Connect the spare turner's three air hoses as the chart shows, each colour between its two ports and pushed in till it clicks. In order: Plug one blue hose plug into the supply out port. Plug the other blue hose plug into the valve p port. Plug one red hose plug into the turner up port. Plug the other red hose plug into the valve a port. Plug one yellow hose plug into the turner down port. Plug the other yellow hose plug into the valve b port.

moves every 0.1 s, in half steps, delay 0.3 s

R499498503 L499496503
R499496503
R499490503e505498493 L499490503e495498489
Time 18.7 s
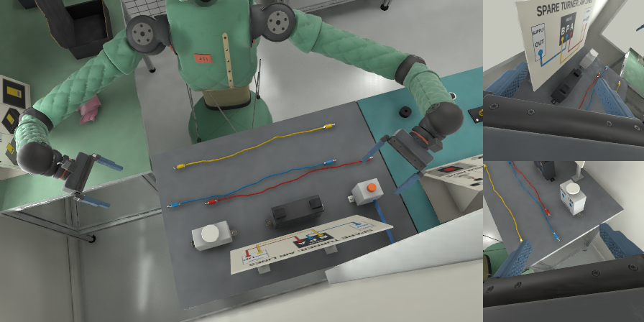C567 R390737328574564481487486402110e283781411 L578725329430542442431482571110e642779457

R498482501e505490493 L499482503e495490489
R498474501e505480493 L497474504e495480489
R499470503e505474493 L497468504e496476488
R497462504e505470493 L499460503e496470488
R497456504e507466492 L499454503e495466487
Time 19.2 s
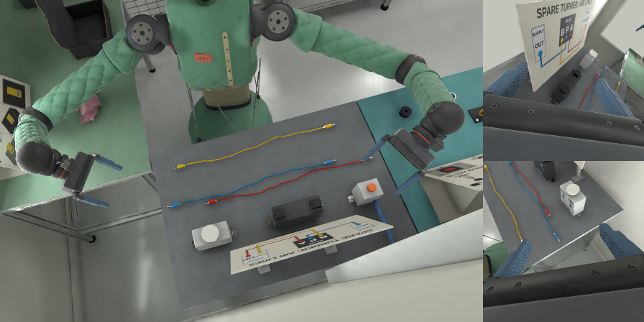C567 R390736328574564481487487402110e283779411 L578723329430542442431482571110e642778457

R498448501e508460489 L499448503e495460485
R499444503e508456489 L499444503e494458483
R499448503e506456490 L499446503e495458487
R499454503e505462493 L498454501e496462488
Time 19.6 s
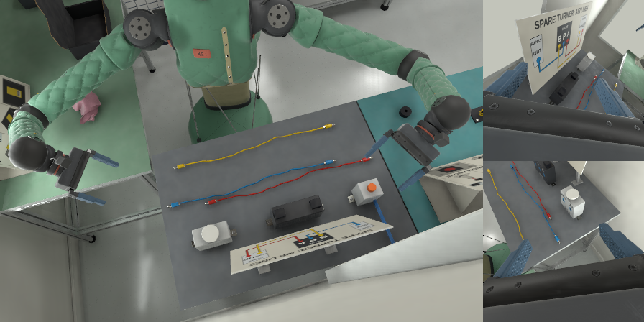C567 R390727328574564481487487402110e283770410 L578714329430542442431482571110e642768457

R498458501e507466492 L499456503e496464488
R498458501e505466493 L499458503e495466489
R498458501e505464493 L497456504e495464489
R497458504e506464495 L497458504e495464489
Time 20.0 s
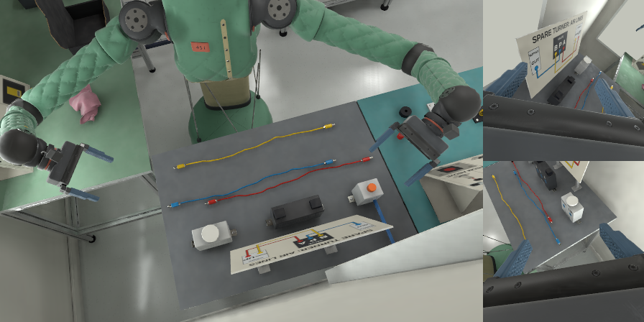C567 R390717328574564481487487402110e283760410 L578705329430542442431482571110e642759456

R497450504e507460492 L499450503e495460487
R497452504e505460493 L499452503e495460487
R499456503e507462492 L499454503e495462487
R499460503e505464493 L497458504e495466489
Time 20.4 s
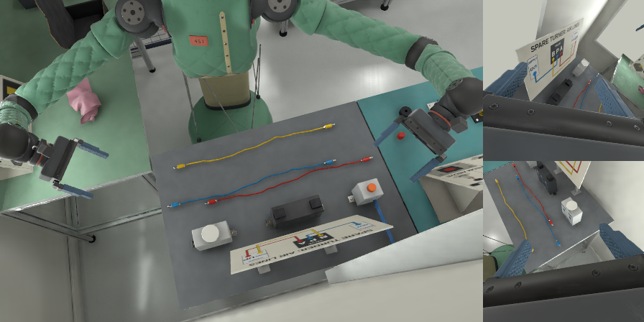C567 R390709328574564481487487402110e283752410 L578696329430542442431482571110e642751456

R499458503e505464493 L499458503e494464488
R496454502e507462492 L499452503e495462487
R499452503e507460492 L499452503e495460487
R499456503e507462492 L497456504e495462489
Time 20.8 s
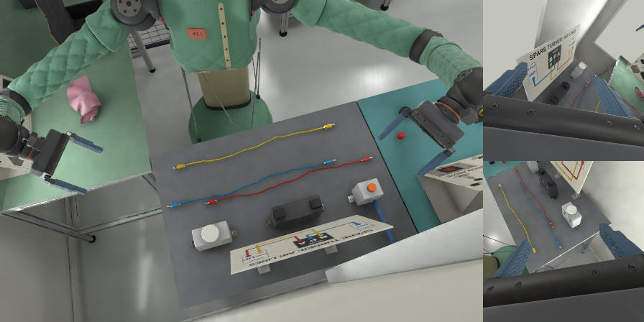C567 R390701328574564481487487402110e283745410 L578688329430542442431482571110e642744456

R499452503e507460492 L497452504e495460487
R496452502e507460492 L499450503e495460487
R497452504e507458492 L499450503e495460485
R497452504e507458492 L499450503e495460485
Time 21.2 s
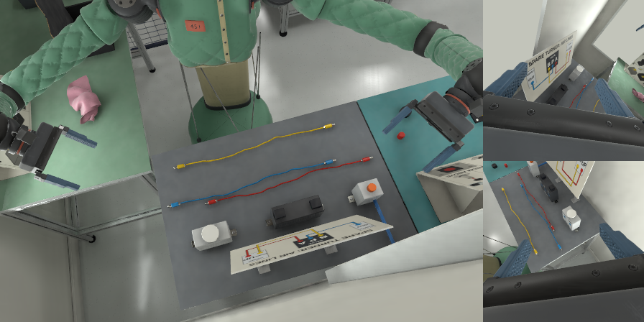C567 R390692328574564481487487402110e283736410 L578679329430542442431482571110e642735457

R499454503e507460492 L497452504e495460487
R498452501e506460490 L497454504e495460487
R499456503e508464489 L499456503e495466487
R497458504e507466492 L499458503e495468485
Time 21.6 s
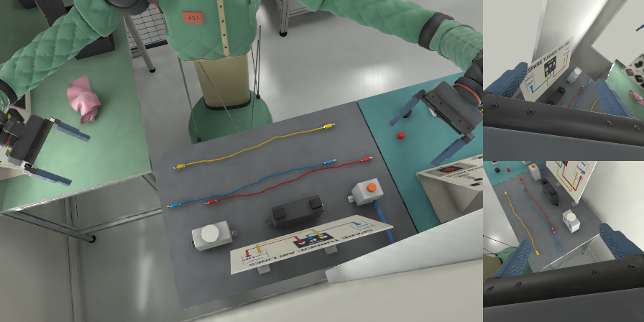C567 R390681328574564481487487402110e283724410 L578668329430542442431482571110e642723456

R497460504e507466492 L499460503e494466488
R497454504e507462492 L497454504e495464487
R499456503e507464492 L497454504e495464487
R499456503e508462489 L497454504e495464485
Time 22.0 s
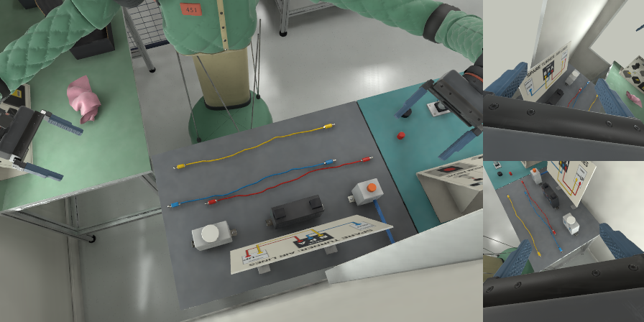C567 R390673328574564481487487402110e283716410 L578660329430542442431482571110e642715457

R498458501e509464491 L499458503e495466485
R496452502e508462489 L499452503e495462485
R497458504e507464492 L499458503e495464487
R497460504e507466492 L500458504e495468487
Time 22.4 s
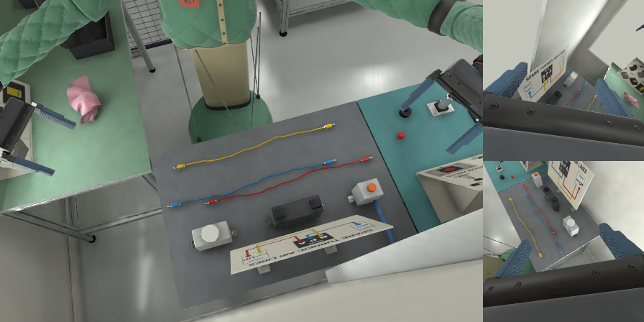C567 R390665328574564481487487402110e283709410 L578653329430542442431482571110e642708457

R499458503e508466489 L498458505e495468485
R499460503e508468489 L497460504e495470485
R497464504e509470491 L499462503e495470485
R497468504e506470495 L499466503e495470489
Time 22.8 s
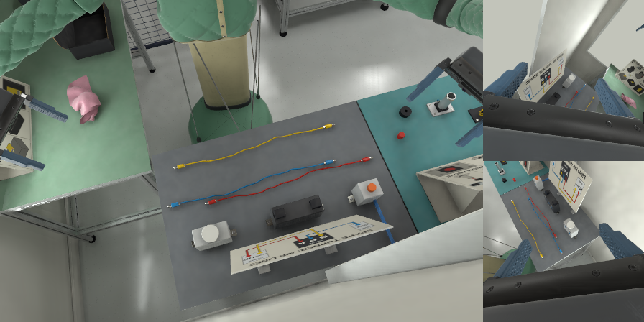C567 R390657328574564481487487402110e283701410 L578644329430542442431482571110e642700457

R497474504e505474497 L497472504e495474491
R497482504e506484495 L497482504e495484489
R497488504e507496492 L499488503
L499494503
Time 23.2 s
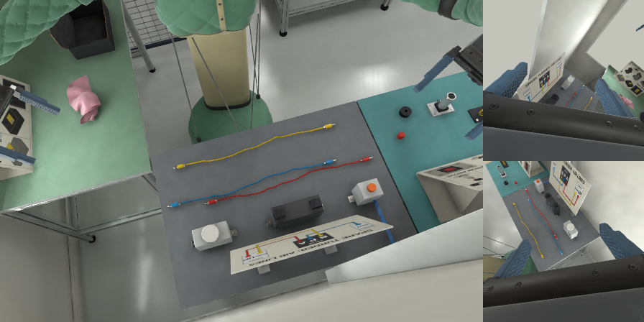C567 R390649328574564481487487402110e282692411 L578636329430542442431482571110e642690457

hold
hold
hold
R500496504
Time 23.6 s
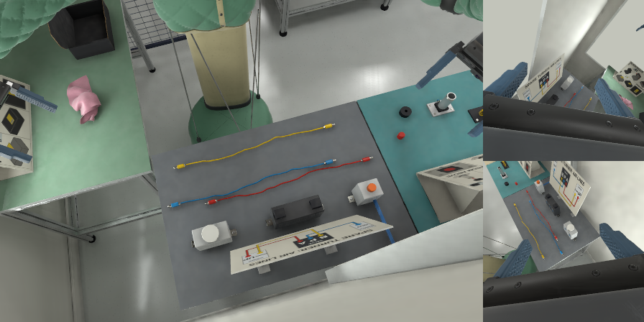C567 R390648328574564481487487402110e282691411 L578635329430542442431482571110e642689458

R508502507
R520514508500500500497
R542530512501498502500
R563544518501496502493
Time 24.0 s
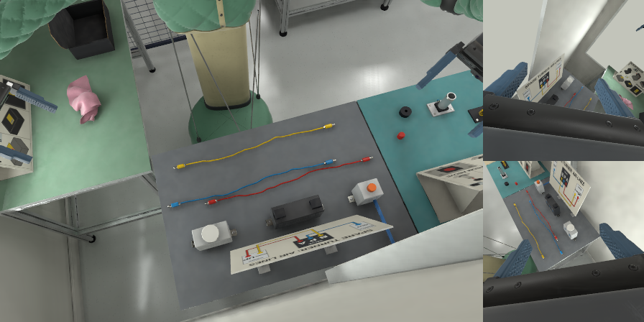C567 R390648328574564481487487402110e283691411 L578635329430542442431482571110e642689458

R580556520501496502500
R583560523501496502496
R590564527501496502500
R587562526501496502495
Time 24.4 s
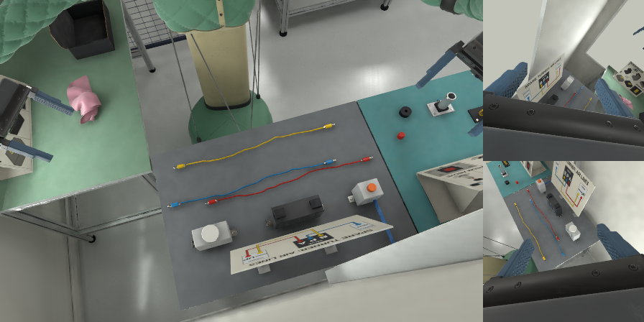C567 R401655331574565483489487401103e286695408 L578635329430542442431482571110e642689458

R587562526502494504500
R586562524502494504495
R588564523504494503500
R586562524504494503495
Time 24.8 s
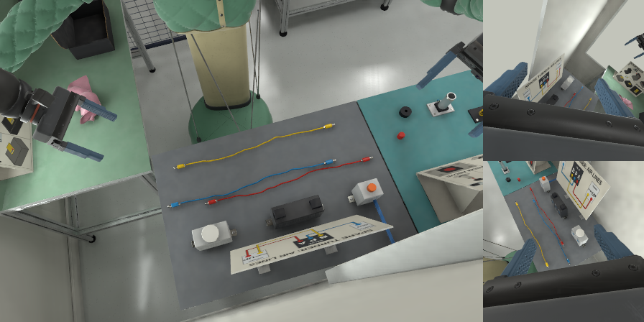C567 R419669335573567486492488401094e294702402 L578635329430542442431482571110e642689458

R584562525502494504500
R587562526502494504495
R584562525502494504500
R587562526502494504494
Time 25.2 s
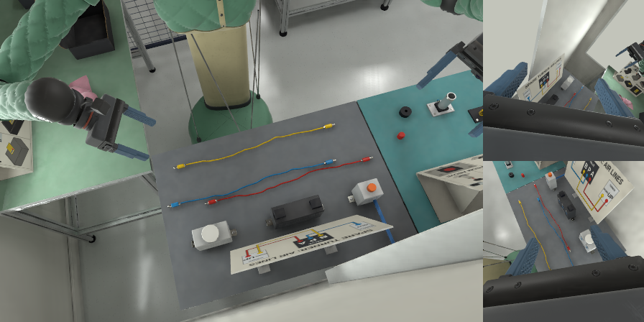C567 R438682340572569491497490401084e304711394 L578635329430542442431482571110e642689458

R584562525502494504500
R587562526502492504495
R586562524502492504500
R586562524502494504494
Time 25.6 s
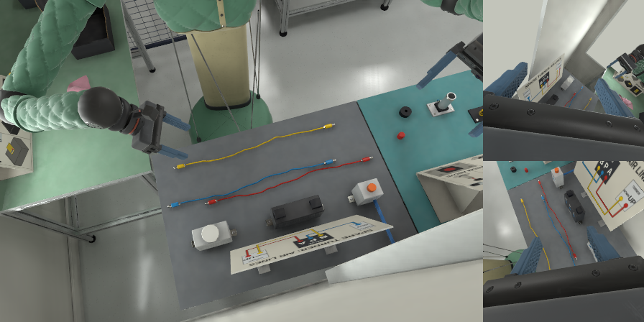C567 R457696344570571495502491400073e317719387 L578635329430542442431482571110e642689458

R583562523502494504500
R584560525502494504494
R587562526500494504500
R586562524500494504495
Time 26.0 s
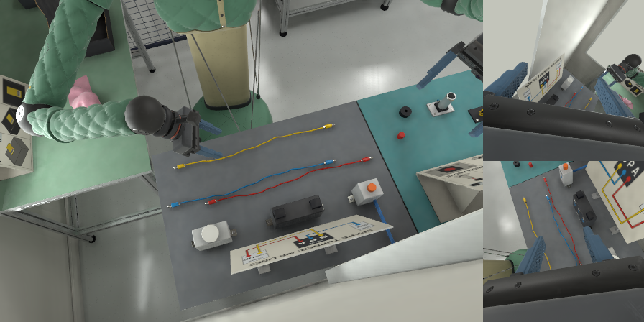C567 R473708348569573500507493400062e328725383 L578635329430542442431482571110e642689458

R584562525502494504500
R586564524502494504495
R586564524502494504500
R586564524500494504495
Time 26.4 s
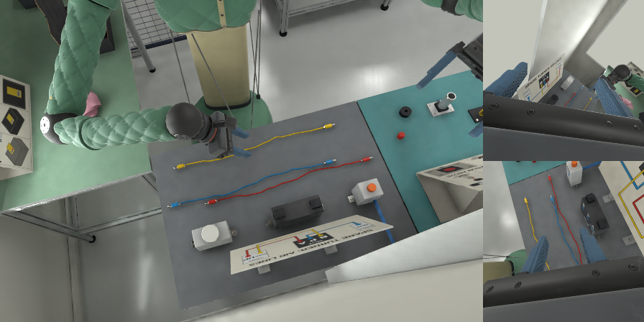C567 R494723354566575504512495401051e347733379 L578635329430542442431482571110e642689457

R586564524500494504500e588532496
R584564525502494504495e588532501
R581564524502494504500e584528502
R581568524499494503496
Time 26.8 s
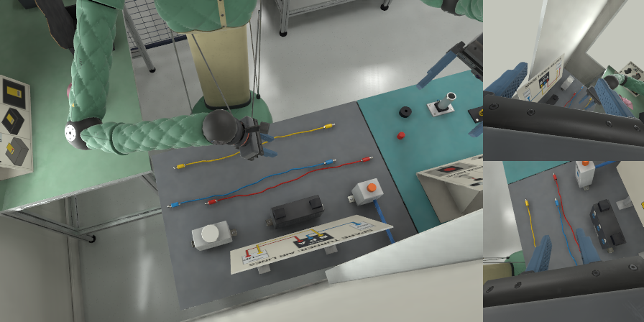C567 R512737358563577508517496401041e364740377 L578635329430542442431482571110e642689457

R580570520499494503500
R578574521502496504496
R575574520502496504500
R571576520499496503497
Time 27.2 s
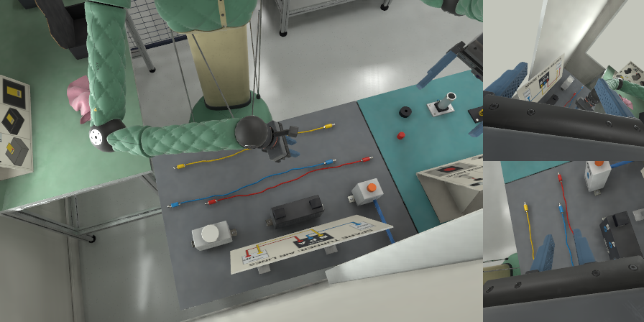C567 R530752363561579511522498402032e379745378 L578635329430542442431482571110e642689457

R566584520499496503500
R558588518501496502500
R544584511
R529572508e541524524
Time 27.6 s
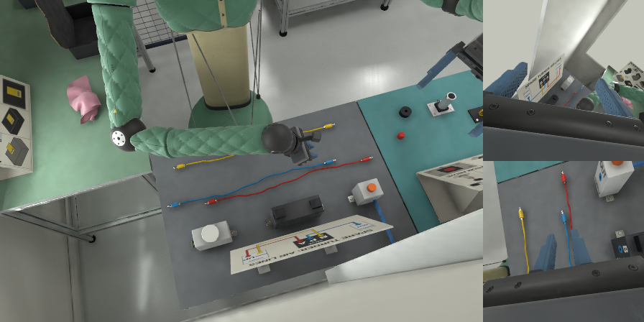C567 R546769366558580514525499403025e393749381 L578635329430542442431482571110e642689457

R514550506498500501500e528518520
R503530505
R498512501
hold
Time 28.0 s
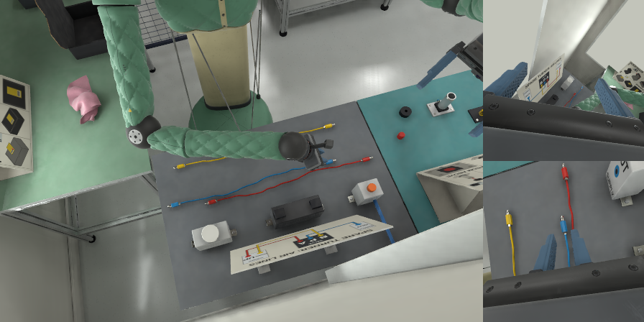C567 R555786368557581516526500404025e400754386 L578635329430542442431482571110e642689457

hold
hold
hold
hold
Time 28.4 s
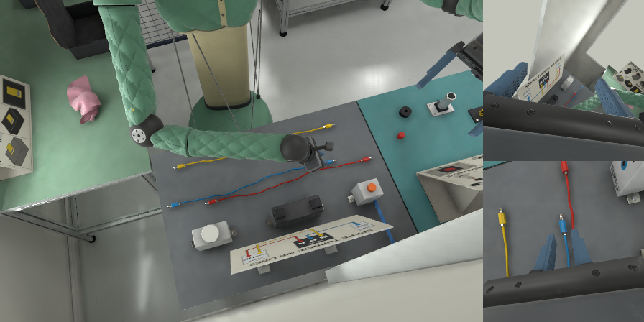C567 R555789369556581515527500404025e401755386 L578635329430542442431482571110e642689457

R495494503
hold
hold
R499496503
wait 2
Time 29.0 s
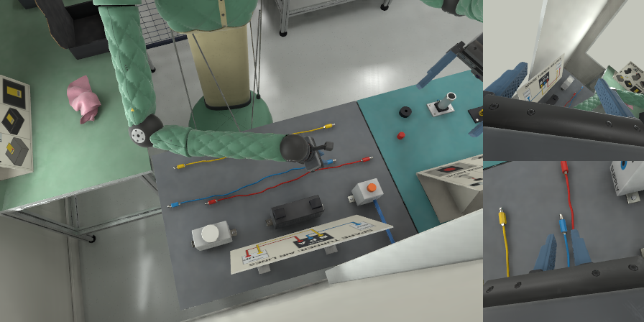C567 R555788369556581515527500404025e400755386 L578635329430542442431482571110e642689457

R504502504
R511510508
R522524513
R530536516502500499500
R531540518
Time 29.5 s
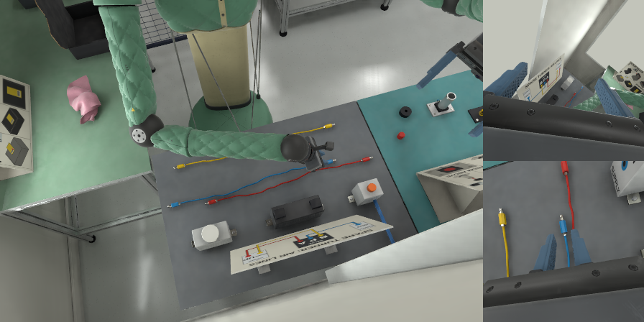C567 R556789369556581515527500404025e401755387 L578635329430542442431482571110e642689457

R522542513
R511536508
R502530504
R498520501
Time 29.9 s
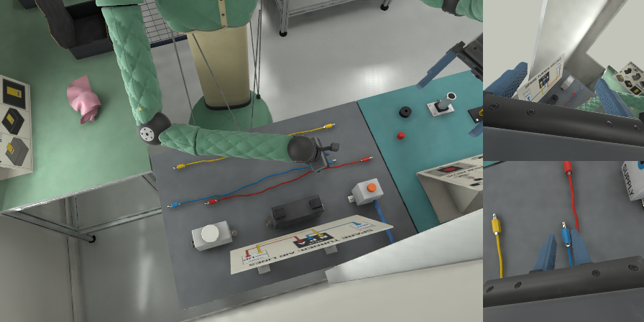C567 R562798372557581516527501404025e407757390 L578635329430541442431482571110e642689457

R498512501
hold
R497502504500500500475
hold
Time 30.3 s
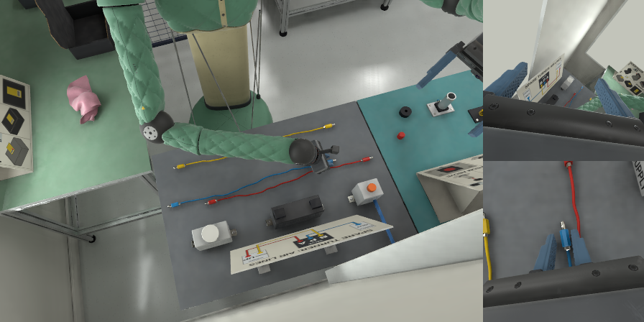C567 R563803372557581516527500404025e408759391 L578635329430542442431482571110e642689457

hold
hold
R497502504
hold
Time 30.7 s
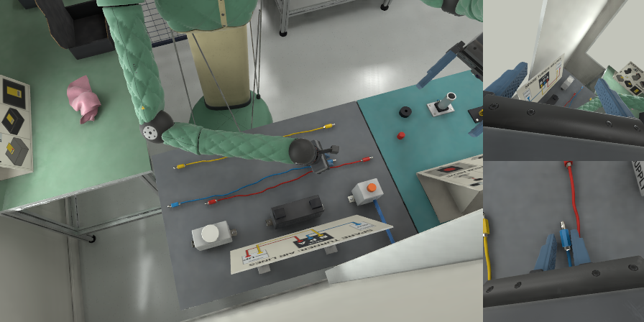C567 R563803372557581516527500404014e408759391 L578635329430541442431482571110e642689457

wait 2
R496490506
R496478511
R501464515500510500500
R505458515500524500500
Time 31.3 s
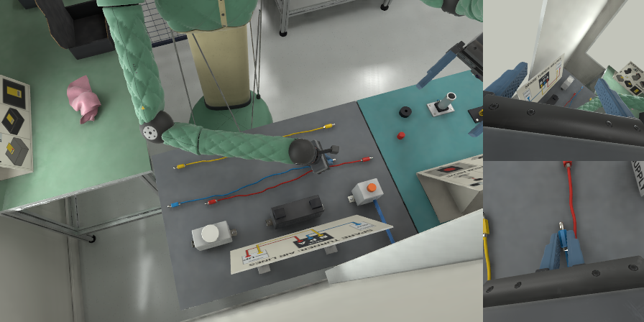C567 R563803372557580516527500404013e408759391 L578635329430542442431482571110e642689457

R513460521500532500500e519518524
R522468520500536500500
R526478520498540501500
R529484517498540501500
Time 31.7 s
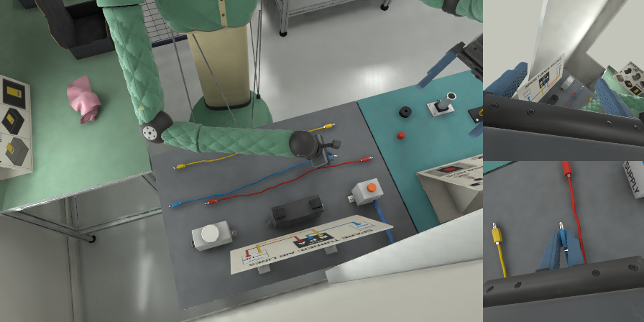C567 R564796375558581510516500401013e407759392 L578635329430542442431482571110e642689457

R528488515499540498500
R525492514499538498500
R525494514500540500500
R525494514498540501500e551508526
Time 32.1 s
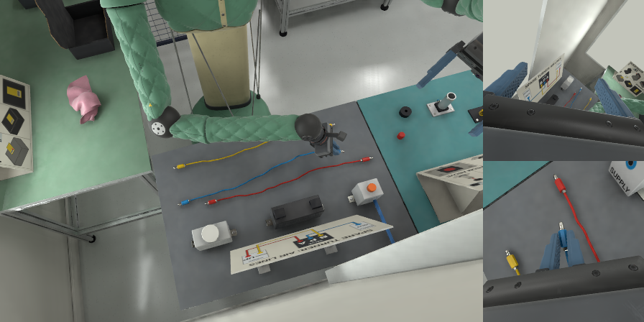C567 R570792379558581492485500401013e414766401 L578635329430541442431482571110e642689457

R525496514498540501500e549492504
R524496512498538501500e546470475
R526496516500538500500e548438435
R525498514500538500500e552412411
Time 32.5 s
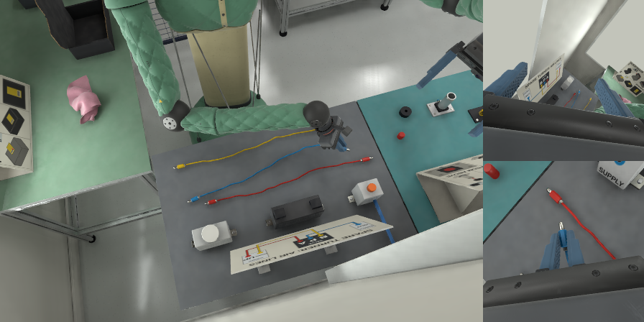C567 R575792381555581477461500408013e420769407 L578635329430541442431482571110e642689457

R523498511500538500500e563406417
R522496512503538501500e570418444
R523496511501540502500e579434469
R527494509500540500500e581446488
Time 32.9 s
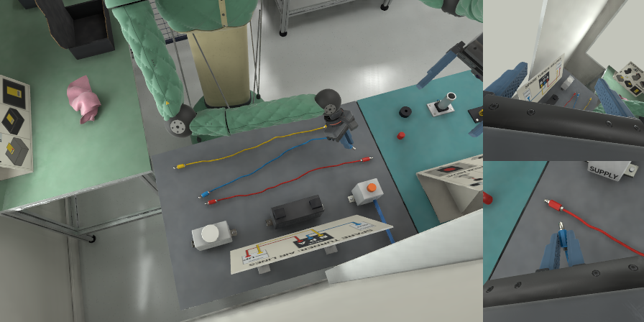C567 R581792383545580461435500424013e431754393 L578635329430542442431482571110e642689456

R525496496500538500500e575460502
R519494479500538500500e566470511
R507496465500538500500e556474510
R494498456500538500500e545468500
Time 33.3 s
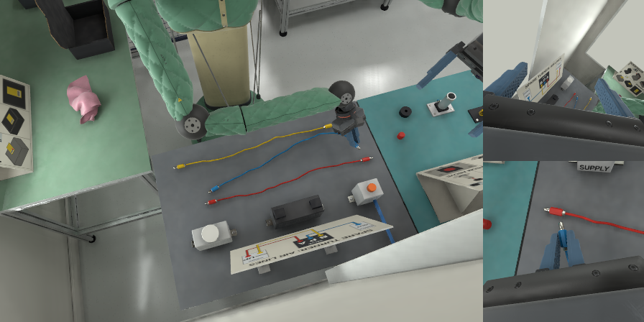C567 R586792384534580451418500442013e442744388 L578635329430541442432482571110e642689457

R485498438500530500500e531448478
R482496424500520500500e522432460
R485496418500510500500e520422454
R493498423e520438468
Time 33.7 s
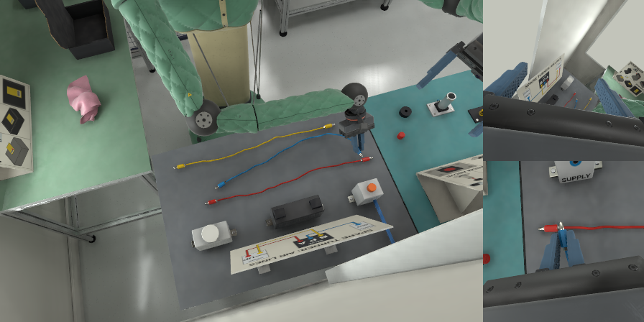C567 R588792376520581444406500466013e451738388 L578635329430541442431482571110e642689456

R499498445e519466488
R501498466
R501498488
R499496498
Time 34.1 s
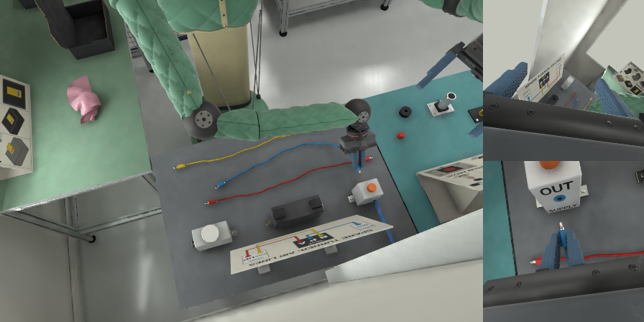C567 R586793358516581443404499472013e453723378 L578635329430542442431482571110e642689457

hold
hold
R498496501
R498494496
R499494494
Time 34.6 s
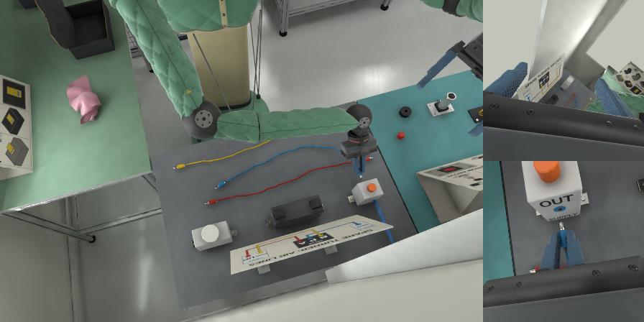C567 R586793357516580443404500472013e453723378 L578635329430541442431482571110e642689457

R497492490
R497492490
R499492489
R500494491
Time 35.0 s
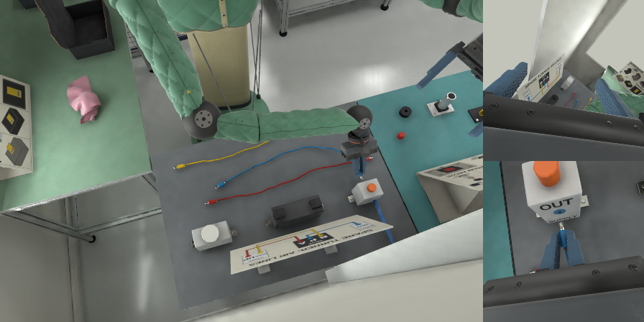C567 R586793355516581443404500472013e453722378 L578635329430541442431482571110e642689457

R500494491
R500496491
R502496490
R502496490
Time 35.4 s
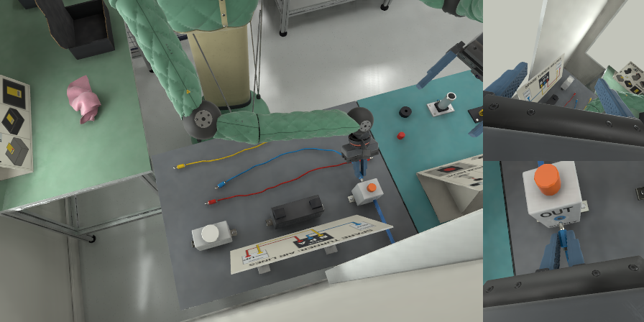C567 R586792353516580443404500472013e453721377 L578635329430541442431482571110e642689457

R500496491
R500496491
R501498488
R501498484
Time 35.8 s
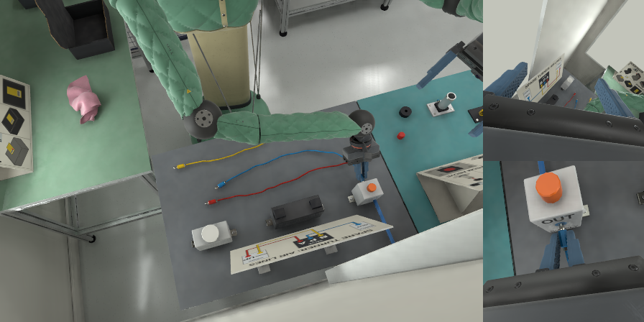C567 R587792351516581443404500472013e454721378 L578635329430541442431482571110e642689457

R502498486
R503498483
R503498479
R503498476
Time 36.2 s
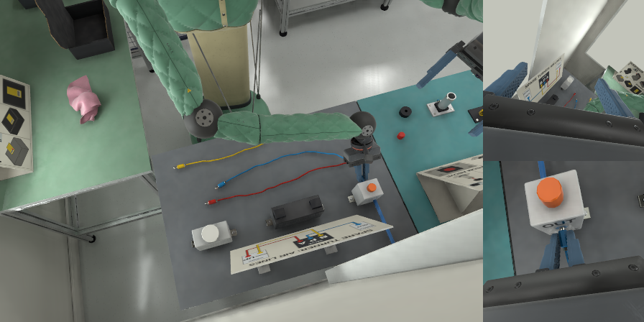C567 R588792349516581444404500472013e455721378 L578635329430541442431482571110e642689457

R503496479
R503496474
R503496474
R498496501497500499500
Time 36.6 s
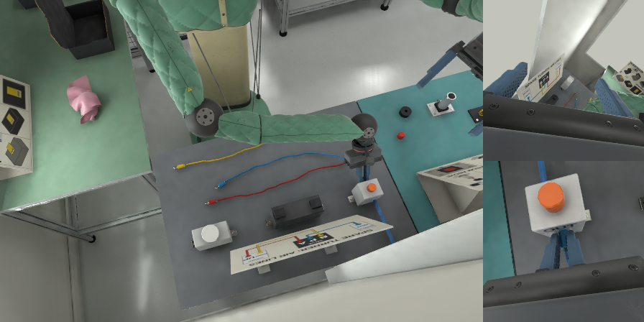C567 R588792348515582445404499472013e455720378 L578635329430541442431482571110e642689456

hold
hold
hold
R497496499
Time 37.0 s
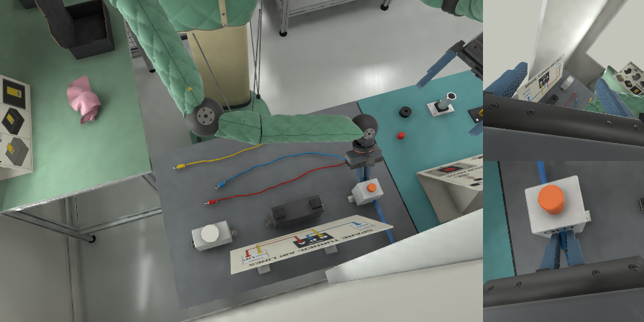C567 R588792348515582444404499473012e456720378 L578635329430541442431482571110e642689456

hold
R496496500496500497500
R495496503
R496496504
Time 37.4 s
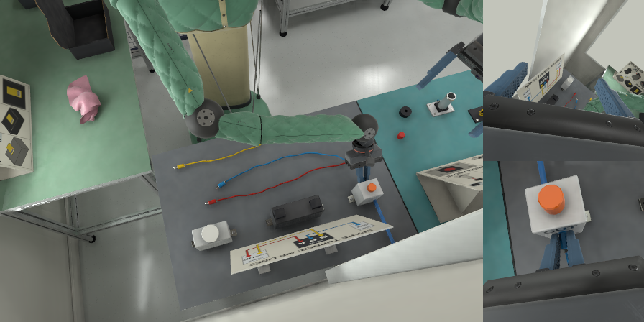C567 R588792348515582444404499473012e455720378 L578635329430541442431482571110e642689457

hold
hold
hold
hold
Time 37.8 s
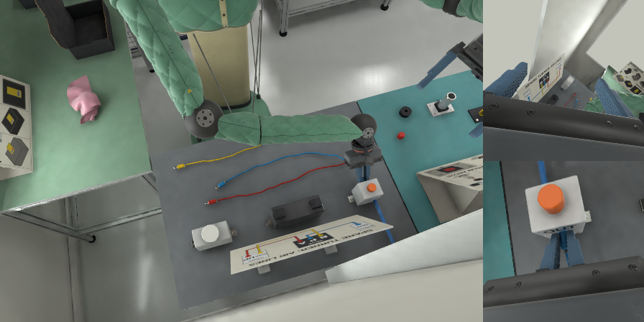C567 R588792348516581443404500473012e455721378 L578635329430542442431482571110e642689457

hold
R496496502
R496496502500500500500
hold
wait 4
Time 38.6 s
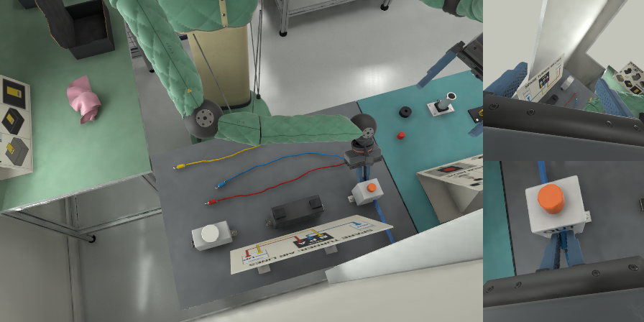C567 R588792348517581443404500472012e455721378 L578635329430541442431482571110e642689457

hold
hold
R496496502500500500513
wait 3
R498492505
R496482513
R484466522498502501500
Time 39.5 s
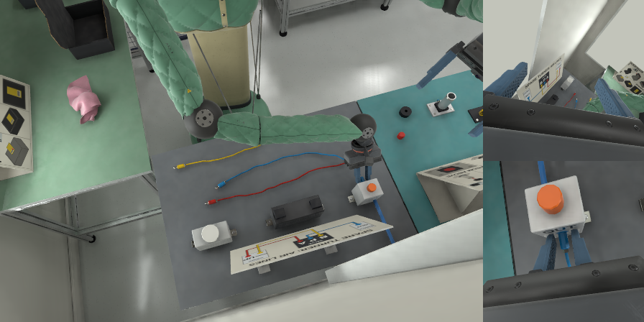C567 R588792348517581443404500472025e454721378 L578635329430542442431482571110e642689457

R464450527498506501500
R438450524500510500500
R410466516503514501500e445488467
R393486509503518501503e439474459
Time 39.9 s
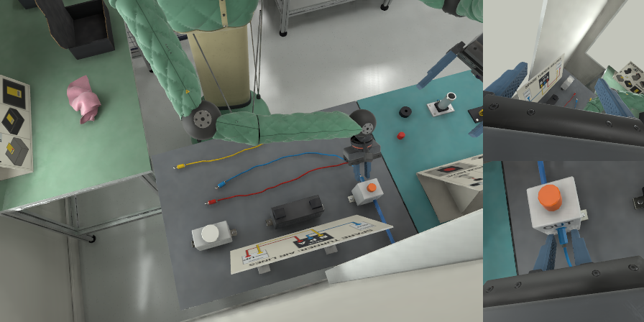C567 R585786351515580443403500474025e451719375 L578635329430541442432482571110e642689457

R384494505503520501500e433484464
R379500505503522501500e426500473
R382500506503524501500e434484471
R381500504503526501500e436478472
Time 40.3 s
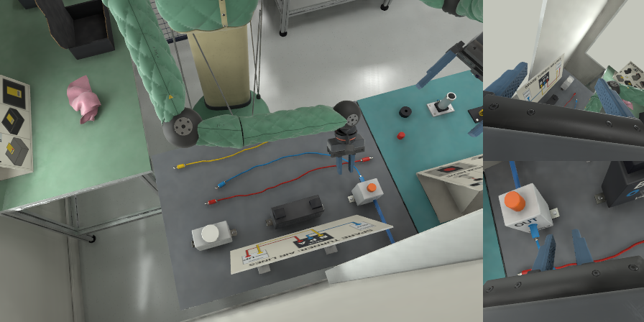C567 R564782353509581442401500485028e436716366 L578635329430541442431482571110e642689457

R381498504503526501500e436472472
R379502505503526501503e436472474
R381500504503526501500e434480480
R378500503503528501500e431482483
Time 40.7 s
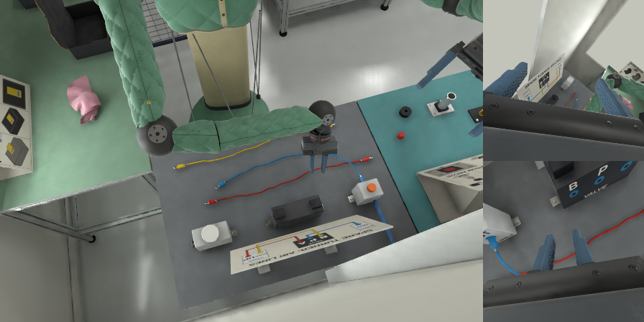C567 R541783354499582443400501502028e420712360 L578635329430541442431482571110e642689457

R379502505503528501500e435472481
R379498505503528501500e428478487
R383500508503526501500e423494494
R380500507503526501503e419490496
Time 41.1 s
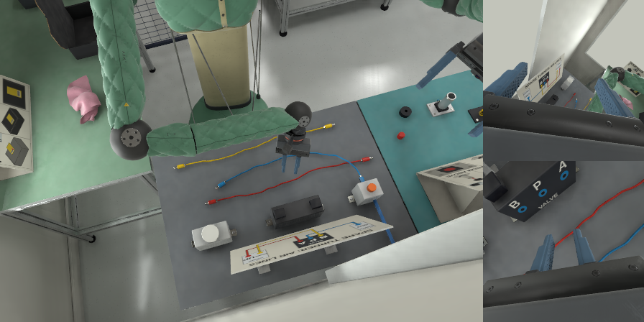C567 R520783355490583445402501518031e408708356 L578635329430541442431482571110e642689457

R379500505503526501500e417490499
R381498504503524501500e411496505
R382502506502522499500e407504511
R393506505502518499500e413506515
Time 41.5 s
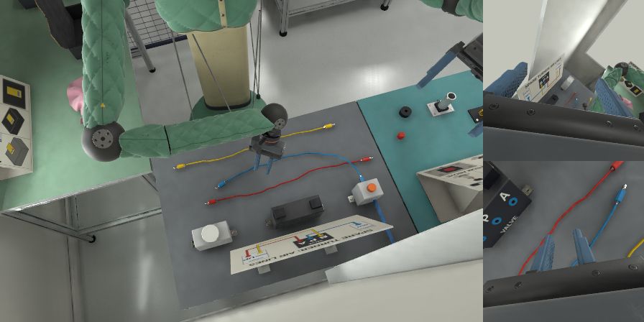C567 R493783356480584449407500538034e386703354 L578635329430541442431482571110e642689457

R406512505502516499500e425504515
R426518504503512501500
R457518504501506502500
R481516503
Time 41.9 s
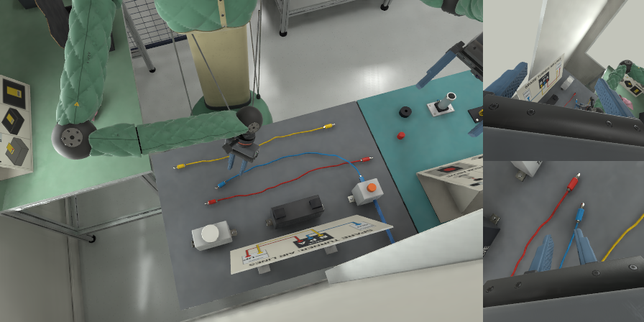C567 R473785356474585454413500549034e371704356 L578635329430541442431482571110e642689457

R495508503500502500500
hold
hold
hold
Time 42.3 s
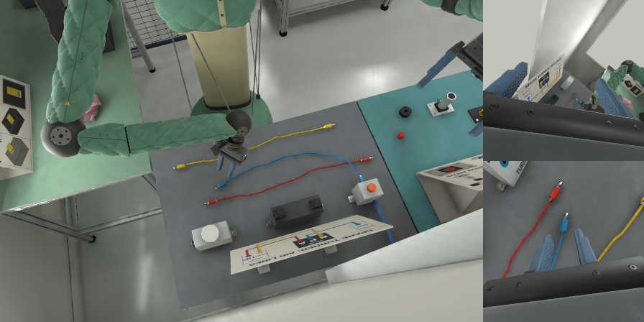C567 R465789357472585455415500553034e362705358 L578635329430541442431482571110e642689458

R493504495
R489514488
R484528477
R481538471
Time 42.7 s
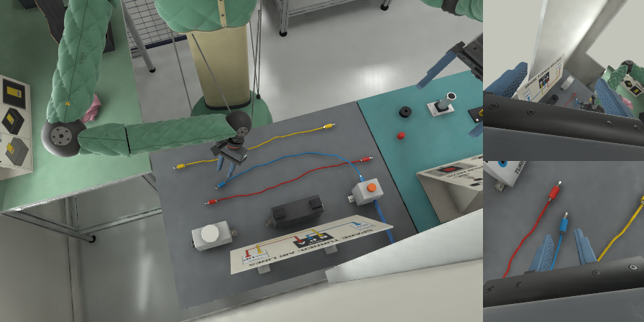C567 R465789356472585455415500553034e362705359 L578635329430542442432482571110e642689457

R482544473499498498500
R487542484e502512504
R492536493
R497526499
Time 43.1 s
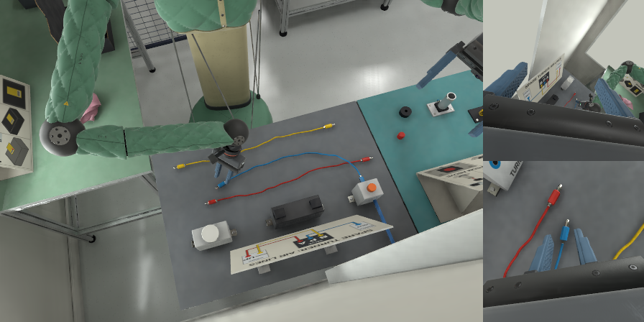C567 R462797351472585455415500553034e359707360 L578635329430542442431482571110e642689457

R499516503
R499510503
hold
R498500501
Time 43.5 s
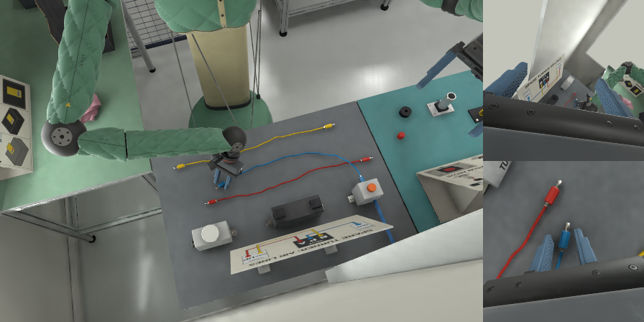C567 R461803350473585455415500552034e359709361 L578635329430542442431482571110e642689457

R498498501500500500466
hold
hold
hold
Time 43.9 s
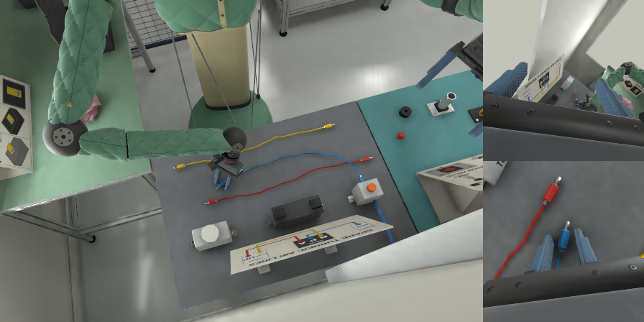C567 R461804350473585455415500552027e360710361 L578635329430542442431482571110e642689457

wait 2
R497486504
R501472502
R518454500500492500500
R540444500500484500500e530468480
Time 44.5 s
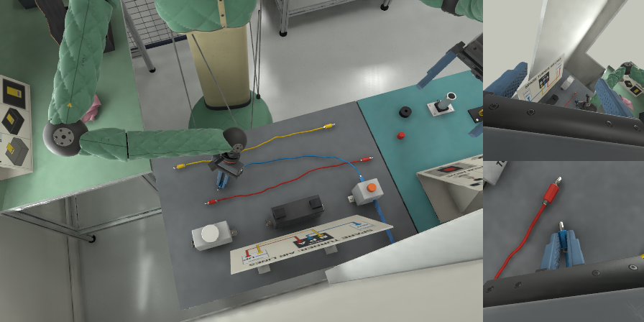C567 R461804350473585455415500552013e360710361 L578635329430542442431482571110e642689457

R569452499500474500500e554468475
R589468498500466500500e571476476
R596486499500464500500e575488480
R594492495499464498500e572488484
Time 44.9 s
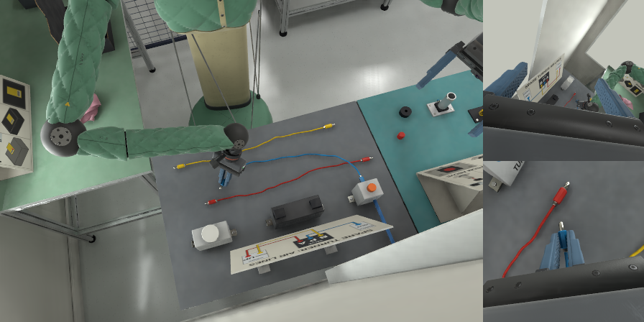C567 R467795349476585453411500546013e364704357 L578635329430542442431482571110e642689458

R589496495499462498500e567488486
R587496499499462498500e566488489
R587496499499462498500e567490491
R590496497499464498500e568490493
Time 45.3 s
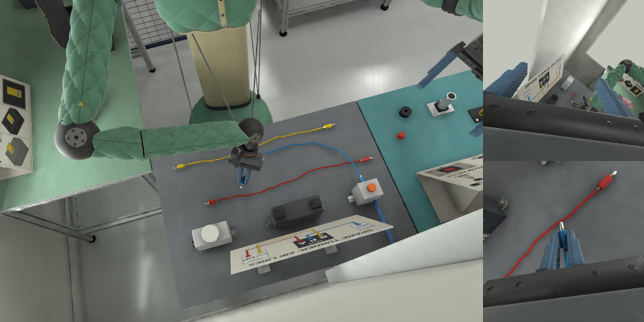C567 R486792348488585449402500522013e378701354 L578635329430542442431482571110e642689457

R596496490500462500500e571490493
R595496484500464500500e570490496
R580498473499470498500e559490497
R563498466499478498500
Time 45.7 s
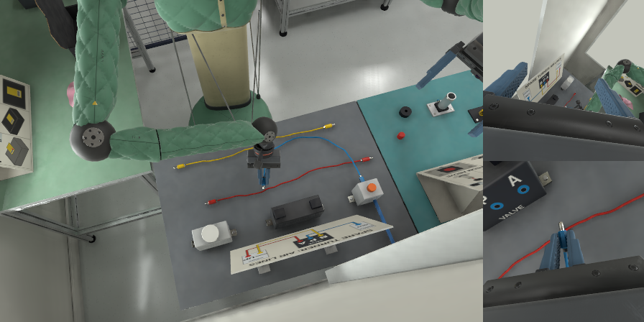C567 R505792347503585447400500495013e392698352 L578635329430542442431482571110e642689457

R537500468501486497500
R515498477
R503498487500498500500
hold
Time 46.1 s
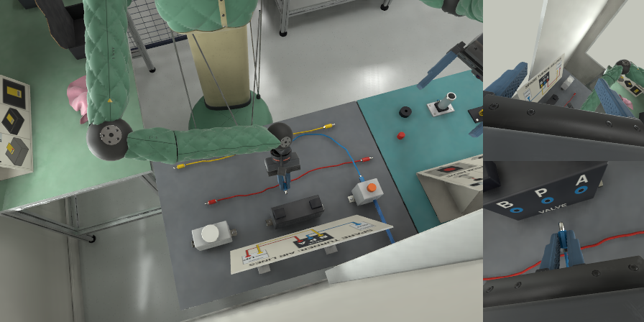C567 R522793341513585449403500476013e400696351 L578635329430542442431482571110e642689457

hold
hold
hold
hold
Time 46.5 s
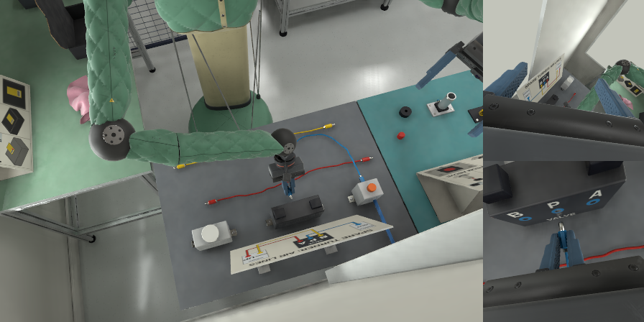C567 R523793339514585449403500474013e401695351 L578635329430542442431482571110e642689457

R499496498
R501496493
R502496490
R502496490
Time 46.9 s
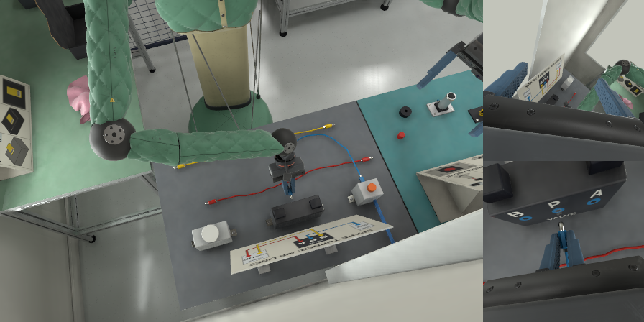C567 R523793339514585449403500474013e401695351 L578635329430541442431482571110e642689457

R502496490
R502496490
R503496492
R501496493
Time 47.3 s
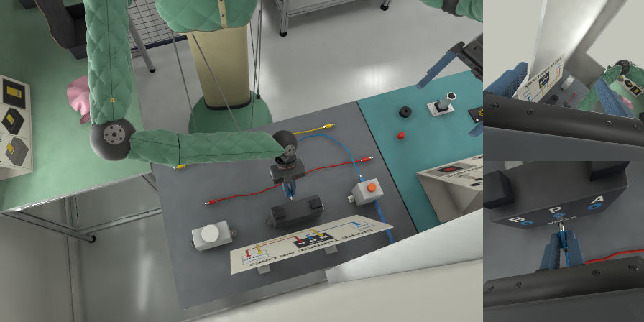C567 R524793336514585449403500474013e401695351 L578635329430542442431482571110e642689457

R500498491
R501498488
R502496490e516498501
R503494487
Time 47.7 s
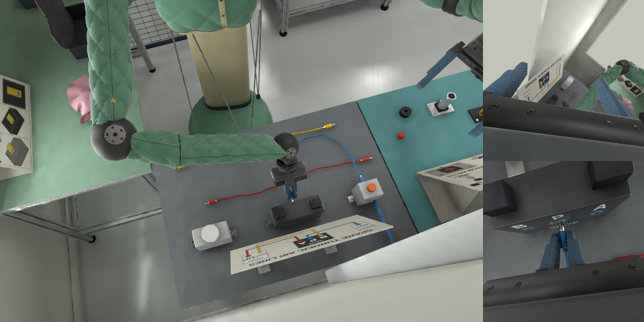C567 R525793334514585449403500474013e401695351 L578635329430542442431482571110e642689457

R504494485
R504494485
R504494485
R504494480496498497500
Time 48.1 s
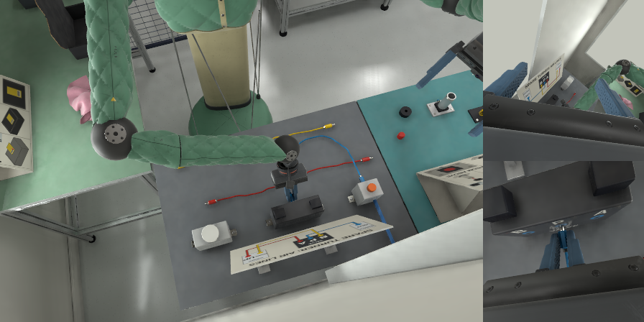C567 R525793332513586450403500474013e402694351 L578635329430542442431482571110e642689457

R506496477
R505496475
R498496501499500498500
R498496501497500499500
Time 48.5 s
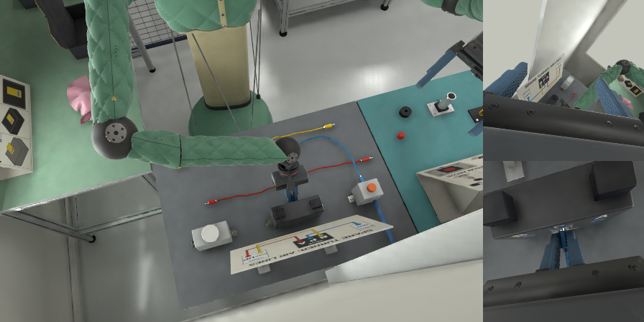C567 R525793331513586451404500474013e403694351 L578635329430541442431482571110e642689457

hold
hold
R500496500
hold
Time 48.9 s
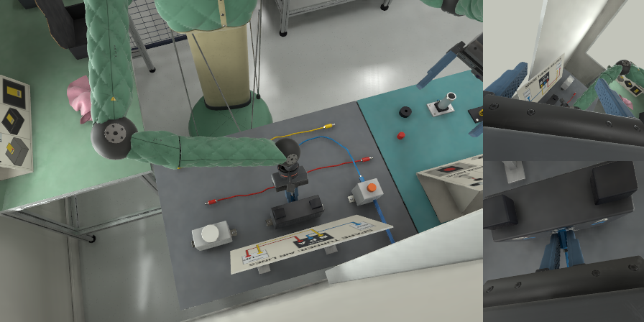C567 R525793331513586450403499474013e402695351 L578635329430542442431482570110e642689457

R500494500498500496500
R499494503
R498494505
hold
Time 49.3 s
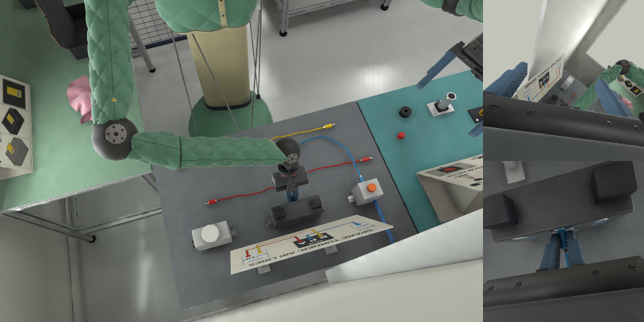C567 R525793331513586450404499474013e402695351 L578635329430542442431482571110e642689457

hold
hold
R497496504
hold
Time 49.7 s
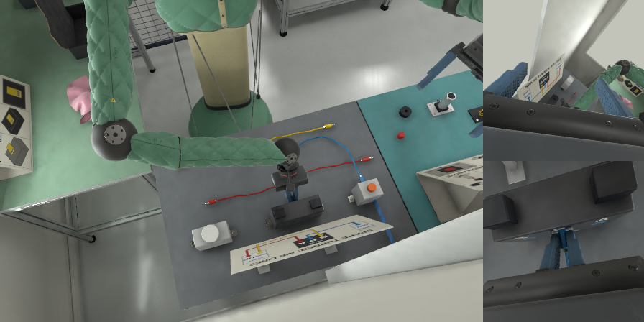C567 R525793331514585450403501474013e402695351 L578635329430542442431482571110e642689457

hold
hold
R497496504500500500513
hold
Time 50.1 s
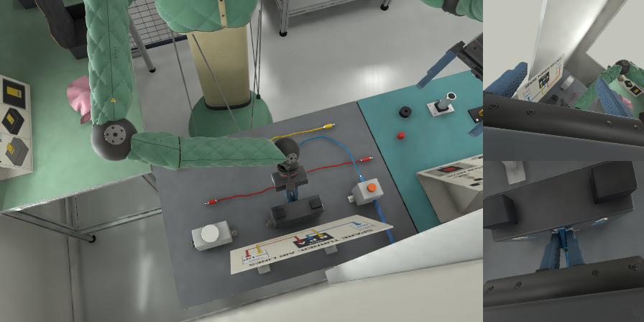C567 R525793331514585449403501474013e402695352 L578635329430542442431482571110e642689457

hold
hold
R497492504
R496482509
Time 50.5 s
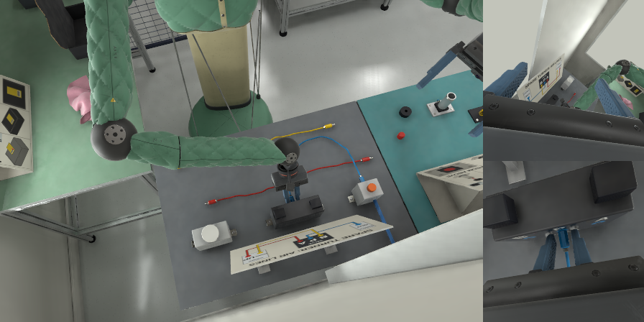C567 R525793331514585449403501474026e402695352 L578635329430542442431482571110e642689457

R488468517498502501500
R472454525498510501500
R452450524500520500500e482486496
R430462517500530500500e468496498
R418480510500536500503e462506501
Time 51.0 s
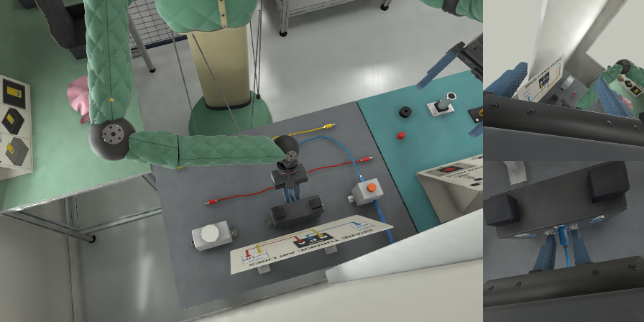C567 R524790332514585449403500474026e401694351 L578635329430542442431482571110e642689457

R418496506500538500500e466514504
R421500504498538501500
R426500504498538501500
R428500505500538500500
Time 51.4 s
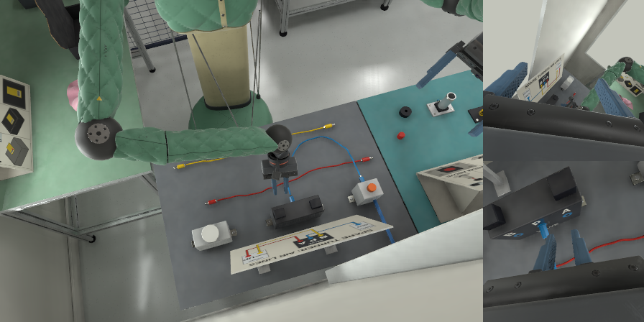C567 R512783336504585447400500493026e392692350 L578635329430541442431482571110e642689457

R428498503500540500500
R430498504498538501503e477518507
R430498504498538501500e477514507
R430498504500538500500
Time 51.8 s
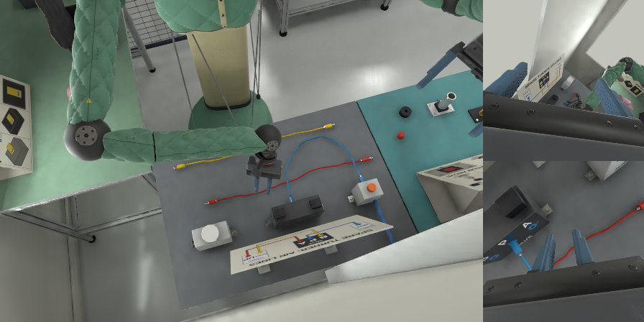C567 R495783336488585448403501523029e382696352 L578635329430541442431482571110e642689457

R428500505501538502500
R424500505501538502503
R422502506498536501500
R422504506498534501500e462516513
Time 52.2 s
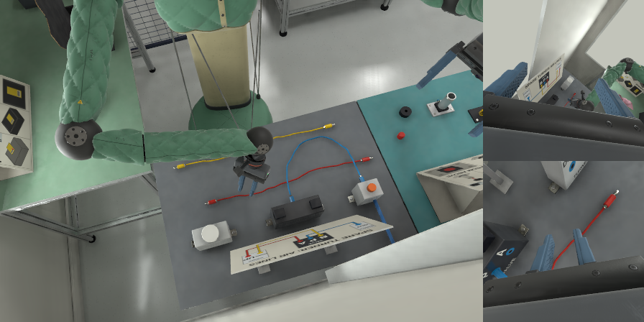C567 R481783337475584453413501549032e374699354 L578635329430541442432482571110e642689457

R428510507500532500500e464516514
R440514506500526500500
R462518504501518502500
R479516504
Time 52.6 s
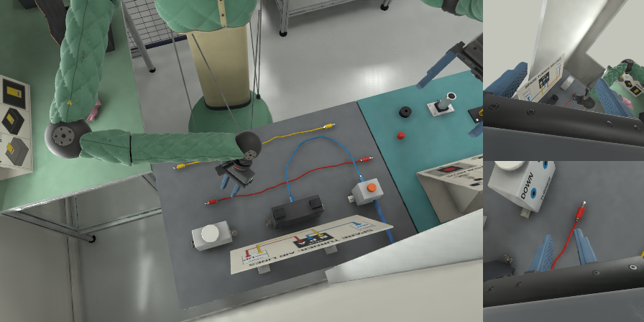C567 R465785338463584460428501569035e363702357 L578635329430542442431482571110e642689457

R493508504500504500500
hold
hold
R498496501
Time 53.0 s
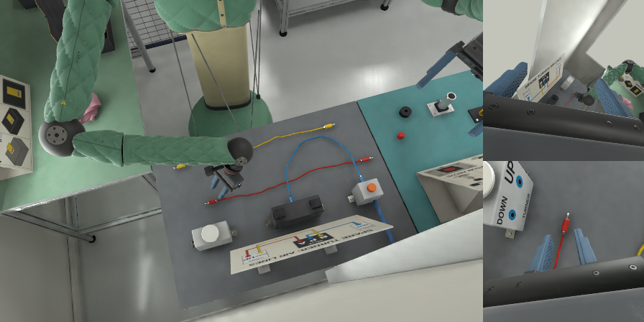C567 R458788338458584465436500577035e360705359 L578635329430542442431482571110e642689458

R495500498
R490506494
R484518490
R478530482
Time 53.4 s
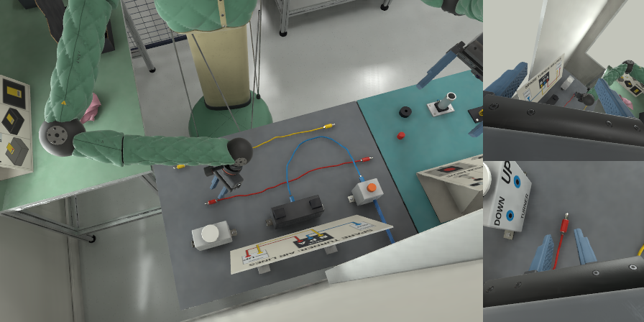C567 R458789338458584465436500577035e360705359 L578635329430542442431482571110e642689458

R474542480
R477542485
R485540492
R492532497
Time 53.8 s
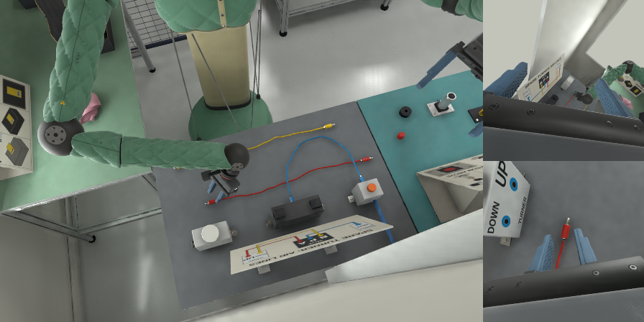C567 R454795334458584465436500577035e358707360 L578635329430542442431482571110e642689457

R496524502e515510499
R498514501
R498508501
hold
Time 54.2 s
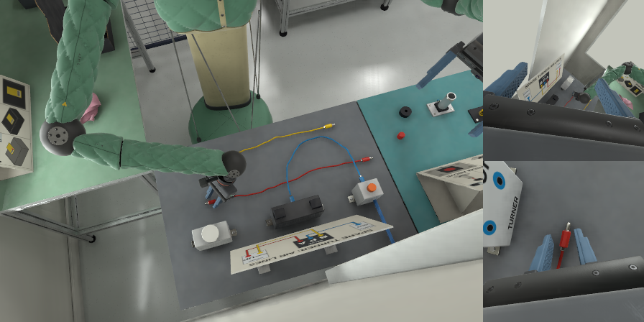C567 R452802333458584465436500577035e358710361 L578635329430542442431482571110e642689458

hold
R499496503500500500465
hold
hold
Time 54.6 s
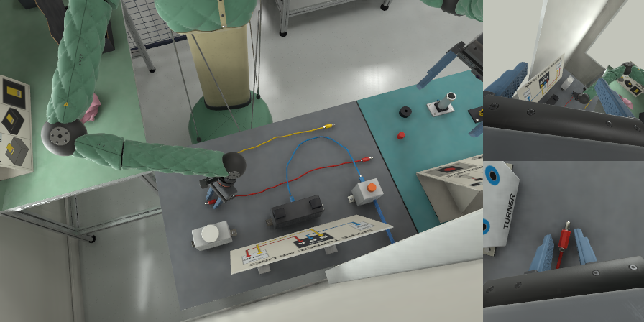C567 R452804333458584465436500577035e358710361 L578635329430542442431482571110e642689457

R498498501
hold
hold
R496486502
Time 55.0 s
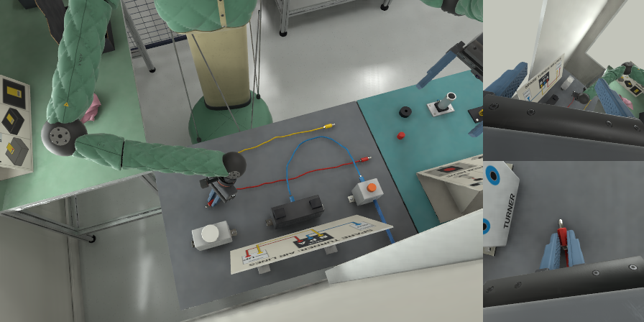C567 R453804333458584465436500577013e359710361 L578635329430542442431482571110e642689457

R496474502500498500500
R497466499500490500500
R496464497500478500500
R493466495500470500500
R489470492500464500500
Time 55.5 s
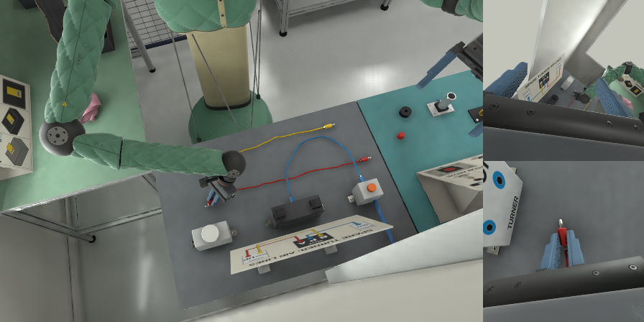C567 R452800333459584464434500575013e357708361 L578635329430542442431482571110e642689457

R487476488500462500500
R485480488500462500500e474464497
R484486486499464498500e474462497
R485490488499464498500
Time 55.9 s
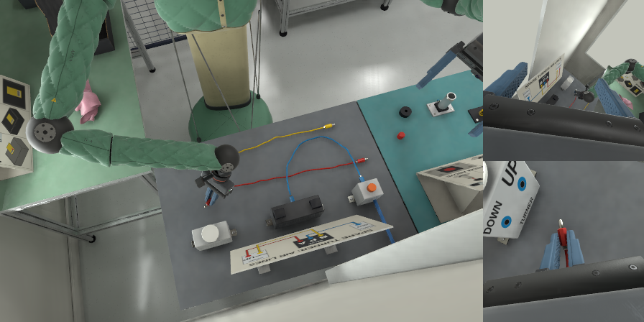C567 R451794331469584456418500557013e351700360 L578635329430541442431482571110e642689457

R484494486500464500500
R485494488500462500500
R484494486500462500500
R485498488500462500500e471472505
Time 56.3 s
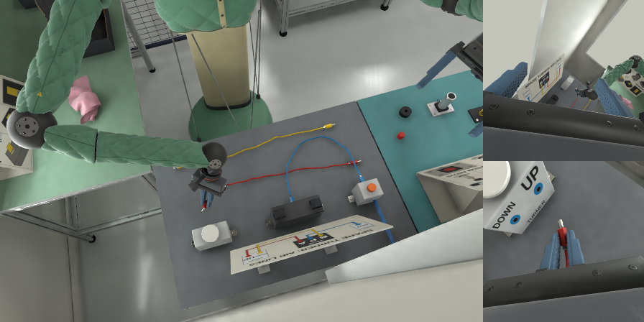C567 R448792328482584449406500534013e344693361 L578635329430542442431482571110e642689458

R484498486499462498500e472474507
R486498485499462498500e472474507
R485498483500464500500e474474506
R487498479500464500500e482476505
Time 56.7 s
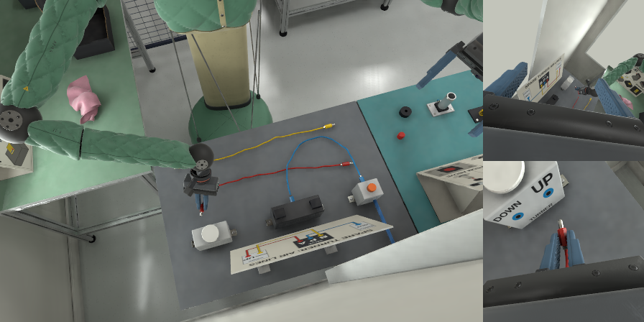C567 R446792325494584446401500510013e338689362 L578635329430542442431482571110e642689458

R489498479502468499500e484476504
R494500479502474499500e493480499
R497500481500482500500
R498500483499490498500
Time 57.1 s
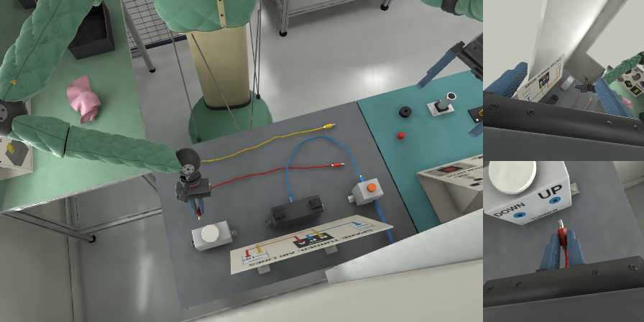C567 R443792321508584446401500485013e331683364 L578635329430542442431482571110e642689458

hold
hold
hold
hold
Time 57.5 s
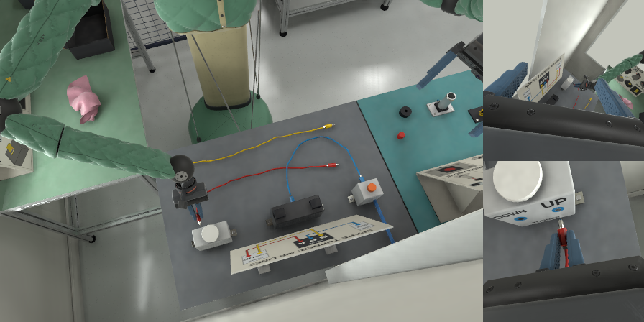C567 R443793317515584448404501473013e329680364 L578635329430542442431482571110e642689458

hold
R499498503
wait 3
R500498500
R500498496
R500496491
R502496490
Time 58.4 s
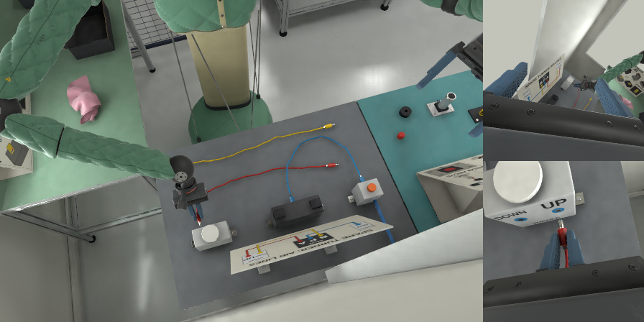C567 R443793317515584448404501473013e329680365 L578635329430542442431482571110e642689458

R502496490
R502496490
R500496491
R502498490
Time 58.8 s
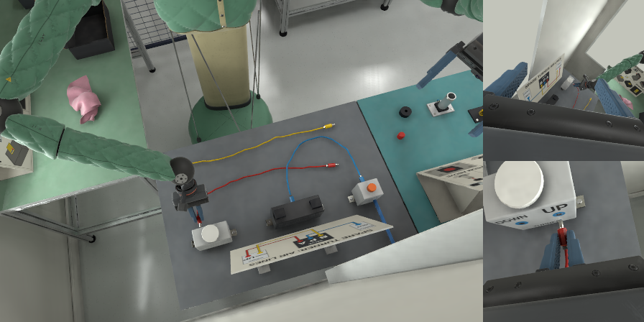C567 R444793315515584448404501473013e330680364 L578635329430542442431482571110e642689458

R502498490e523498488
R502496490
R503496487
R502496486498500501500
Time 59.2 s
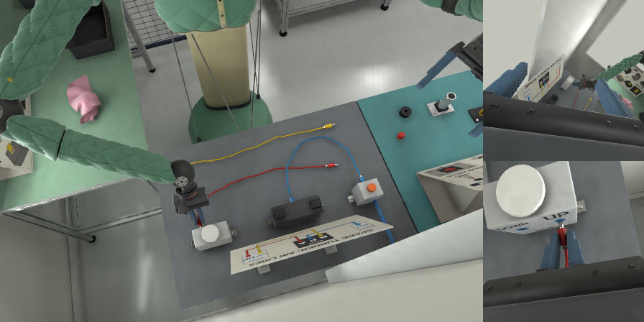C567 R444793312515584448404501474013e331680363 L578635329430542442431482571110e642689458

R502496486
R503496483
R504496480
R504496478
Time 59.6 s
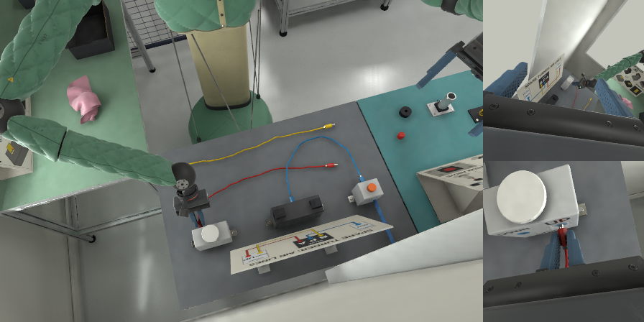C567 R445793311514585449404500474013e332679363 L578635329430542442432482571110e642689458

R504496480
R498498501497500499500
hold
hold
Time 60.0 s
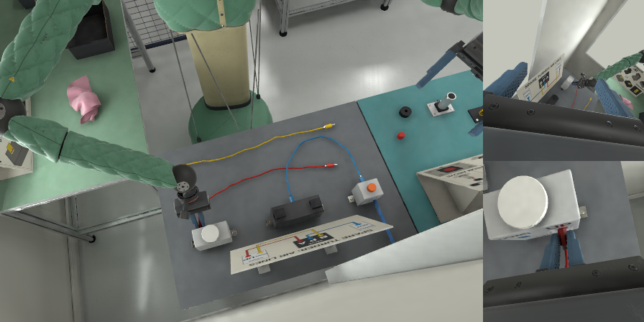C567 R445793310514585449404500473013e333679362 L578635329430542442432482571110e642689457

hold
hold
hold
R499496503
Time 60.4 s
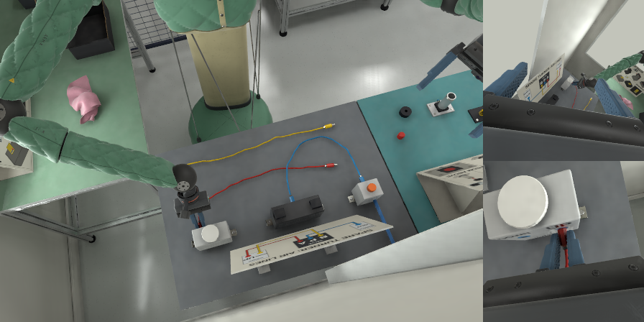C567 R445793310514585448404500474013e333679362 L578635329430542442431482570110e642689457

R497496504
R498496505
hold
R498496505499500498500
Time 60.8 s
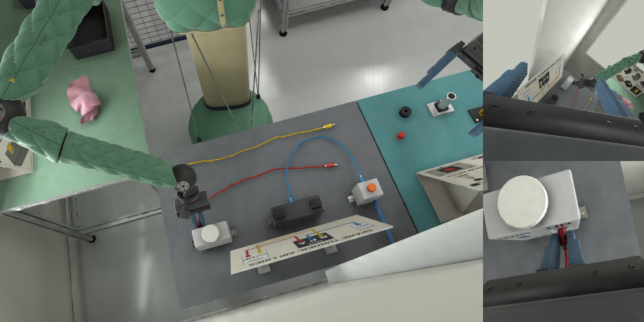C567 R445793310514585448404500474013e333679363 L578635329430542442431482571110e642689458

hold
hold
hold
R499496503
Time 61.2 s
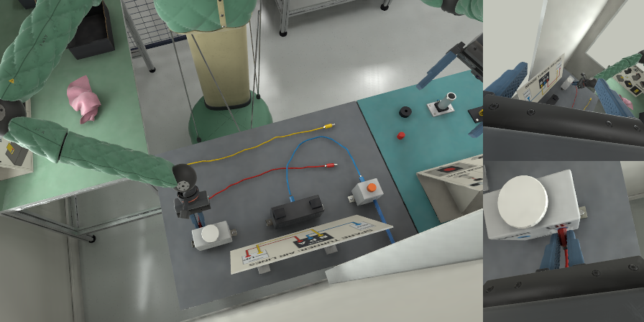C567 R445793310514584448404500474013e332680363 L578635329430542442431482571110e642689458

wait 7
R498496501500500500513
hold
hold
hold
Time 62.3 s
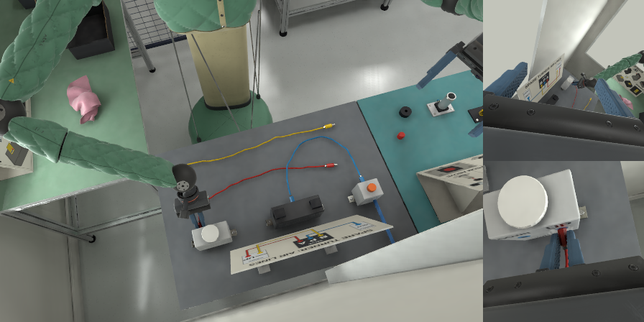C567 R445793310514584448404500474013e332680363 L578635329430542442431482571110e642689458

hold
R496492506
R494480514
R505462529497494499500
R525446541497488499500e505474493
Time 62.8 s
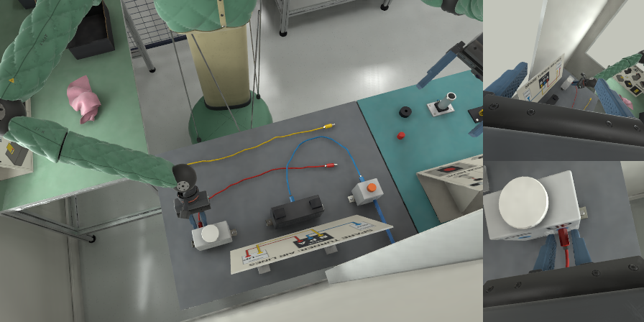C567 R445793310514584448404500474026e332679363 L578635329430542442431482571110e642689458

R556452548500478500500e529474481
R585472549500470500500e554484470
R604492546500466500500e574500465
R608498546497462499500e579500465
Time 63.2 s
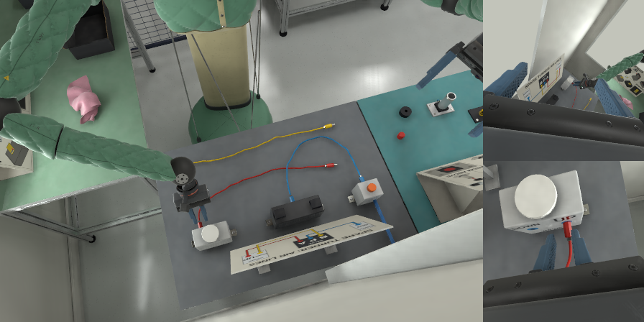C567 R447786314517584448405500470026e330676363 L578635329430542442431482571110e642689458

R602500543499460498500e576496468
R595498542499460498500e575494471
R590496542499460498500e576490473
R589496543499460498500e579486474
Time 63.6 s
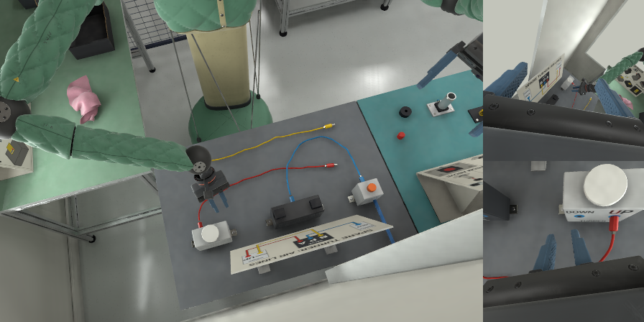C567 R470783325530583454416500445026e346674356 L578635329430542442432482571110e642689457

R588496541499462498500e586484475
R590498542499460498500e585490477
R590498540499460498500e572504484
R583498536499460498500e572502486
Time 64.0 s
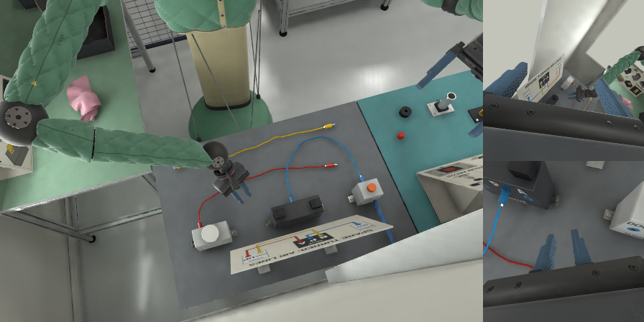C567 R489783333542583464435500424026e360671351 L578635329430542442431482571110e642689458

R583500541499460498500e590482484
R586498542499460498500e610462483
R587498544499460498500e625448486
R589496543499460498500e641432491
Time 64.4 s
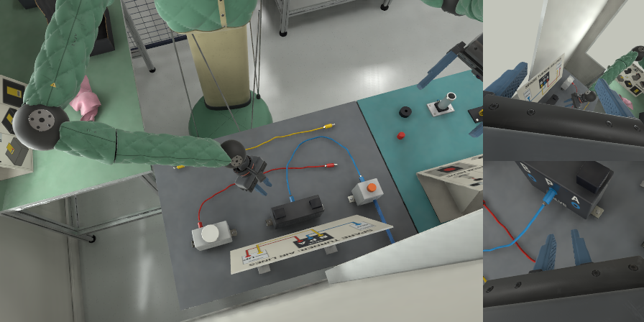C567 R508784341552582477459500409026e375670348 L578635329430542442431482571110e642689458

R591498546501460497500e664418500 Le494508483
R594500549501460497500e682414514
R584496543501466497500e676412525
R561498536500474500500e671418537
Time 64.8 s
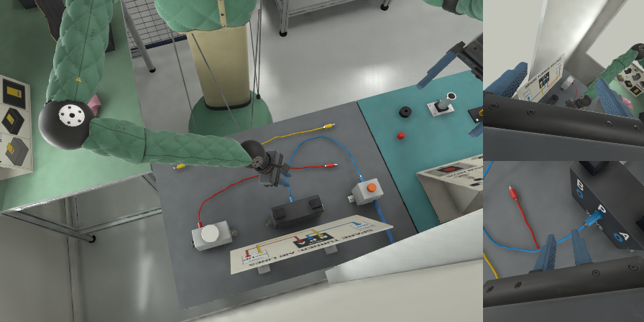C567 R526784349557582492487499401026e400659346 L578635329430542442432482571110e642689458

R547498530500480500500e683406556
R547498526499484498500e692408569
R548502529500482500500e669438569
R560510535500480500500e642480560
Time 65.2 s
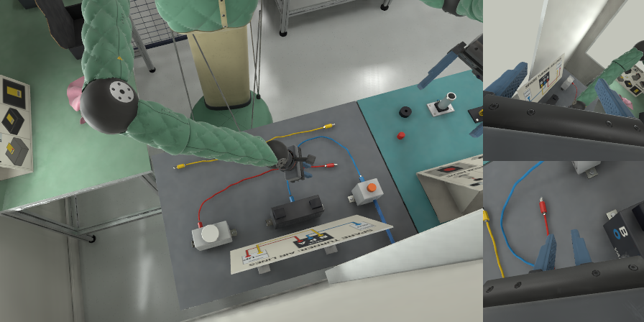C567 R543784356558581505509500400026e428644352 L578635329430542442432482571110e642688457

R556518535500480500500e608510546
R536522522500488500500e564530526
R512518510500494500500e536530513
hold
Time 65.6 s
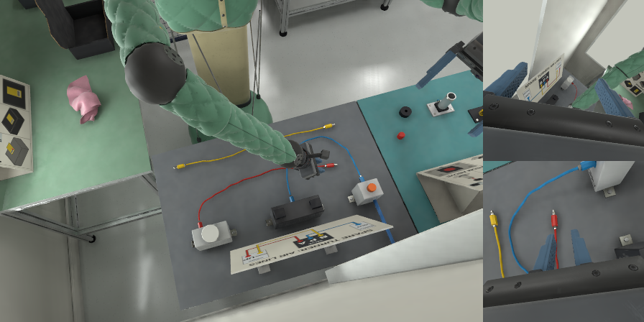C567 R555786362558581514523500403026e452637361 L578635329430542442431482571110e642688457

hold
hold
hold
R506504508500504500500
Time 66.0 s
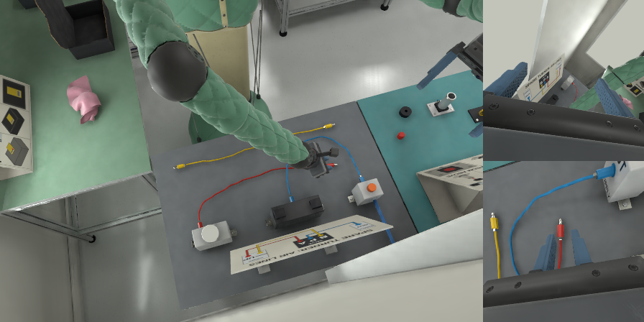C567 R558789363557581516527500404026e453640361 L578635329430542442432482571110e642689457

R511514512500508500500
R516526519500516500500
R515532517499522498500
R514536515499522498500
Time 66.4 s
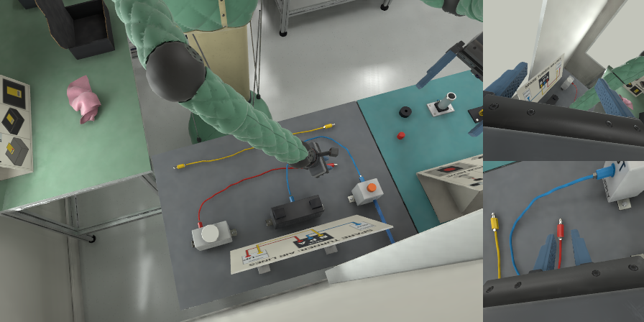C567 R559790364557581515525500403026e454642361 L578635329430541442431482571110e642689457

R508538512500518500500
R505536509
R503532505
R500522504
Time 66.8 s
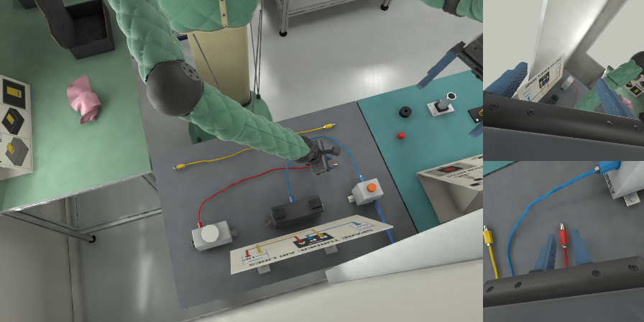C567 R563797367559581507512500401026e449656358 L578635329430542442431482571110e642689457

R498512505
hold
R496500502
hold
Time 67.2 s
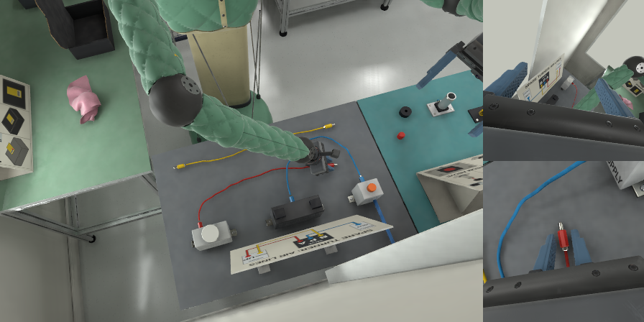C567 R564803367559581506509500400026e449662358 L578635329430541442431482571110e642689457

R496498502500502500474
hold
hold
hold
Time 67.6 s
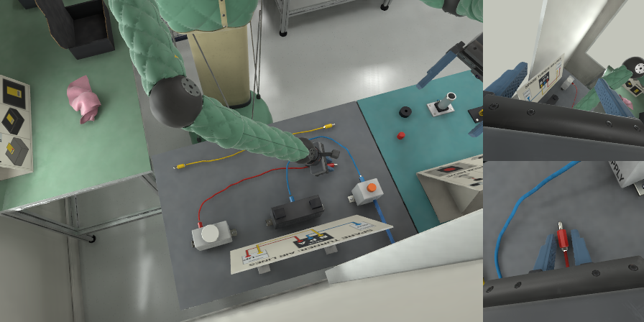C567 R564804367559581505509500400026e448663358 L578635329430542442431482571110e642689457

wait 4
R496498504
hold
hold
hold
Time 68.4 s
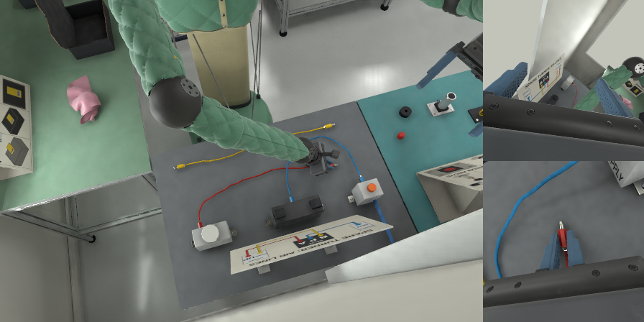C567 R564804367559581505508500400013e448663358 L578635329430542442431482571110e642689457

R495484503
R495468503
R494446501500512500500e478486491
R487432500500526500500e430522473 Le495508489
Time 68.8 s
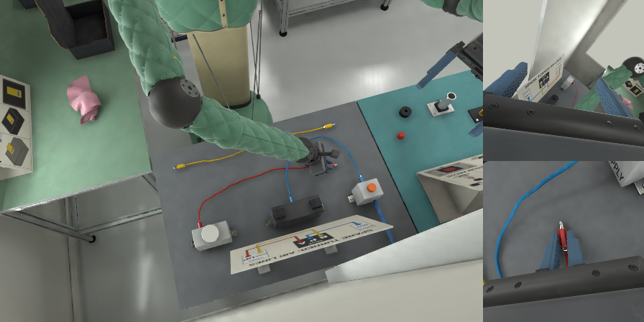C567 R563804367559581505509500400013e448662358 L578635329430542442431482571110e642689457

R465436489500534500500e391554466
R445450481499538498500e394562473
R437466473499538498500
R436482474500540500500
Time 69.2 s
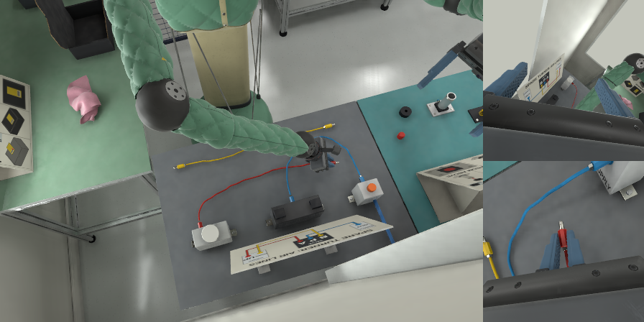C567 R562792367559581498496500400013e431666352 L578635329430541442432482571110e642689457

R438492475500540500500e433556496
R439496477500540500500e442554500
R439498477500540500500e447546502
R437498473500542500500e453542504
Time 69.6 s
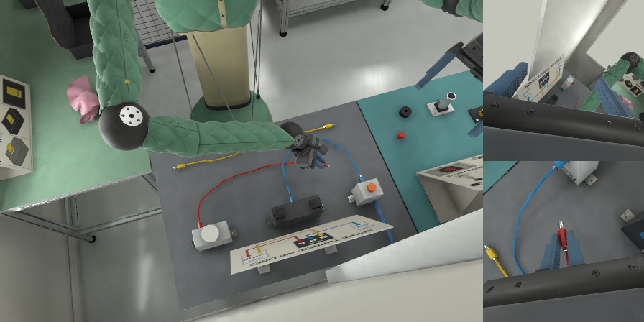C567 R549787361556581482469500405013e411677349 L578635329430542442431482571110e642689457

R438498475499540498500e460536505
R438498475500540500500e462534506
R437498478498540501500e467530505
R436498476498540501500e471526505
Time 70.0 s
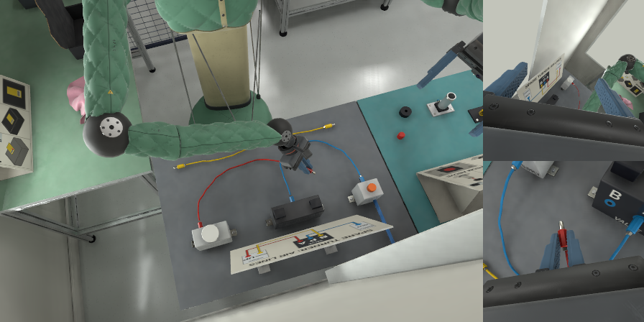C567 R539786356550581469447500415013e402684349 L578635329430541442431482571110e642689457

R435498477500540500500e477512503
R434498475500540500500e485502501
R431502470500540500500e479506502
R435506464500540500500e476518505
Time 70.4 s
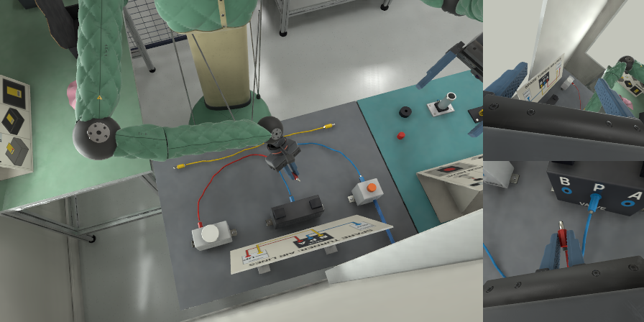C567 R526787351539580455425500434013e393690350 L578635329430542442432482571110e642689457

R450516454500536500500e490526507
R473526451498530501500
R491526460498520501500
R500516473500510500500
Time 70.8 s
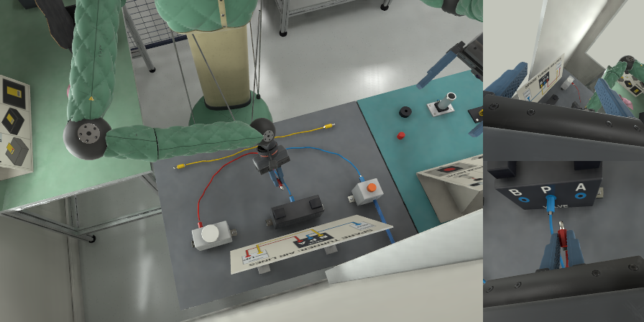C567 R513787344525580446409501458013e386691350 L578635329430541442431482571110e642689457

R501504488
R497500499500500500500
R496496502
hold
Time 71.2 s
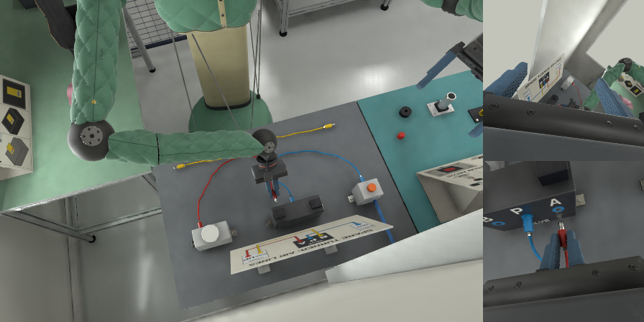C567 R510793335516580443404500473013e387696352 L578635329430542442431482571110e642689457

hold
hold
R500498500
hold
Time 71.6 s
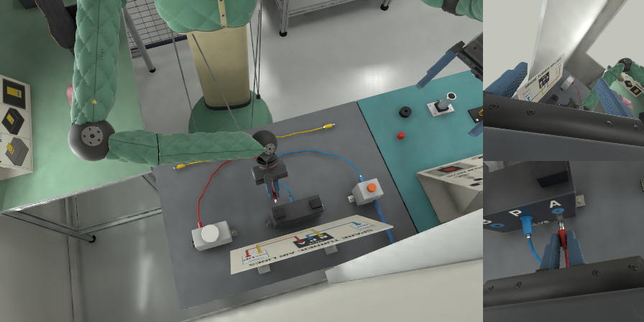C567 R509793335516581443404500473013e387696352 L578635329430542442431482571110e642689457

hold
R499496503
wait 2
R499498498
R500498496
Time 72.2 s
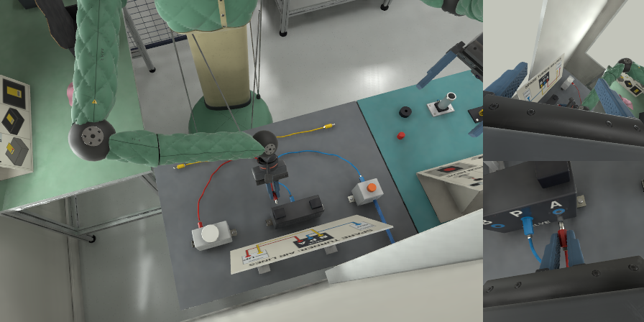C567 R510793335516581443404500473013e387696352 L578635329430542442431482571110e642689457

R500496491
R500494491
R502496490
R502496490
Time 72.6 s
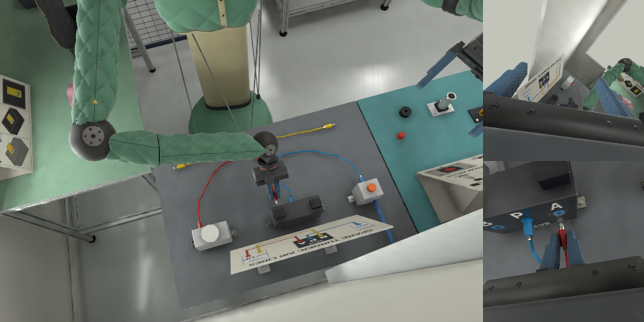C567 R510793334516581443404500473013e387696352 L578635329430542442431482571110e642689457

R502498490
R500496491e515498499
R500498491e515498499
R502496490
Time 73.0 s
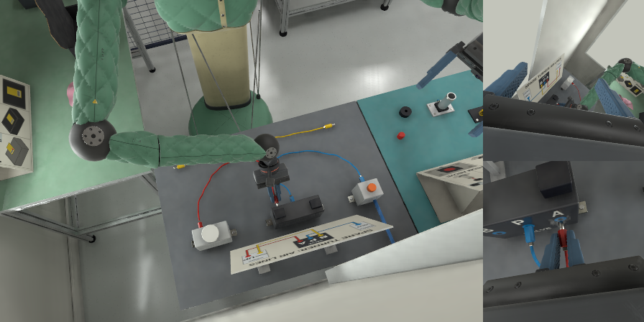C567 R511793331516581443404500473013e388696352 L578635329430542442431482571110e642689457

R501496488
R503496487
R504496485
R504496485
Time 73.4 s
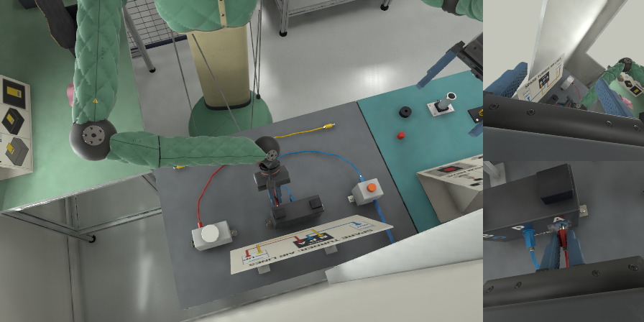C567 R511793330516581443404500473013e388695351 L578635329430542442431482571110e642689457

R504496482
R504496478
R504496478
R504496478
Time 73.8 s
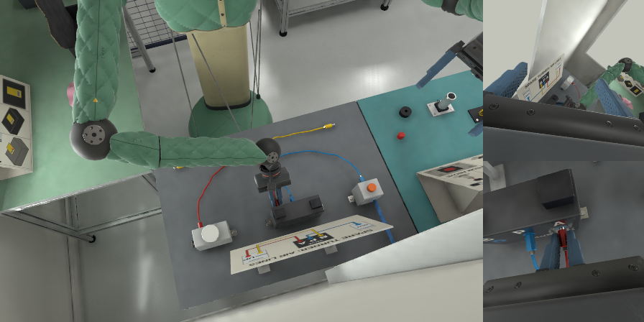C567 R512793328516581444404500473013e389695351 L578635329430541442431482571110e642689457

R498496501497500499500
hold
hold
hold
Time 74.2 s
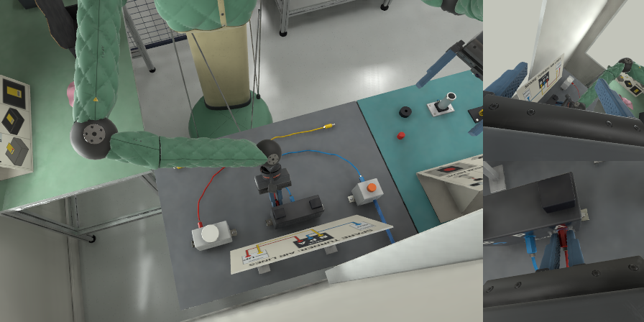C567 R512793327515582445404500473013e389695351 L578635330430541442431482571110e642689457

hold
hold
R499496503497500499500
R497496504
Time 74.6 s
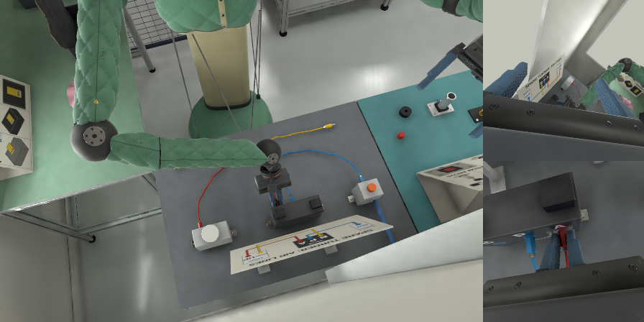C567 R512793327516581444404500473013e389695351 L578635329430542442431482571110e642689457

hold
hold
hold
R498496505499500498513
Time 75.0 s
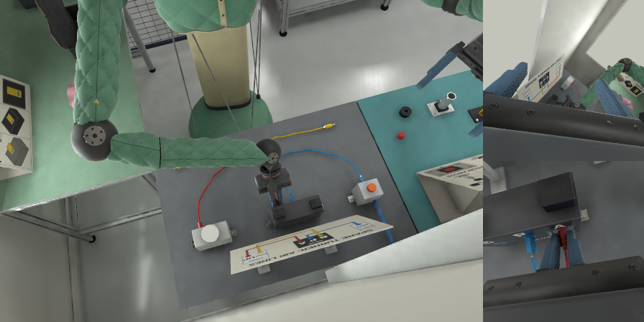C567 R512793327516581443404500473013e389695351 L578635329430542442431482571110e642689457

hold
R498496505500500500500
R496496502
R496496502
R496486506
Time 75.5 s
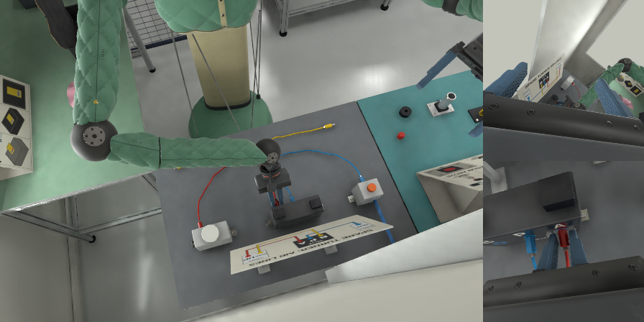C567 R512793328516580443404500473026e388695352 L578635329430542442431482571110e642689458

R492472515
R475456531500508500500e491482496
R453448544502516499500e476482497
R425458551502524499500e461494502
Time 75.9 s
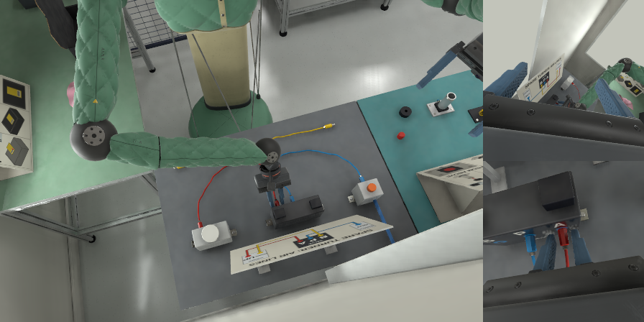C567 R512791328516580443404500473026e387694351 L578635329430542442431482571110e642689457

R404480553503532501503e448510508
R396496550503538501500e448522513
R397500550503540501504e449526514
R401502548503540501500e452528515
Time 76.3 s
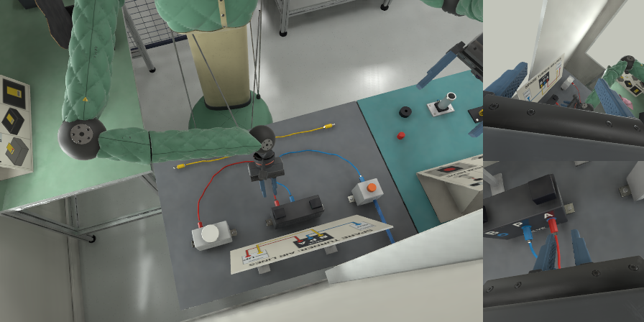C567 R500783337509581442401501486026e378692351 L578635329430541442432482571110e642688458

R403502547504540500500e449530519
R404502546504540500500e450530521
R405500548504542500500e449530523
R405500548503542501500e449530523
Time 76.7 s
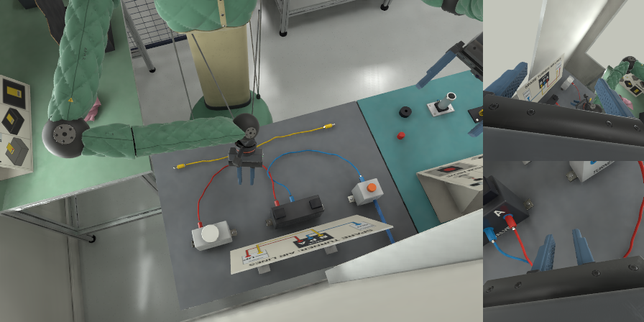C567 R480783347493582443401501513030e366697355 L578635329430542442431482571110e642689457

R405500548503542501504e446530527
R405502548503540501500e441528530
R404502549504540498505e437524534
R399504553504540498500e429522538
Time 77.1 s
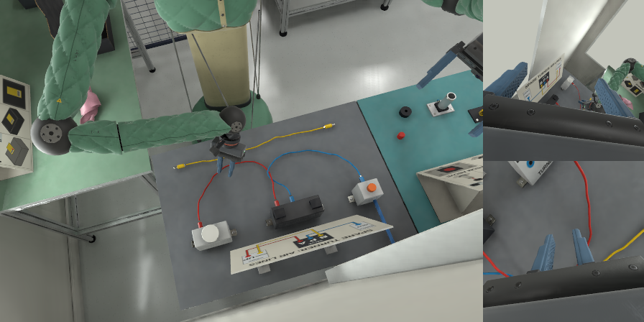C567 R464783355480584449407501538030e357701359 L578635329430541442431482571110e642689458

R397504554502538499500
R408508549502530499500
R423514539502524499500
R449520528502518499500
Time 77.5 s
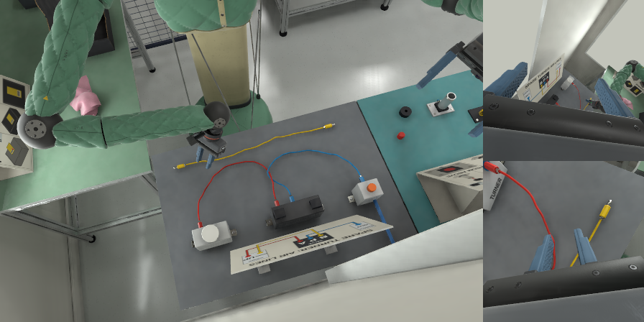C567 R444784365468585459422501562035e342706366 L578635329430541442432482571110e642689458

R474520515500510500500
R490512507
R496502502
R498498501
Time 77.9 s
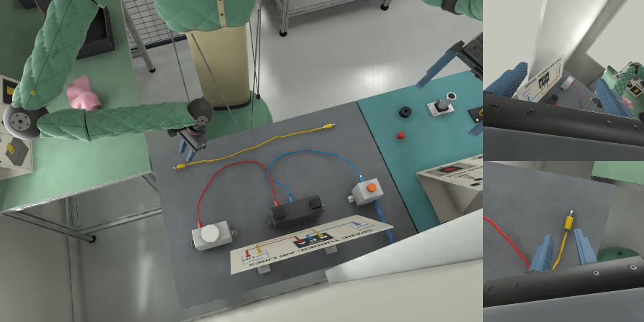C567 R428787373462586466435501576035e329710375 L578634329430542442431482571110e642689458

hold
hold
hold
R492504497e504494496
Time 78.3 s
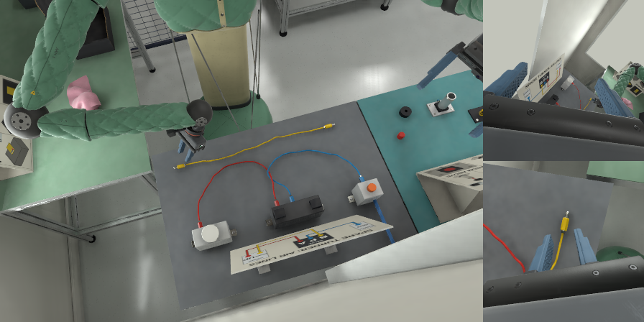C567 R427789374461586467436501577035e328711375 L578635329430541442432482571110e642689458

R485514492
R477528485
R472538480501502502500
R473542482
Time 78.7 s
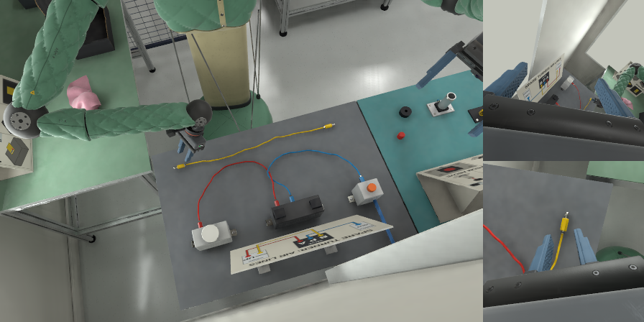C567 R426789374461586467436501577035e328710375 L578635329430542442431482571110e642689458

R481540489
R489534496
R496528500e508508498
R499518503
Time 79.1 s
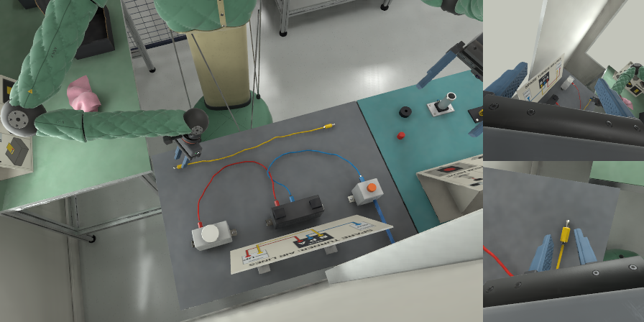C567 R421798369460585467437500577035e324712378 L578635329430542442431482571110e642689458

R499510503
R498504501
hold
hold
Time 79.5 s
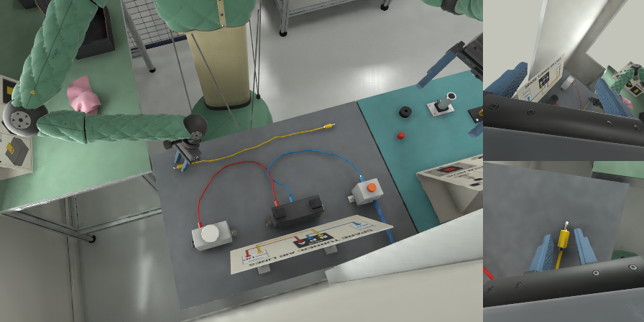C567 R421803369460585467436500577035e325713378 L578635329430542442431482571110e642689458

R498498501500500500465
hold
hold
hold
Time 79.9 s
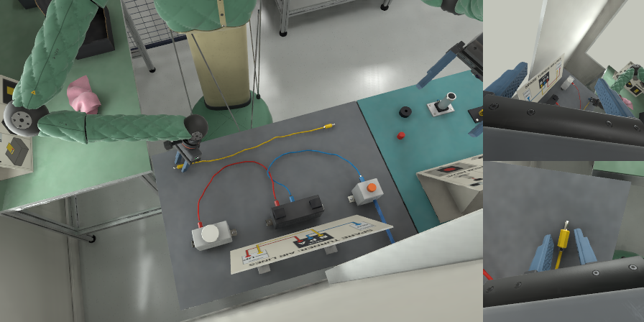C567 R421804369460586467436500577033e325713378 L578635329430542442431482571110e642689458

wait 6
R497498504
hold
hold
hold
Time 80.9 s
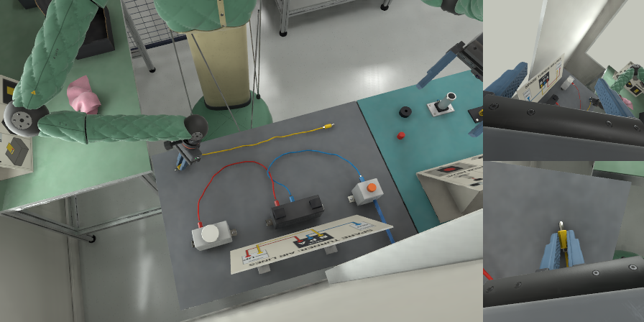C567 R421804369460585467436500577013e325713378 L578635329430542442431482571110e642689458

R496488502
R496472502499498498500
R499446498499490498500
R505430493500478500500e493452481
R520434477500470500500
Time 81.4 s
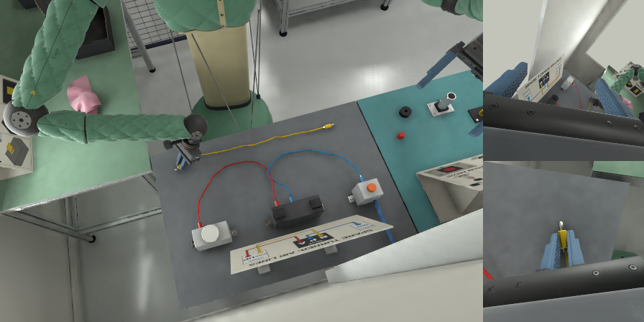C567 R421802369460586467436500577013e325713379 L578635329430542442431482571110e642689458

R535446458500464500500
R543466447500462500500
R544482444500462500500
R543492447499464498500e525470474
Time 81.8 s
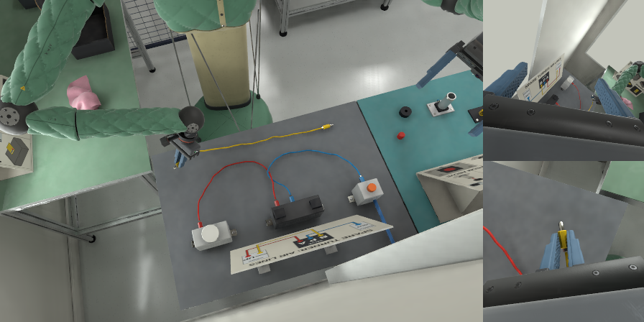C567 R423790366466586461425500566013e323705376 L578635329430542442431482571110e642689458

R541494448499464498500e523468475
R541494448499462498500e522470478
R542496450499460498500e521474480
R542496450499462498500e521474480
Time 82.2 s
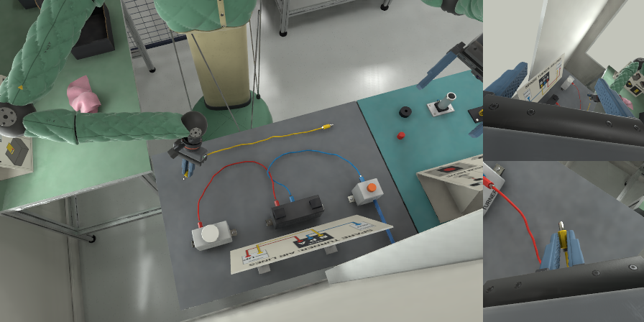C567 R434787353479586453409500541013e328696370 L578635329430542442431482571110e642689458

R544498449499462498500
R544498449499462498500
R544498449499462498500
R547498443500462500500e529476478
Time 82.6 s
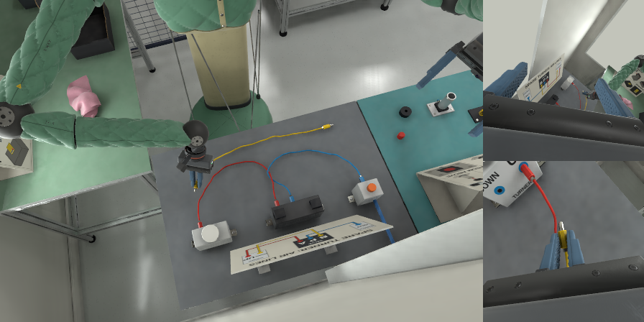C567 R442787343491586449401500517013e330692367 L578635329430542442431482571110e642689458

R547502443500464500500e535474476
R542514445499468498500e537486479
R531524451499474498500
R517524467499482498500
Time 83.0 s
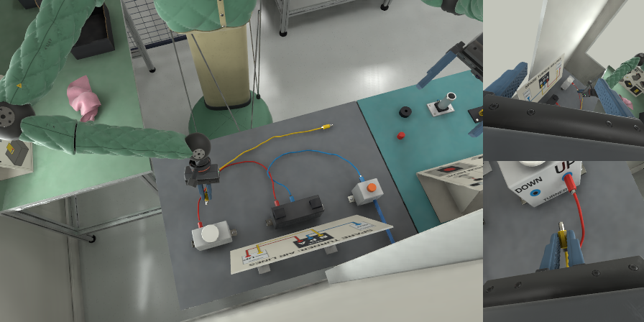C567 R452787331505586449400500490013e334687364 L578635329430542442431482571110e642689458

R507518483
R501510493
R499500498500500500500
R498496501
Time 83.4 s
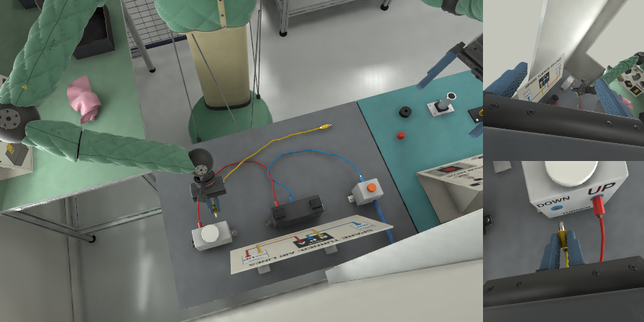C567 R458792322514585450404501474013e339686361 L578635329430542442432482571110e642689458

hold
hold
R499498498
R501498493498500501500
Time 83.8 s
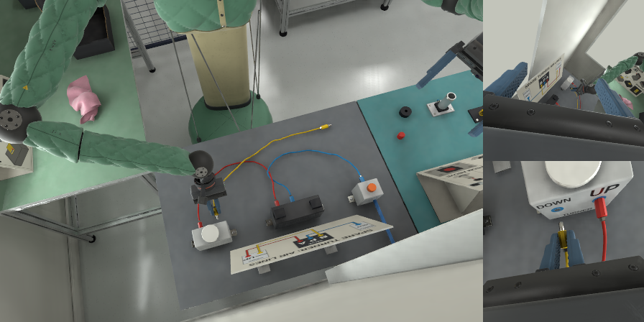C567 R458793321514585450404501473013e339686361 L578635329430542442431482571110e642689458

R502496490
R502496490
R502496490497500499500
R502498490
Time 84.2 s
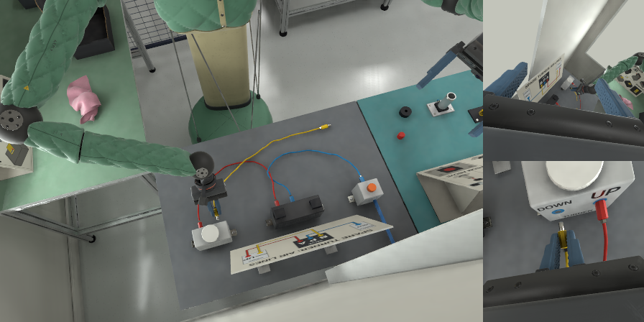C567 R459793320514585449404500473013e340686360 L578635329430542442431482571110e642689458

R502498490e516496492
R502496490
R502496490
R502498490
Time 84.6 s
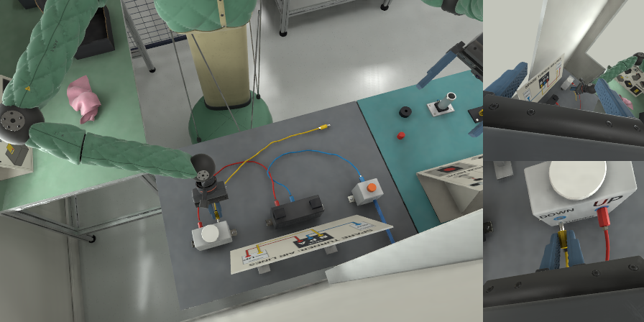C567 R460793318514585448404500474013e341687360 L578635329430542442431482571110e642689458

R502498490
R502496490
R503496487
R504496485
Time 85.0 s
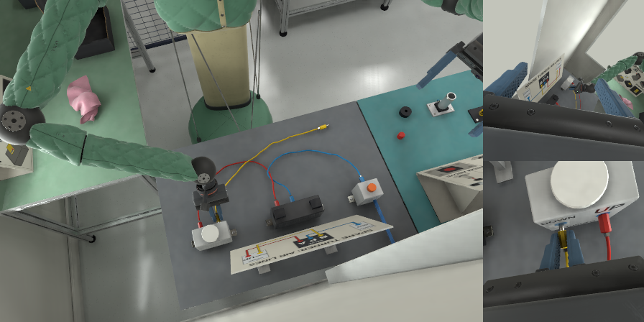C567 R460793315514585449404500474013e343686359 L578635329430542442431482571110e642689458

R504496485
R504496482
R504496478
R505496479
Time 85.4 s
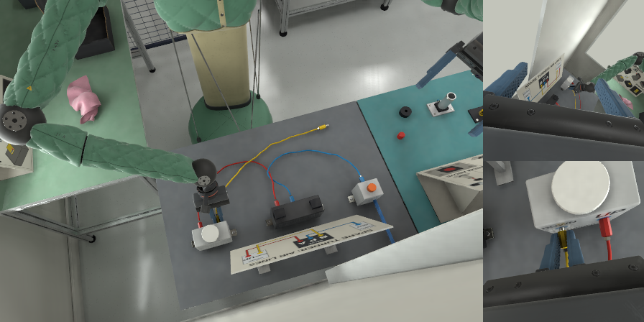C567 R460793314514585450404500474013e343685359 L578635329430542442432482571110e642689458

R498498501497500499500
hold
hold
R500496500
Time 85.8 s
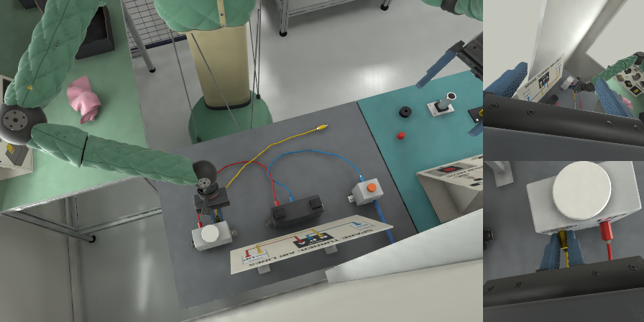C567 R461793313513585450404500474013e344686359 L578635329430541442431482571110e642689457

hold
hold
R499496503497498499500
R498496505
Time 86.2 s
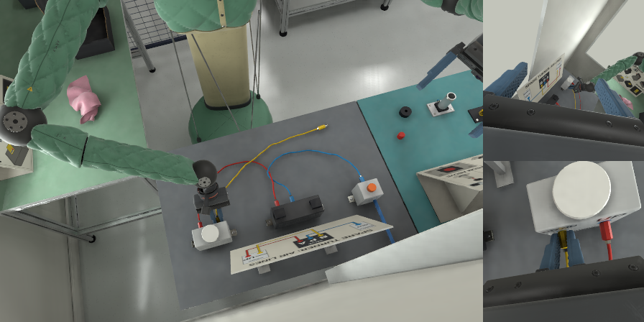C567 R461793313513585449404500474013e343686359 L578635329430542442431482571110e642689458

hold
hold
hold
R498496505500500500513
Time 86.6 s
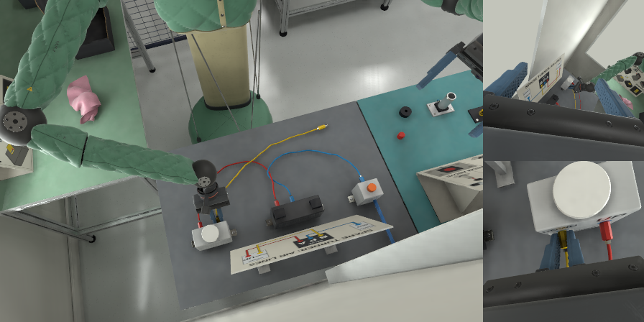C567 R461793313514585448404500473013e343686359 L578635329430542442431482571110e642689458

hold
hold
hold
R497492504
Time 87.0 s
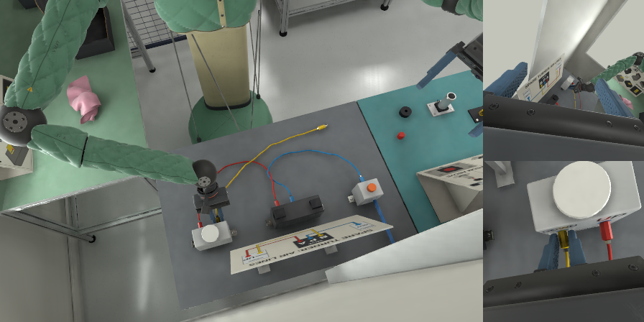C567 R461793313514585449404500473026e343686359 L578635329430542442431482571110e642689458

R496480511
R502464526499496498500e500480496
R514450546499490498500
R538452566500480500500
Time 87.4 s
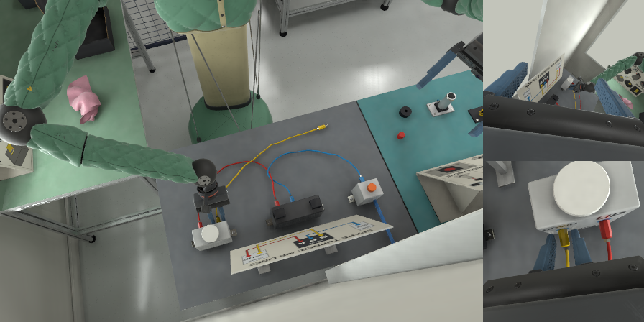C567 R461792314514585449404499473026e343686359 L578635329430542442431482571110e642689458

R563470576500472500500e537492484
R581488580500466500500e556500478
R591496582500462500500e564504477
R589498578499462498500e565504478
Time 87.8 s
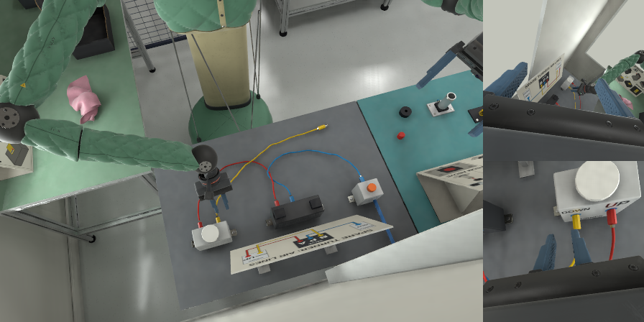C567 R466783324520584450407500464026e342681359 L578635329430542442431482571110e642689458

R584498578499460498500e566504480
R576498576499460498500e564498481
R575498574499460498500e569496481
R575496574499460498500e571494482
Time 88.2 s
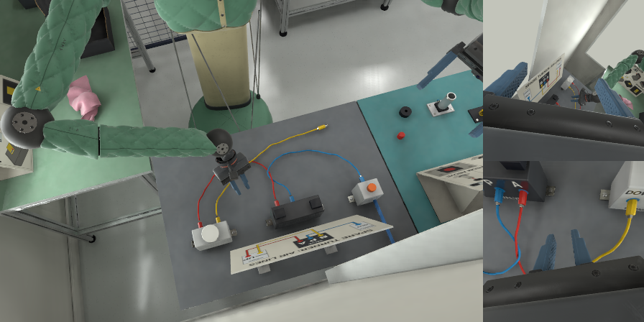C567 R487783342534584457422500438026e355681354 L578635329430542442432482571110e642689458

R574496570499460498500e574488483
R575498572499458498500e581486484
R574498570500458500500e584482484
R573498573502460499500e585480486
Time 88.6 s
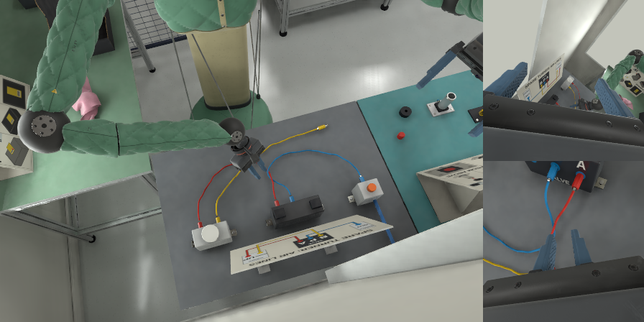C567 R501783355544583467440500420026e365680351 L578635329430542442431482571110e642689458

R570496572501460497500e589476489
R571496574499460498500e598470491
R574498575499460498500e609468494
R575498578500460500500e615462498
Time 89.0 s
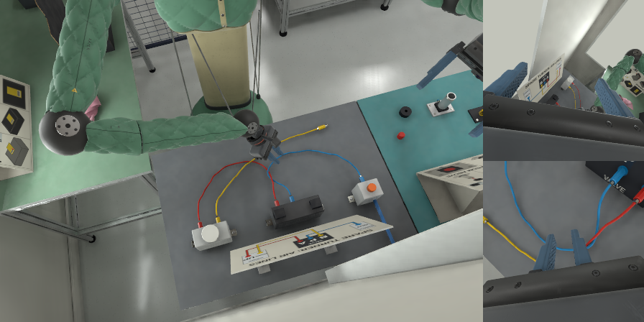C567 R516783369552583481465500406026e380677348 L578635329430542442431482571110e642689458

R579498581502460499500e623460503
R581496585502460499500e633458511
R582498586501462497500e640454519
R575502578499468498500e626470524
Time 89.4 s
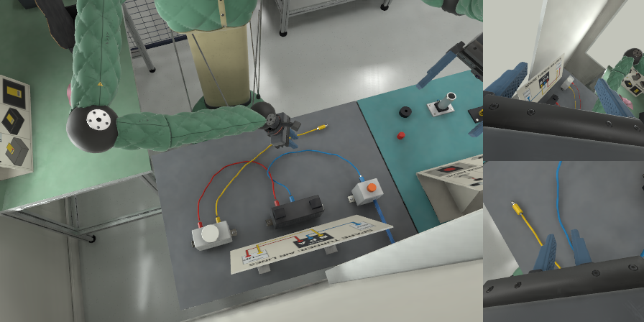C567 R534784387556583498497500400026e406670347 L578635329430542442431482571110e642689457

R566510570500472500500e599504524
R547516553500480500500e565528519
R527516531501488497500e540530513
R507514514499494498500e524514508
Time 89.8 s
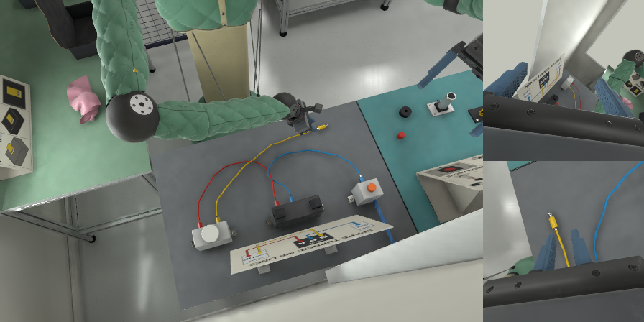C567 R551785403555583512521500402026e428666351 L578635329430541442432482571110e642688458

Re519504506
hold
hold
hold
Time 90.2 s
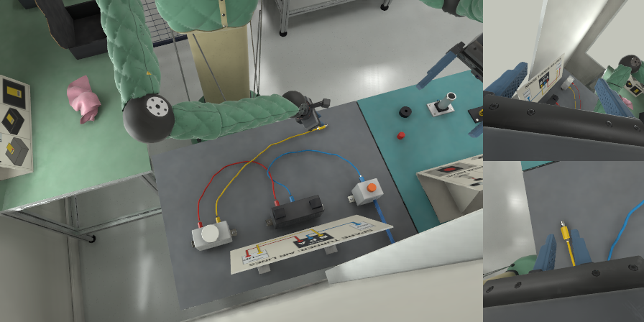C567 R555788406555582515527499404026e432671352 L578635329430542442431482571110e642688457

R503506505500498500500e519504506
R507516505503496501500e522516509
R513532507503492501500e530522512
R515542508500488500500e534528514
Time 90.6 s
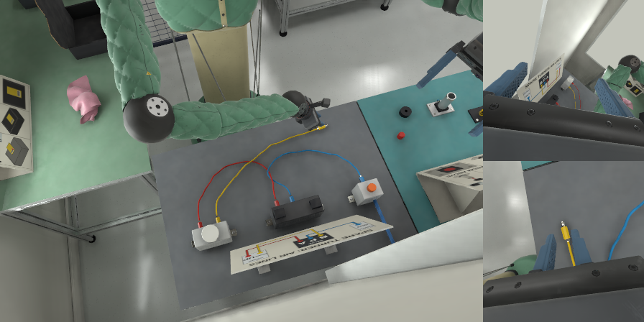C567 R555788407555582515527499404026e432671352 L578635329430541442431482571110e642688457

R512546510498490501500e528542515
R506540508500494500500e515546512
R500532504500496500500e505542509
R497526504e502538508
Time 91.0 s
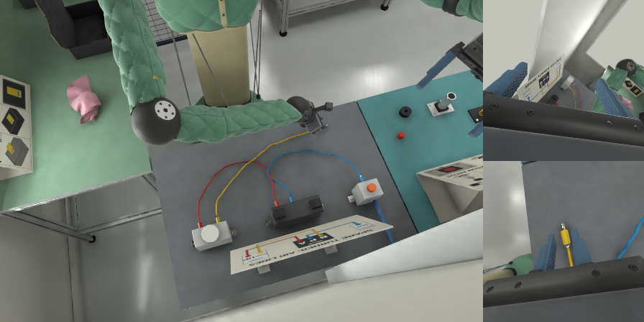C567 R558796408553582519533500406026e434677354 L578635329430542442431482571110e642689457

R497516504e499532507
R497510504e499530507
hold
hold
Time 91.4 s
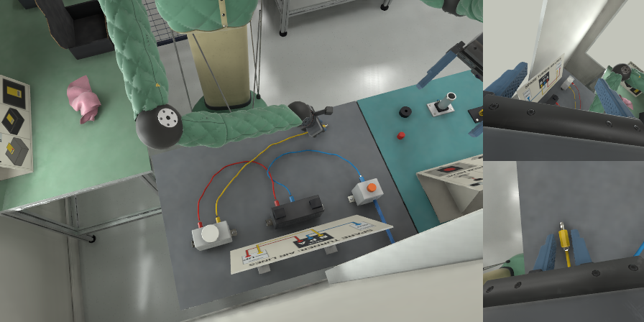C567 R559803408553583520535500407026e432689355 L578635329430542442431482571110e642689457

hold
R497498504500500500474
hold
hold
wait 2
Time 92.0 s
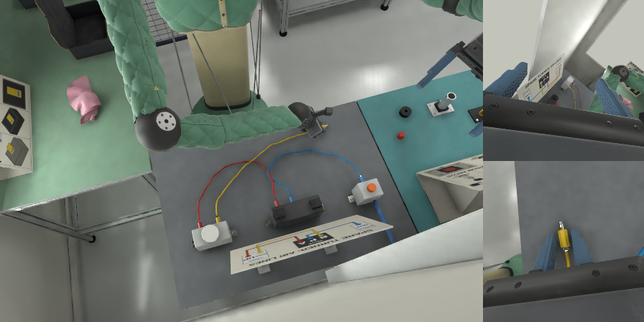C567 R559804408553583520535501406026e431691356 L578635329430541442431482571110e642689457

hold
hold
hold
hold
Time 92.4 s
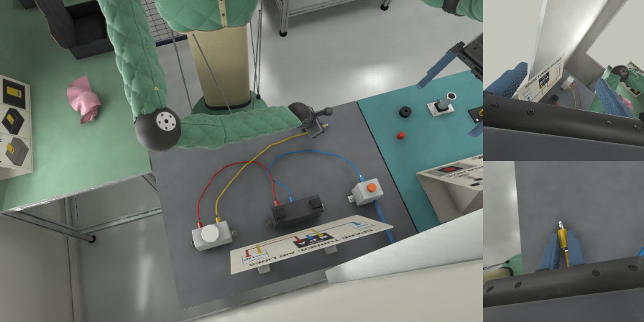C567 R559804408553583520535501406013e431691356 L578635329430541442431482571110e642689457

hold
hold
hold
R496496504
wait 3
R497484504
R496470502500502500500
R492456488500514500500
R486450473500526500500
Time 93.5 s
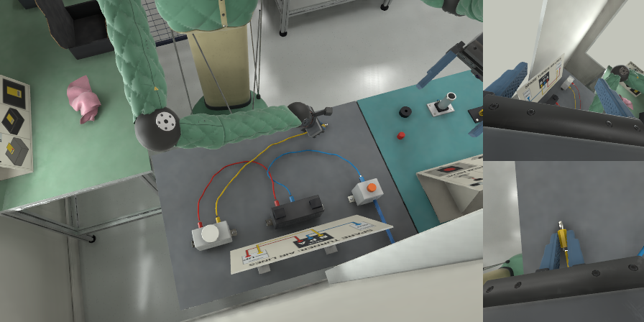C567 R559803408553583520535501406013e431691356 L578635329430542442431482571110e642689457

R479458459500534500500e450522494
R477470449500538500500e447532498
R477484446500538500500e453544504
R477490446499538498500e457550508
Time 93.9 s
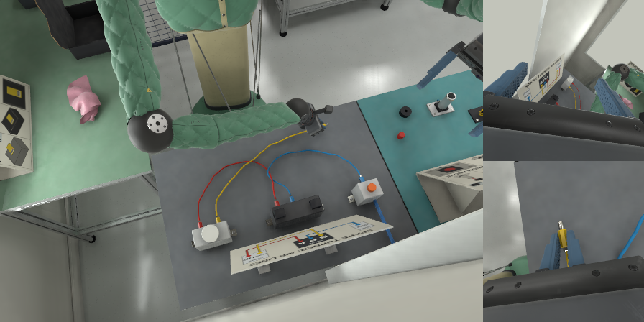C567 R558796406554583516527501404013e425692354 L578635329430541442432482571110e642689457

R479494450497540499500e462548510
R477496451498540501500e468546512
R477498451500540500500e473544514
R478498453500540500500e478540513
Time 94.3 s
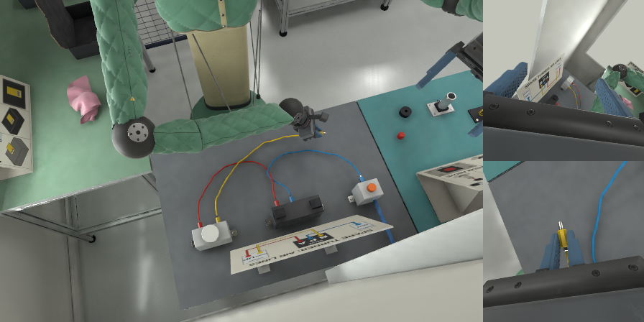C567 R553792393557582499497501400013e410702355 L578635329430542442431482571110e642689457

R478498453497540499500e485538514
R479496454497540499500e489536514
R477498455500540500500e491534513
R477498455500540500500e496530513
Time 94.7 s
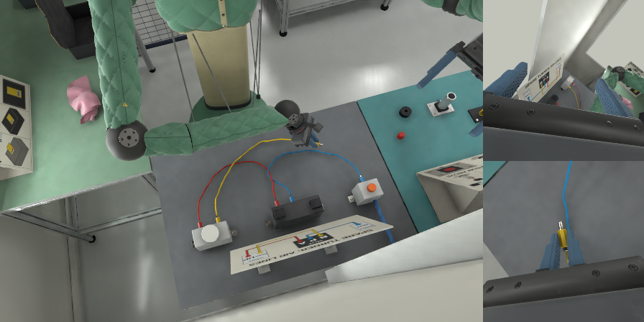C567 R549792383553583483468501405013e403711357 L578635329430541442431482571110e642689457

R477498455498540501500e497528513
R477496455498540501500e502526513
R477498455500538500500e504524512
R477496454500538500500e505520511
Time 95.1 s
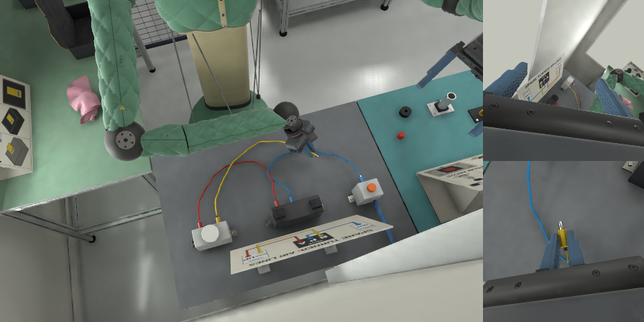C567 R544792373546583468442501418013e400717360 L578635329430542442431482571110e642689457

R476498452498540501500e510520511
R477498449498540501500e514518511
R480498447498538501500
R482498442500538500500
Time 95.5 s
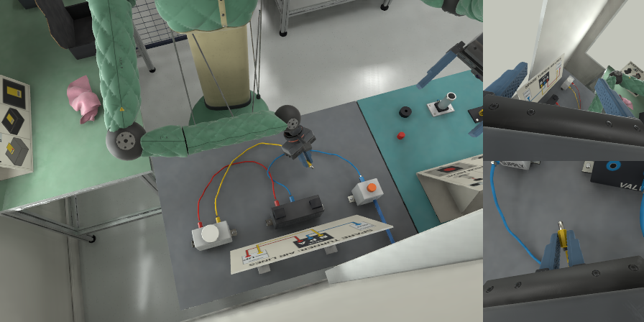C567 R541792364537583458424501435013e400720361 L578635329430542442431482571110e642689457

R485498443500536500500
R490498449500530500500
R496498462498520501500
R498500474498510501500
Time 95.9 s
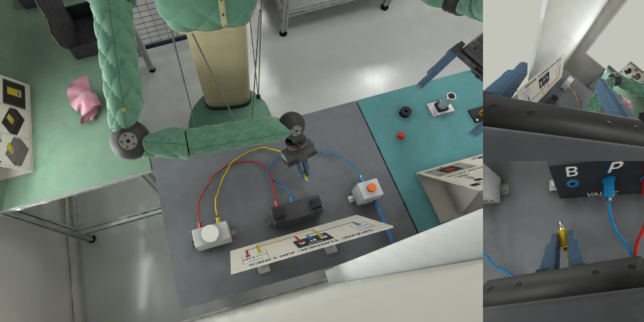C567 R536792351522583448408500462013e401724364 L578635329430542442431482571110e642689457

R500498487
R498496496
R498496501499500498500
hold
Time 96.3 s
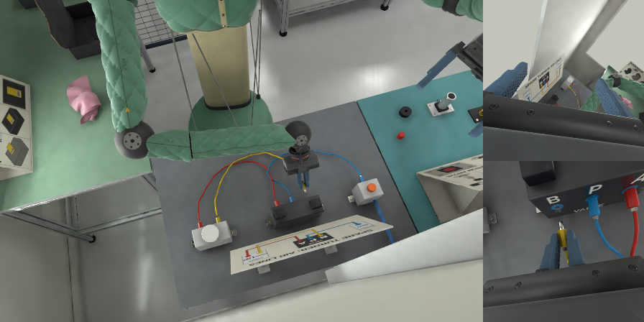C567 R536793343514583446404499474013e404725364 L578635329430542442431482571110e642689457

hold
hold
hold
R499496503
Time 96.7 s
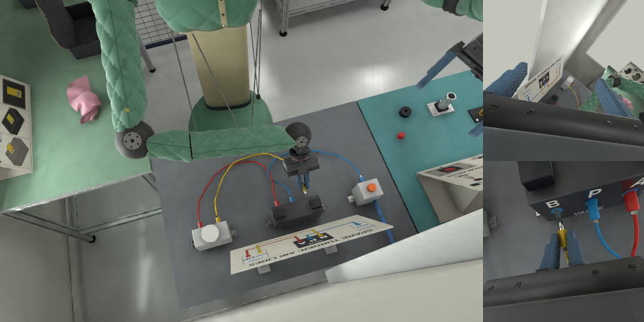C567 R536793342515582445404500474013e403725364 L578635329430542442431482571110e642688457

hold
hold
R498496501
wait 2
R500496500
R500496496
R501496493
R502498490
R502498490
R502496490
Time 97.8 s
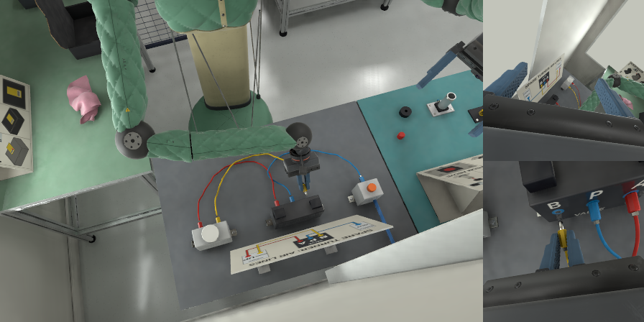C567 R536793342515582445404500474013e404725364 L578635329430542442431482571110e642689457

R502496490
R502496490e517494498
R502496490
R500496491
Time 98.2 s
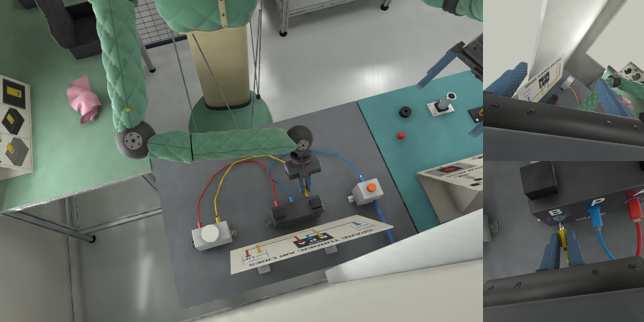C567 R537793339515582445404500474013e404725364 L578635329430542442431482571110e642689457

R502496490
R501496488
R502496486
R502496486
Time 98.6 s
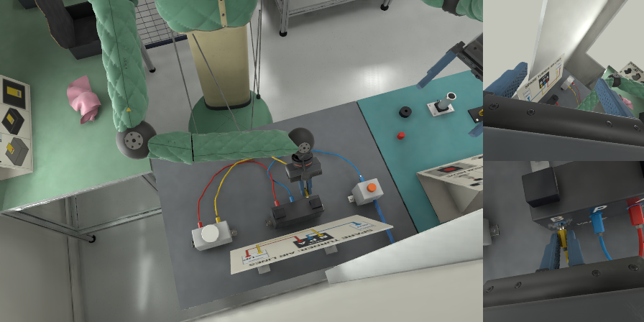C567 R538793337515583446404500473013e405723363 L578635329430542442431482571110e642689457

R503496483
R504496480
R504496478
R504496480
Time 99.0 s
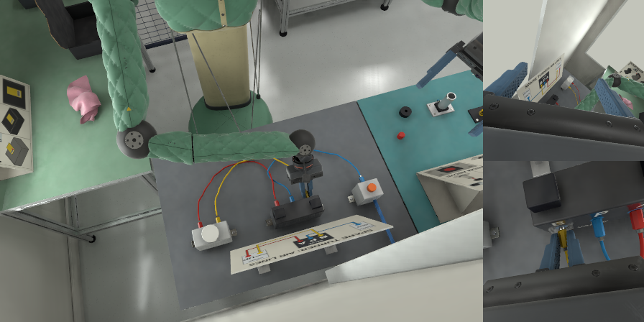C567 R538793336515583446404500474013e406723363 L578635329430541442431482571110e642689457

R503496476
R498496501497500499500
hold
hold
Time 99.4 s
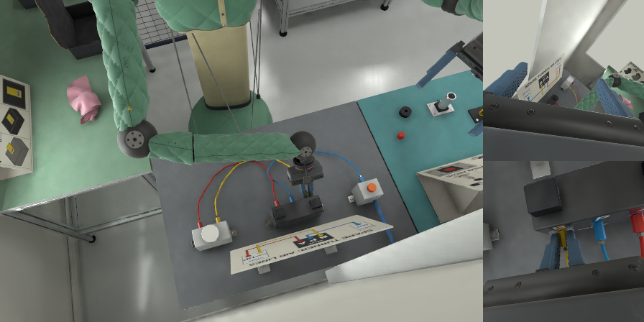C567 R539793335514584447404500474013e407723363 L578635329430541442431482571110e642689457

hold
hold
hold
R496496502
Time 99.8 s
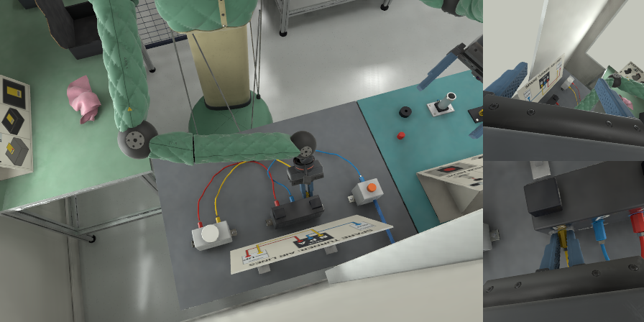C567 R539793335514583446403499474013e406723363 L578635328430542442432482571110e642689457

R496496504
hold
hold
hold
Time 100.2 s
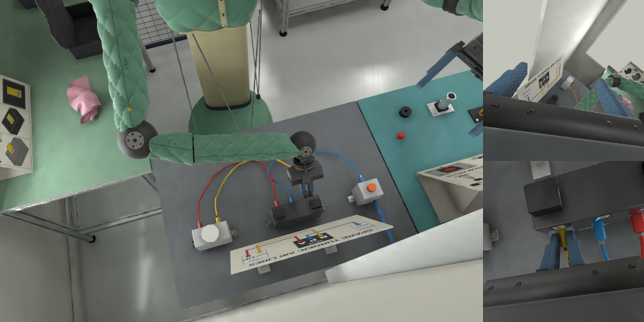C567 R539793335514583446404500474013e406723363 L578635329430542442431482571110e642688457

hold
R497496504
hold
hold
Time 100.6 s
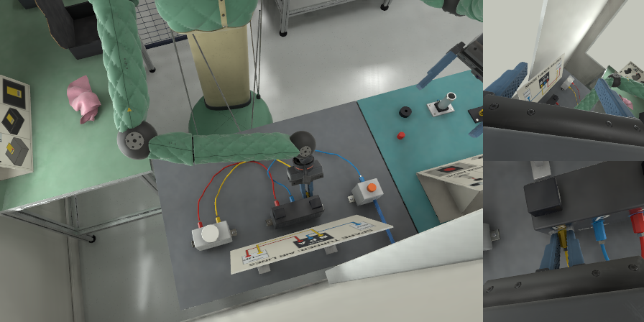C567 R539793335515583446404500473013e406723363 L578635329430542442431482571110e642688457

hold
R498496501
hold
hold
hold
R496496502499500498513
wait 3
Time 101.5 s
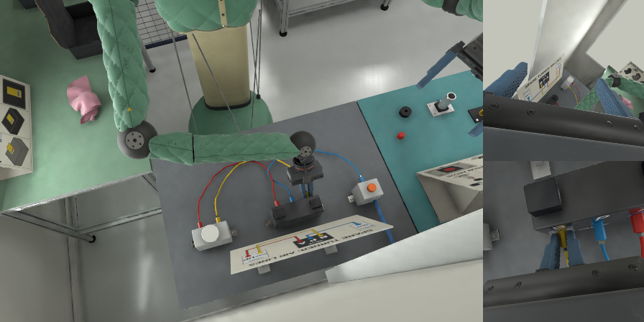C567 R539793335515583446404500474013e406723363 L578635329430542442431482571110e642689457

R497494504
R497486508
R494472514
R489448523
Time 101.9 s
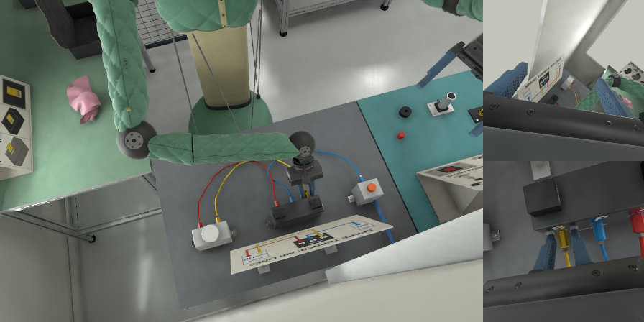C567 R538793335515583446404500474026e406723363 L578635329430542442431482571110e642688457

R480428528498500501503
R468414530
R452410529500500500505e466466481
R444414526e457464481
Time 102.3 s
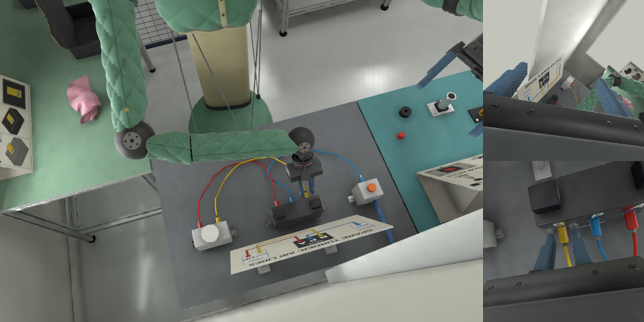C567 R537786338515583446404500473026e403721362 L578635329430541442432482571110e642688457

R437412525e453462483
R437416525e453466486
R436416523498500501505e453466488
R434416524e452466489
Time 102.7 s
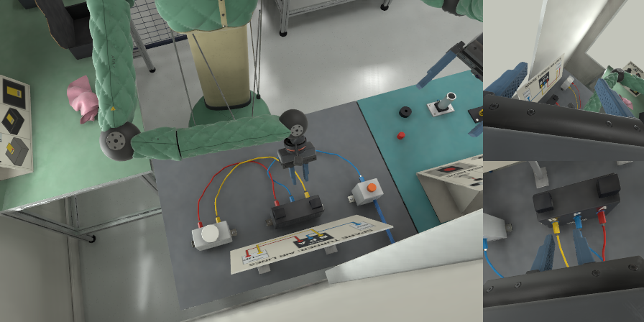C567 R528768344515582445404500473031e392713358 L578635329430541442431482571110e642688457

R436416523500502500503e453464490
R434416524500502500500
R437418523
R444428522
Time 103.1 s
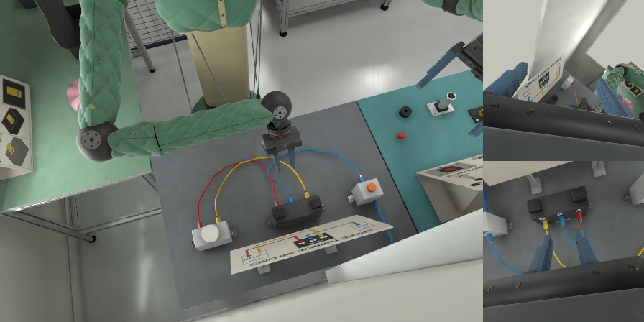C567 R515751348515582445404500473039e381705355 L578635329430541442431482571110e642689458

R454440519500500500500
R468458512
R479474508
R489488505
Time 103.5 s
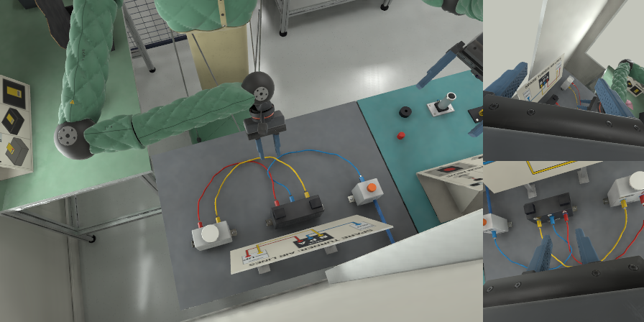C567 R504737352515582445404500474039e373700355 L578635329430541442431482571110e642688458

R495494503
hold
hold
hold
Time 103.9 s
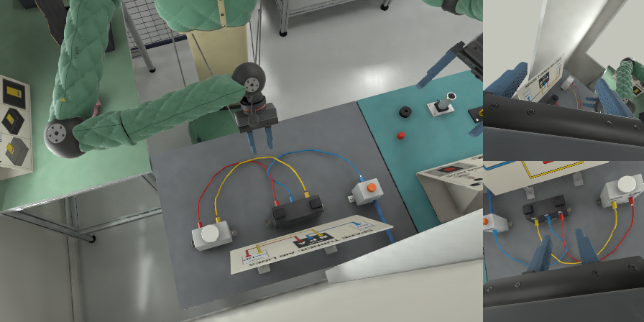C567 R499731354515582445404500474039e369698354 L578635329430541442431482571110e642688458

hold
hold
hold
hold
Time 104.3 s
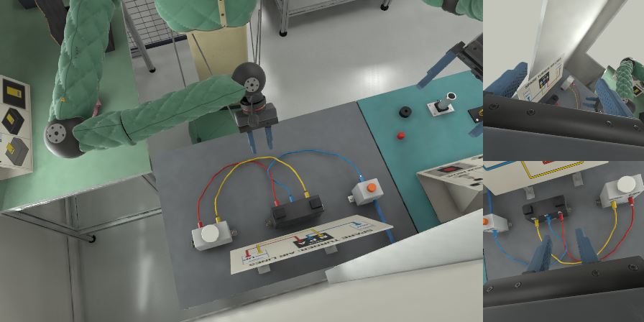C567 R499731354515582445403500474039e369698354 L578635329430542442431482571110e642688458

hold
hold
hold
hold
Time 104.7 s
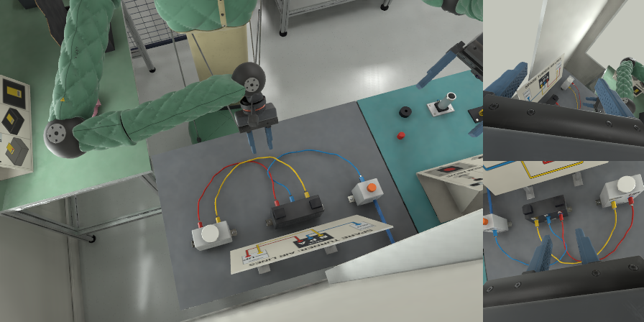C567 R499731354515582445403500474039e369698354 L578635329430542442431482571110e642688458

done
